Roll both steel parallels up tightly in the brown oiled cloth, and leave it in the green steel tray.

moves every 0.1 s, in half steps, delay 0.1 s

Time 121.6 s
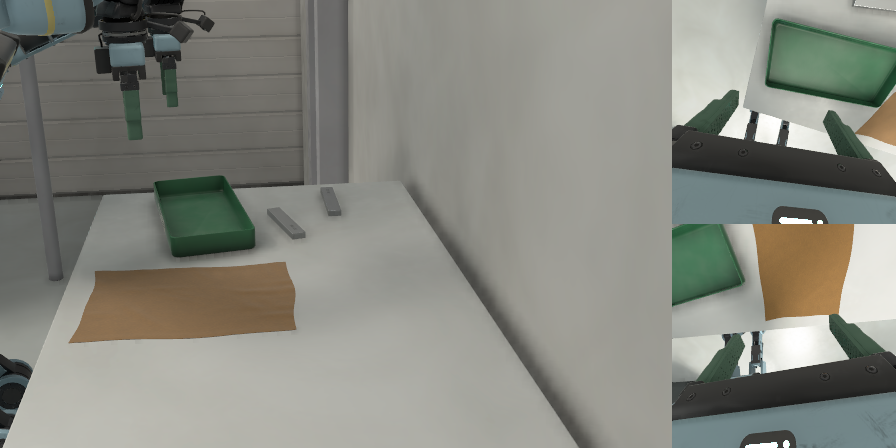C521 R422578560501600501526500404110e364534511 L417587662500600499527500404110e371546722

hold
B501499500
B502495498
B504490497
B506485495
B508480494
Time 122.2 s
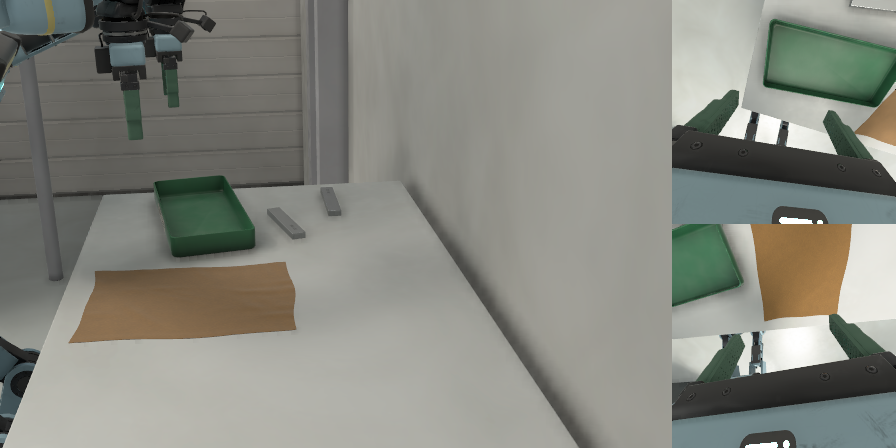C521 R423577558501600500526500403110e365534509 L418587660500600499526499403110e373546720

B510476493
B511473492
B512469490
B513466489
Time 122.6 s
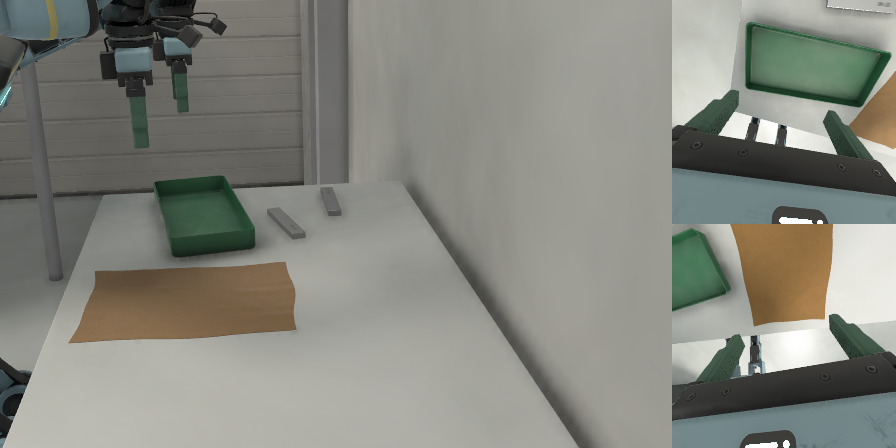C521 R428578547501600501524500403110e368534499 L425587649500600499524499403110e381546710

B515464489
B515464489
B515463488
B515463488
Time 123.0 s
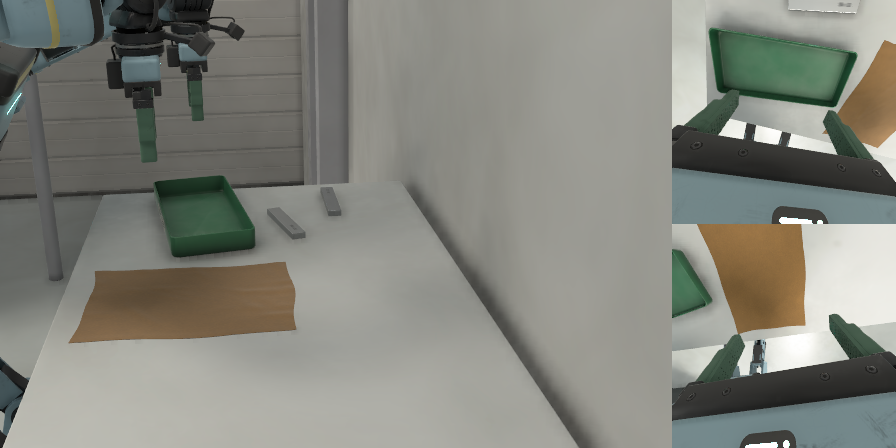C521 R435578529501600501521501402110e374534483 L435587631500600499521499402110e394546694

B515463489
B514465489
B513467490
B512470490
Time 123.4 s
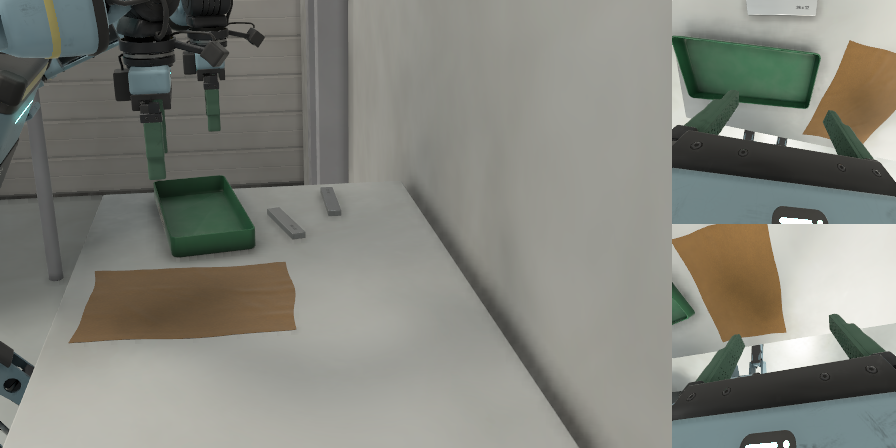C521 R442578511501600501517501401110e379534467 L446587612500600500517500402110e406546677

B511473492
B509477493
B508481494
B506486495
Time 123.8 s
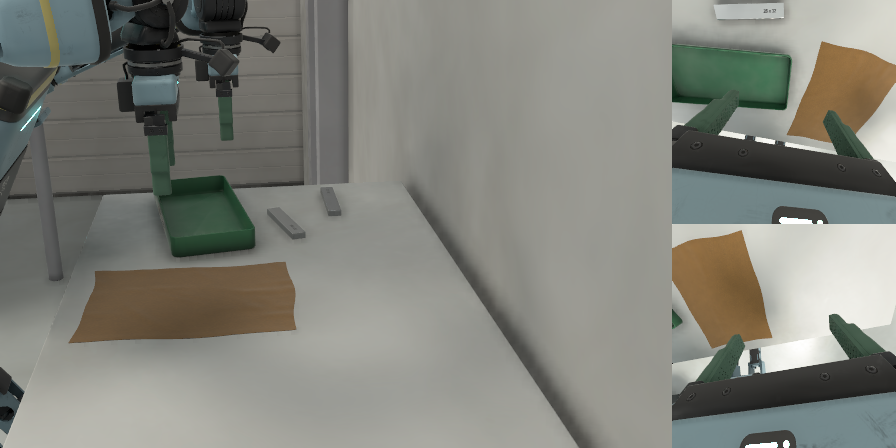C521 R447578497501600501515501401110e382534455 L453587598500600500515500401110e415546664

B504491497
B502495499
hold
hold
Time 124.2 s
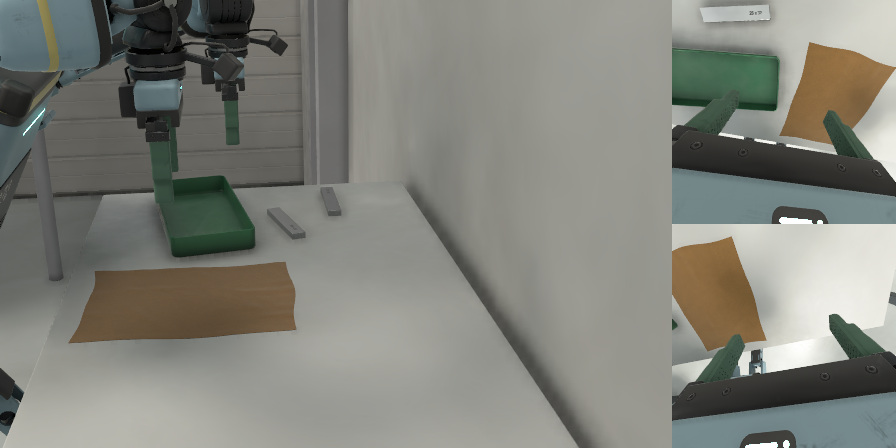C521 R448578492501600501514501401110e383534450 L455587593500600500514500401110e418546659

hold
hold
hold
L509506513500510500460
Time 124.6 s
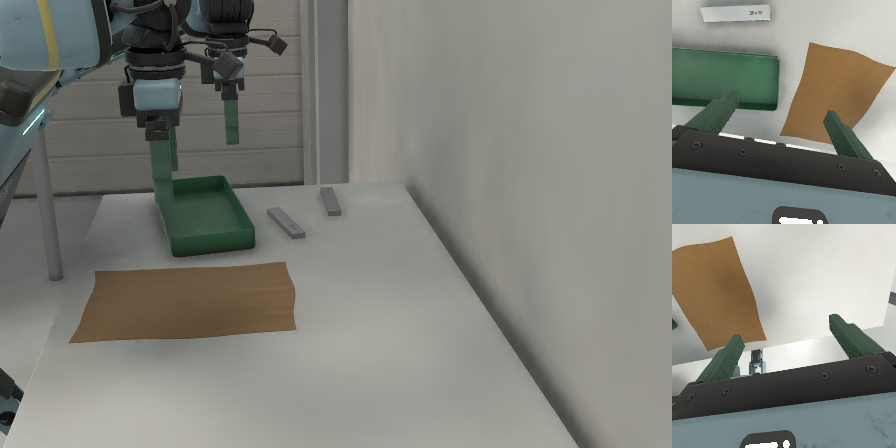C521 R448578492501600501514501401110e383534450 L455587593500600499514499401110e418546659

L518514531500520500460
L529522552500532500460
L539528566500544500460
L544534576500550500472
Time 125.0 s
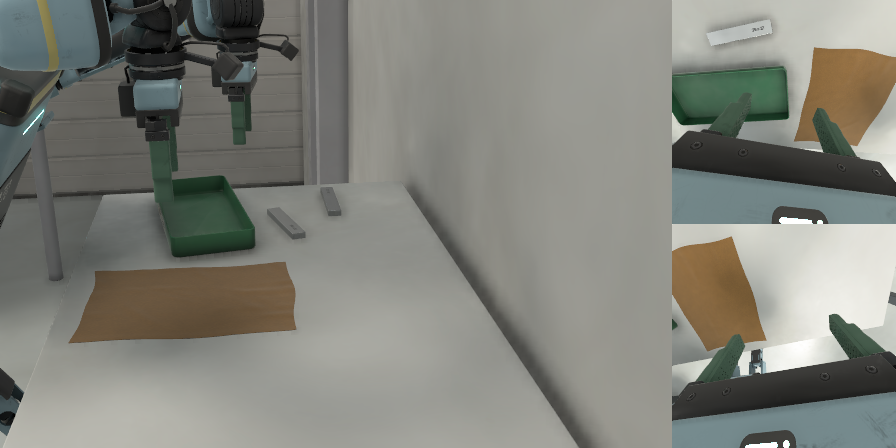C521 R448578492501600501514501401110e383534450 L460591601500600499495499400073e418549663

L546536580500552500500
L546536580502554499500e497526533
L548534579502554499500e493522531
L548534579500554500500e497522524
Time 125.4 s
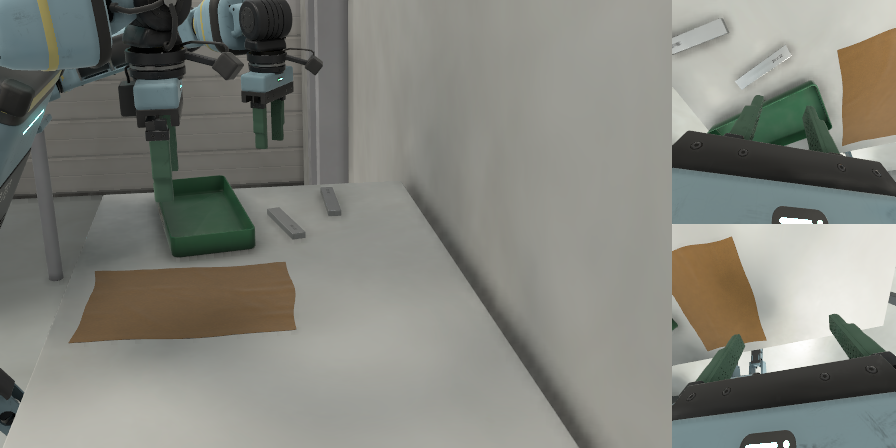C521 R448578492501600501514501401110e383534450 L470598618500600500457500410052e418556672

L547538582501554502500
L549534581502554499500
L549536581502554499500
L548536579500554500500
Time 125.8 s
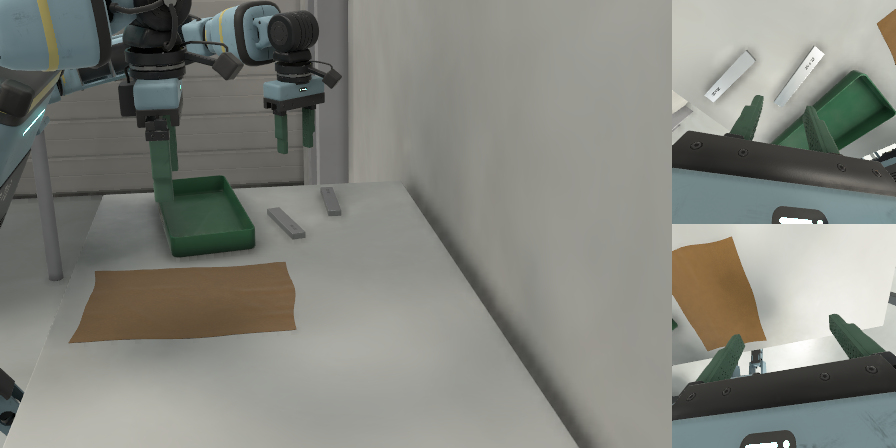C521 R448578492501600501514501401110e383534450 L481606636499600500425499434052e417562677

L547536582500554500500
L548536579499554498500
L546540575501552497500
L538554564502544499500
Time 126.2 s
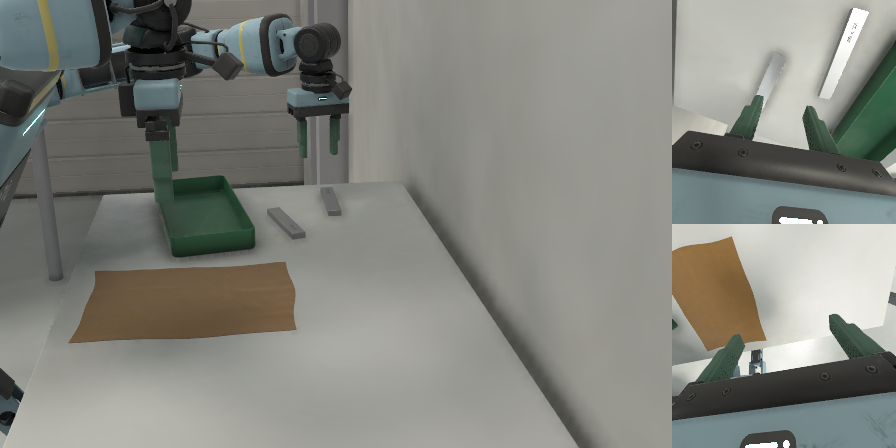C521 R448578492501600501514501401110e383534450 L491614653500600499405499468052e418567677

L528564546502532499500
L516556523502518499500
L506540508
L503520501
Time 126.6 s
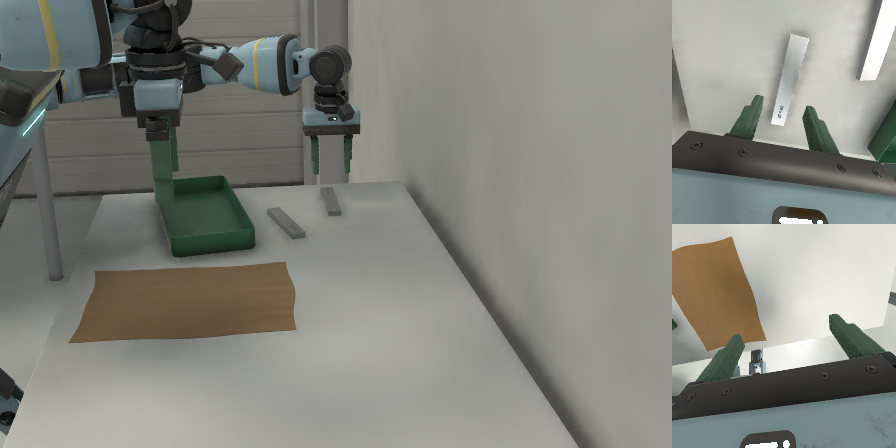C521 R448578492501600501514501401110e383534450 L496626662500600500401500488052e420574674

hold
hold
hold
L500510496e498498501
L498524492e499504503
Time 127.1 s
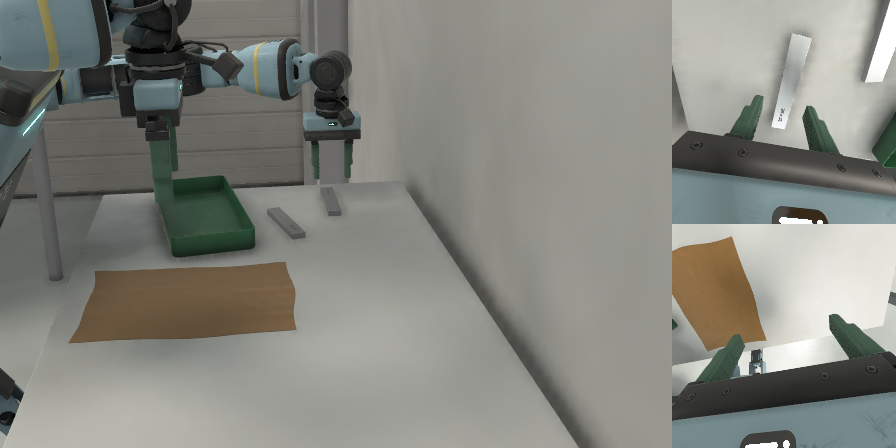C521 R448578492501600501514501401110e383534450 L496628662500600500401500488052e420575674

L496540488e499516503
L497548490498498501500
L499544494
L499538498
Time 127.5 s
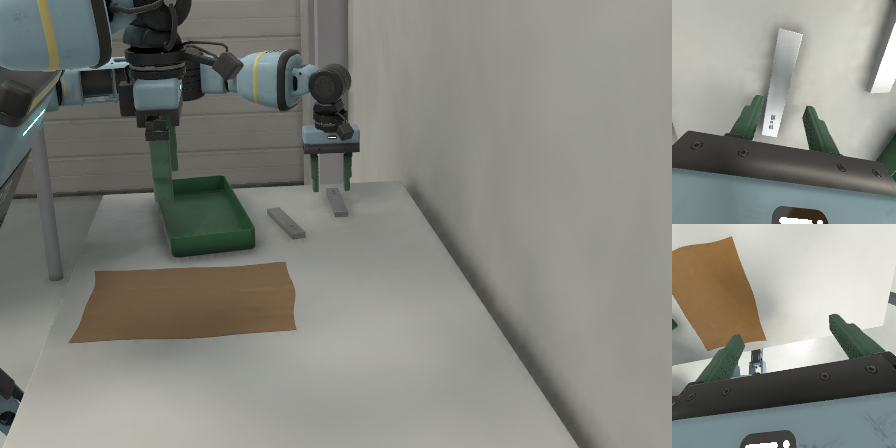C521 R448578492501600501514501401110e383534450 L496635660500600500401500487052e420578674

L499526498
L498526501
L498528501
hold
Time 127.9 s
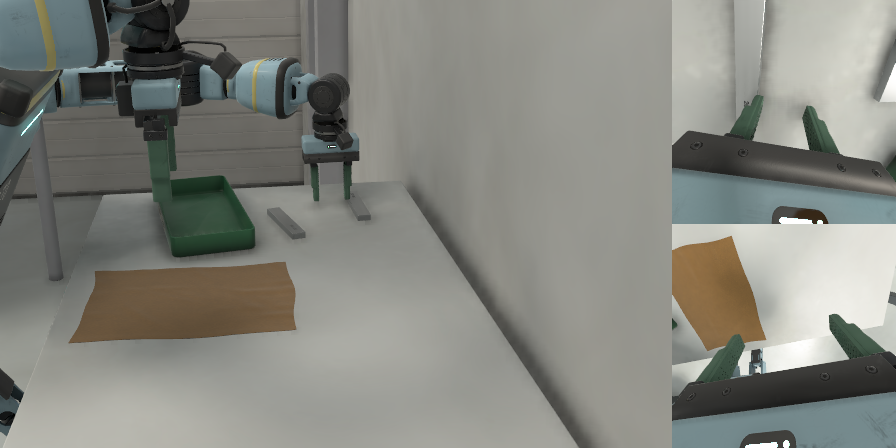C521 R447578492501600501514501401110e383534450 L496639660502600500401502487051e420580674

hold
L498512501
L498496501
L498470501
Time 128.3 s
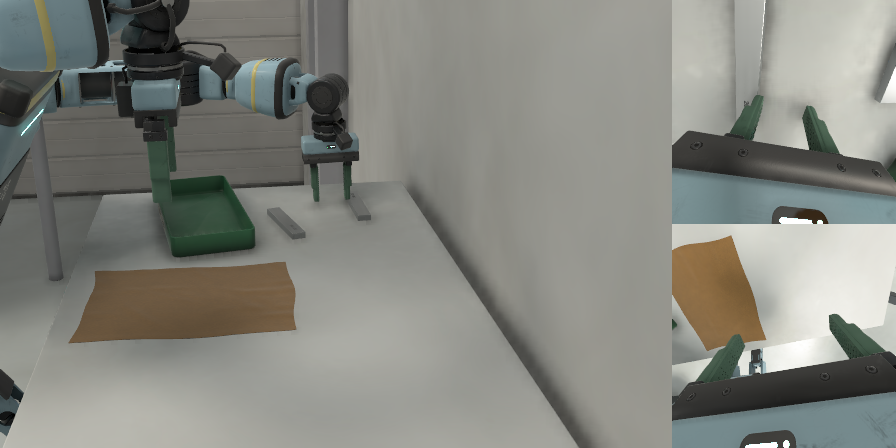C521 R448578492501600501514501401110e384534450 L496639660502600500401502487052e420580675

L496446502
L496446500
L497464499
L500484500
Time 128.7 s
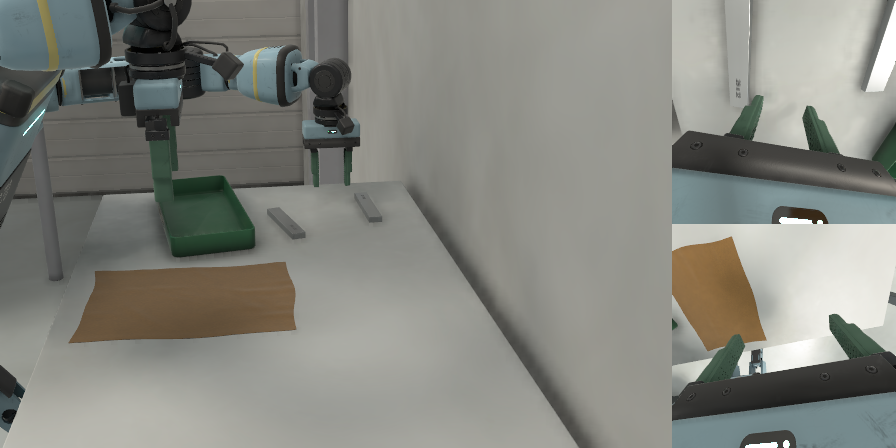C521 R448578492501600501514501401110e383534450 L496630660500600500401500487052e420576674

L502494499
hold
hold
B501500500
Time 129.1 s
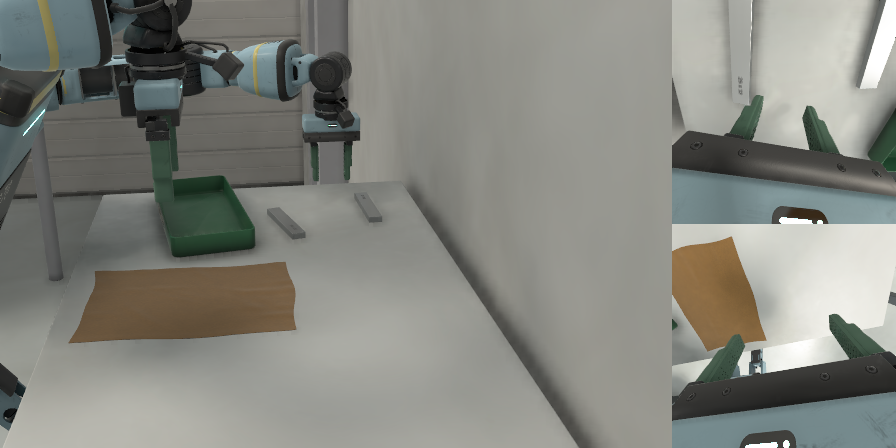C521 R448578492501600501514501401110e383534450 L496628660500600500401500487052e420575674

B510500499
B524499497
B538497496
B545497496
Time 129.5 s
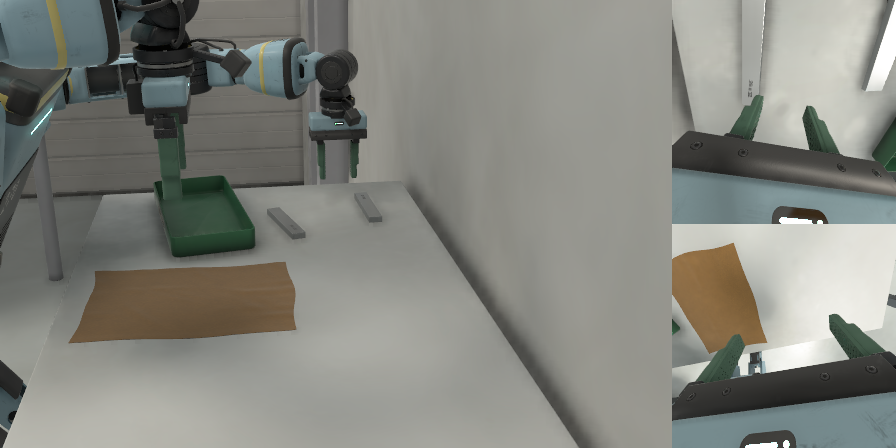C521 R453577492501600501513500401110e387534450 L502627659500600500401500487052e425575674

B541497496
B527498497
B510499499
hold
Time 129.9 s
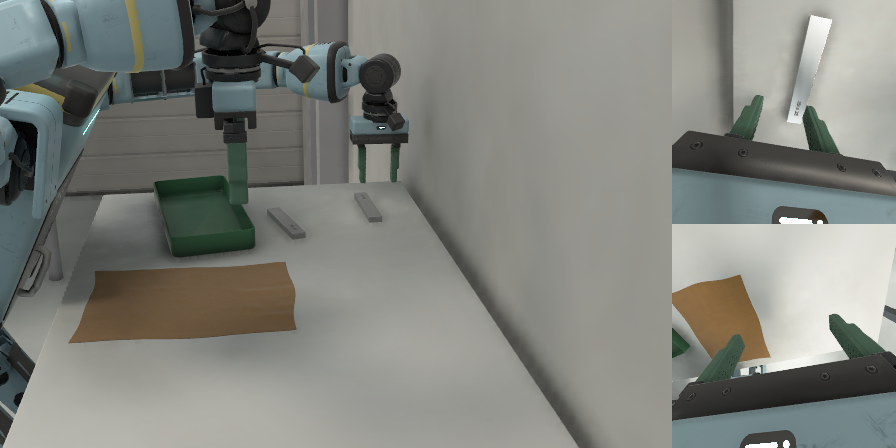C521 R470578491500600501512501401110e403534451 L520629659499600500401499488052e443575673

hold
hold
hold
hold
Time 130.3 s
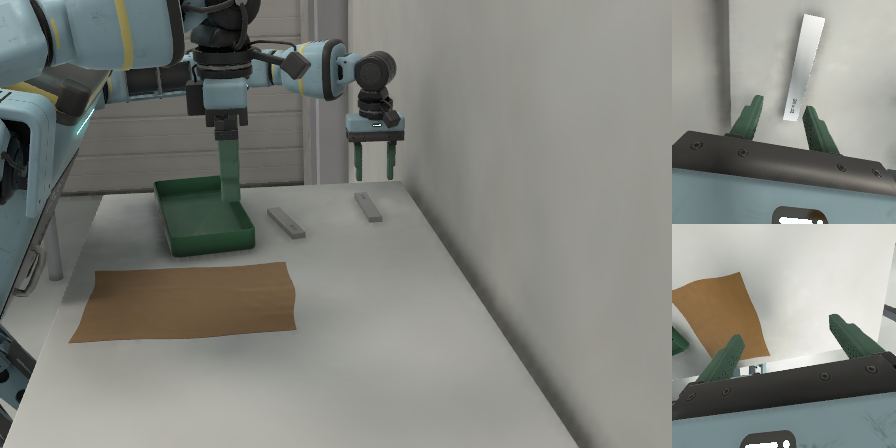C521 R468578491501600501512501401110e402534451 L518628658500600500401500488052e443575674

hold
L494506489500498500500
L489518476500494500500
L486534465500492500500
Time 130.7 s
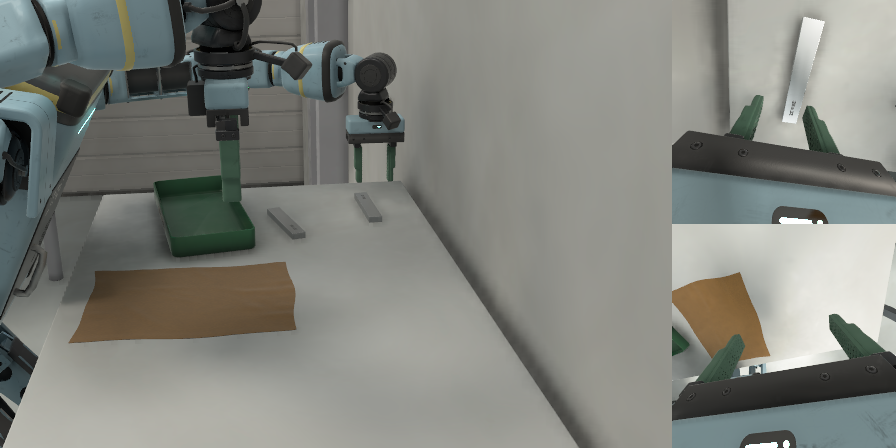C521 R468578491501600501512501401110e403534451 L517629657500600500401500487052e443576674

L484542461500492500500
L489544472500494500500
L496540488
L498532496
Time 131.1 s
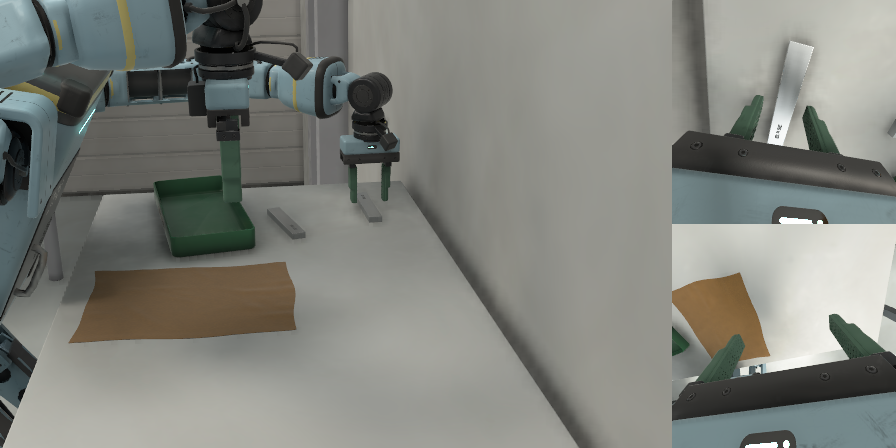C521 R468578491501600501512501401110e403534451 L515638650500600500402500482052e442580675

L500524500
L500514500
hold
hold
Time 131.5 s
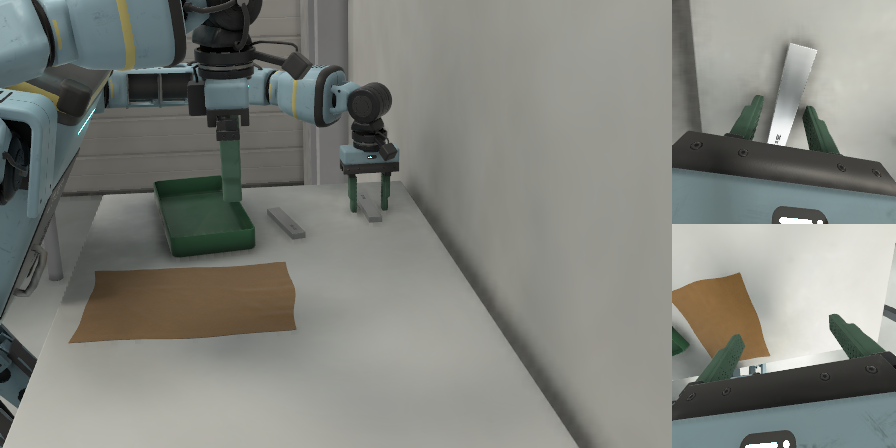C521 R468578491501600501512501401110e403534451 L515642650500600500402500482052e442583675

L500504500500500500500
hold
L500504500500500500460
L500504500500500500460
L500504500500500500460
L501504502500500500471
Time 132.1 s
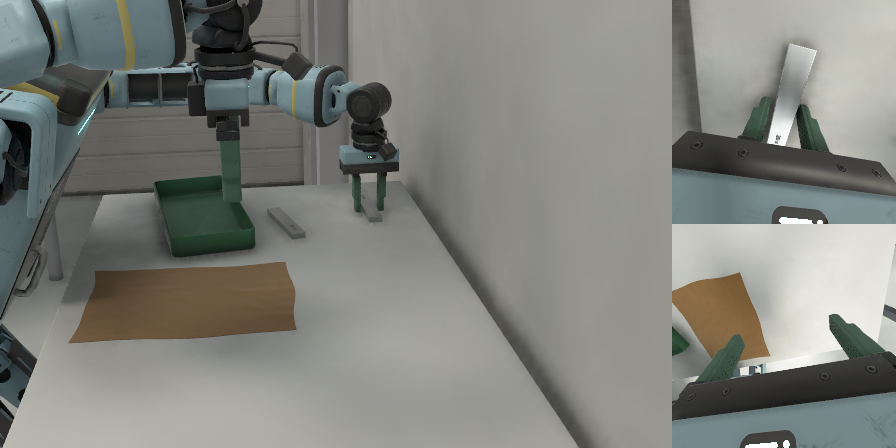C521 R468578491501600501512501401110e403534451 L515642650500600500402500482029e442583675

hold
hold
L500502500
L496492500
L488476499
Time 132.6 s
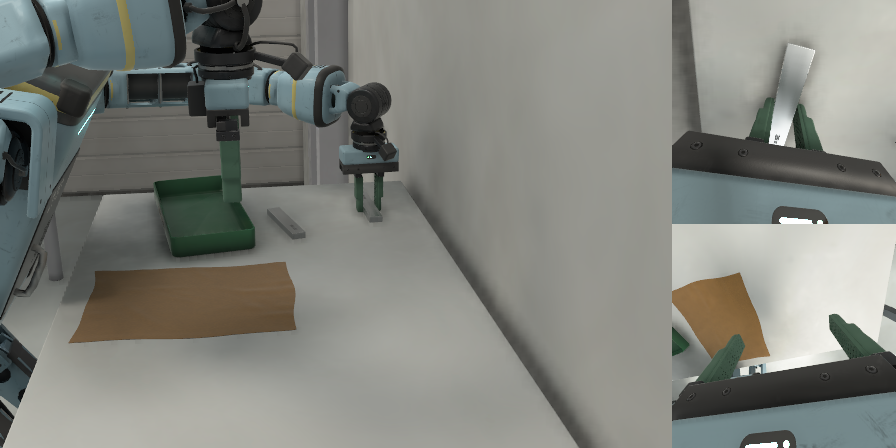C521 R468578491501600501512501401110e403534451 L514642650500600500402500482025e442583675

L478450498e489470526
L470432495e485460531
L469426496
L469430496
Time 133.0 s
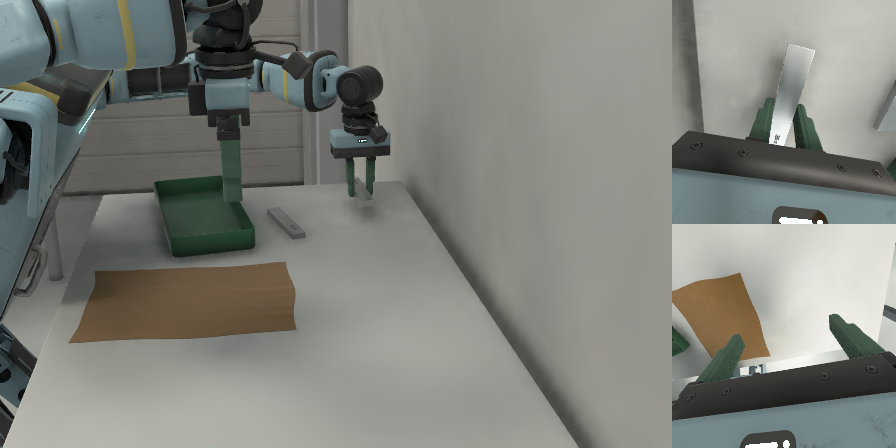C521 R468578491501600501512501401110e403534451 L509631650501600500402500482025e440578680

L476448497
L483464498
L493482499
hold
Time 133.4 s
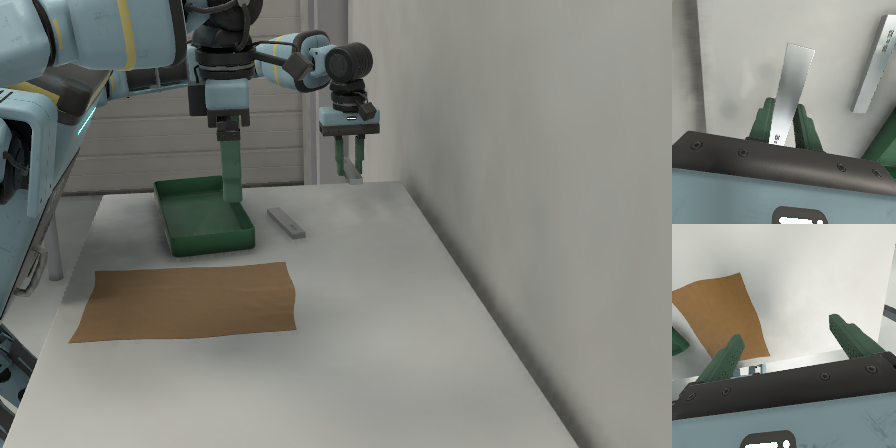C521 R468578491501600501512501401110e403534451 L505622649500600500402500482025e437573685

hold
hold
B499500500
B490500500
B475500500
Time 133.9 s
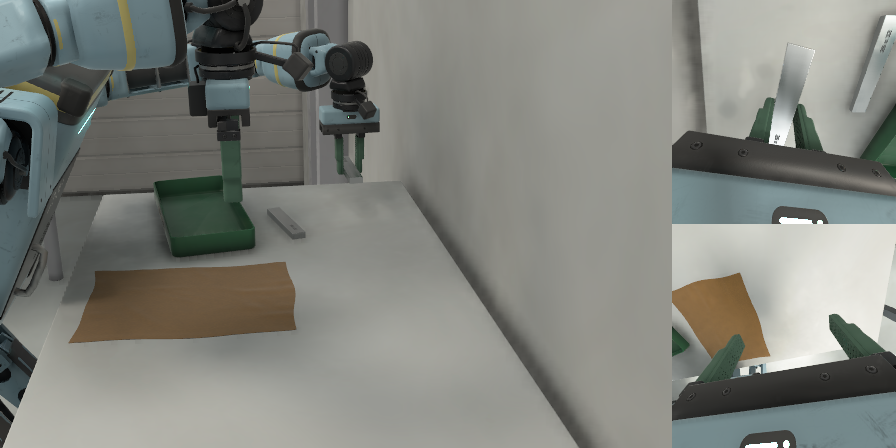C521 R468578491501600501512501401110e403534451 L505622649500600500402500482025e437572685

B460500499
B454500499
B458500499
B472500500
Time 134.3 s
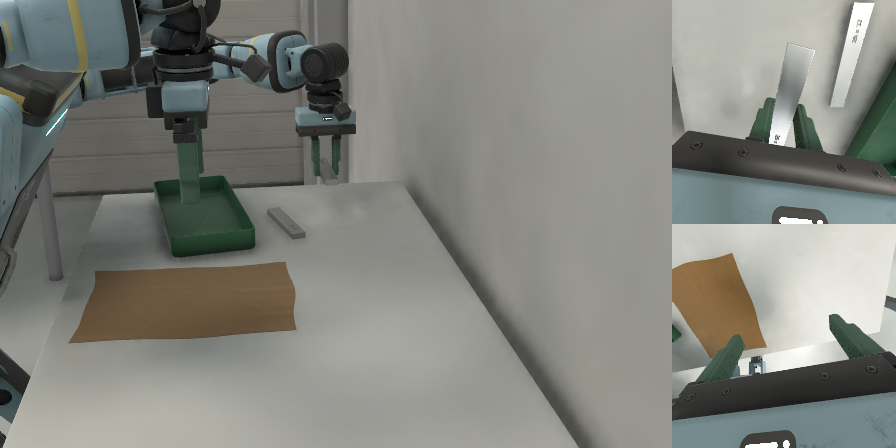C521 R453578489501600501512501401110e388534449 L490621647500600500402500482025e423573683

B488500500
hold
hold
hold
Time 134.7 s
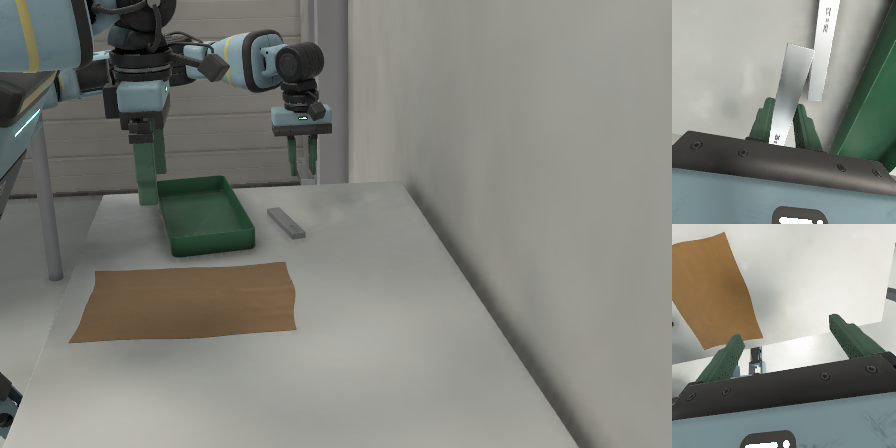C521 R445578488501600501512501401110e380534448 L483622646500600500402500482025e415572682

hold
hold
hold
L500498500
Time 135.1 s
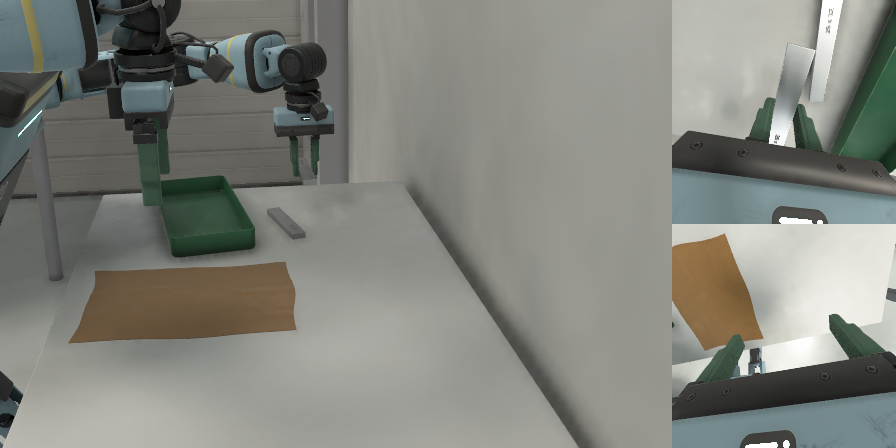C521 R446578488501600501512501401110e381534448 L483621646500600500402500482025e416572682

hold
hold
L499508489500494500500
L499522478500486500500
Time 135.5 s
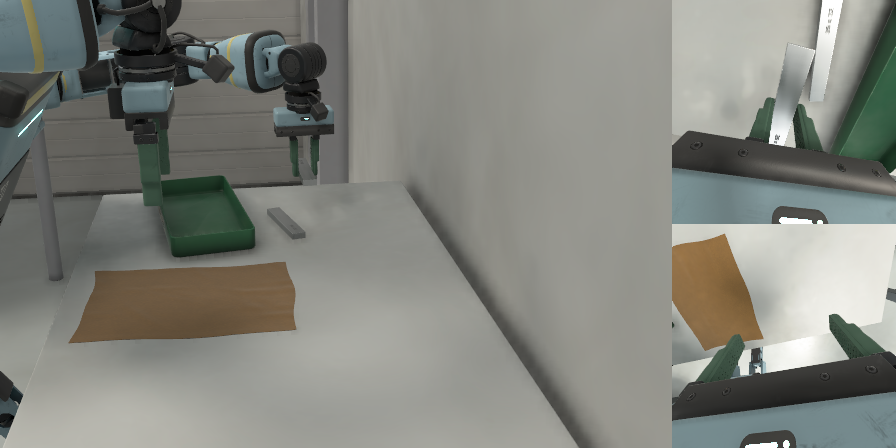C521 R446578489501600501512501401110e380534448 L483622646500600500402500482025e415572682

L501536463500480500500
L500538459500476500500
L501534463500478500500
L500524475500484500500
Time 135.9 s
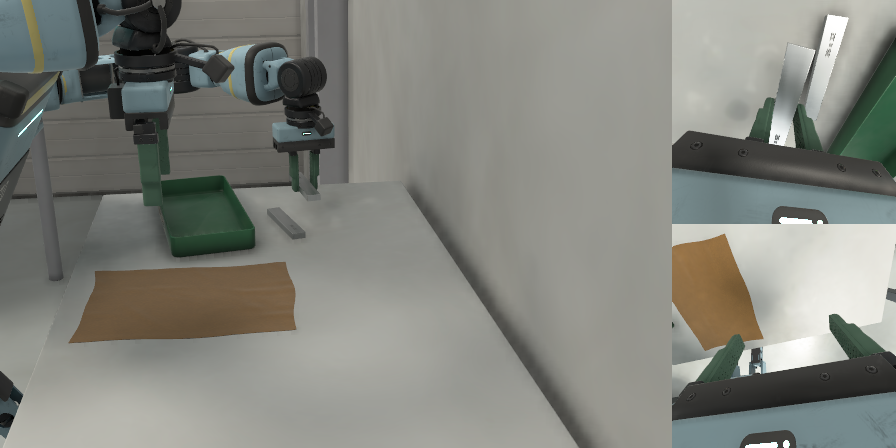C521 R446578489501600501512501401110e380534448 L483629639500600500405500469025e417576679

L500512487500492500500
hold
hold
hold
L487502489500498500500
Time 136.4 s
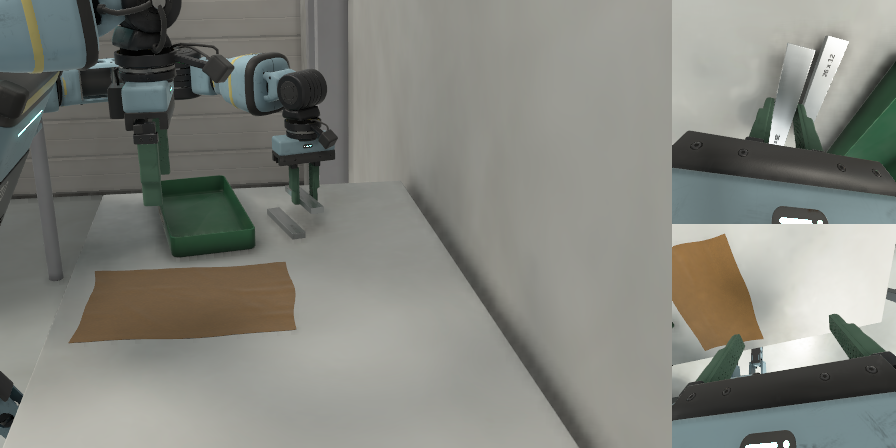C521 R446578489501600501512501401110e380534448 L483632636500600500408500462025e418578677

L472506474
L463514465
L463518465500498500500e497504506
L474522478e497506504
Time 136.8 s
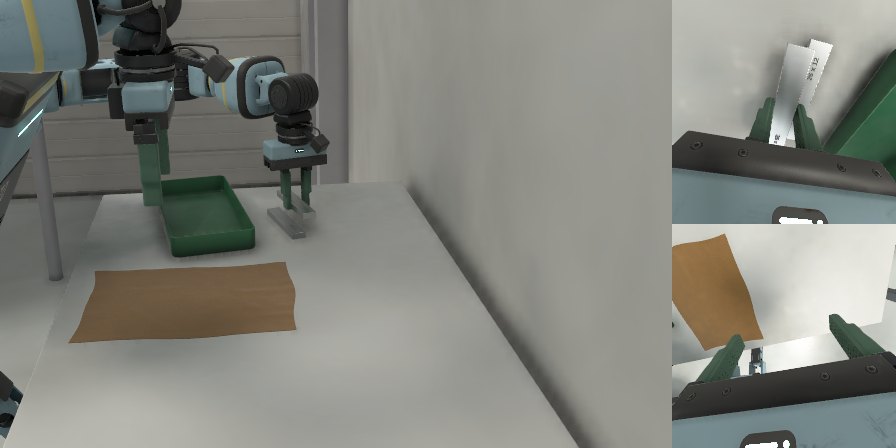C521 R446578489501600501512501401110e380534448 L478634631500600500408500461025e418579678

L488522491e500508500
hold
L499504498
hold
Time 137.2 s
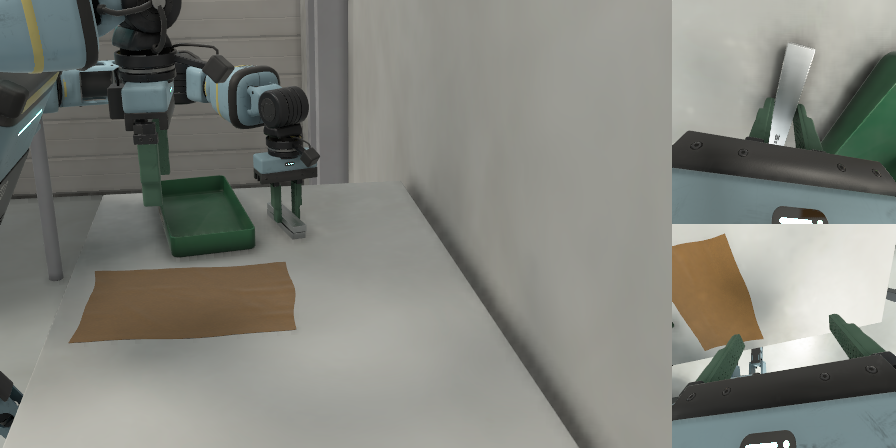C521 R446578489501600501512501401110e380534448 L475639628500600500408500460025e417581679

hold
L500500500500500500515
hold
hold
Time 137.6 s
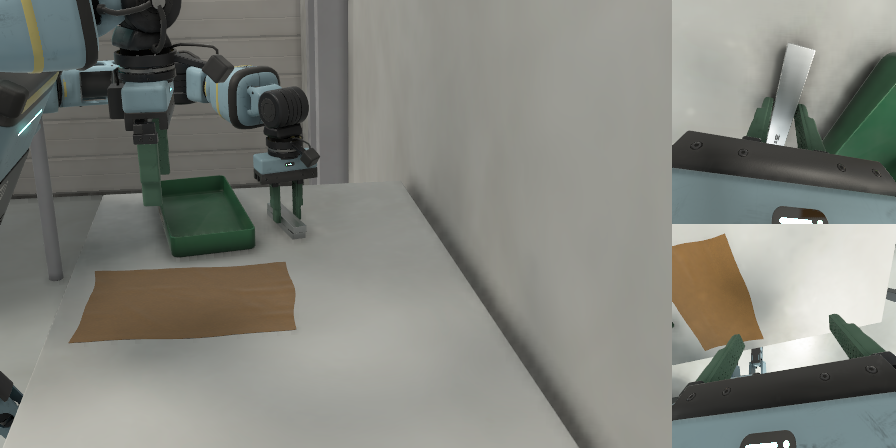C521 R446578488501600501512501401110e380534448 L475639628500600500408500460036e417581679

hold
hold
L500508500
L500514500
L500512500
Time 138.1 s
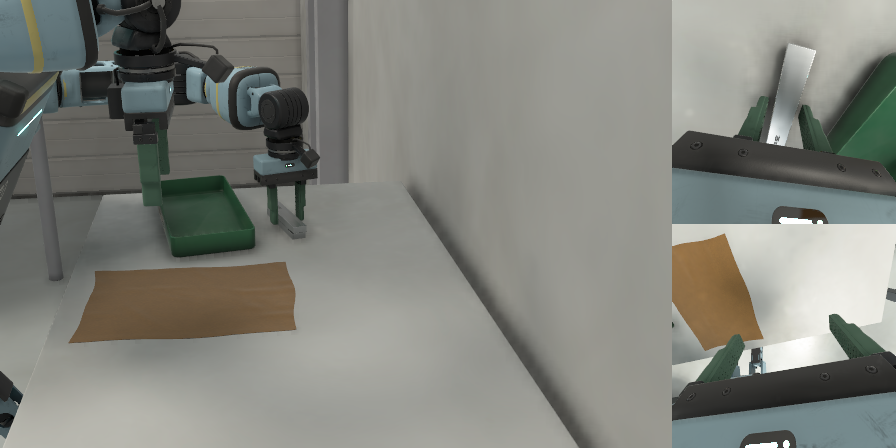C521 R446578488501600501512501401110e380534448 L475640628500600500408500460040e417581679

hold
hold
hold
L500500500500500500460
hold
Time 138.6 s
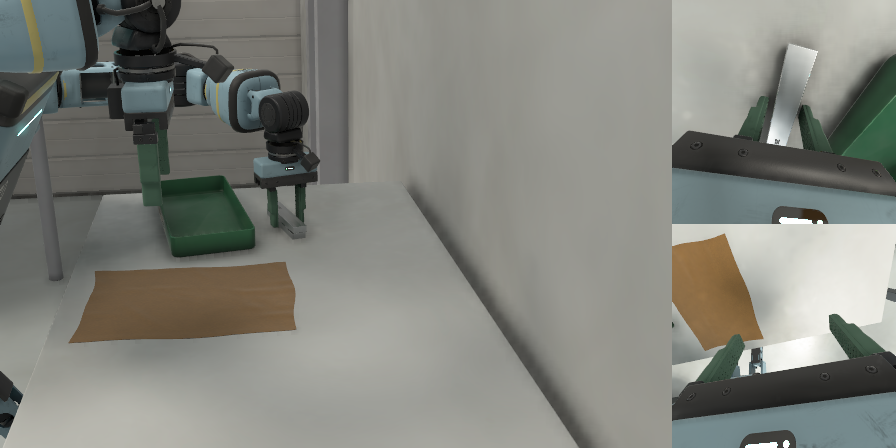C521 R446578488501600501512501401110e380534448 L475641628500600500408500460040e417582679

hold
hold
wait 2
L496494502
L491482500
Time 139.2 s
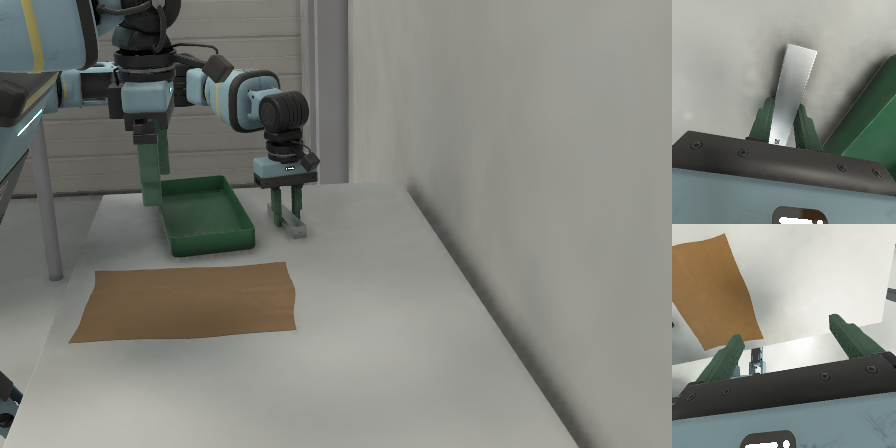C521 R446578488501600501512501401110e380534448 L475641628500600500408500460026e417582679

L483462498
L475440495
L470428496
L469430497e489464517
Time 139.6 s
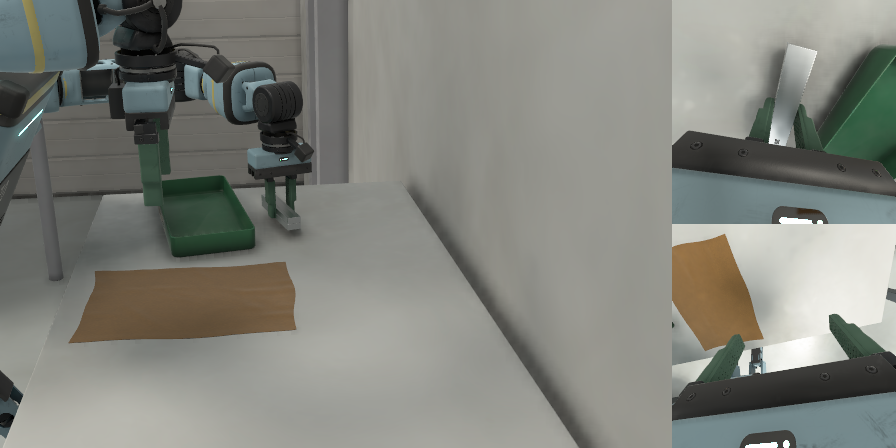C521 R446578489501600501512501401110e380534448 L471634628500600500408500460026e416579681

L473442496e490470515
L480458497e493478508
L487472498e496486505
Le500494500
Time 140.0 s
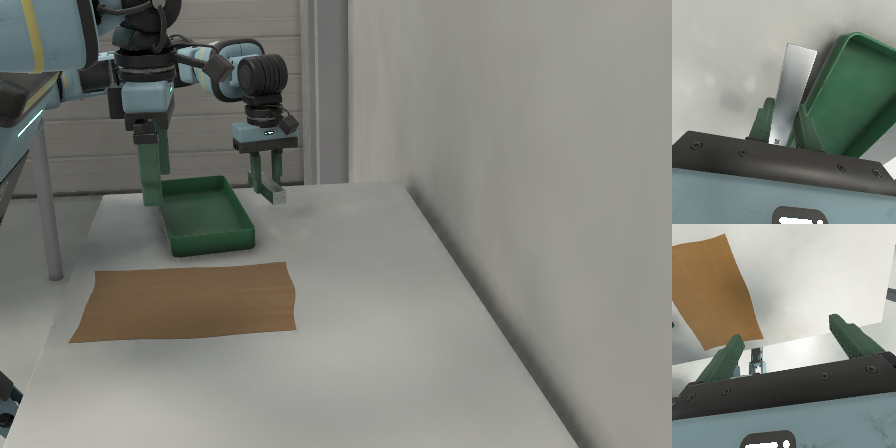C521 R446578489501600501512501401110e380534448 L466623627500600500408500460026e414573684

hold
hold
L500494500
hold
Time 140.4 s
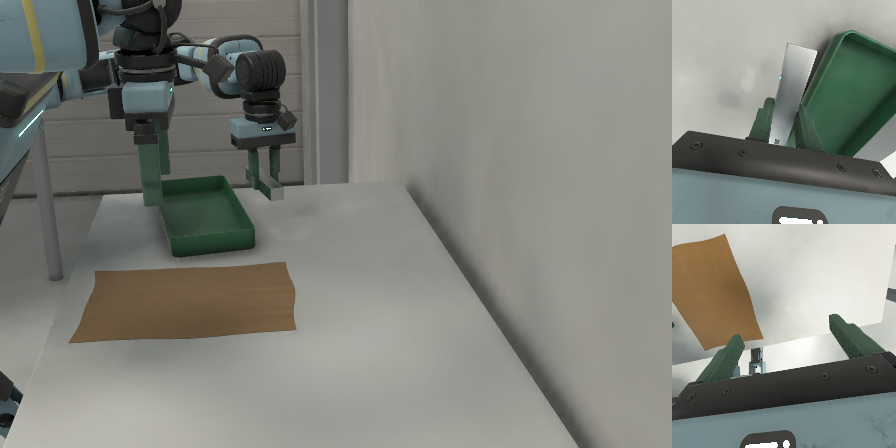C521 R446578489501600501512501401110e380534448 L465622627500600500408500460026e414573684

hold
B499496500
B496489500
B493482500
B490476500
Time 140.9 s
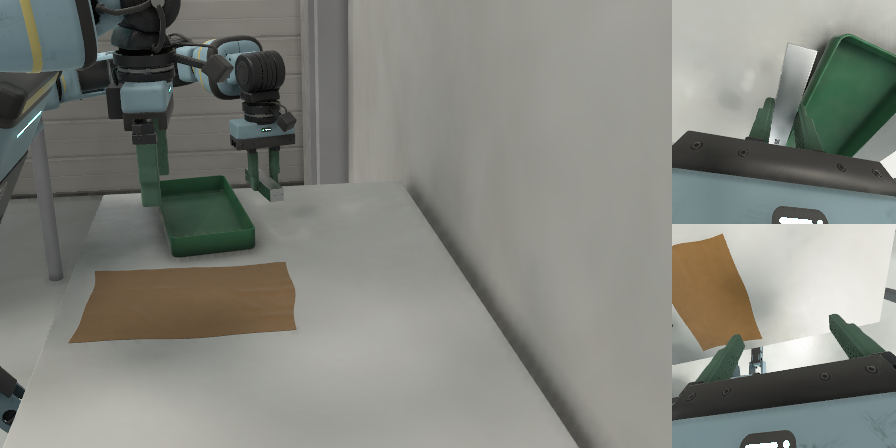C521 R445578486500600500512500401110e380534446 L465622625500600499408499460026e414573682

B488471500
B487468500
B487467500
B487468500
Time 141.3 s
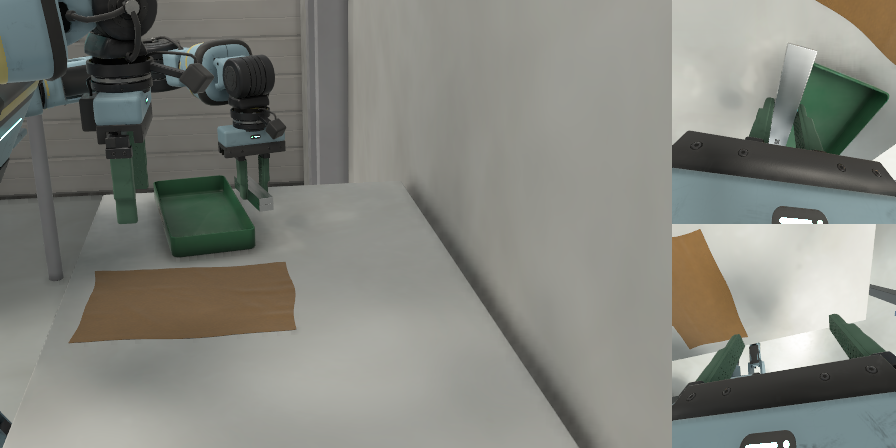C521 R441578472501600501512500401110e377534434 L461622611500600500408500460026e410573670

B488472500
B490476500
B493482500
B496490500
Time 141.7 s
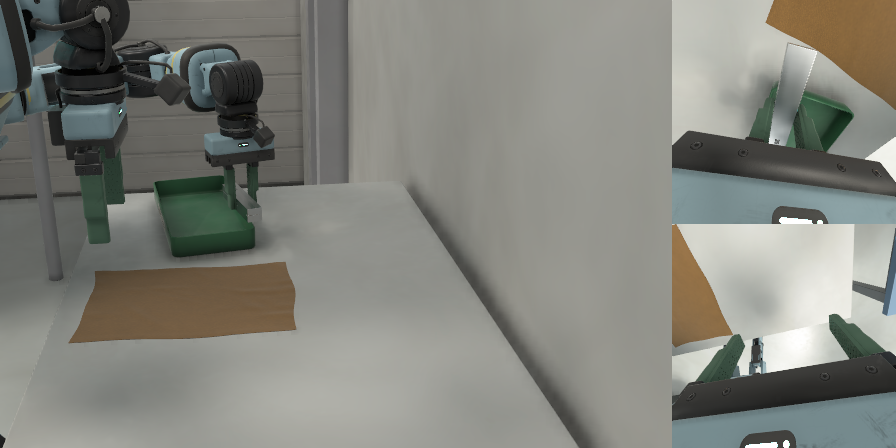C521 R438578460501600501512501401110e373534420 L457621598500600500408500460026e407573657

hold
hold
hold
hold
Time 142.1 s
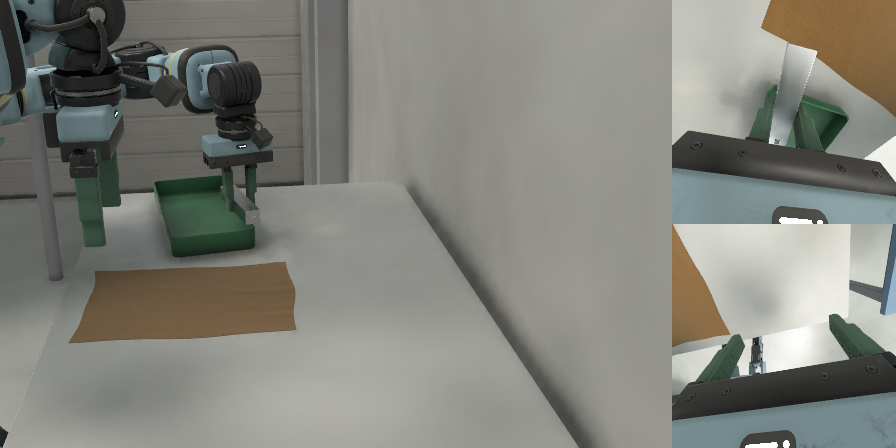C521 R438578459501600501512500401110e372534418 L457622597500600500408500460026e406573654

hold
hold
hold
L500496484500504500500
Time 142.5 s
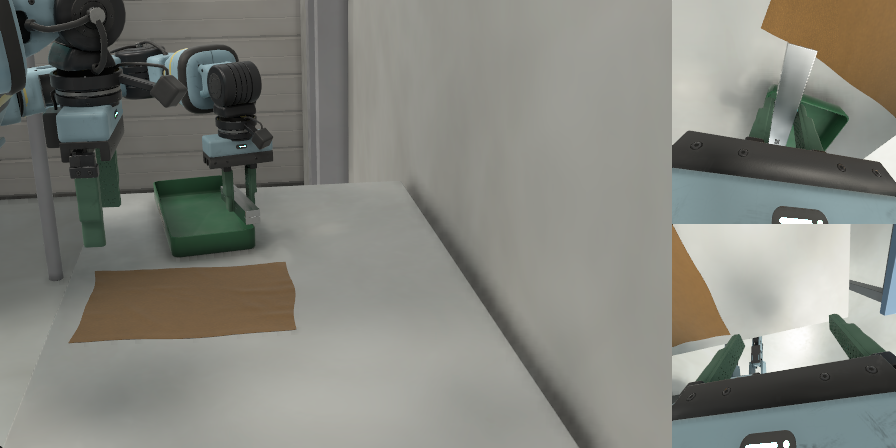C521 R438578458501600501512501401110e372534418 L457622597500600500408500460026e406573654

L502498465500508500500
L502500440500512500500
L503502421500514500500
L505504409500518500500
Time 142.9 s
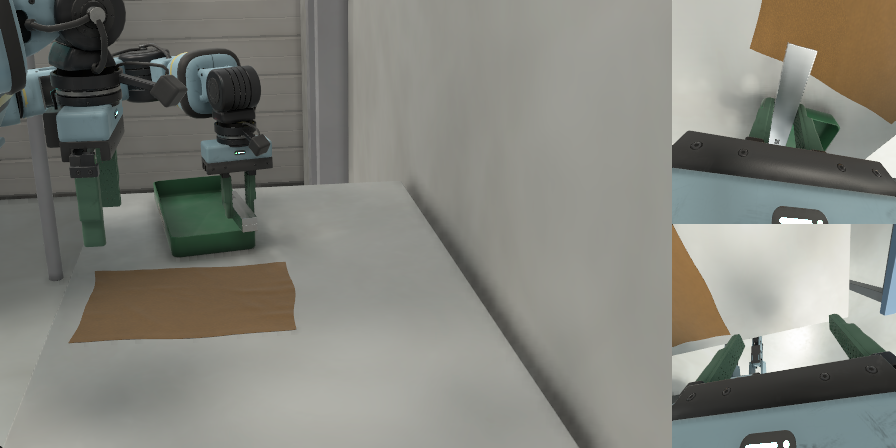C521 R438578458501600501512500401110e372534418 L457622588500600500406499467026e409573649

L505504404500520500500e532498421
L503504401500520500500e527496420
L504504402501518497500e523500417
L503512410501516497500e517506422
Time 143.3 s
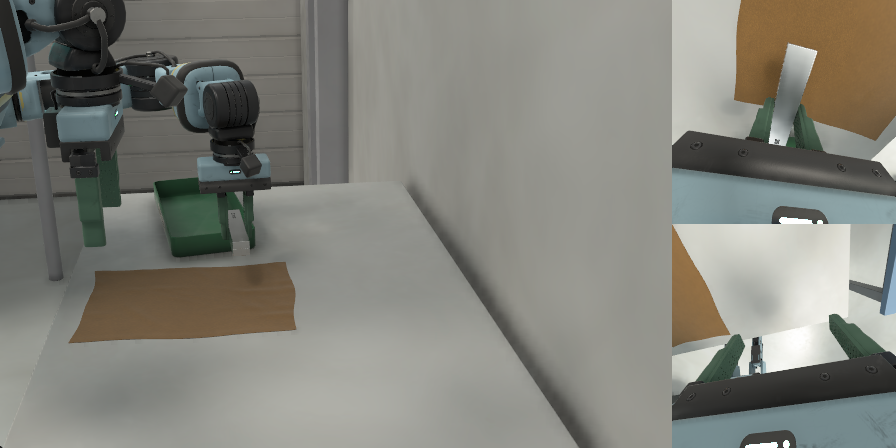C521 R438578458501600501512500401110e372534418 L458624567499600500402499480026e415574633

L504520423500512500500e512510430
L503522446500508500500e506512451
L500518466e503510469
L500508487e501504488
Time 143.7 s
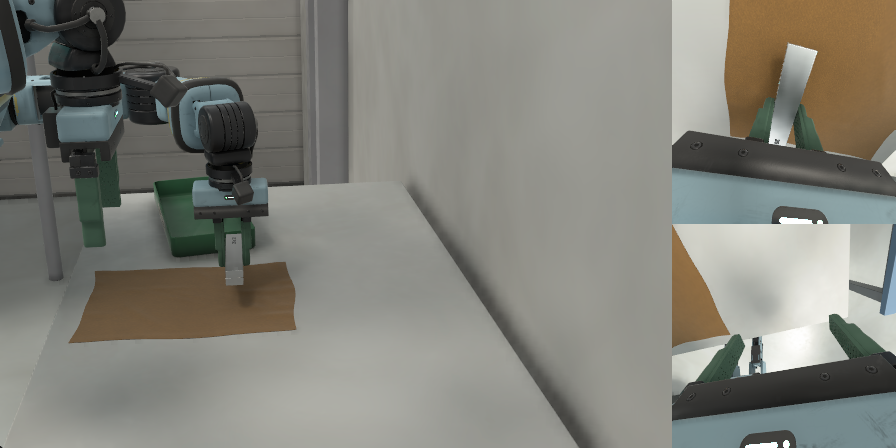C521 R438578458501600501512500401110e372534418 L459629552500600500401500488026e418576617

Le501500497
L500494500
hold
hold
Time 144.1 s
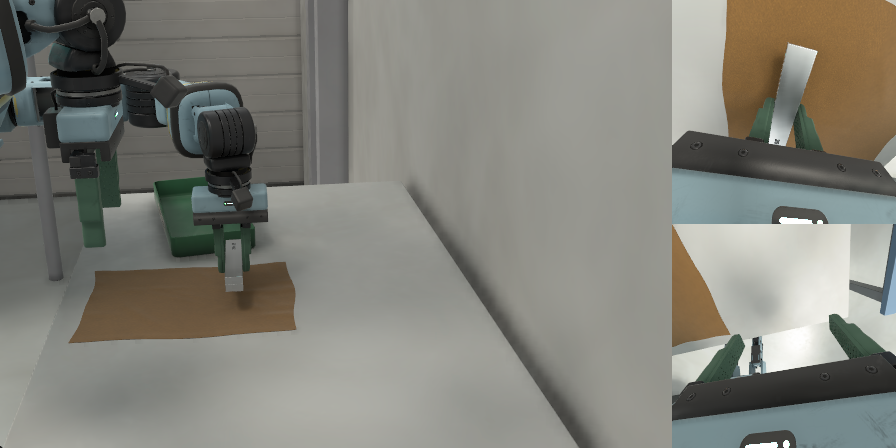C521 R438578458501600501512501401110e372534418 L459630551500600500401500488026e418577616

hold
L498510501
L498526501
L498536501500502500500
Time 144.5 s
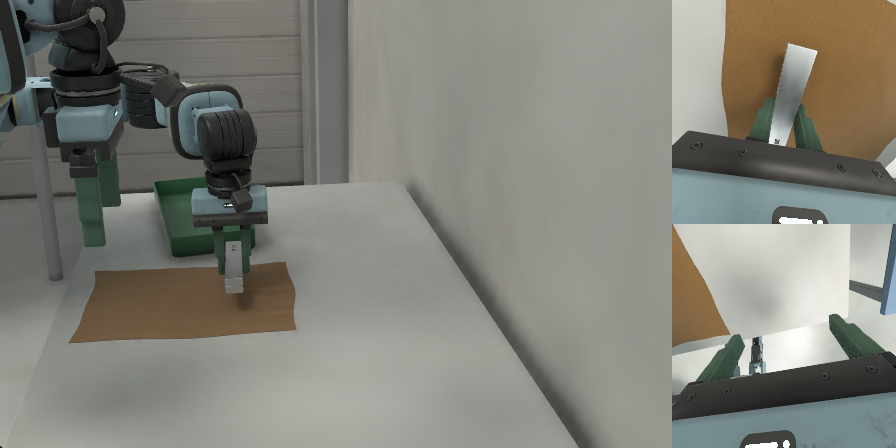C521 R437578458501600501512501401110e372534418 L459632551500600500401500488026e418577616

L499532498
L497526499
L497518499
L500506500
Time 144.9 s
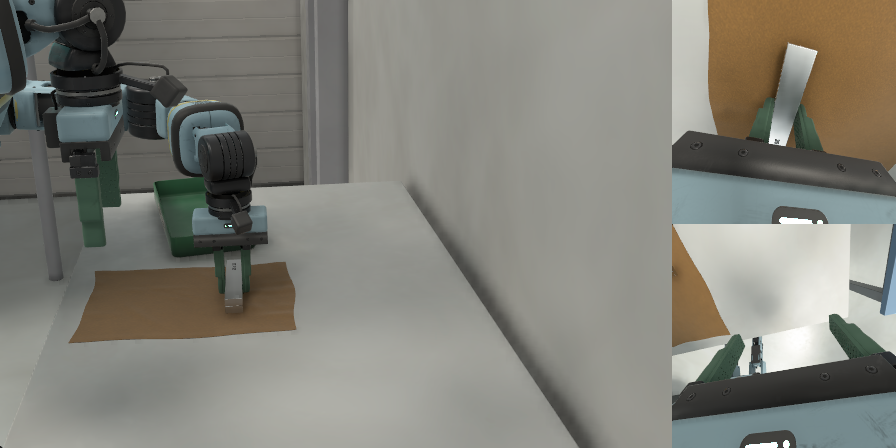C521 R438578458501600501512501401110e372534418 L459640551500600500401500489026e418582616

hold
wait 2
R499500498
R499500494
R497502486502502499500
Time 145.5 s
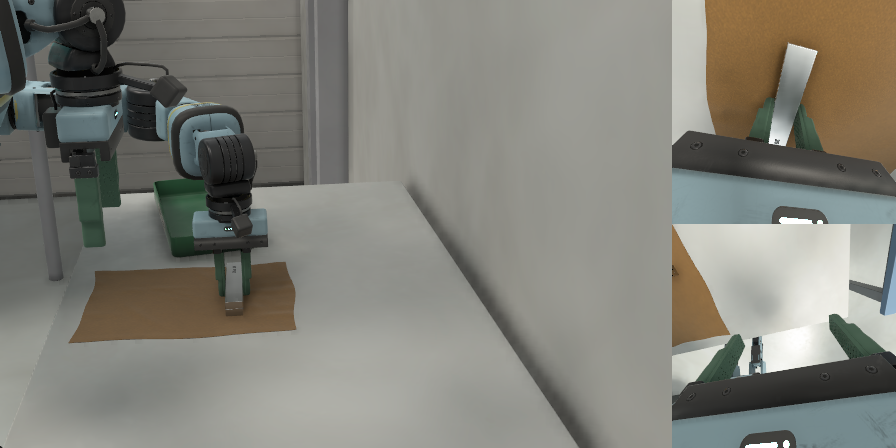C521 R437578458501600501512501401110e372534418 L459641551500600500401500489026e418583616

R496502480504502498500
R493504474505502497500e482518483
R493506470508502498500e478522480
R491510466508500498500e479530477
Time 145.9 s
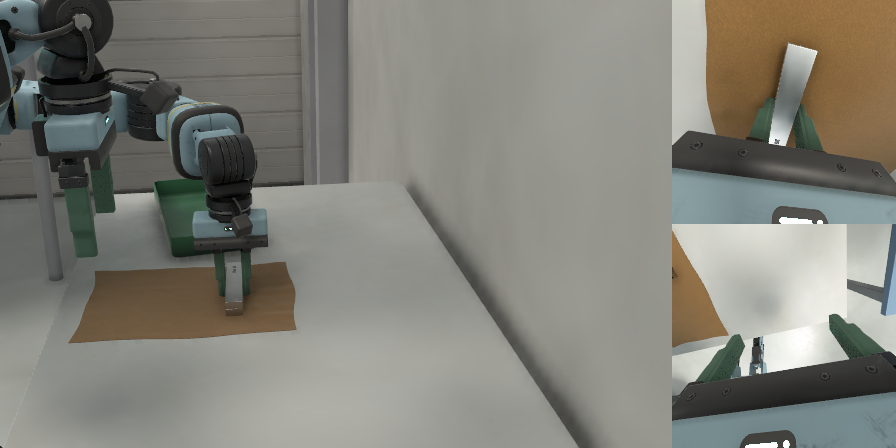C521 R436578453502600504510504401110e370538415 L459641551500600500401500489026e418583616

R490514465508500498500e478538476
R490520465510500497500e477546474
R491524466512498498500e479552473
R492528468514496497500e484560475
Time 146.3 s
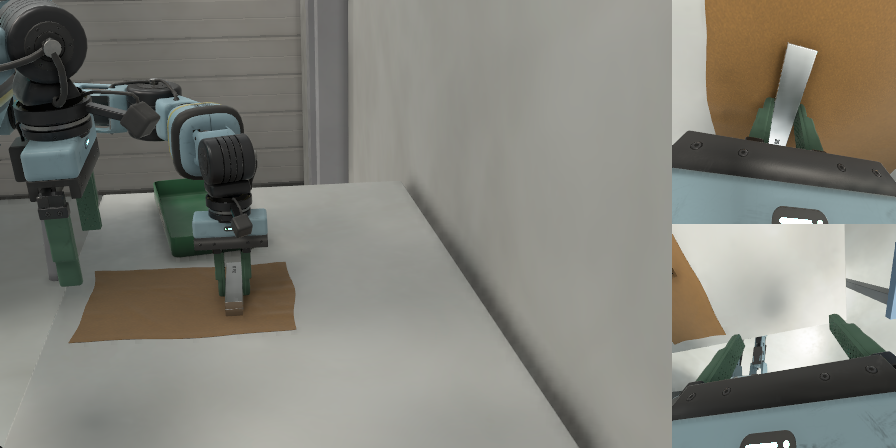C521 R435582446504599511511511401110e365546410 L459641551500600500401500489026e418583616

R495534473514494497500e489568476
R496540484515492499500e497568481
R502544495515488499500e503572485
R506544506515484499500e513574491
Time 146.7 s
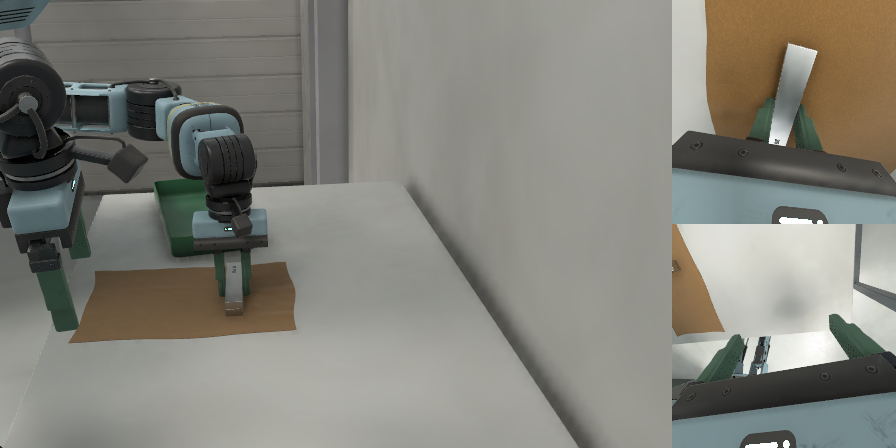C521 R434590441505597523516522404110e362560404 L459641551500600500401500489026e418583616

R511546517516480496500e522578495 Le500496500
R517546527516478496500e532578501
R525542539513474495500e543572508
R533550548513468495500e555574518
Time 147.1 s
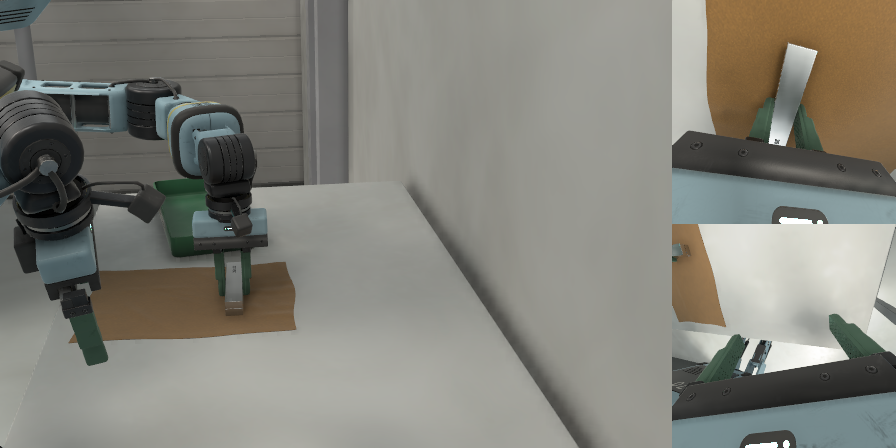C521 R437599446503593535531533411110e367577403 L459641551500600500401500489026e418582616

R547548557511464492500e567570527
R557552563509462491500e575562537
R562554573506458490500e585554547
R563548582503456489500e586540554
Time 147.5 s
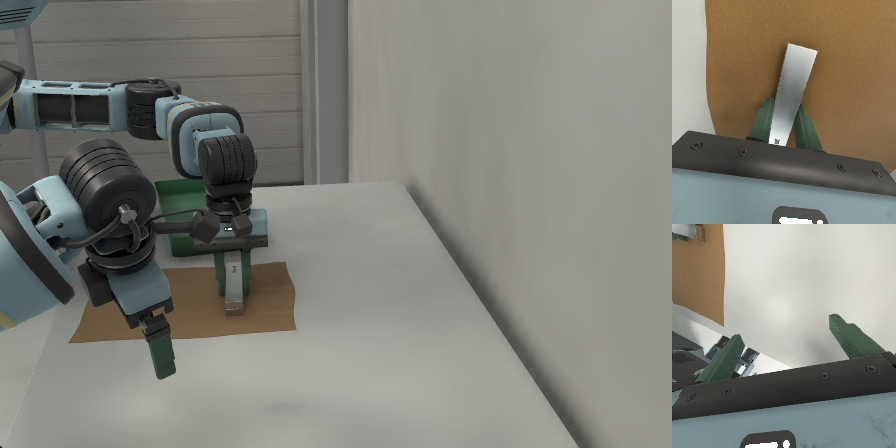C521 R447611458498590543557536426110e381592409 L459641551500600500401500489026e418582616

R559542589499454489500e587526560
R555534593493454488500e584514564
R550524593491454487500e579502566
R546518593488454486500e574494569
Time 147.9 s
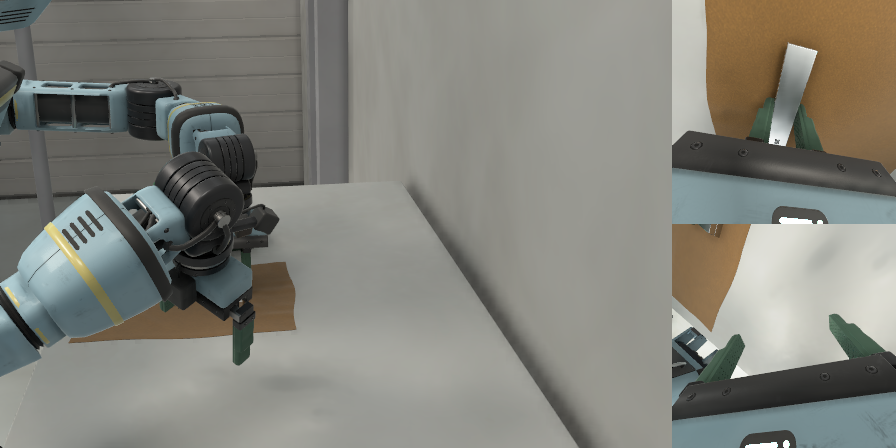C521 R460619477491592538581529449110e400598422 L459641551500600500401500489026e418582616

R541510589487456484500e567486569
R535504581485458485500e558478566
R531500574483460486500e553470565
R527496567481464485500e548466563
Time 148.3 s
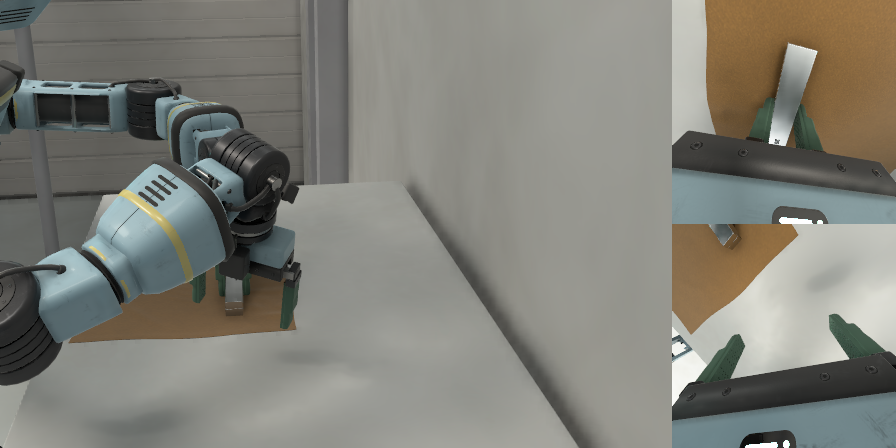C521 R469621496489596525596516477110e415595437 L459641551500600500401500489026e418582616

R522492558481468485500e538468557
R519490549484472488500e528472548
R516490542485476490500e524472544
R514492534485480490500e521474539
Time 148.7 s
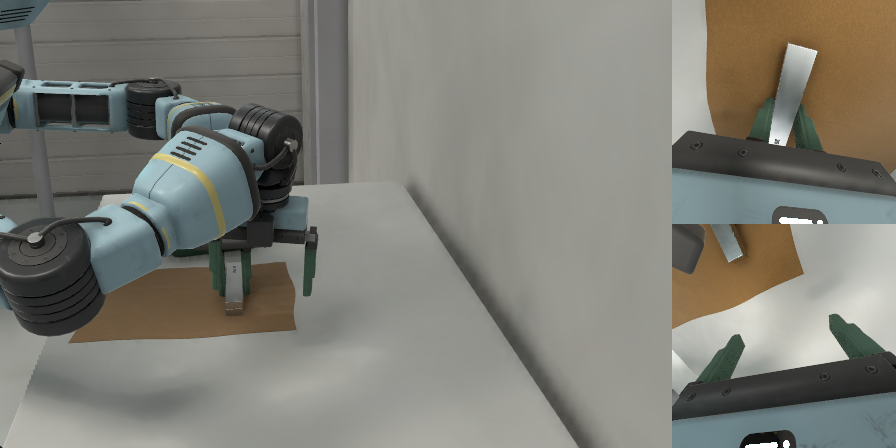C521 R474620508494599510600506499110e424588450 L459641551500600500401500489026e418582616

R512490527488484491500e514478531
R508492519492488493500e510486522
R504492512494492497500e506488515
hold
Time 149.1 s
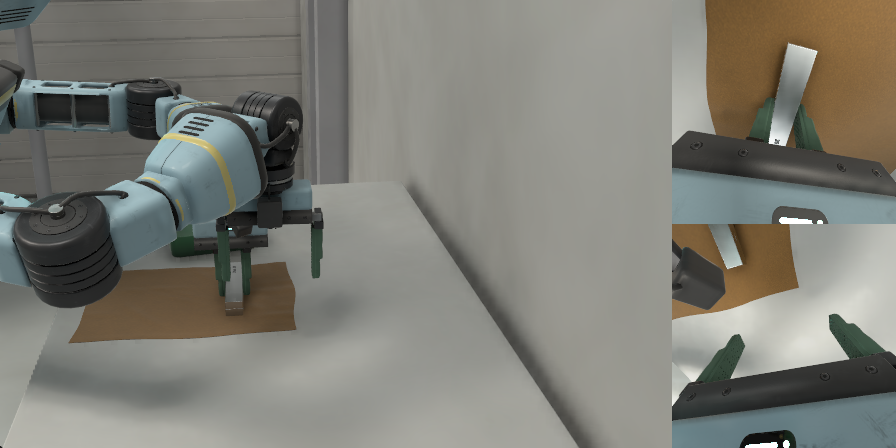C521 R476618513500600501599500510110e428584456 L459641551500600500401500489026e418582616

R501500502
hold
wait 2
R500498500500500500460 L500502500500500500511
R500498500500500500460
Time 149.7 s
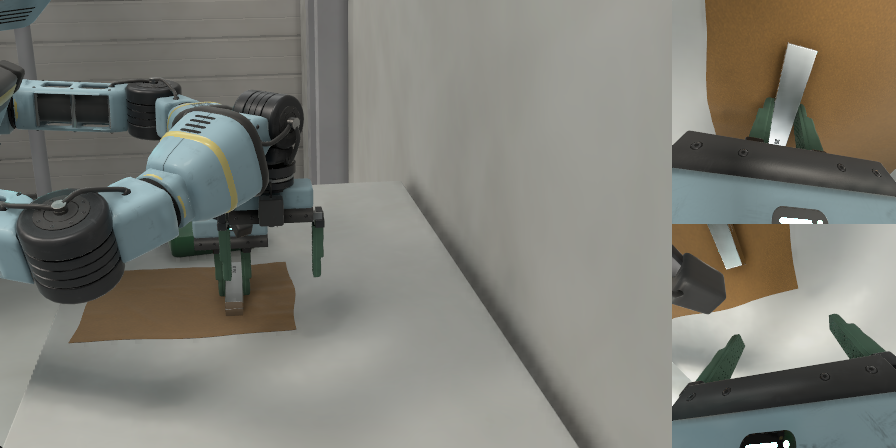C521 R477618514500600500599500511110e428583458 L459641551500600500401500489026e418582616

R500500500500500500460
R500500500500500500460
R500500500500500500460
R500500500500500500465
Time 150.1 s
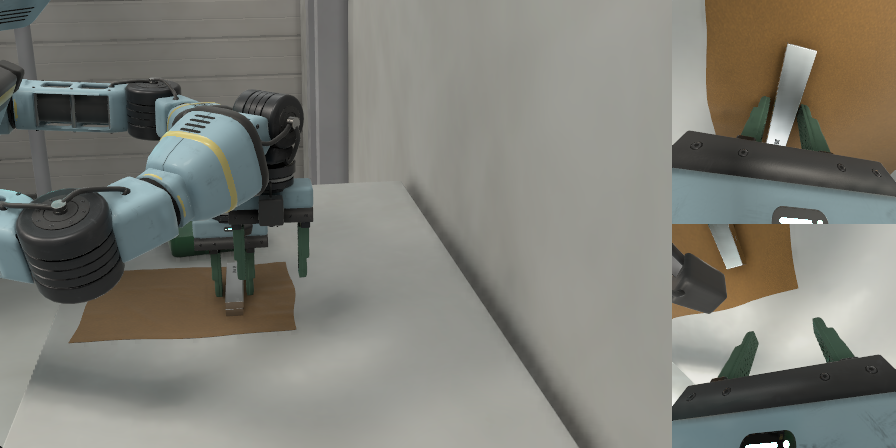C521 R477618514500600500599500511064e428583458 L459641551500600500401500489037e418582616

hold
hold
R500504504 L500492500
R501514511e501492502 L500476500
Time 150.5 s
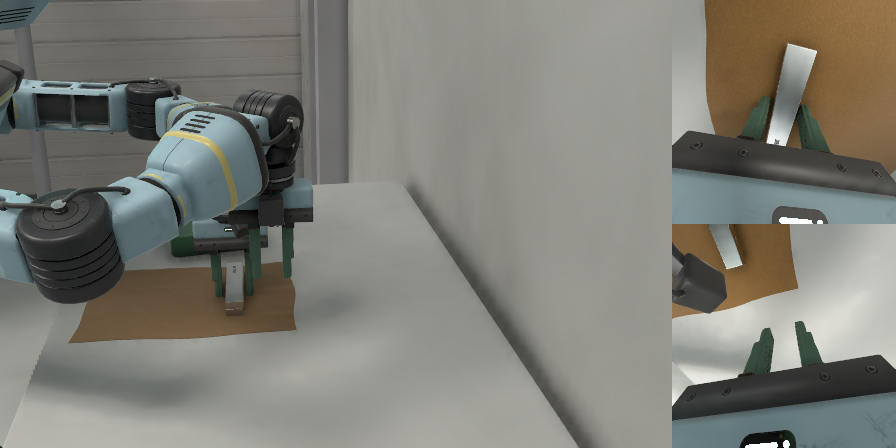C521 R477618514500600500599500511029e428583458 L459641551500600500401500489037e418582616

R505530522e503494510 L507462512
R511546533e505510522 L519460535
R511558542e509520534 L532470560
R511560542 L541492580
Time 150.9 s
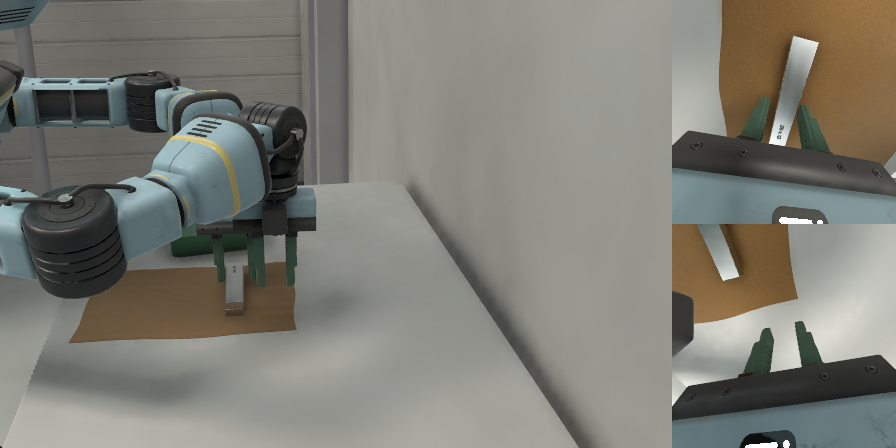C521 R478624518500600500599500511029e429583461 L461634554500600500401500489037e418579618

R511552537 L545506587
R507538526 L545512583e494500535
R504522516 L538510570
R501508506 L528506551
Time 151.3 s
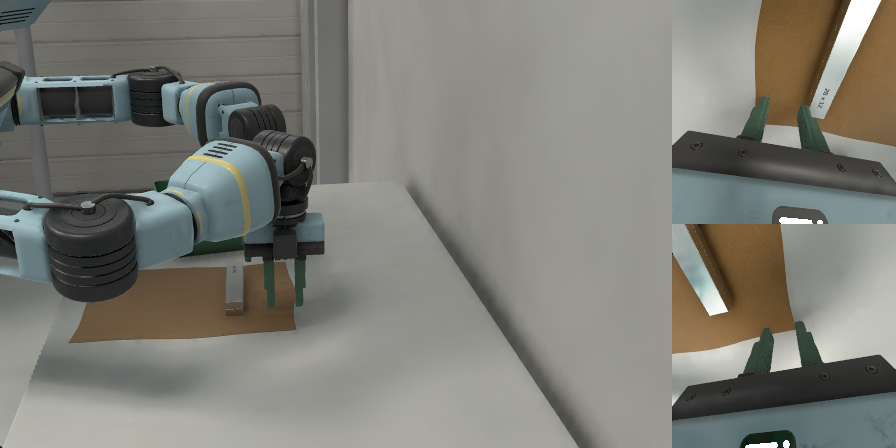C521 R480635526499600500599501511029e431588468 L470634571500600500401500489037e417579627

L516504530
L508502514
hold
hold
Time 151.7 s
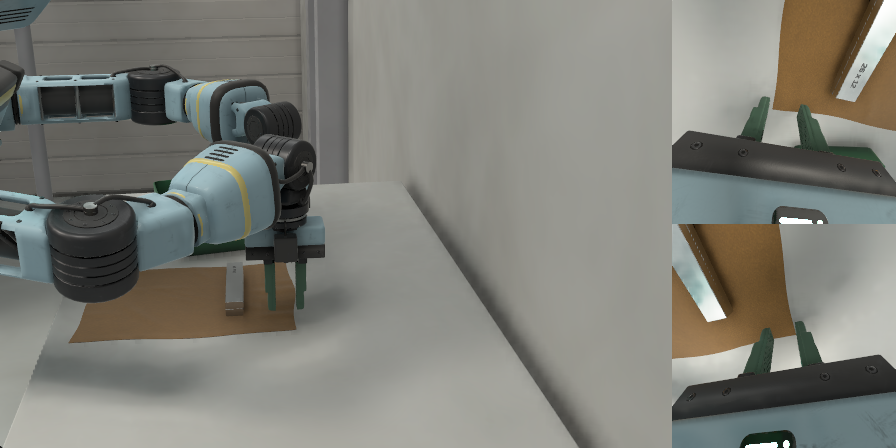C521 R480636527500600500599500511029e431588468 L474635579500600500401500489037e416579630

hold
R500506500 L501504497500500500492
R502522499 L503516496
R504532498 L504526495
R502532499 L503528496
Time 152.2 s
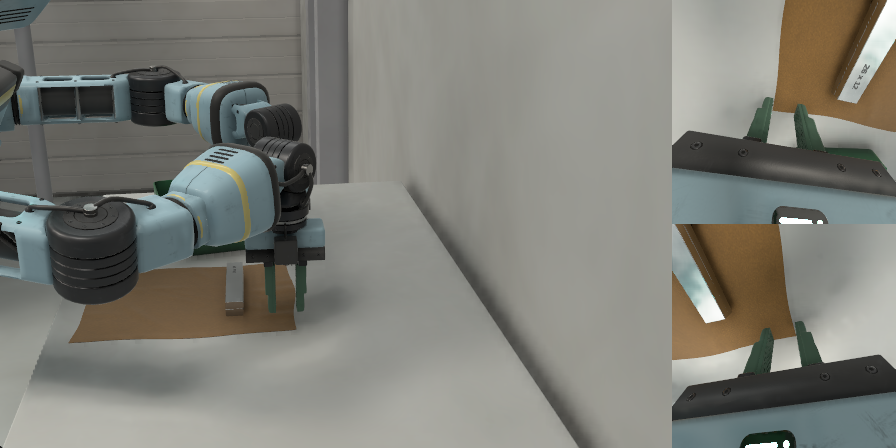C521 R480638527500600500599500511029e430589468 L474636579500600500401500489029e416580629

R500524500 L501522497
R500516500 L500514500
R500510500 L500508500
L500506500
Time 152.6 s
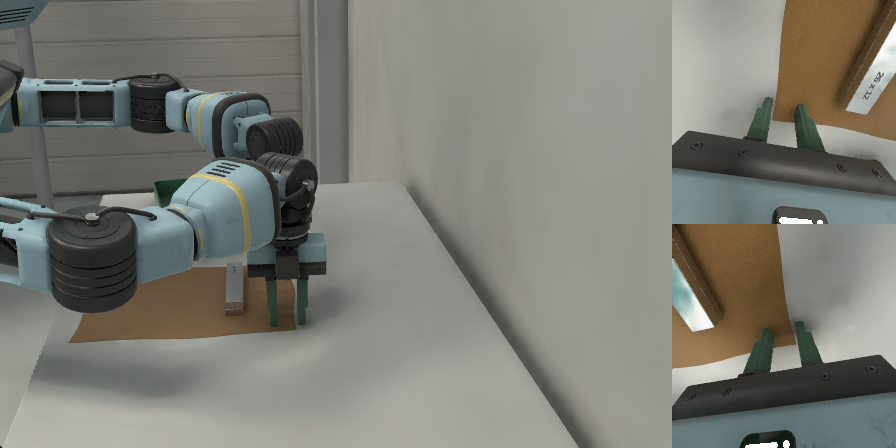C521 R480643526500600500599500511029e430592469 L474641578500600500401500489029e416583629

R500508500 L502506499
hold
hold
R500508500500500500471 L500506500500500500471
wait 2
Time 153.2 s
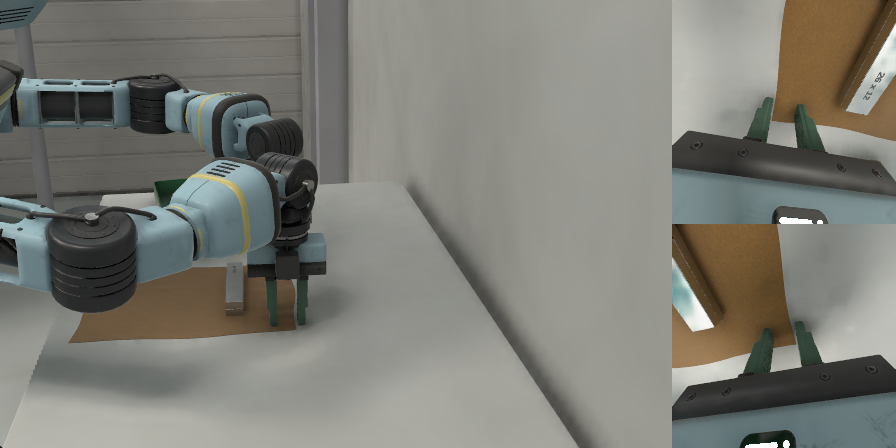C521 R480643526499600500599501511029e430592469 L474641578500600500401500489026e416583628

hold
R504508498499500498500
hold
hold
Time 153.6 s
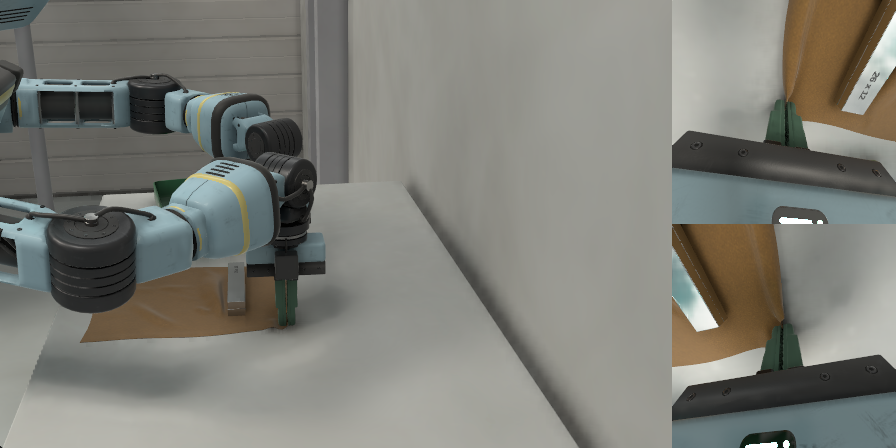C521 R480643527500600500599500511002e430592469 L474641578500600500401500489002e416583628

R499496498501500493500 L500494500502500492500
R494482501502500483500 L496482497502500483500
R484464500504500473500 L486464496502500474500
R476454497503502469500 L475456495503500469500
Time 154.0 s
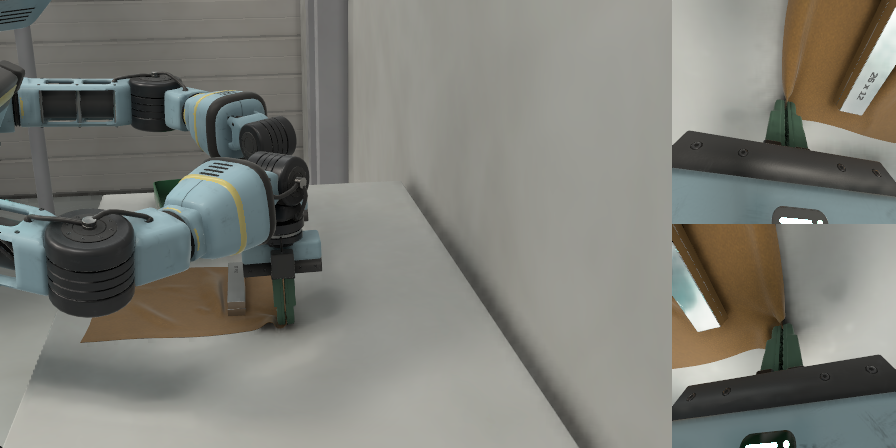C521 R480641527506600501599494512002e429591465 L474640578506600501401506489002e416582631

R464458497503502469500 L463458495503500469500
R454468495503500469500 L454468495503500471500
R451482494503500469500 L451480494502500470500
R451494493504500470500 L449492494503500469500e487486527
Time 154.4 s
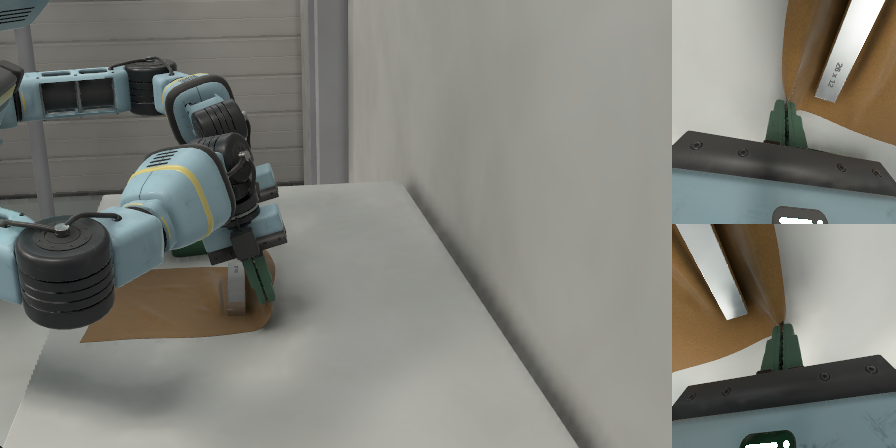C521 R472632526530595503595470510002e426590454 L466631577529596503405529490002e412577642

R456508494503500469500 L453506493504500470500
R463516495502500470500 L460516494504500470500
R471520497503500476500 L470522496503500476500
R480520497503500480500 L480520497501500481500
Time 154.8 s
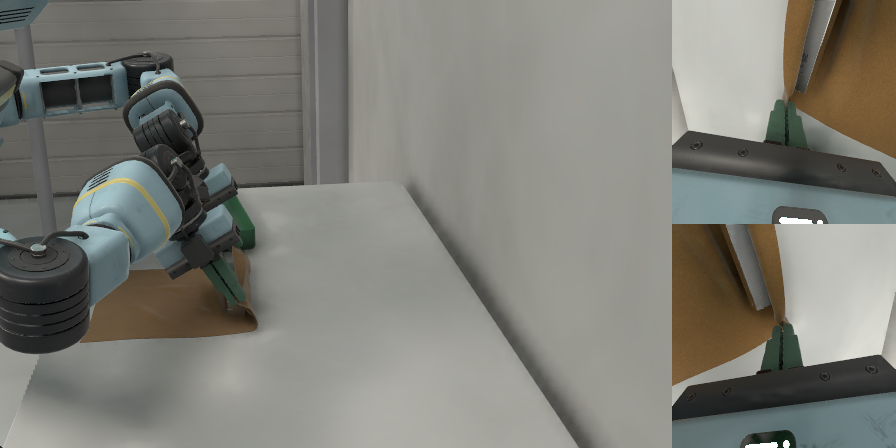C521 R462633525551586505585449509002e422593446 L456632576551586506414551491002e410576646

R488514499 L490512499501500488500
hold
R500500500500500500500
hold
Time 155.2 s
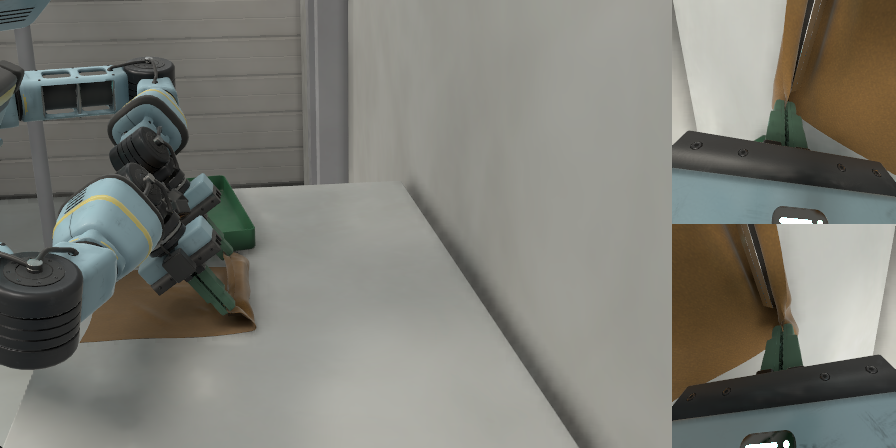C521 R459636525558581507581442509002e420595445 L454635575559581506420559491002e410578647

hold
R500500500500500500527 L500500500500500500527
hold
hold
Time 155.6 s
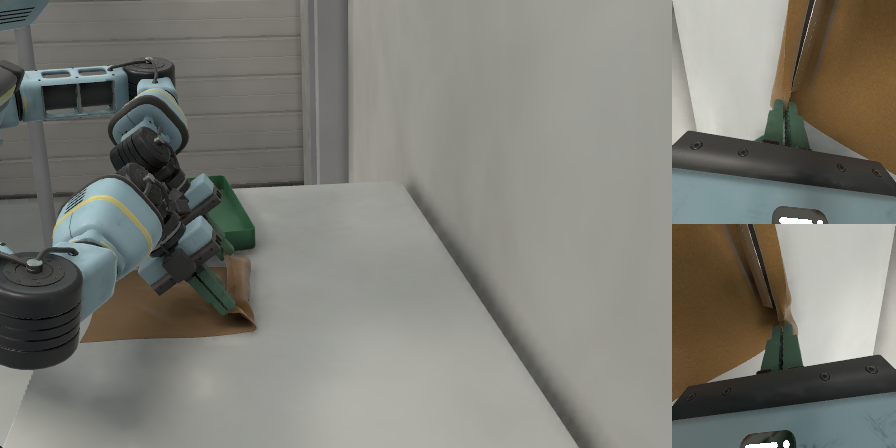C521 R459636525558581507581441509005e420596445 L454635575558581506420559491012e410578647

hold
hold
hold
R495496498 L493494499
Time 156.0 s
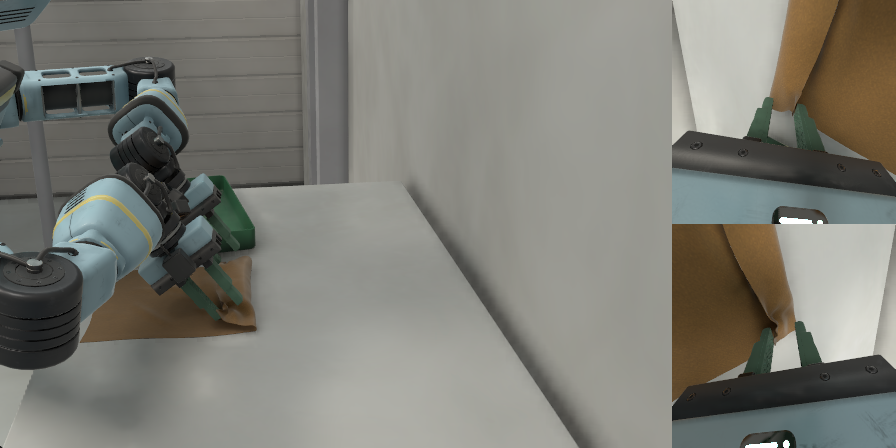C521 R459636525558581507581441509029e420596445 L454635575559581506420559491029e410578647

R483486498 L481484499
R460478494499500503500e502482495 L461478496500500504500
R436476491499500512500 L435476494499500512500e499478498
R416484488497500524500 L414486492497500524500
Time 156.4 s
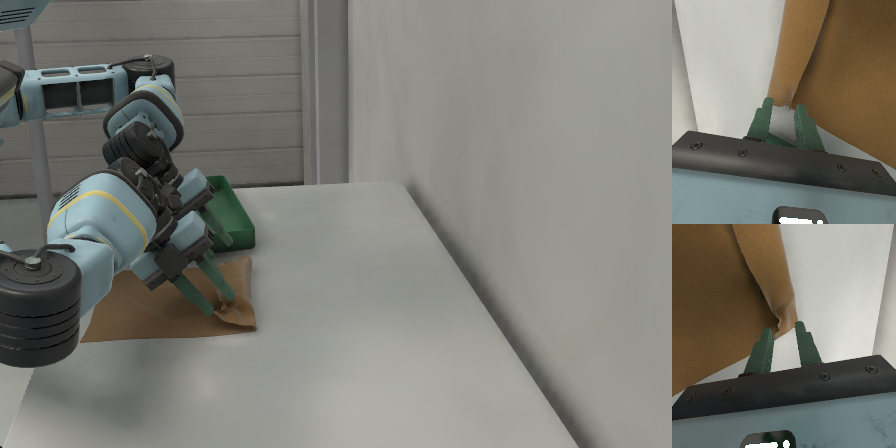C521 R455633524558582507581442509029e420594444 L449632575557582506419558491029e410577647

R403502489495500537500 L399502491495500537500
R394516489494500544500 L391516493495500546500
R391520488493500547500 L391518491496500548500
R393518487493498547500e501498502 L392516490495500546500e503514496
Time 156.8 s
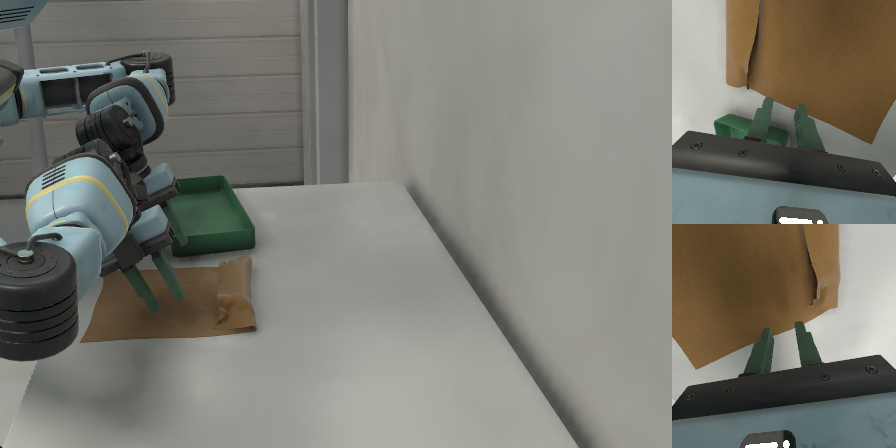C521 R435633522537593504592463510029e420593443 L429631573537593504408537490029e410576648

R400516488494498544500e504484498 L397516490496500543500e501516497
R417512490497500536500e501490497 L414512492497500536500e501518497
R442508493498502526500 L440508494496500527500
R466504496498500517500 L466506496498500517500
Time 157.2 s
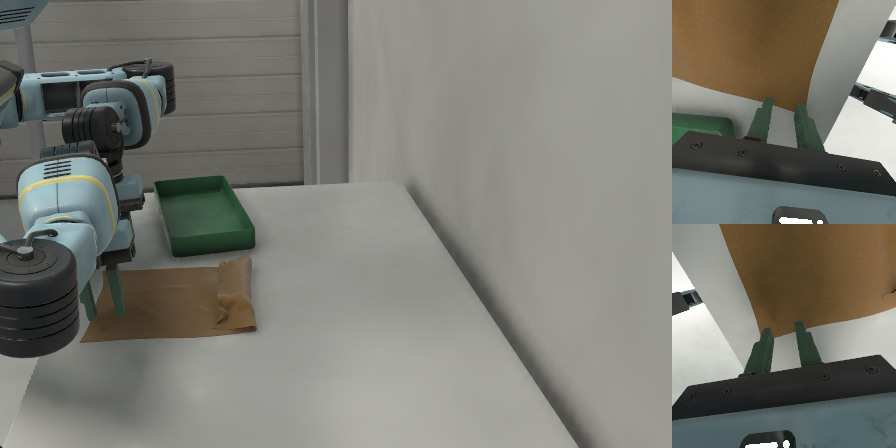C521 R414636519507600501599493511029e420591443 L407634571507600501401507489029e410580647

R486502499 L486502499
hold
L500500500
hold
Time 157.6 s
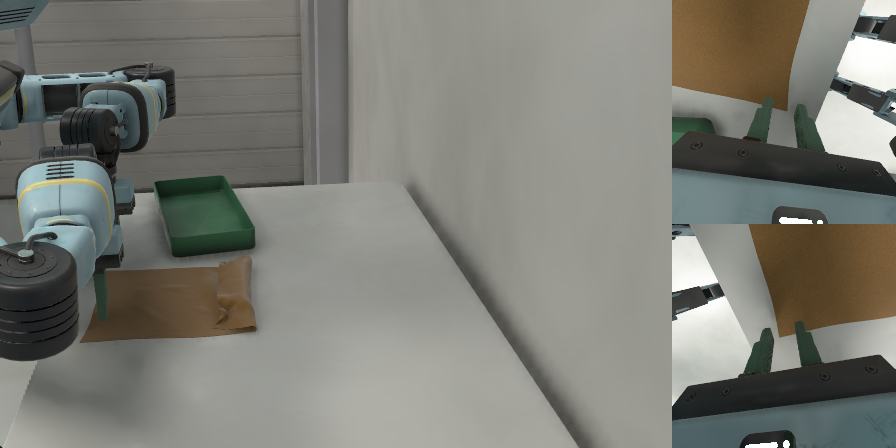C521 R409636519500600500599500511029e420592443 L403635571500600500401500489029e410581647

R500508500 L504510498
R501524502 L508524498
R503534501 L510534497
R502532499 L506534499
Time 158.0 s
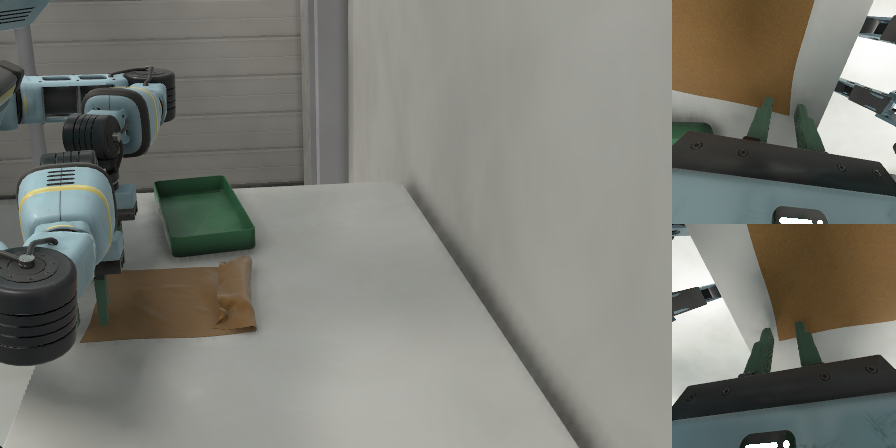C521 R409640519500600500599500512029e420594443 L404638571500600500401500489029e410583647

R502522499 L502524499
R500512500 L500514500
L500508500
R500506500
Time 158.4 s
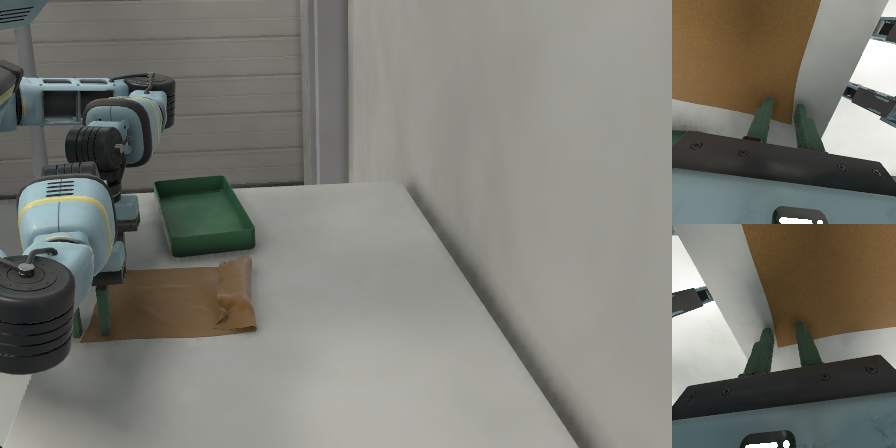C521 R410642519501600500599499511029e419596443 L405642571501600500401501489029e410585647

L500506500
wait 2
R500506500498500501471 L500506500499500503490
L500506500499500503490
L500506500498500501490
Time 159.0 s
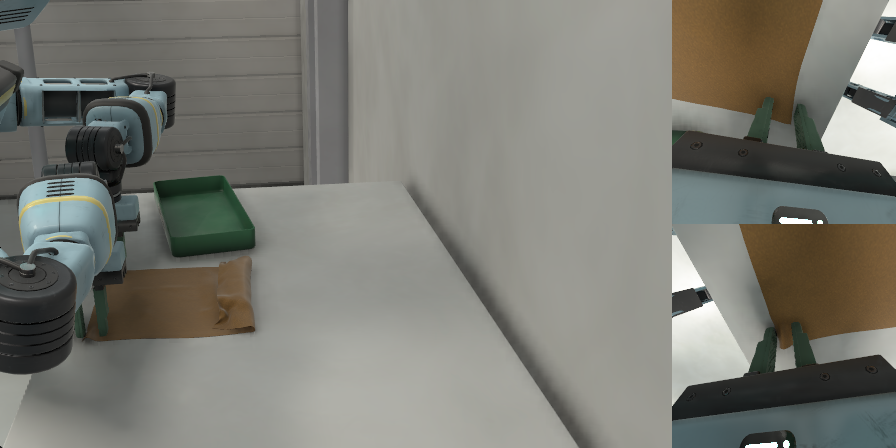C521 R410642519501600500599499511014e419596443 L405642571500600500401500489021e410585647

L498506501500500500490
R497506499501500502500 L498506501501500502491
L498506501501500502495
L498506501499500503495
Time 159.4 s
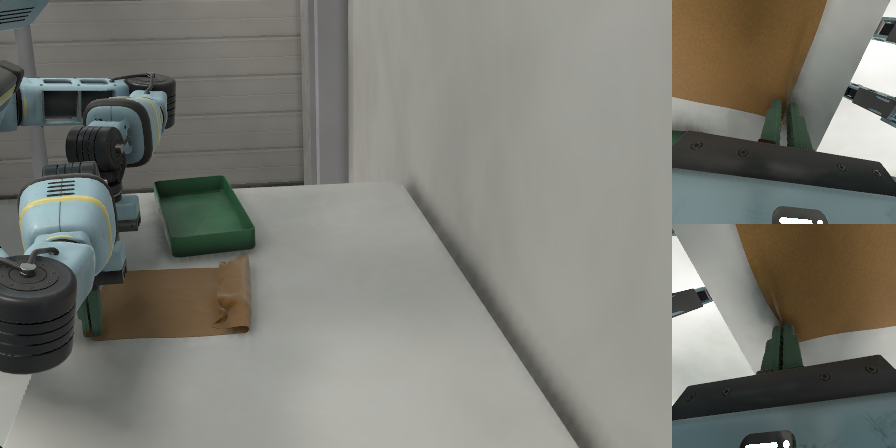C521 R410642519501600501599499511002e419596443 L405642570501600500401501489009e410585647

hold
L498506501
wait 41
R499496498 L500496500500500500500
R502478499500500500500 L503478501502500499500
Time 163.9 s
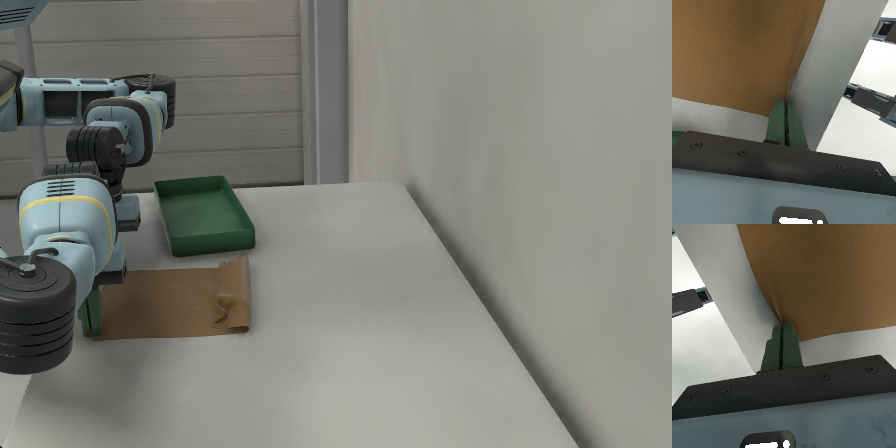C521 R410642519501600501599499511002e419596443 L405642570500600500401500489002e410586647

R508450502501500497500 L509450500501500497500
R516422505500500496500 L516424500500500496500
R522414506500500496500e515424508 L523414501502500495500
R525420505500500496500e510422506 L526422502
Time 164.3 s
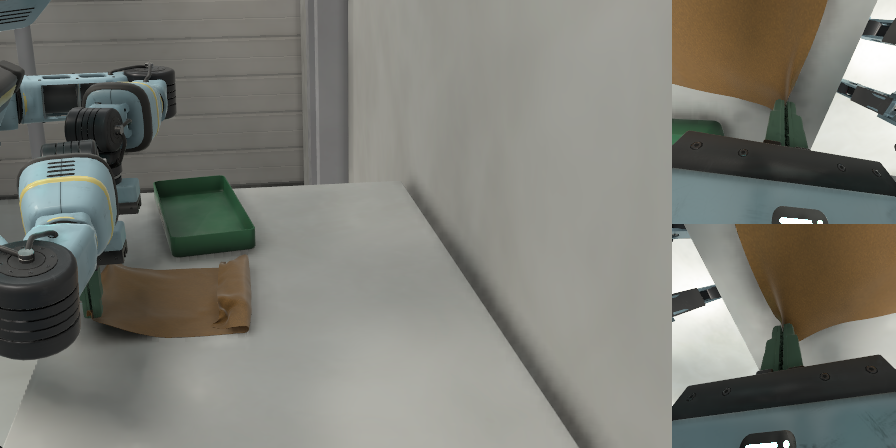C521 R412632519502600501599498511002e421590444 L406632570502600500401502489002e410580647

R531430503e505442504 L530432502501500497500
R537432505501500497500e501442502 L539434504500498496500
R546434505500500496500e499440503 L547434507500500496500
R554434507500500496500e500450509 L554436507501500497500
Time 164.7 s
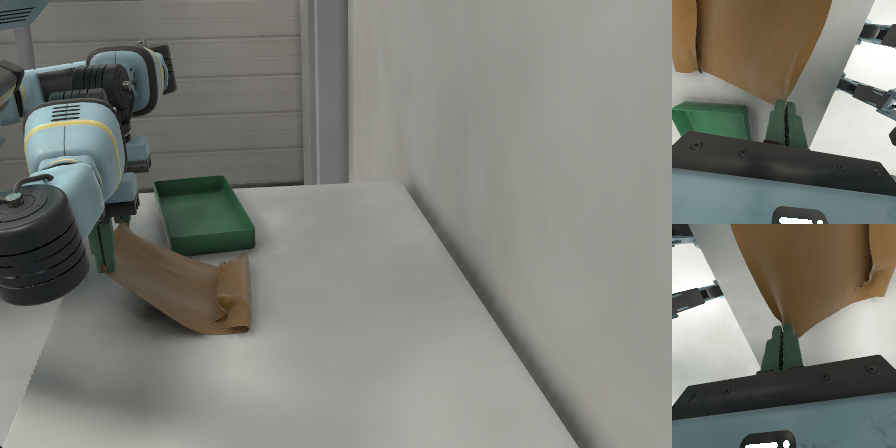C521 R418616521505600501599495511002e422576445 L413616571505600500401505489002e410570647

R558442507e500460509 L558442507501500497500
R556452506501500497500e497454506 L557452505503500496500
R563458507500500496500e500460509 L563460507503500496500
R577458508 L577460508500500496500
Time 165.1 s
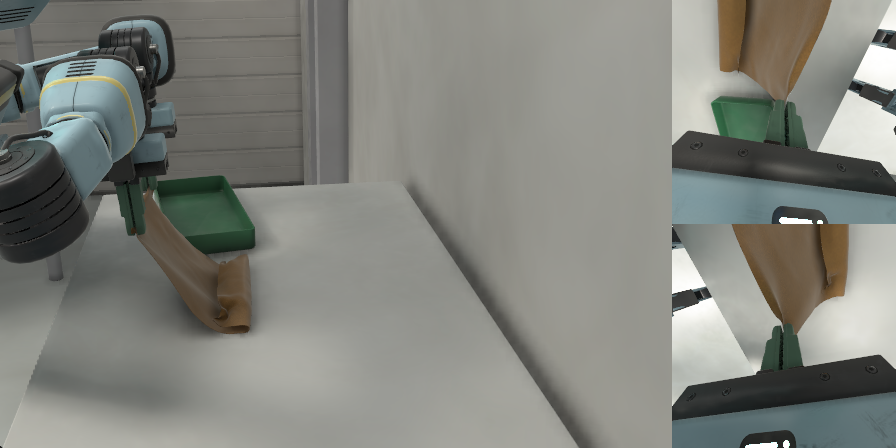C521 R430604522507600501599493511002e422565446 L425603572507600501401507489002e409564646

R583464510500500496500 L583466510500500496500e501474488
R573476508e507490512 L573476508e496462488
R571484509500500496500e503476519 L570484508500500496500e499474485
R578492510500500496500e505480527 L580492509502500495500e507494480
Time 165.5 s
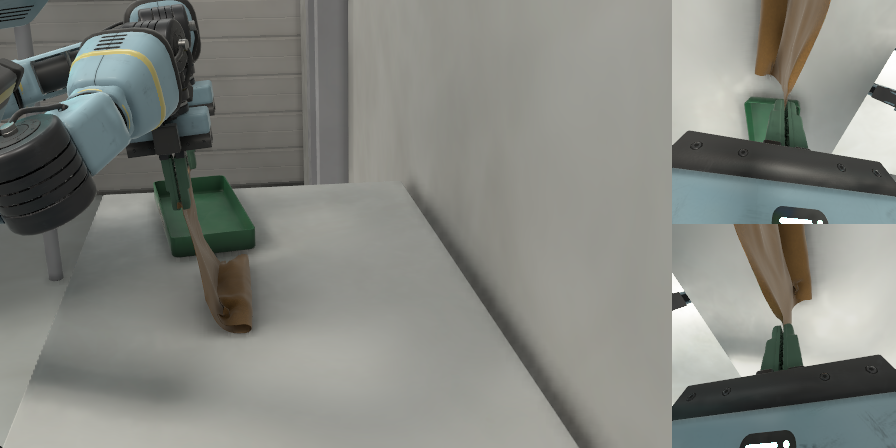C521 R447596524510600501599490511002e423561451 L441596574509600501401509489002e409558643

R588494512e511492533 L588496512502500495500e511502474
R588504512502500495500e515502535 L588502512e512502471
R581514511e514506534 L582514508500500496500
R573520508 L574520506
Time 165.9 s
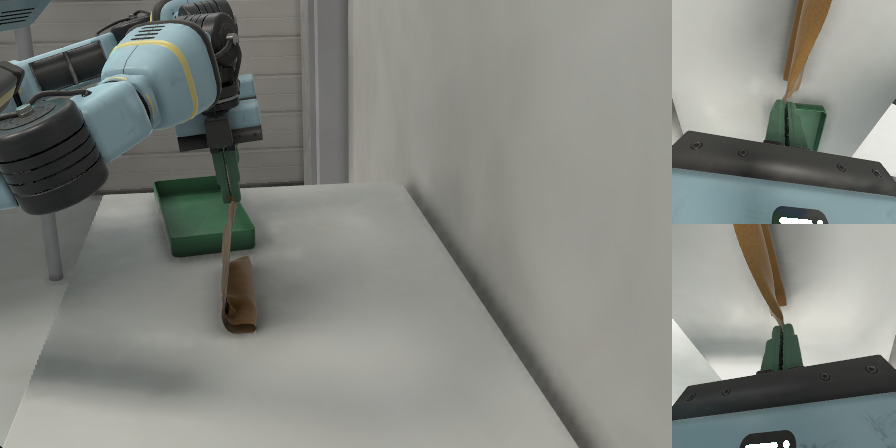C521 R465595526512599501599488511002e426558458 L459595576512599501401512489002e411557637

R573530508500500496500 L572530507500500496500
R578542510502500495500 L577542508502500495500
R572550511502500495500 L573550508502500495500
R559548509 L560550506
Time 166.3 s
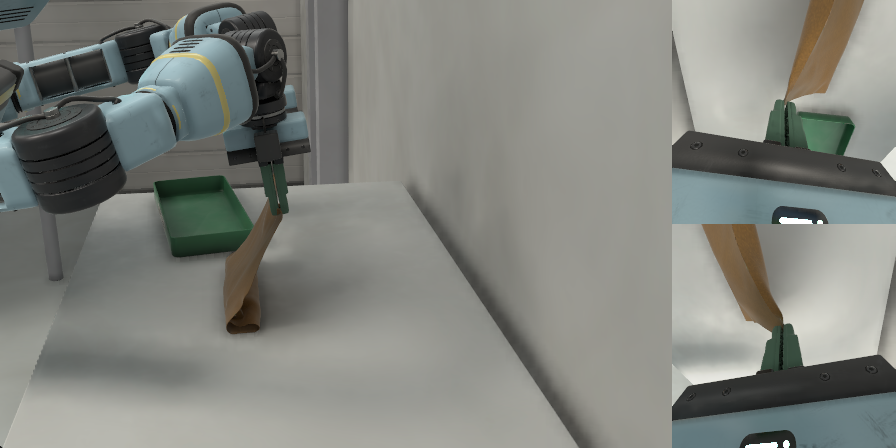C521 R481601527514599502598485511002e429562466 L475600578514599502402514489002e414561630

R549552507500500496500 L549552506500500496500
R547564507500500496500 L546562505
R544574506500500496500 L543572504502500495500
R539576504500500496500 L538574502
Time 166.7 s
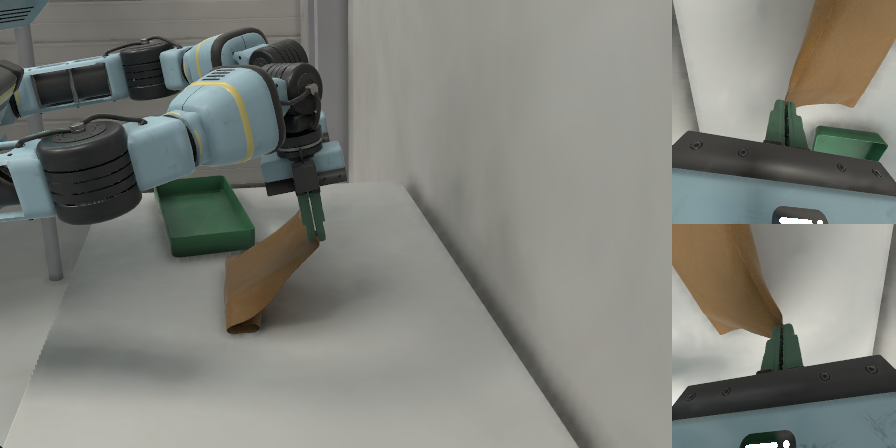C521 R493613529517599502598483511002e431568473 L487612579516599502402517489002e417568623

R529572503 L530574502500500496500
R522570504501500497500 L524572503500500496500
R518562504503500496500 L517562502
R515552503 L514550501501500497500
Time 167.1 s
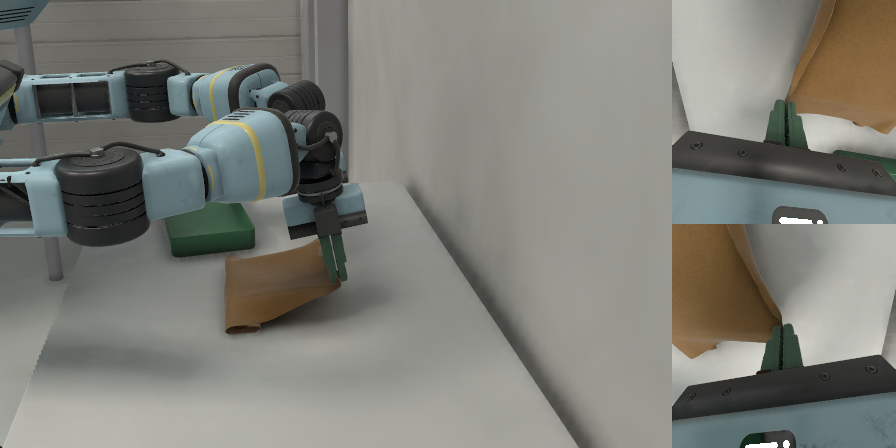C521 R500628530519598502598481511002e432577477 L494628580519598502402519489002e418577619

R511532499501500497500 L511532499
R504514500499500498500
L501502502499500498500
hold
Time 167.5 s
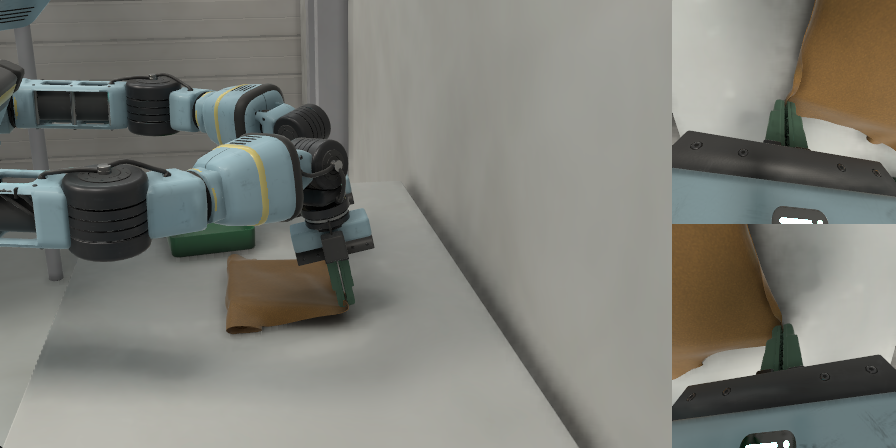C521 R502636530520598503597479511002e433581478 L496636580520598503403520489002e418581616

R500500500 L500500500
hold
hold
hold
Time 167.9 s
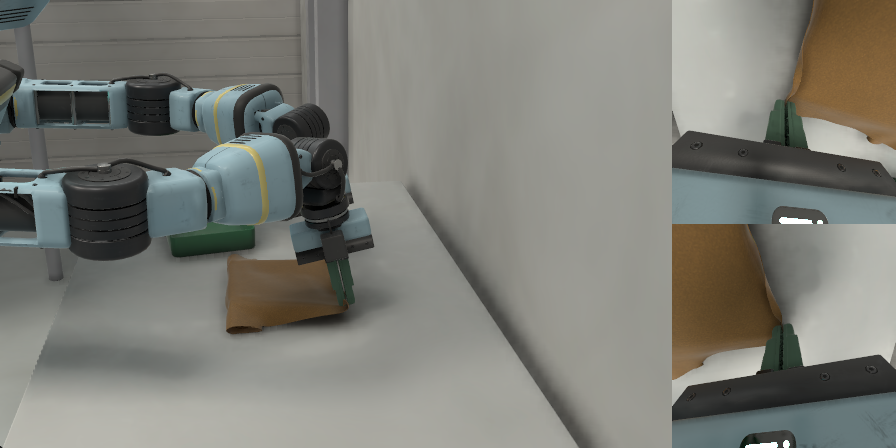C521 R502636530521598502597479511002e433581479 L496635580521598502403521489002e418581617

hold
R500500500500500500540 L500500500500500500540
R500500500500500500540 L500500500500500500540
R500500500500500500540 L500500500500500500540
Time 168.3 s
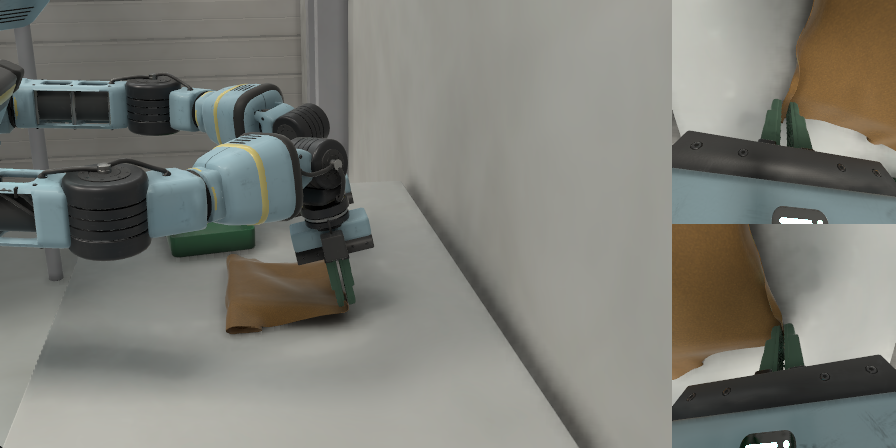C521 R502636530521598502597479511011e433581479 L496635580521598502403521489016e418581617

R500500500500500500532 L500500500500500500527
hold
hold
hold
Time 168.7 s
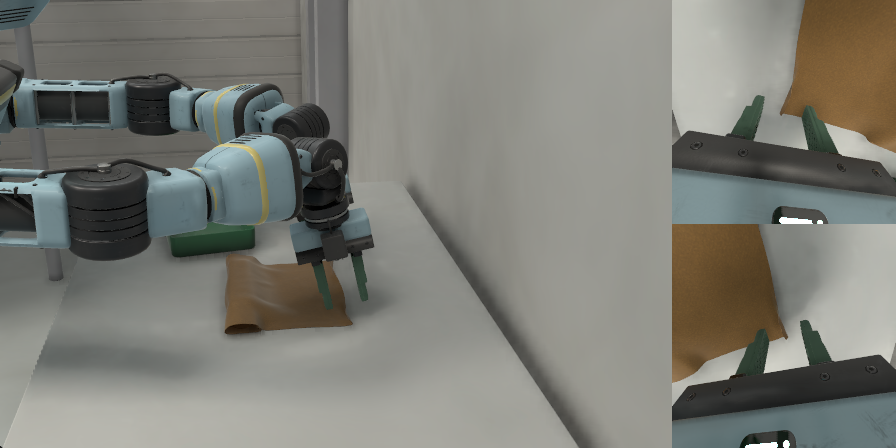C521 R502636530521598502597479511042e433581479 L496635580521598502403521489050e418581617

hold
R500498500 L500498500
R501486502 L500486500
R496472502503500501500 L498472496498500501500
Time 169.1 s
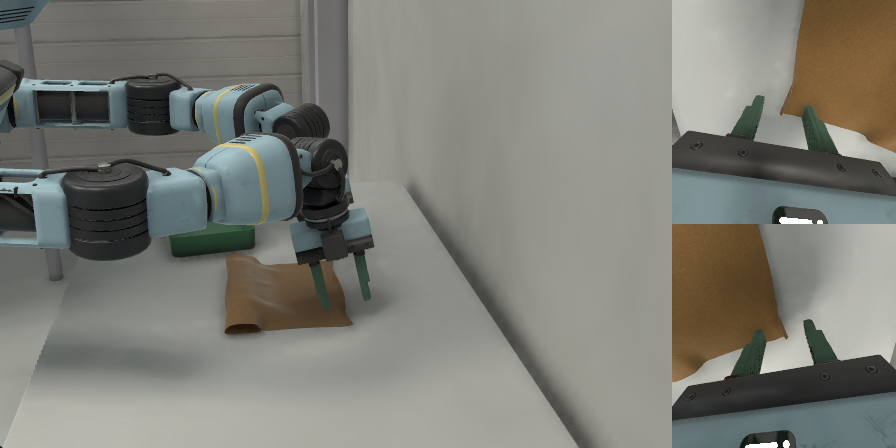C521 R502636530520598502597479511050e433581479 L496635580521598502403521489050e418581617

R472468506507500505500 L475468488491500505500
R442474511513498511500e495488453 L448474476483502507500e494488556
R420486516519498515500 L426484467480502509500
R408496518520498516500 L414494462476502511500
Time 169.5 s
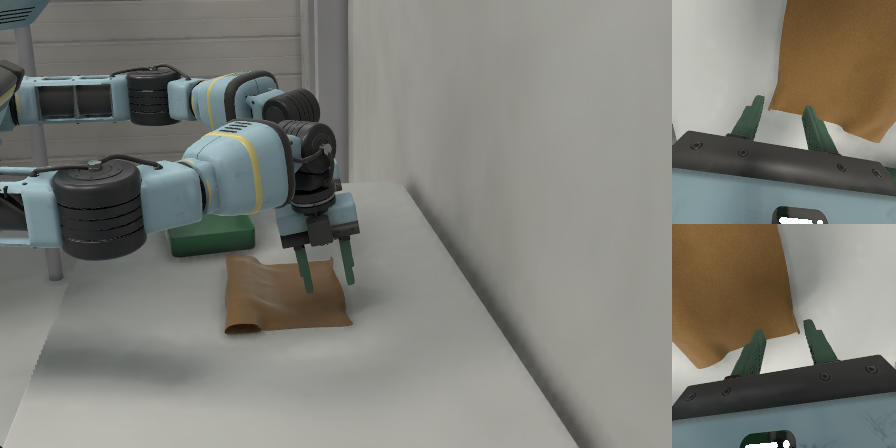C521 R494630532516598509598483510050e432578473 L489629576517598494402517489050e418578623

R403502518520498516500 L408500461474502512500
R405502517521496518500 L411502462475502513500
R409502517521498518500e484518449 L414502462475504513500e483520548
R417502515519498515500e483516457 L423502467479504511500
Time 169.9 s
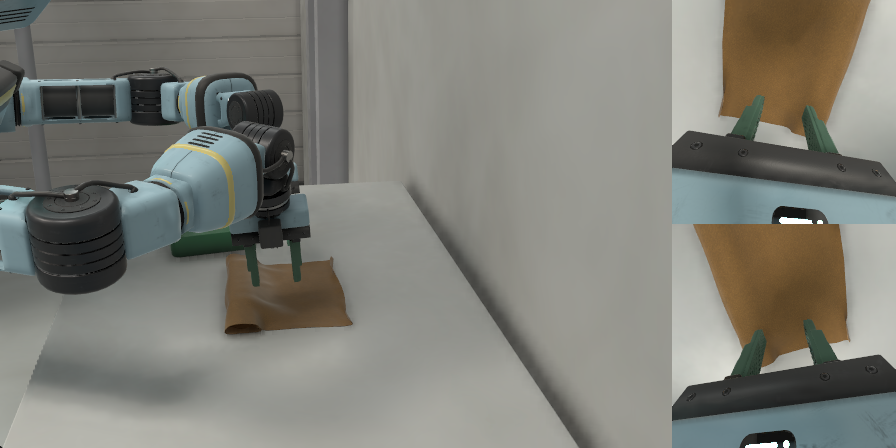C521 R474629536504597525599494510050e429582460 L470629568509597477401506488050e414582636

R436502512515498510500e487512468 L441502475484502509500
R459502508509498509500 L461500482488500507500
R480504504 L482502492493500504500
hold
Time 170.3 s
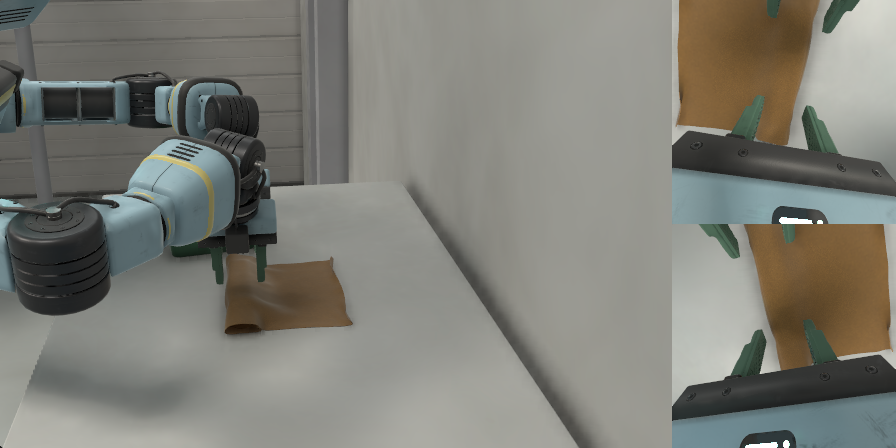C521 R462630538497594533599500511050e426585453 L459629564504594466401500489050e412585643

R500500500 L499502498
hold
hold
hold
R500516500 L500516500
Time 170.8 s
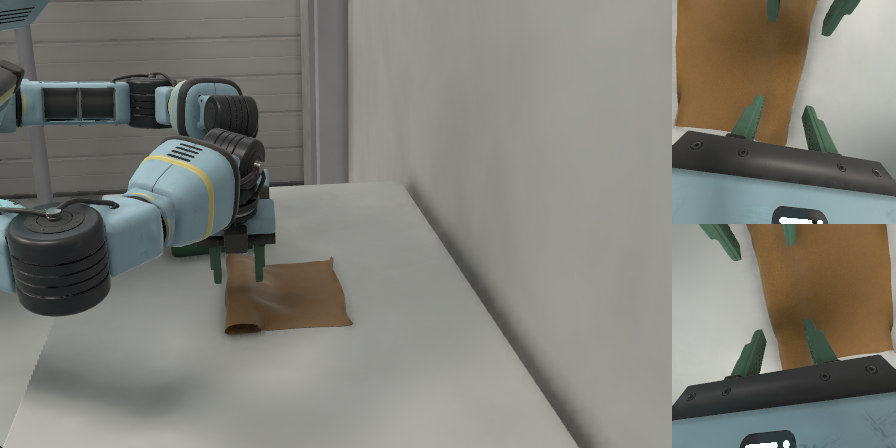C521 R462630538496594534599500511050e426585453 L459629563504594466401500489050e411585643

R500532500 L503532501
R500544500 L503544501
R500546500 L502544499
R500538500 L500536500
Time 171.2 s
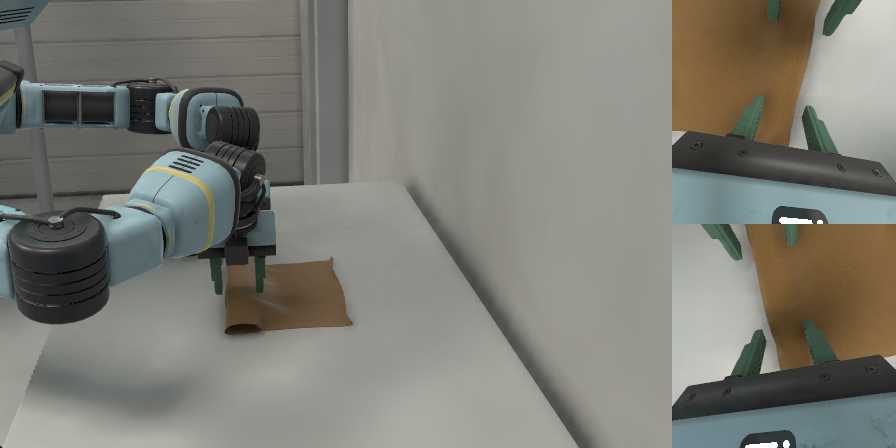C521 R462635538496594533599500511050e426588453 L459635564504594466401500489050e411589643

R500526500 L500526500
R500512500
L498506501
hold
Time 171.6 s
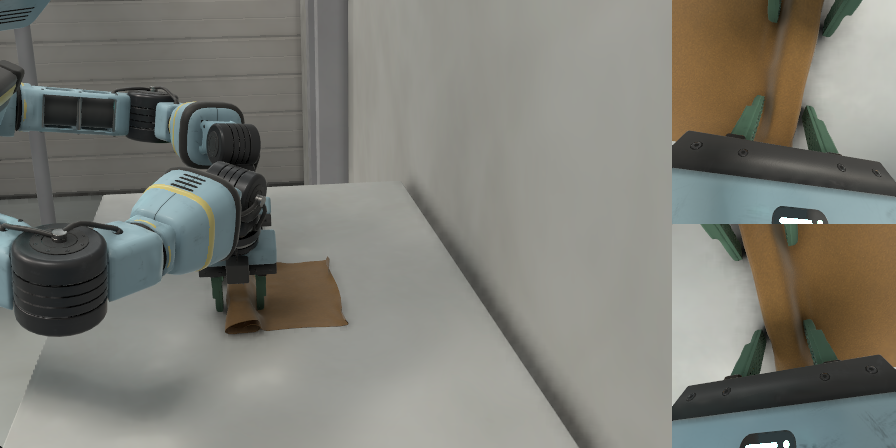C521 R461641539496594534599500511050e425591453 L459641563504594466401500489050e411592643

hold
hold
R500500500500500500460 L500500500500500500460
R500500500500500500460 L500500500500500500460
R500500500500500500490 L502500499500500500460
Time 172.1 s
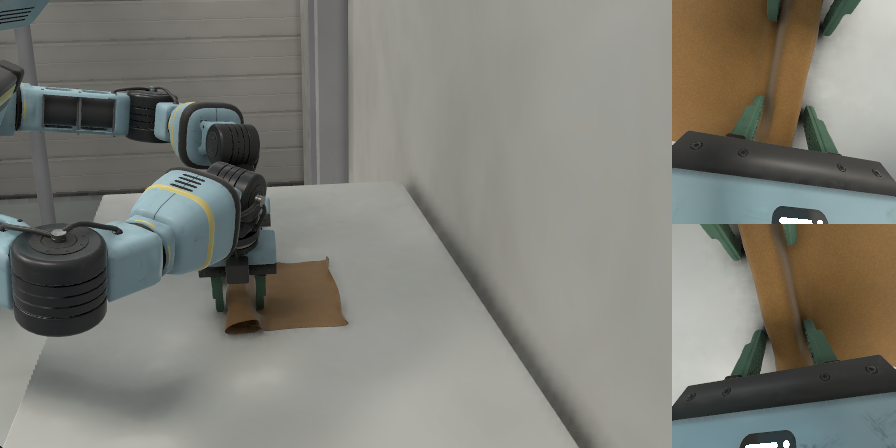C521 R461641538496594534599500511043e425591453 L459641564504594466401500489045e411592643

R500500500500500500490 L500500500500500500490
R502502499501500502490 L500500500500500500490
R502502499501500502490 L500500500500500500490
R502500499500502500490 L500500500500502500490
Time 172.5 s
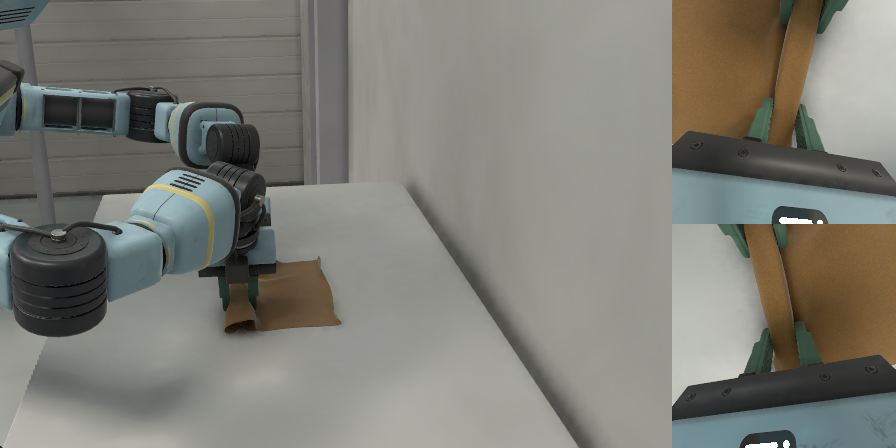C521 R461641538496594534599500512028e425591453 L459641564504594466401500488028e411592643

R500490500500502500490 L497488499
R496472500500500500500 L493470499
R488442499 L486442499500500500500
R478418496e501456488 L476418497e501456511
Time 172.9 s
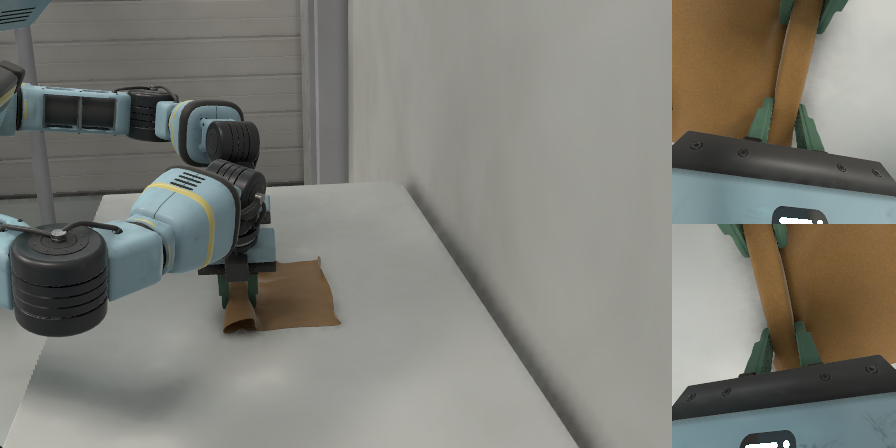C521 R461639538496594534599500511028e425590453 L459638564504594466401500489028e411591643

R465406494 L463408495e499450514
R451406494 L451410494e495454516
R442412493 L440414494e493458517
R433418490 L433416493e492460515
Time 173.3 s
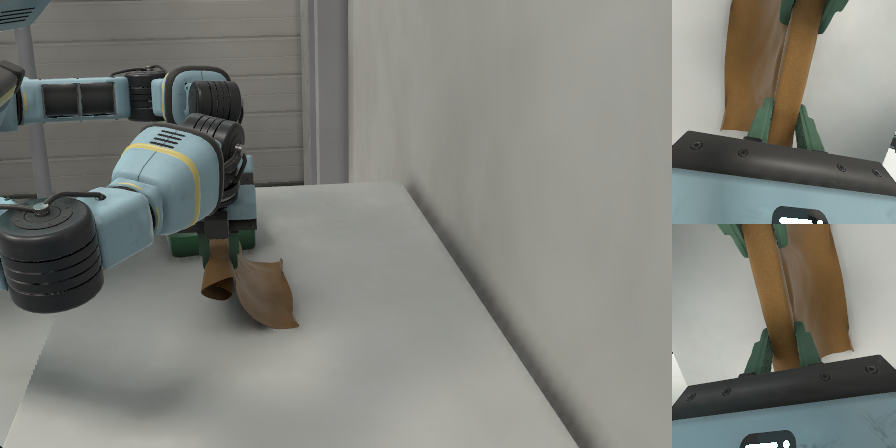C521 R454621538496594534599500512028e425581449 L451621563504594466401500488028e410581646

R425428491 L423428492e491462516
R419440489 L416440491
R412458488 L411460491
R408472486499502498500 L406472490
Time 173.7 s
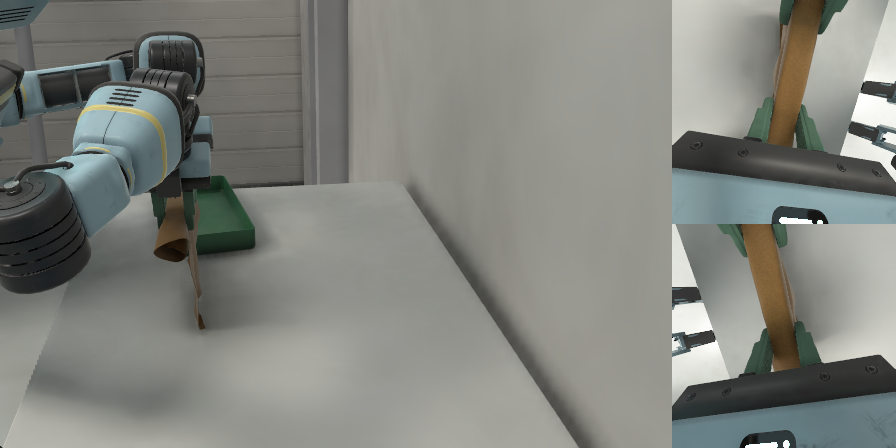C521 R438607536496594534599500512028e422574445 L435606561504594466401500488028e409573649

R408488486 L406486490
R411496487 L408496490e496490509
R428500489 L426500494e497490506
R451500493 L448500496e498488501
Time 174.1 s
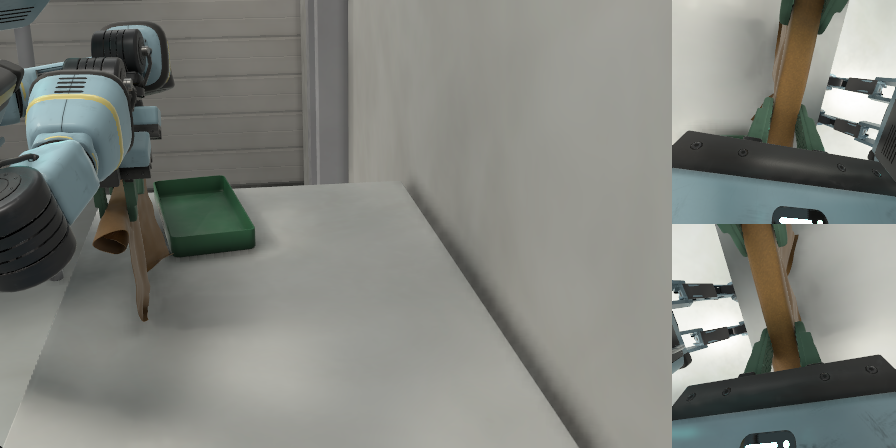C521 R418604534496594534599500512028e420572441 L416602559505594466401501488028e408570651

R474498494 L471498497
hold
R511502499 L508502502
R528508501e499500498 L525508505
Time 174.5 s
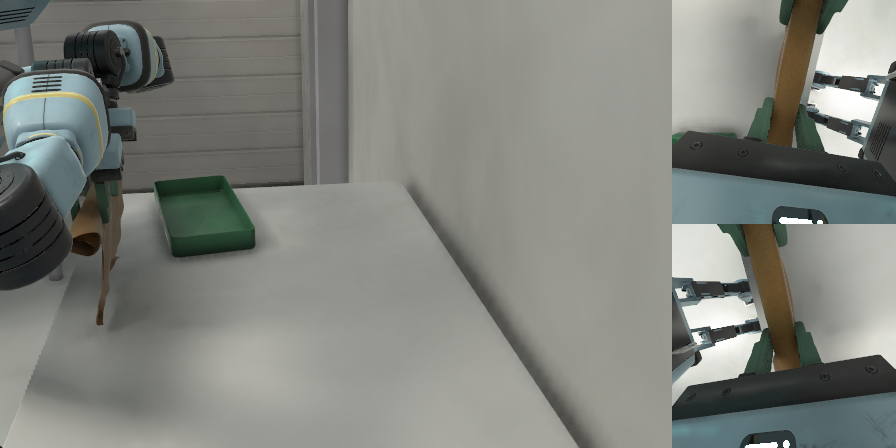C521 R410604533496594534599500512028e419571440 L408603558504594466401500488028e407569651

R548518504 L545518508
R564524504 L563524507
R574530506 L571530509
R574532506 L573532508
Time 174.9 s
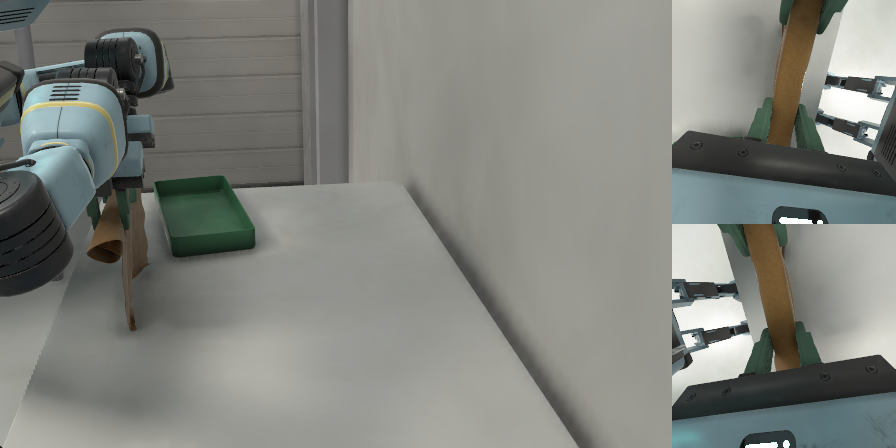C521 R419608534496594534599500512028e420573440 L417606559504594467401500488028e408573651

R572534507 L571536509
R569538506 L568538509
R567542507500502500500e508518514 L566542508e503522494
R565546506e508516514 L564548509e503522494
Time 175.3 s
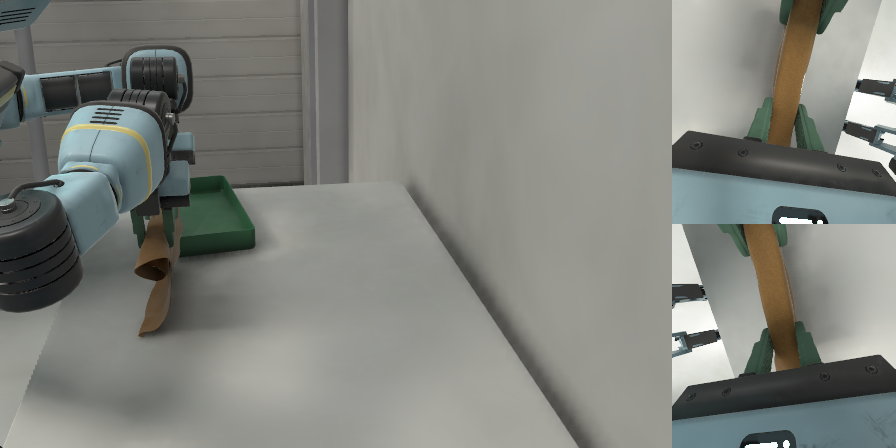C521 R434615536496594534599500512028e421579443 L432614560504594466401500488028e408579651

R565546506 L563550507e504526491
R562548505 L561550508e505528488
R563548507 L561550508e504528486
R560548506 L559552509e505526484
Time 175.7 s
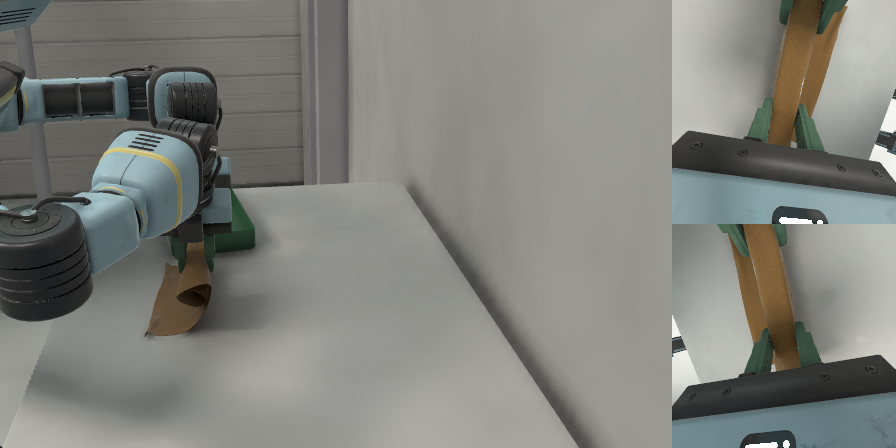C521 R448626537495594534599501512028e423583447 L446625562504594466401500488028e409584648

R558548507 L558550507e506524481
R556548506 L556550506e508524477
R546538505 L544542506e507518480
R530530504 L530532504
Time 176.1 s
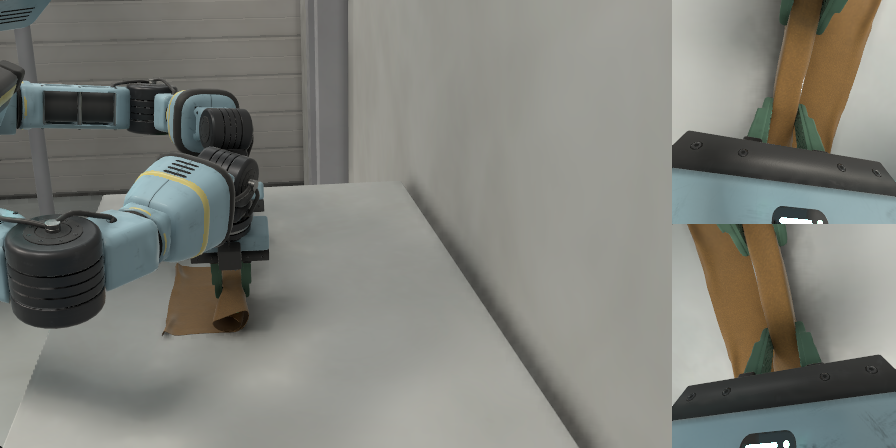C521 R460637538496594534599500512028e425588452 L458635563504594466401500488028e411589644

R515514503 L515518503
R504506500
hold
R502502499
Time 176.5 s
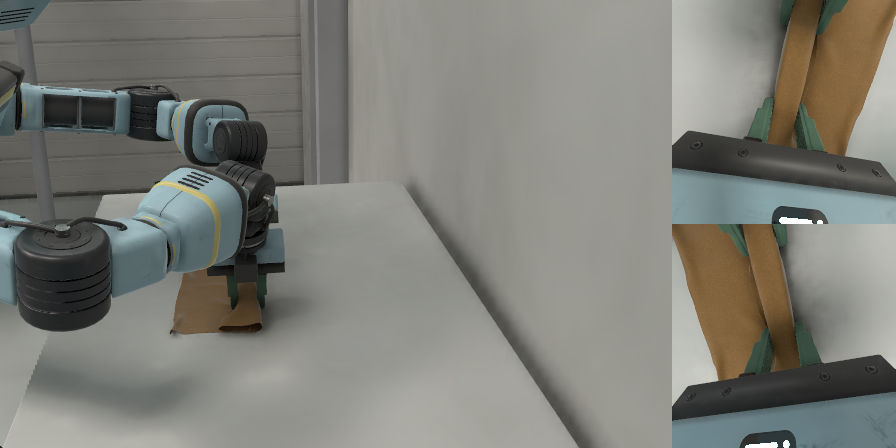C521 R464641539496594534599500512028e426590454 L462639564504594466401500488028e411591642

hold
hold
R500500500500500500500 L500498500500500500500
hold
L500498500
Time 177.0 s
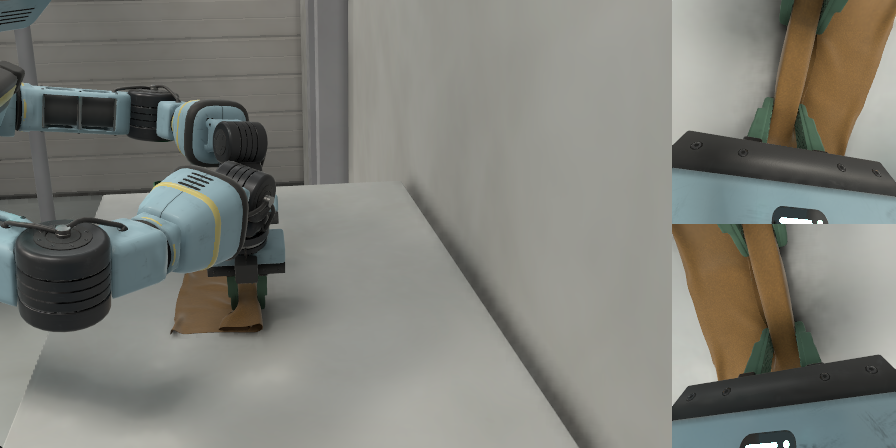C521 R465641539496594534599500512028e426590454 L462640564504594466401500488028e411591642

hold
R500500500500500500500
L500498500
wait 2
R500500500500500500519 L500500500500500500519
hold
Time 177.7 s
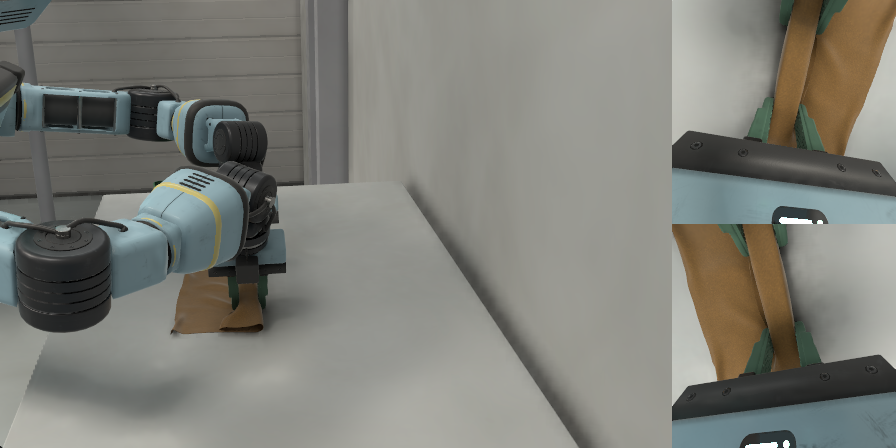C521 R465641539496594535599500512028e426590454 L462640564504594466401500488028e411591642

hold
hold
hold
hold
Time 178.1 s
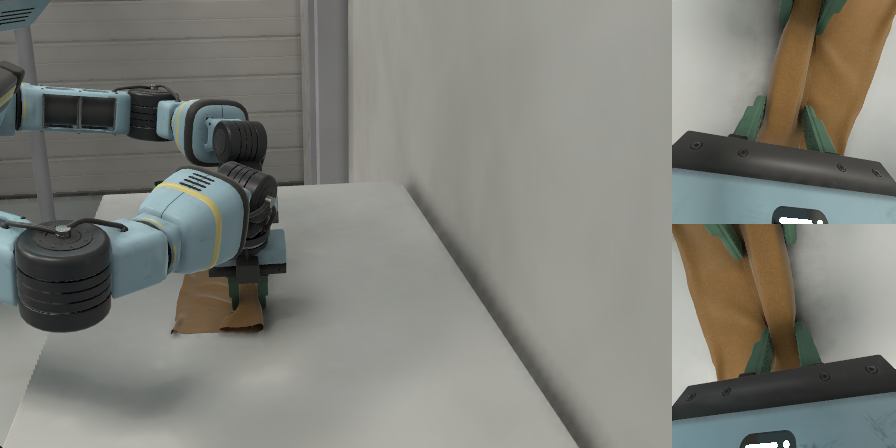C521 R465641539496594535599500513028e426590455 L462639564504594466401500488047e411591642

hold
hold
hold
hold
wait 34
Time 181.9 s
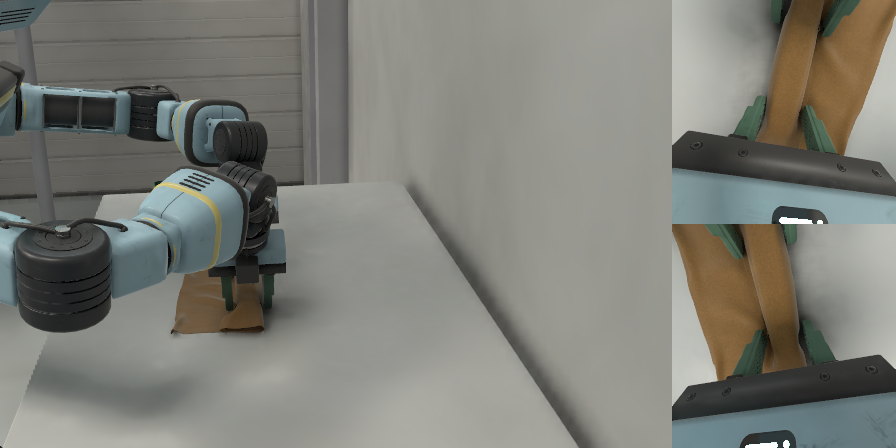C521 R465641539496594535599500512047e426590455 L462640564504594466401500487047e411591642

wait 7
R500488500498502501500 L498490501500502500500
R497474499 L498478501
R483464489493502499500 L481468508505502502500
R463462474485502497500 L457466514515502503500
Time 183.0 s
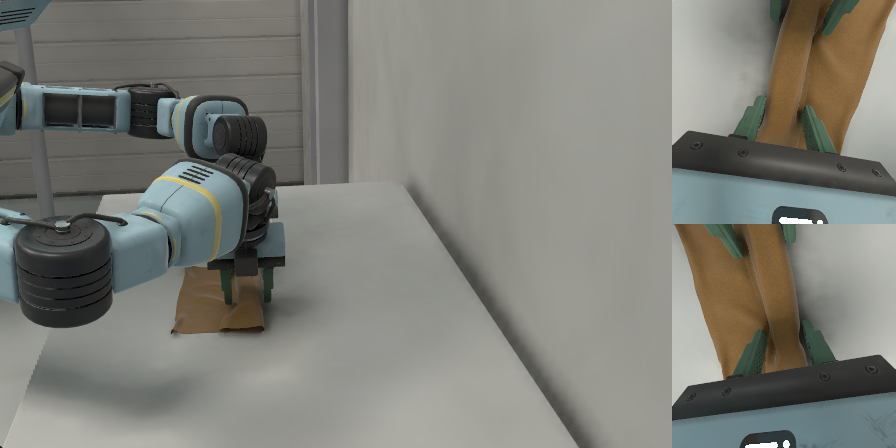C521 R464638539496594533599500511047e426589455 L462637564504594467401500488047e412590642

R443476462476500497500 L433478523524500503500
R430498454470500496500 L417500527529500503500
R426512451469500497500e491478480 L414512530531500503500e496476514
R431512453471500497500 L420510529530500504500
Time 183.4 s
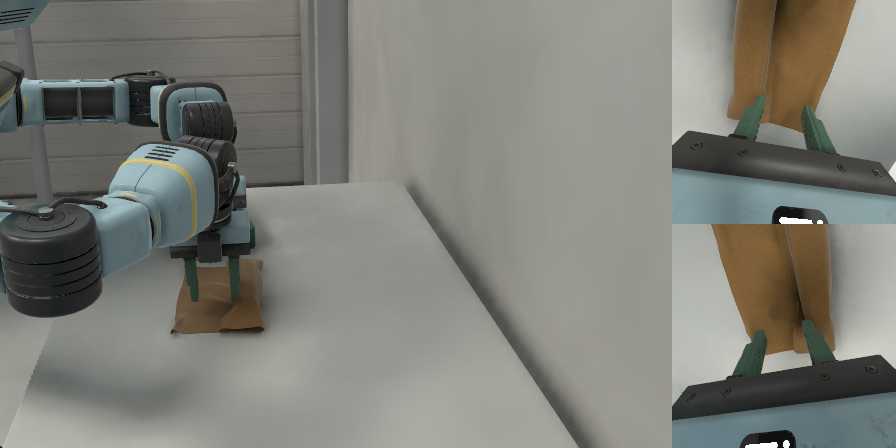C521 R451634530499599516599499511047e425584450 L447634569502599484401500489047e411585646

R446508463477500499500 L439508522522500504500
R463506477484500500500 L458506516515500503500
R483502489491500500500 L480504509508500502500
R494502497 L493502504
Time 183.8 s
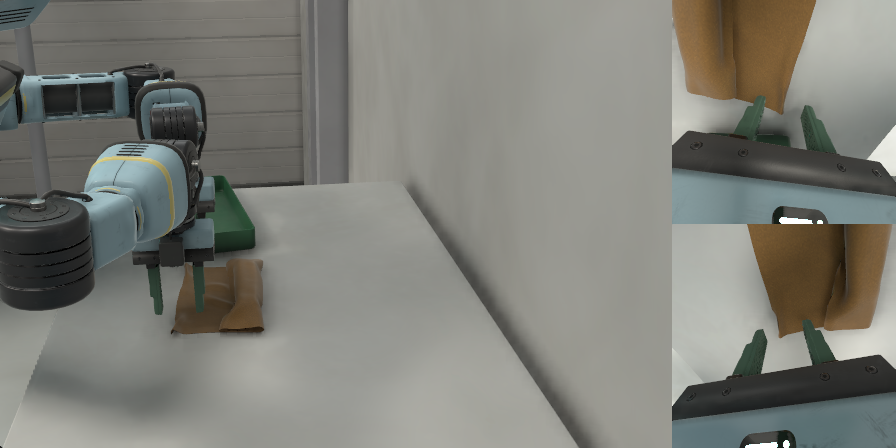C521 R441636523500600501599500511047e424581448 L435635574500600499401500489047e410581647

hold
hold
R500500500500500500482 L500500500500500500482
R504510503 L510510497
R509524504 L520522496
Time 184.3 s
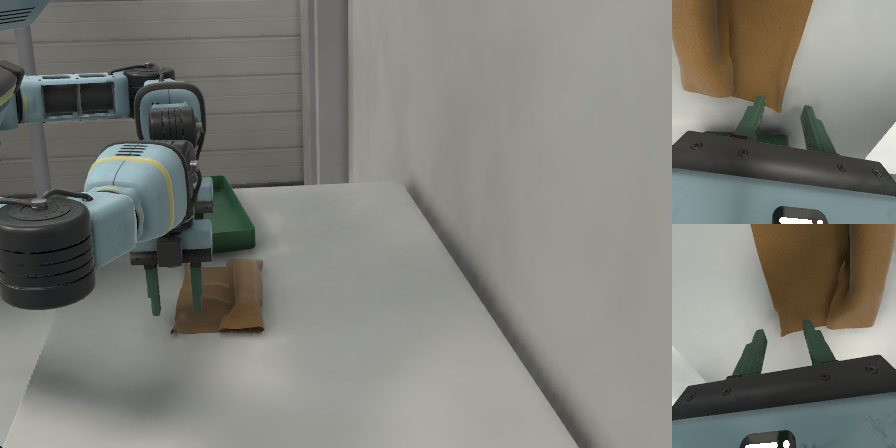C521 R440636523500600500599500511042e424581448 L435635574500600500401500489040e410581647

R509530504 L519530497
R505528504 L510530497
R501520502 L504522498
R500512500 L500512500
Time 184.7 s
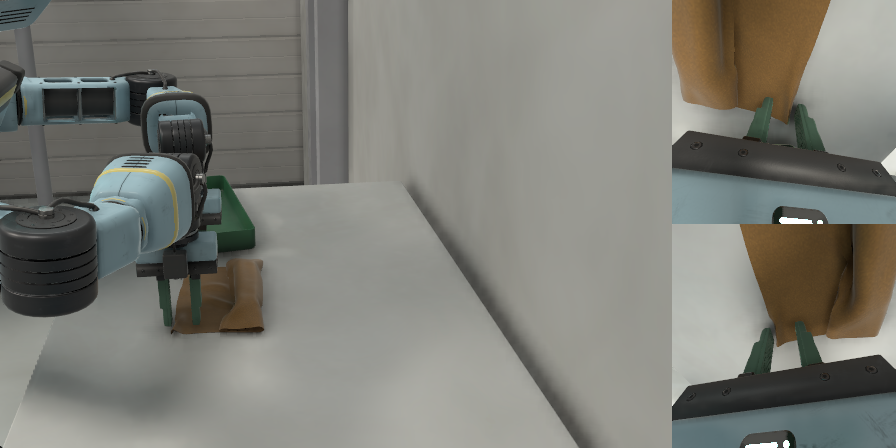C521 R442642524500600500599500511029e425584449 L438641573500600500401500489029e411584645

R500506500 L500508500
R500508500
hold
hold
R499508498498500501471 L500506500501500502471
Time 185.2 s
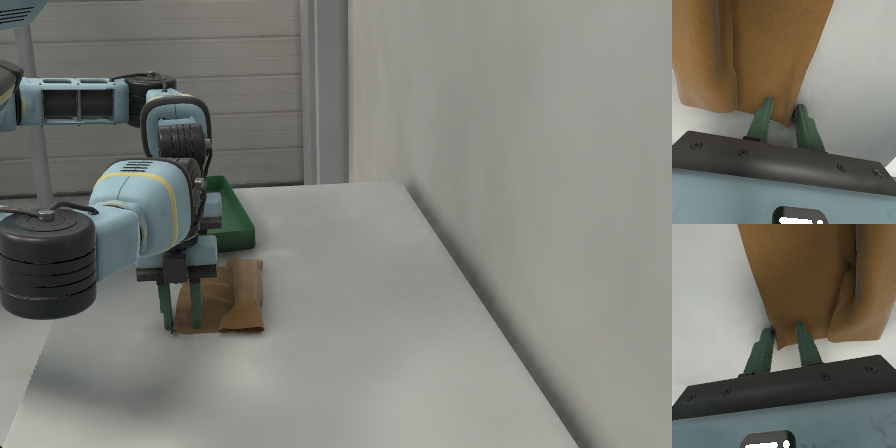C521 R442643524500600500599499511029e424584449 L438642573501600500401501489029e411585645

hold
hold
R497508499
hold
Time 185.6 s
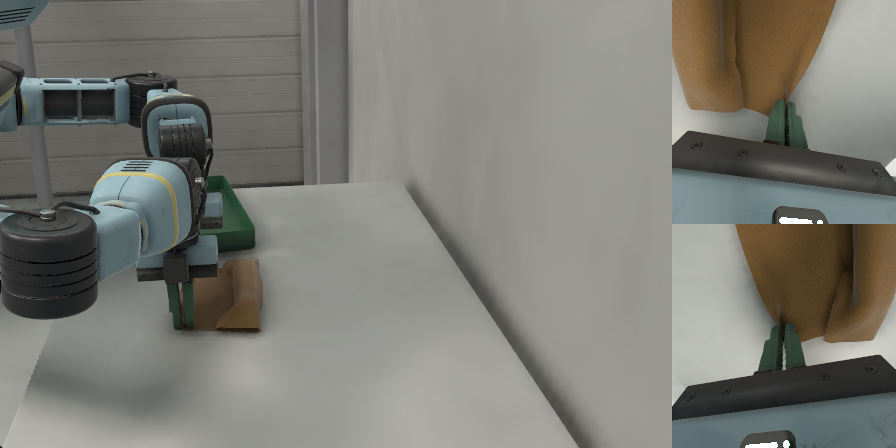C521 R442643524501600500599499511003e425584449 L439642573501600500401501489002e411585644

hold
R500502500499500503500 L498502501499500503500
R503488501499500507500 L500490500498500505500
R511468503500500509500 L509472500499500510500
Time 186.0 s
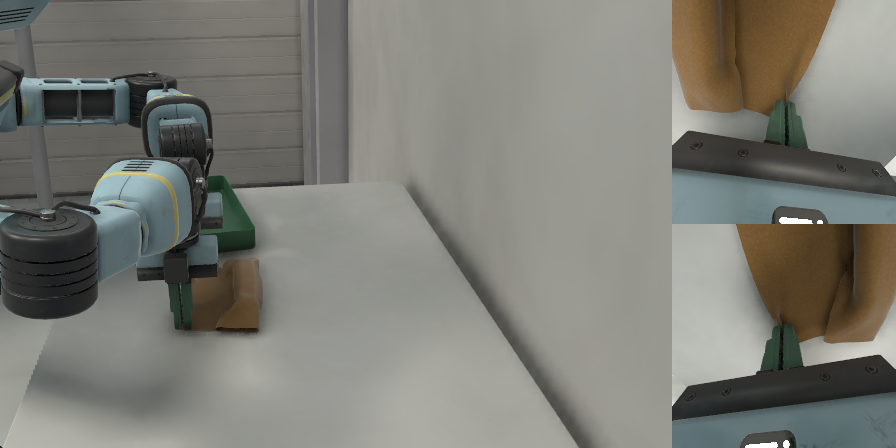C521 R442642524500600500599500511002e425584449 L438642573500600500401500489002e411585644

R523446506499500512500 L521450500499500512500
R538438507499500514500 L532442501498500513500
R550444509499500514500 L548448504499500514500
R562456510498500513500 L558462507500500513500
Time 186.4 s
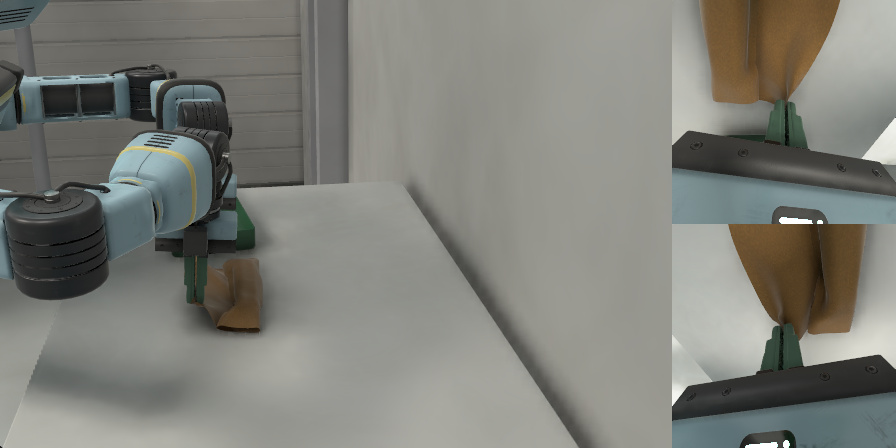C521 R448631525490600499599510511002e426580453 L444631573491600498401491489002e412581642

R571472509498500513500 L566474508500500513500
R575490507498500513500 L568490509498500513500
R570510508498500513500e514498560 L566508508499500512500
R561526508499500512500e514504560 L558524507499500512500
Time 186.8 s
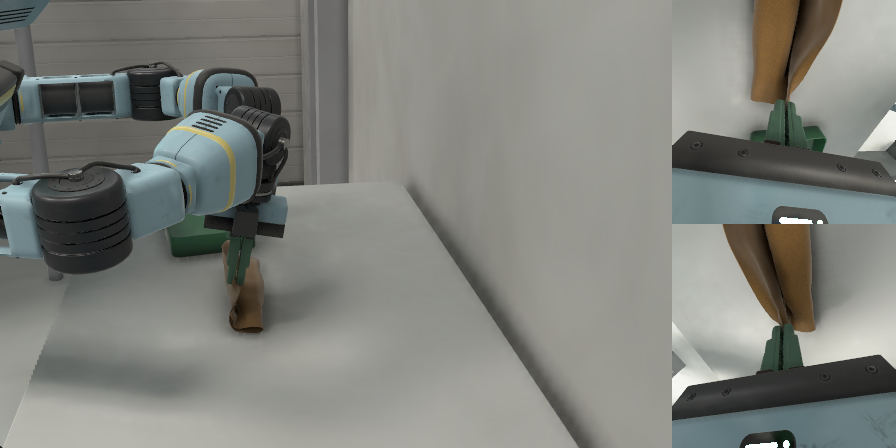C521 R464626527480598498597520511002e430578464 L458627575480598497403480489002e415579633

R549538506499500510500 L546536505500500509500
R536542503498500505500 L533540503499500507500
R525536505499500503500 L524532503500500504500
R517528502499500503500 L515524503
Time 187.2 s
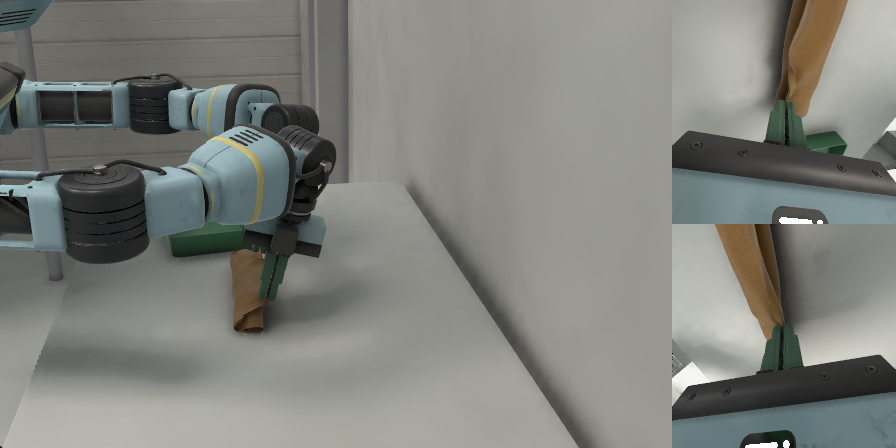C521 R473634528474596497596526510002e432580475 L467634576473596497404473489002e418582621

L507514501500500500500
R502504499
L500500500
hold
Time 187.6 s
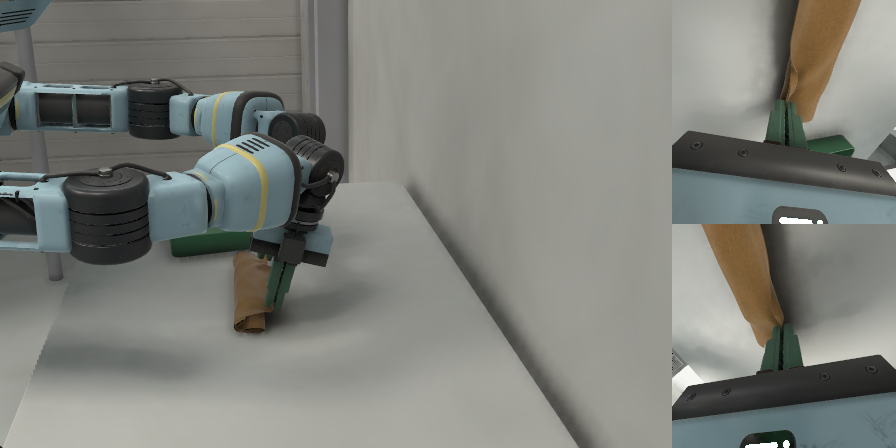C521 R475637528473596497596527510002e433582479 L468636576473596497404472489002e418583618

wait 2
R500500500501500502540 L500500500500500500540
R500500500500500500540 L500500500500500500540
R500500500500500500540 L500500500500500500540
R500500500500500500537 L500500500500500500539
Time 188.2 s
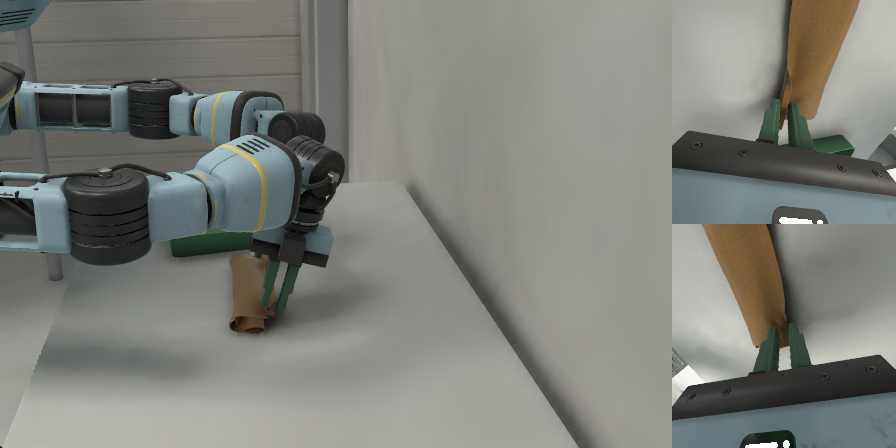C521 R475637528473596497596527511021e433582478 L468636576473596497404473489019e418583618

hold
hold
hold
hold
R501494502 L500494500
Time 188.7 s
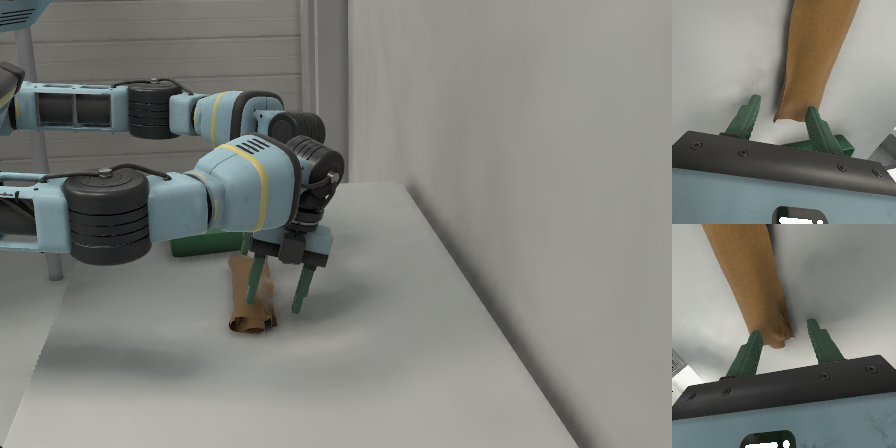C521 R475637528473596497596527511058e433582478 L468636576473596497404473489058e418583618

R504480503502500499500 L502480499499500498500
R499470507507500496500 L501470493494500494500e500480513
R487470514515502490500 L495472482486498487500e493484542
R477478521524504485500 L488478473481496481500
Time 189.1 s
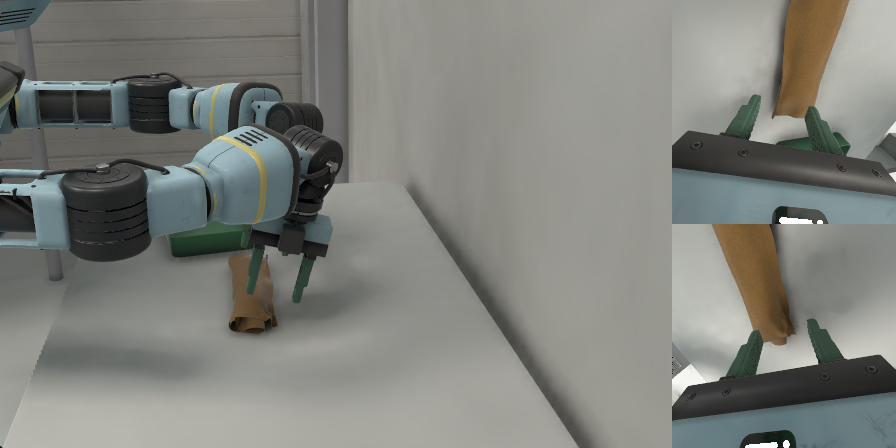C521 R475632530475597501596525511058e433581478 L468631575476597494404476490058e418581620

R474492523527504483500 L481488469477496478500
R472498524527502483500 L481494469477496478500
R472500524528502485500 L479498470477496478500
R472500524526504486500 L480500472478498480500
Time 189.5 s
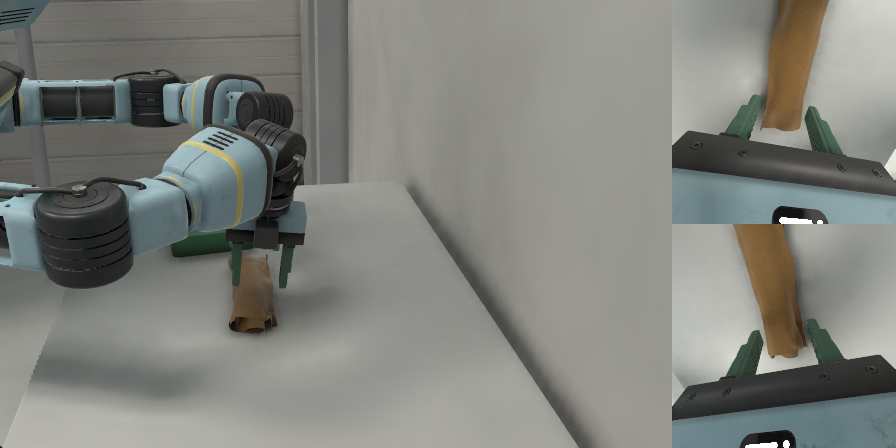C521 R469630535488597520599510513058e430582464 L465629568492597478401490490058e415582633

R476500520523504488500 L482498476480498484500
R484500513516502491500 L489498483486498487500
R492500507
L499500498
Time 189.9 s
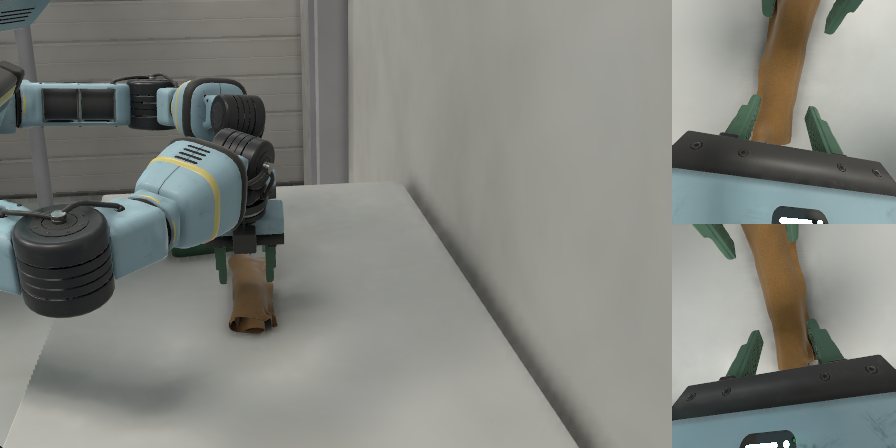C521 R464630539496594534599500511058e427586455 L461629564504594466401500489058e412586642

hold
hold
R509514500 L509514500
R516528500e502506508 L519530501
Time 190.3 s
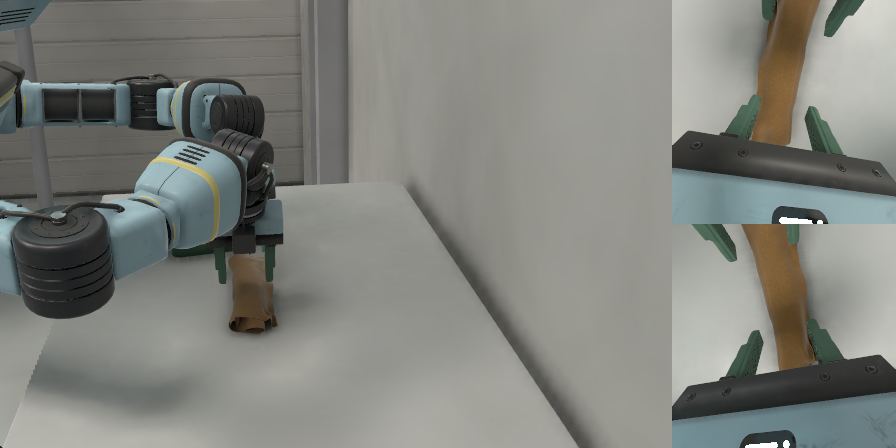C521 R464630539496594534599500511058e427586455 L462629564504594466401500489058e412586642

R514542501e501510506 L516544500
R507544501 L509546500
R500538500 L500540500
R500524500 L500526500
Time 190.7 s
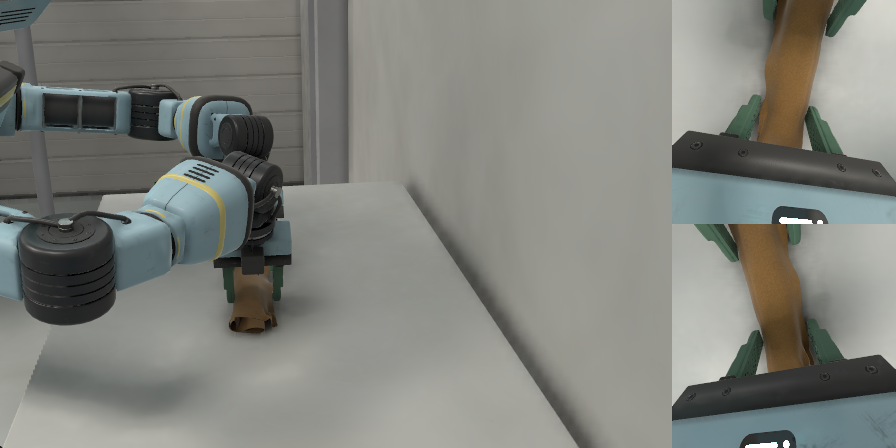C521 R467639539496594534599500511058e427589456 L464638564504594466401500489058e412590640

R500512500 L500514500
R500506500
hold
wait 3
R500502500500500500460 L500500500500500500460
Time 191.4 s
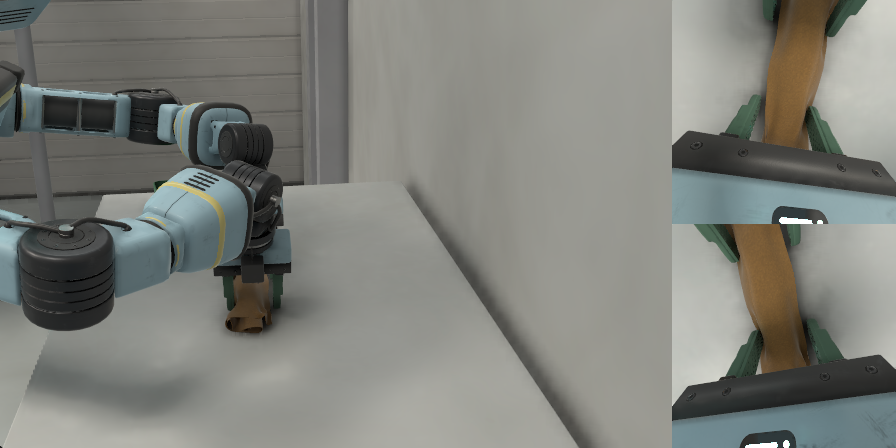C521 R467641539496594534599500511058e427591456 L464641564504594466401500489058e412592640

R500502500500500500460 L500500500500500500460
R500502500500500500460 L500502500500500500460
R502500499499500498490 L503502501500500500490
R503500501499500498490 L503502501500500500490
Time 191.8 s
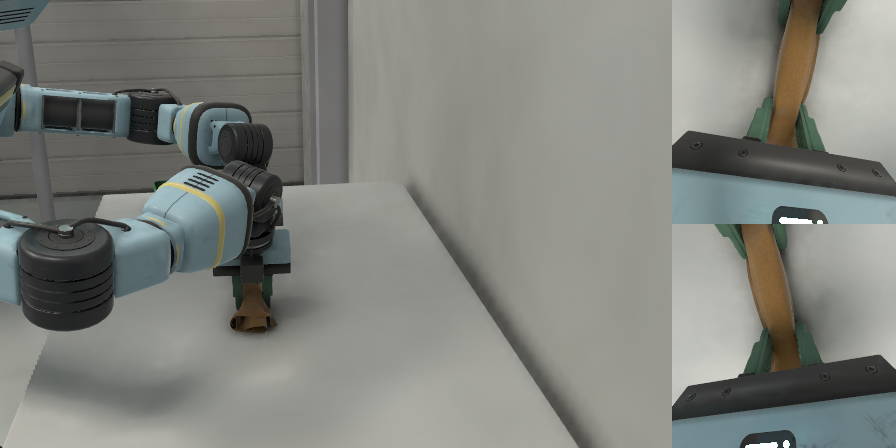C521 R466641539496594534599501511029e427591456 L464640564504594466401500489029e412592640

R503502501500500500490 L500502500500500500490
R502500499500500500490 L500502500500500500490
hold
L500500500
R500490500 L500490500e500486504
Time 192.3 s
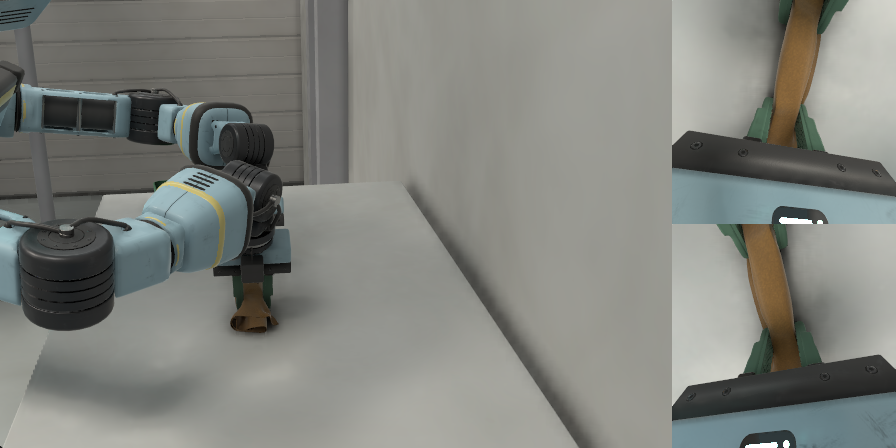C521 R467641539496594534599500512029e427591456 L464640564503594466401499489028e412592640

R502476499 L500476500
R502452499 L500452500
R500434500 L498434501
R498428501 L498428501
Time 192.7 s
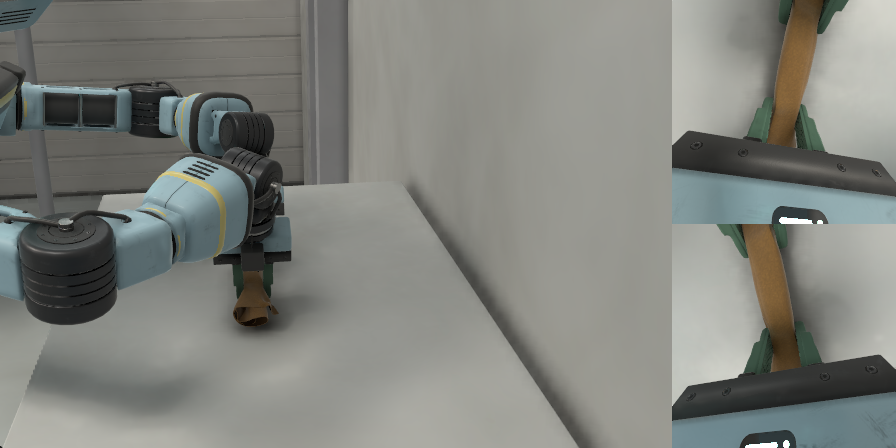C521 R467635539496594534599500512029e427589456 L465634564503594466401500489028e412589640

R500432500 L499430503
R500448500e503468501 L500446500
R500462500 L500464500
R499480498 L500480500
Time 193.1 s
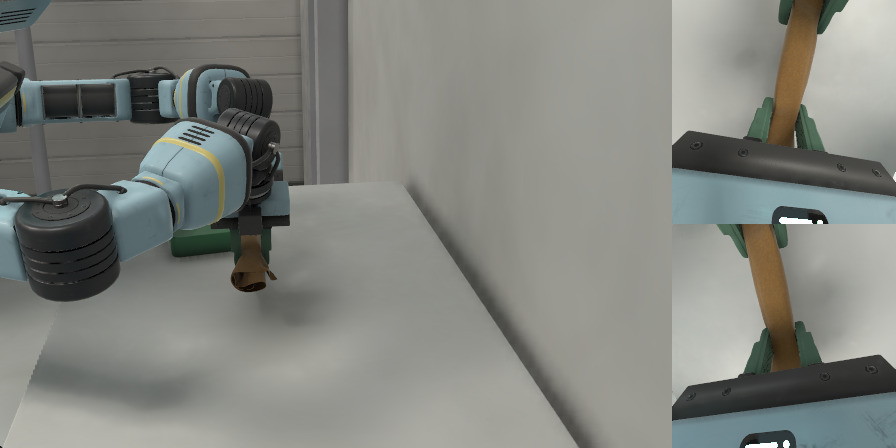C521 R467622539496594533599500512029e428582456 L464621564503594466401499489028e413582640

hold
R500498500
hold
hold
L498498501 B500502500
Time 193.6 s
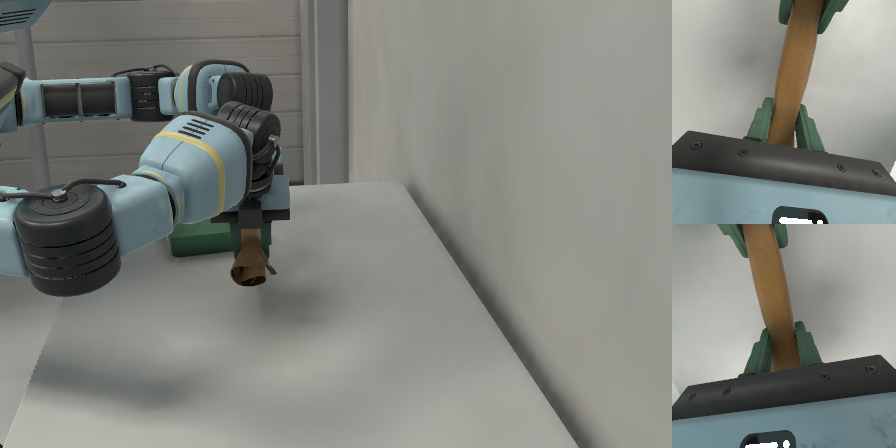C521 R467621539496594534599500511029e428581456 L464620564503594466401499489028e413582640

B500507500
B500514500
B500521499
R499496503 B500526499
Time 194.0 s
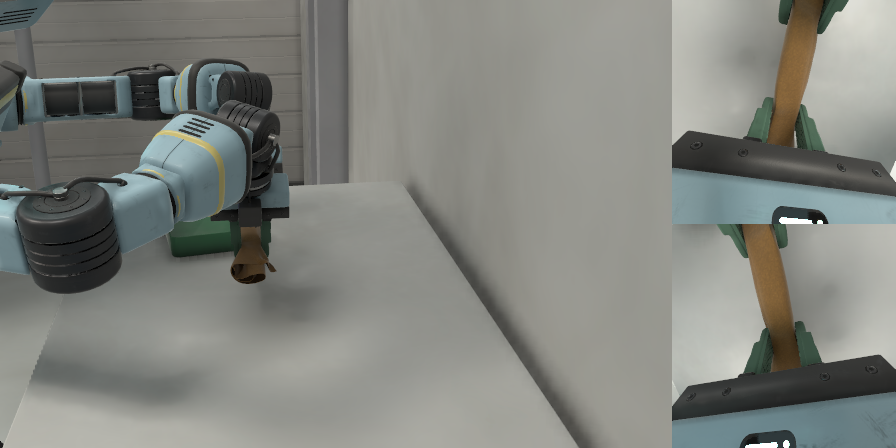C521 R466621543496594534599500511029e428581459 L464620568503594466401500489028e413582643

B500530499
B500532500
B500534499
B500533499
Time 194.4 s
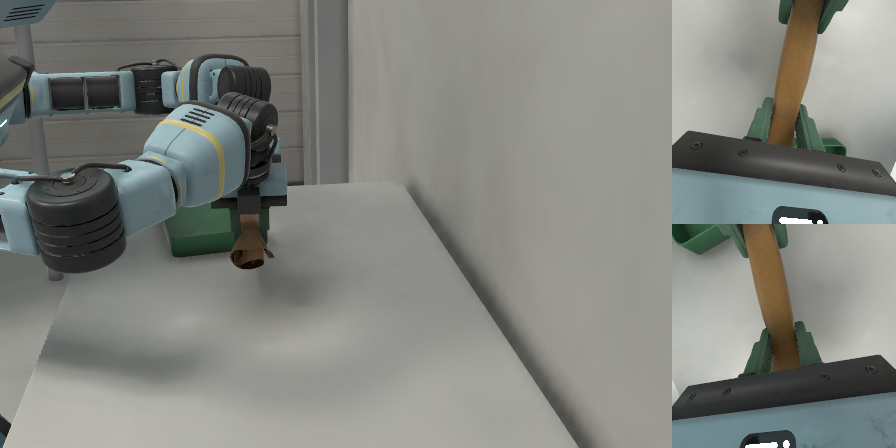C521 R465621556496594534599500511029e426581471 L463620581503594466401499489028e412582655

B500532499
B500528500
B500524500
B500518500
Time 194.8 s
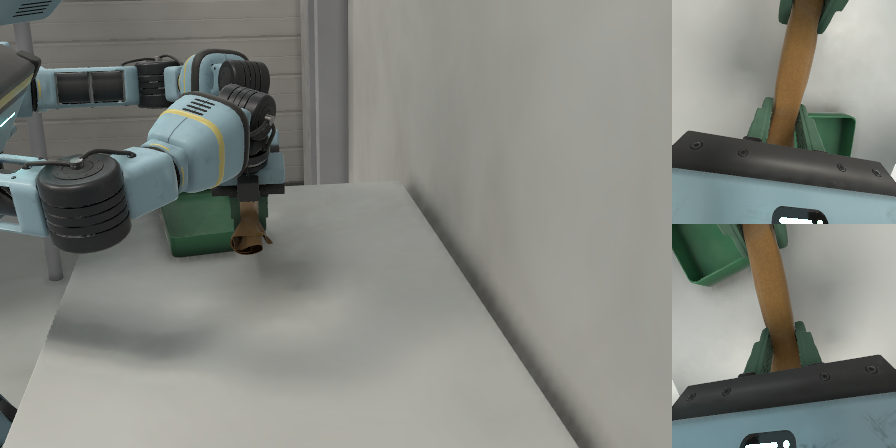C521 R463621569496594533599500511029e424581485 L461620594503594466401499489028e410582669

B500511499
hold
hold
hold
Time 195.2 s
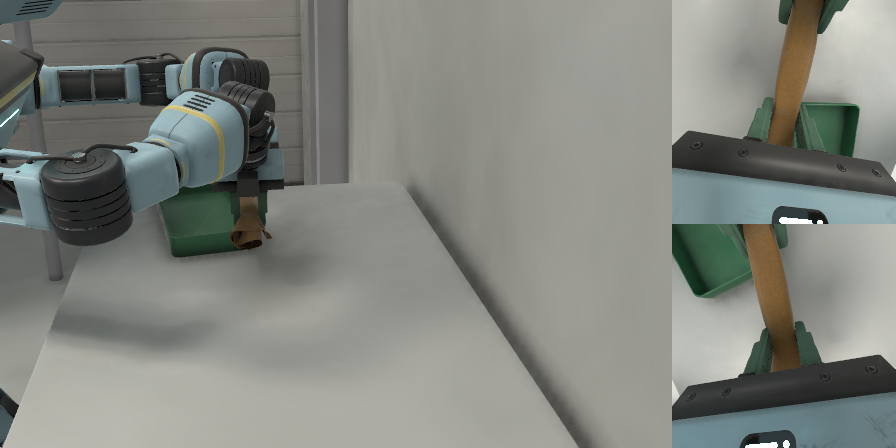C521 R463621573496594533599500511029e423581490 L461620598503594466401499489028e410582674

hold
hold
hold
R491498512500498500500 L489498513500498500500
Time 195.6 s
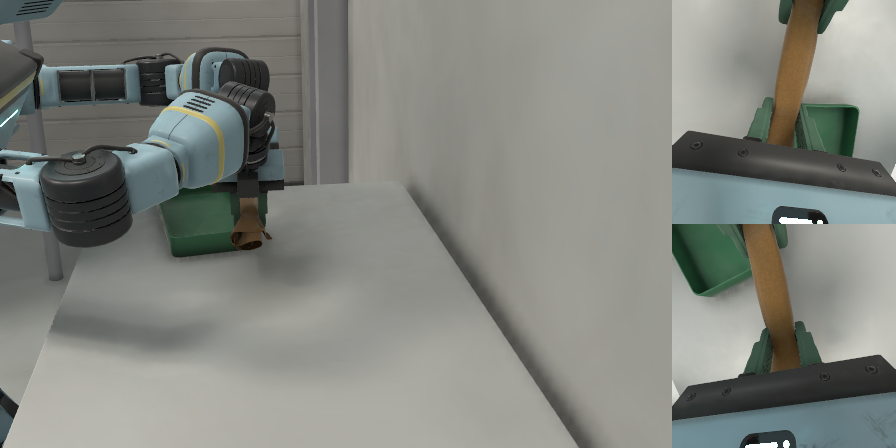C521 R463621572496594534599500511029e423581490 L461620597503594466401499489028e410582673

R480500529 L477500529499496498500
R466502551500496500500 L462500551499496498500
R457502567500492500500 L450500566500494500500
R450502575500492500500 L442502577500492500500
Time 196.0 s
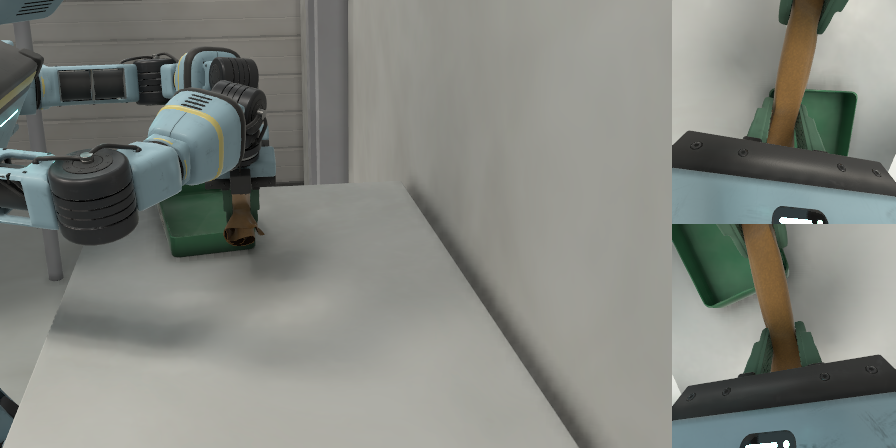C521 R458621580495594533599500514029e425581493 L455620605505594466401500486028e407583681

R446504580501492502500e514498554 L439504581500492500500e441502585
R446504580501492502500e511496558 L438504582500492500500e436500583
R445502583500490500500e510498563 L438502582500490500500e429500578
R447502582500490500500e507500567 L438502582500490500500e424500574
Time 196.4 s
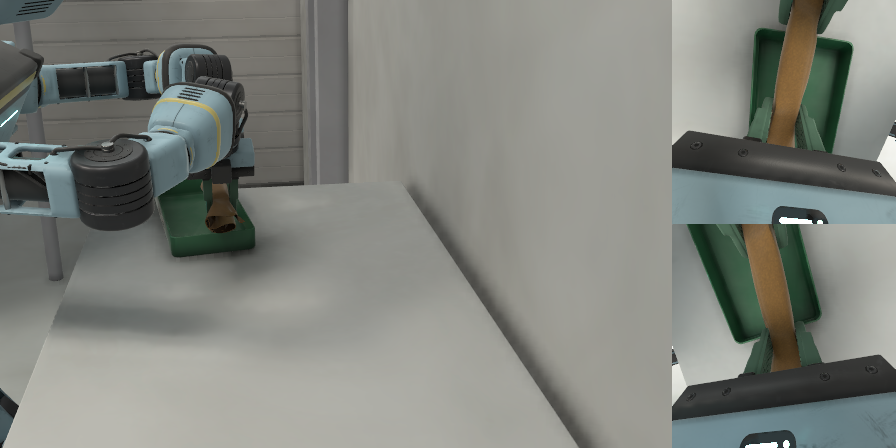C521 R447623598493594533598500520029e428581505 L442622622507594466402500480028e395584699

R447504582500492500500e505498568 L440502581500492500500e418498568
R448504576500492500500e503500567 L441506576501492502500e420498558
R453502569500492500500e499500564 L447502570501492502500
R464502551500494500500e497500549 L460500552500494500500
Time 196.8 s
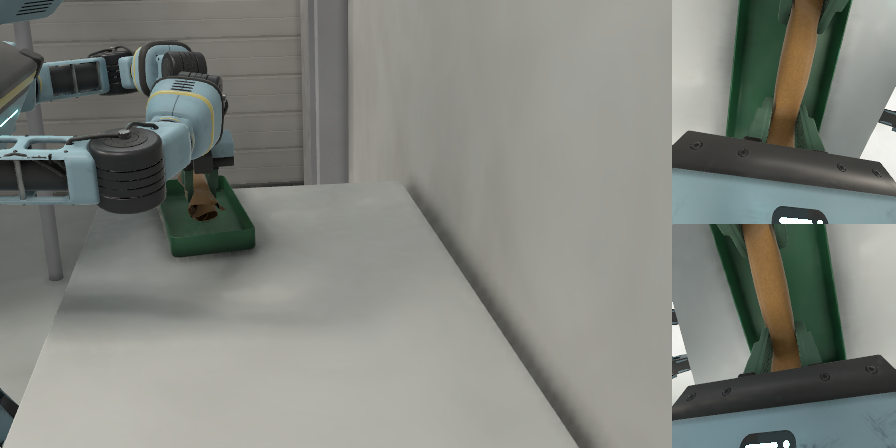C521 R435624615491594532596500527029e429581520 L429623639509594467404500473028e378584714

R477500533e498498529 L474500535502496499500
R490498515503498501500 L488498516
hold
hold
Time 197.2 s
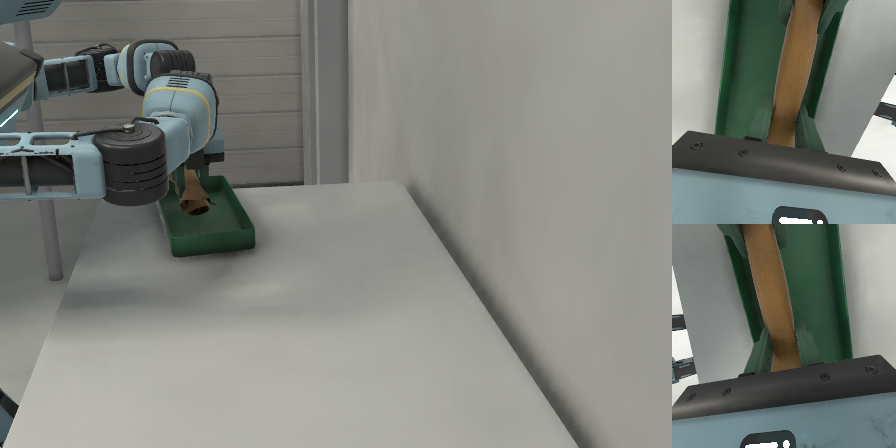C521 R431624622490594533596500529029e428581527 L424623646510594467404500471028e368583720

hold
hold
hold
R501496497
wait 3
R499510494 L499510498
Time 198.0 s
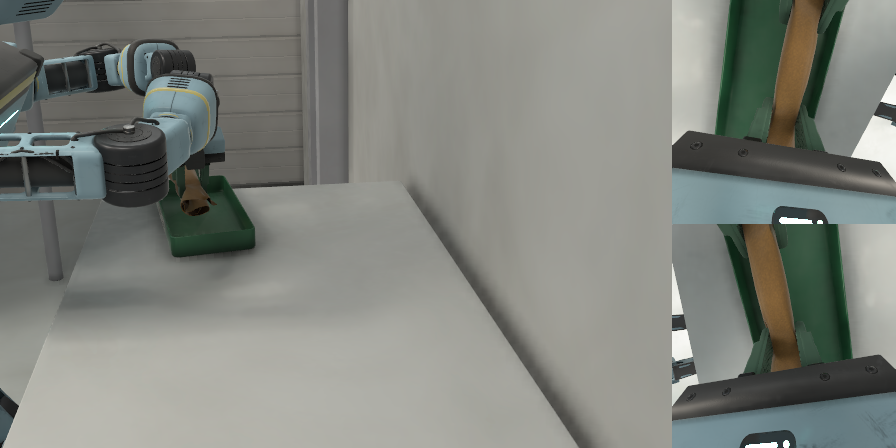C521 R431624621490594533596500529029e428581527 L424623645510594467404500471028e368583720

R501524490 L501524493
R509540491 L510540492500500500500
R517548493 L516548496
R522548499498500501500 L522548502
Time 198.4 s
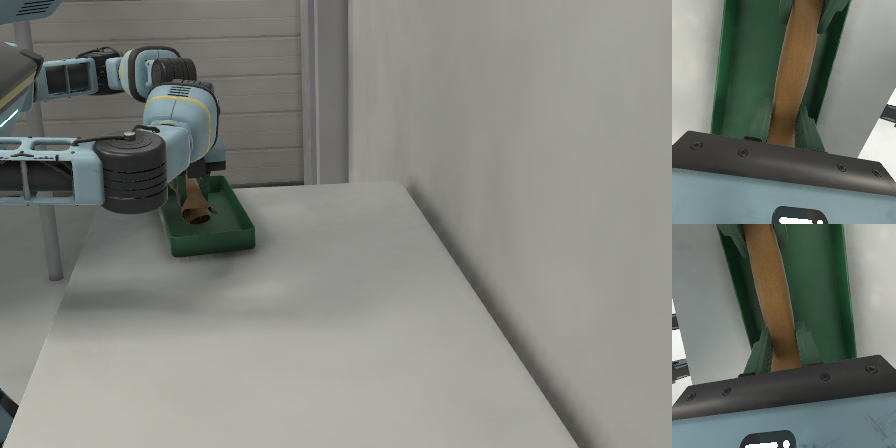C521 R432629620490594533596500529029e428584526 L425628644510594467404500471028e369586719

R525542504 L524542507
R519532506 L520532507
R511522503 L512522505
R504508500 L504508503
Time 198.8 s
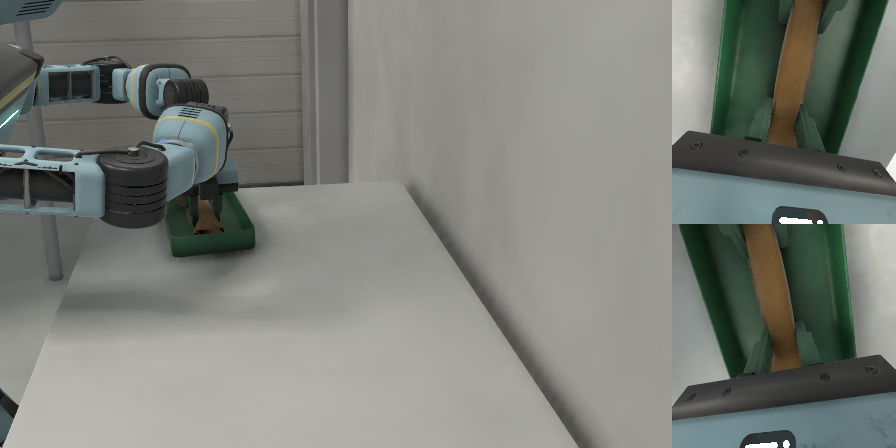C521 R437639621490594532596500529029e428590527 L430638645510594467404500471028e371590717

hold
hold
L501500502
hold
hold
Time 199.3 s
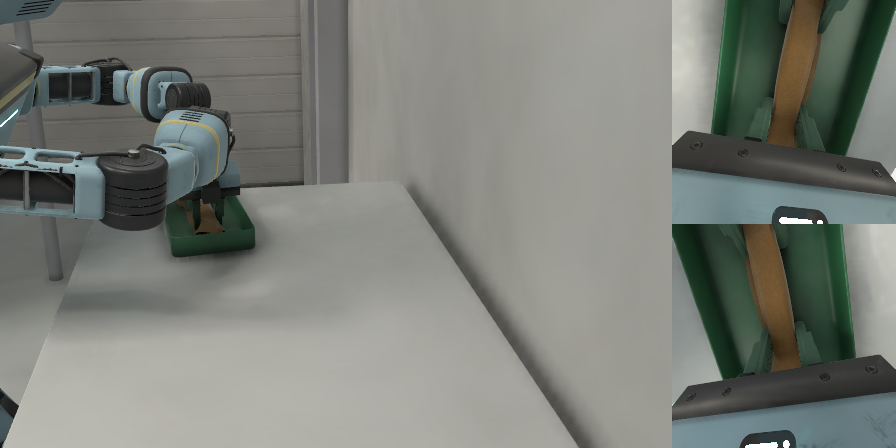C521 R437640621490594532596500529029e428590528 L431639645510594467404500471028e371590717

hold
L500498500500500500500
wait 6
R500500500
R500502500500500500540 L500500500500500500540
R500502500500500500540 L500500500500500500540
R500502500500500500537 L500500500500500500535
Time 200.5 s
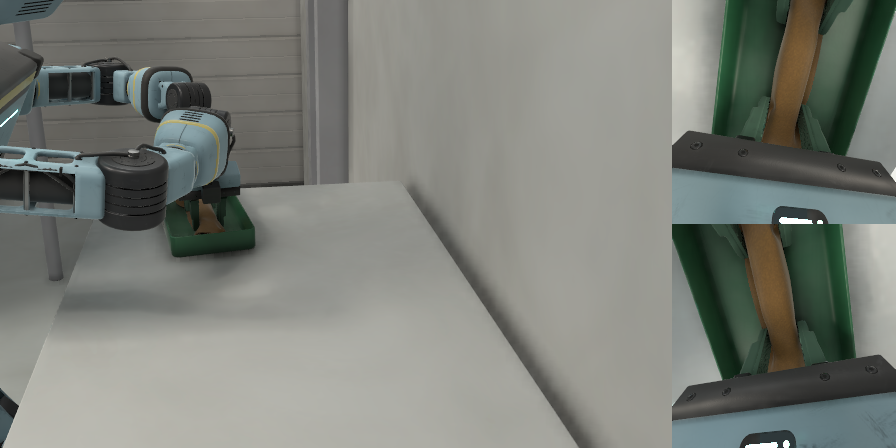C521 R438640621490594532596500529042e428590528 L431639645510594467404500471044e371590717

hold
hold
hold
R499500498
R503500489 L496500509
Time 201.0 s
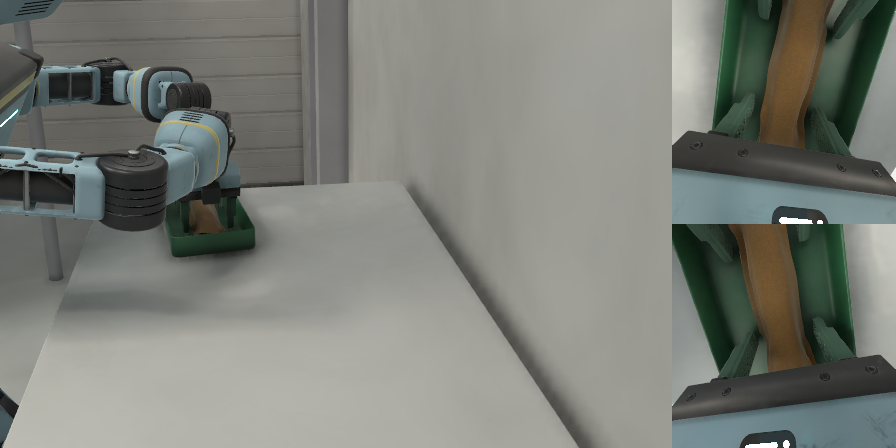C521 R437640621490594532596500529072e428590528 L431639645510594467404500471072e371590717

R508498477 L492502523
R513498461 L489502538
R514498451 L485500547
R514500456 L486498544
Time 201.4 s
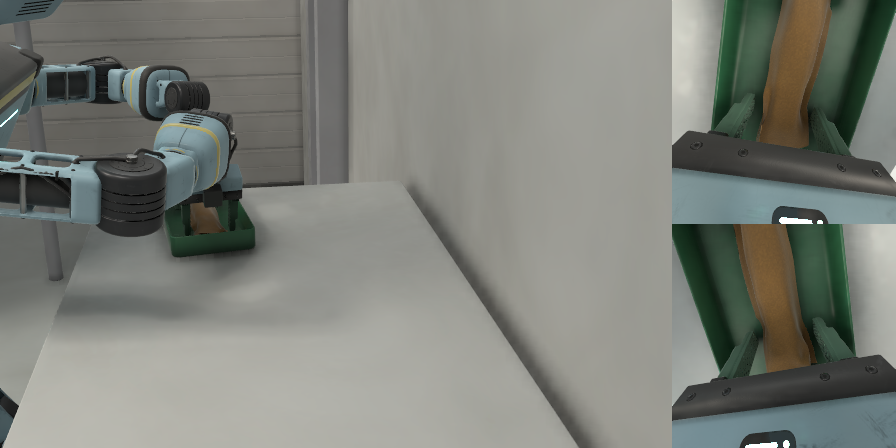C521 R439640615490594532596500529072e428591523 L429640651510594467404500471072e367590719

R510500467 L489498534
R505500484 L496500518
R502500495 L499500507
R502500499
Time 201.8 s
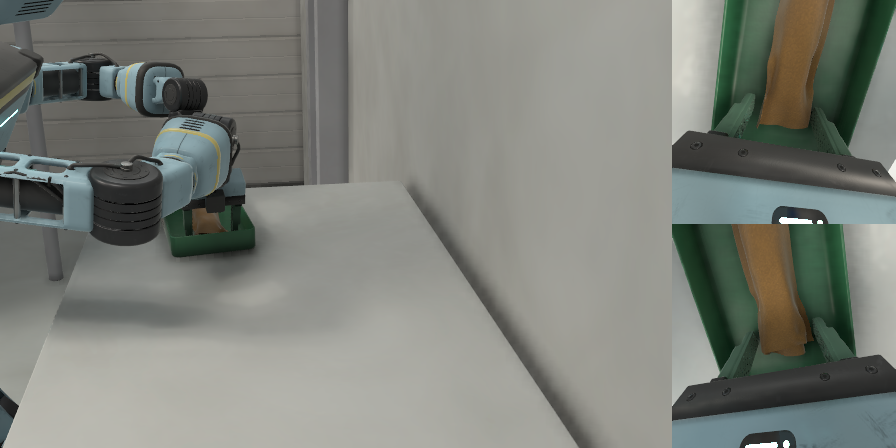C521 R441640609490594532596500529072e428591516 L427639657510594467404500471072e361589722

hold
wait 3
R501500502
hold
hold
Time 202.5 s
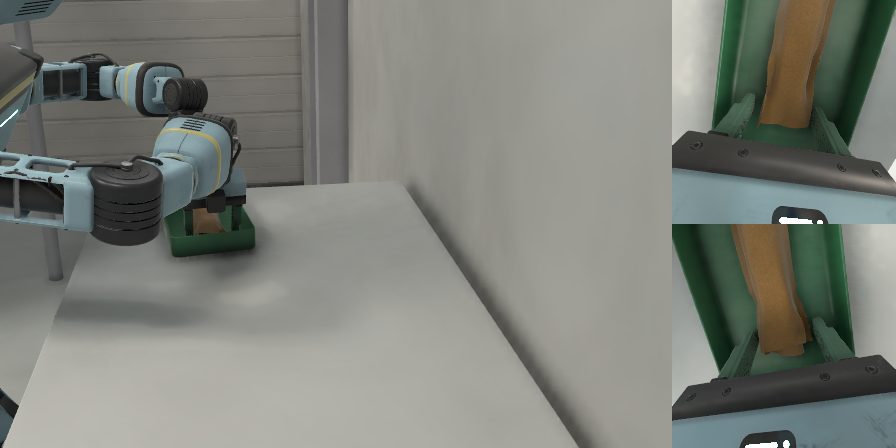C521 R441640609490594532596500529072e428591516 L427639657510594467404500471072e361589722

hold
R500500500500500500460 L500500500500500500460
R500500500500500500460 L500500500500500500460
R500500500500500500460 L500500500500500500460
R500500500500500500490 L500500500500500500490
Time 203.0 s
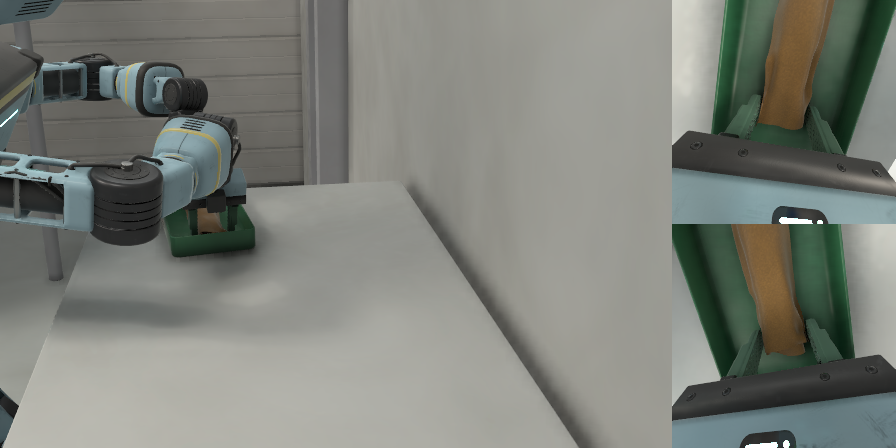C521 R441640609490594532596500529049e428591517 L427639657510594467404500471051e361589722

R500500500500500500490 L500500500500500500490
R500500500500500500494 L500500500500500500490
hold
L500500500500500500497
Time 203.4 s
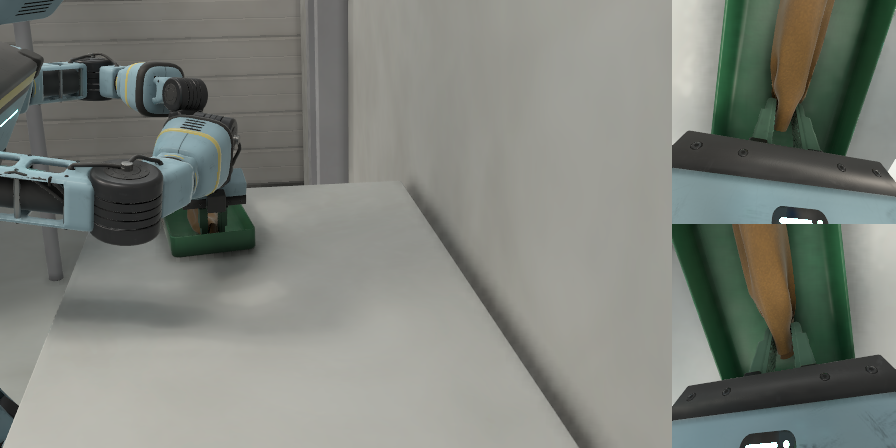C521 R441640609490594532596500529020e428591517 L427639657510594467404500471020e361589722

hold
hold
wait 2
R500500500500500500528 L500502500500500500530
hold
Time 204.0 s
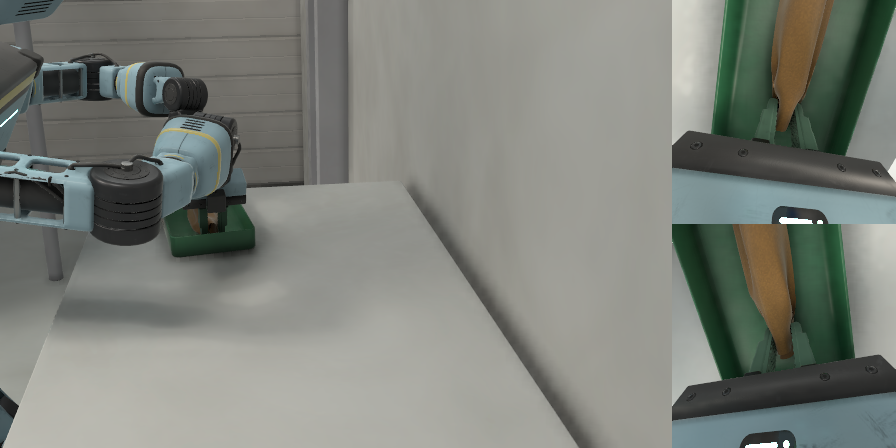C521 R441640609490594532596500529020e428591517 L427639657510594467404500471018e361589722

hold
hold
hold
hold
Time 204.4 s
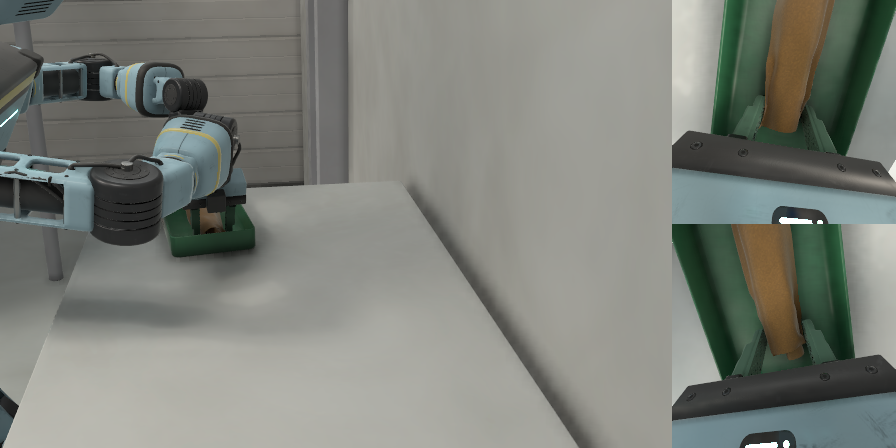C521 R441640609490594532596500529048e428591517 L427640657510594467404500471048e361589722

R500496500 L500496500
R500482500 L500484500
R500464500 L500468500
R500444500e504466498 L500452500
R498430496e504456500 L500438500
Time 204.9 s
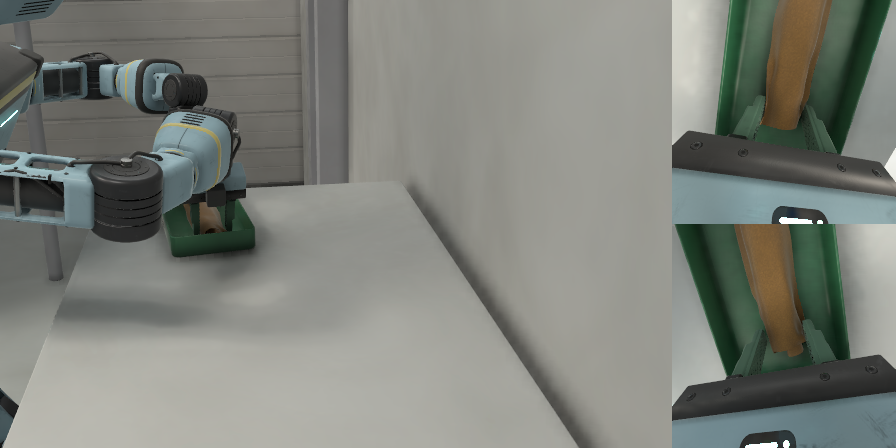C521 R441636609490594532596500529048e428589517 L427636657510594467404500471048e361588722

R499420487 L501430497
R501422472 L499428489
R501428452 L497426479
R499438436 L497428470e526472490
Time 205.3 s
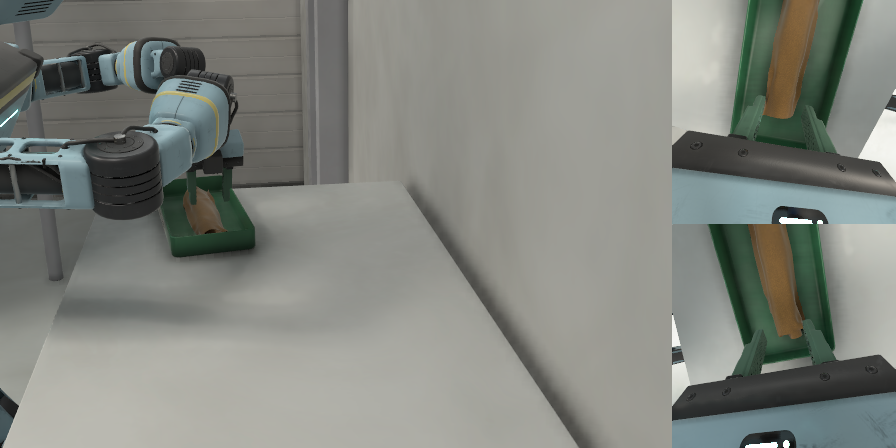C521 R441620606490594532596500529048e429580514 L427622656510594467404500471048e363584722

R500446434 L496436463
R500454441 L495448466
R498468455 L495464475500500500500
R499480473 L498476483
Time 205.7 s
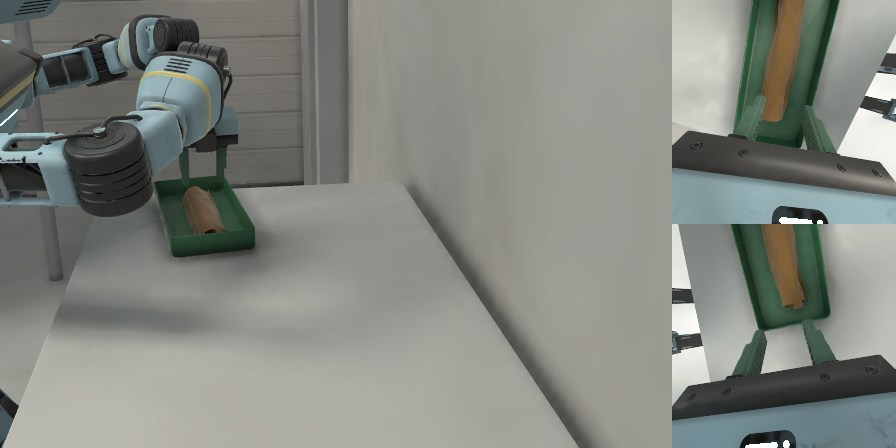C521 R441608593490594533596500529048e427575503 L426608649510594467404500471048e369579719

R500490488 L500490491
hold
L501500502
hold
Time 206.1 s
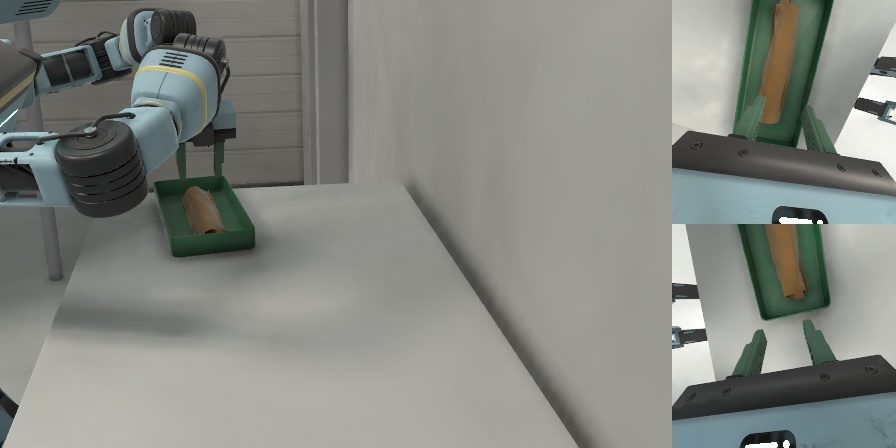C521 R441605589490594533596500529048e426574500 L426605647510594467404500471048e371578718

hold
L500500500
hold
hold
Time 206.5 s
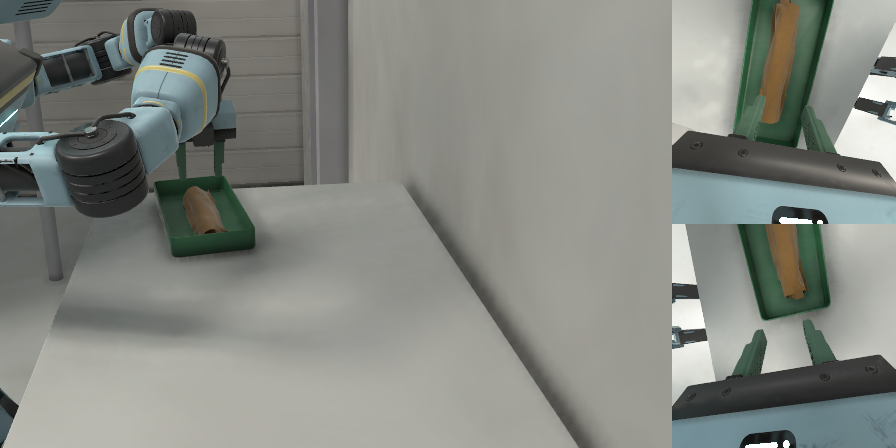C521 R441605589490594532596500529048e426574500 L426604647510594467404500471048e371578718

hold
hold
hold
hold
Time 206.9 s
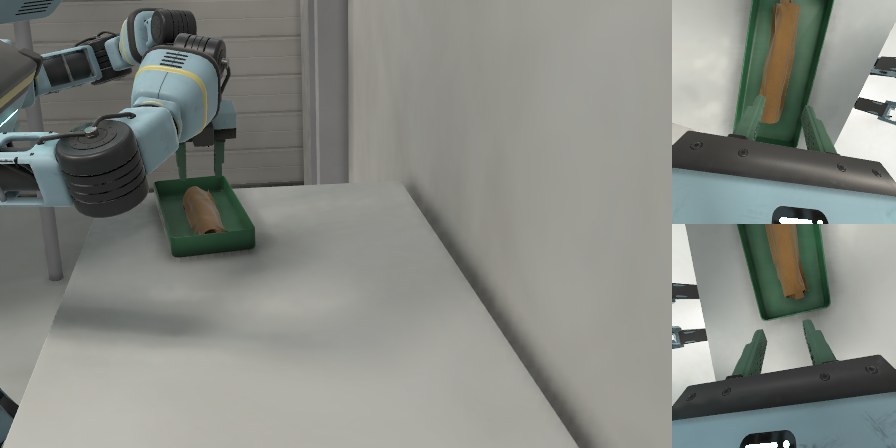C521 R441605589490594532596500529048e426574500 L426604647510594467404500471048e371578718

done
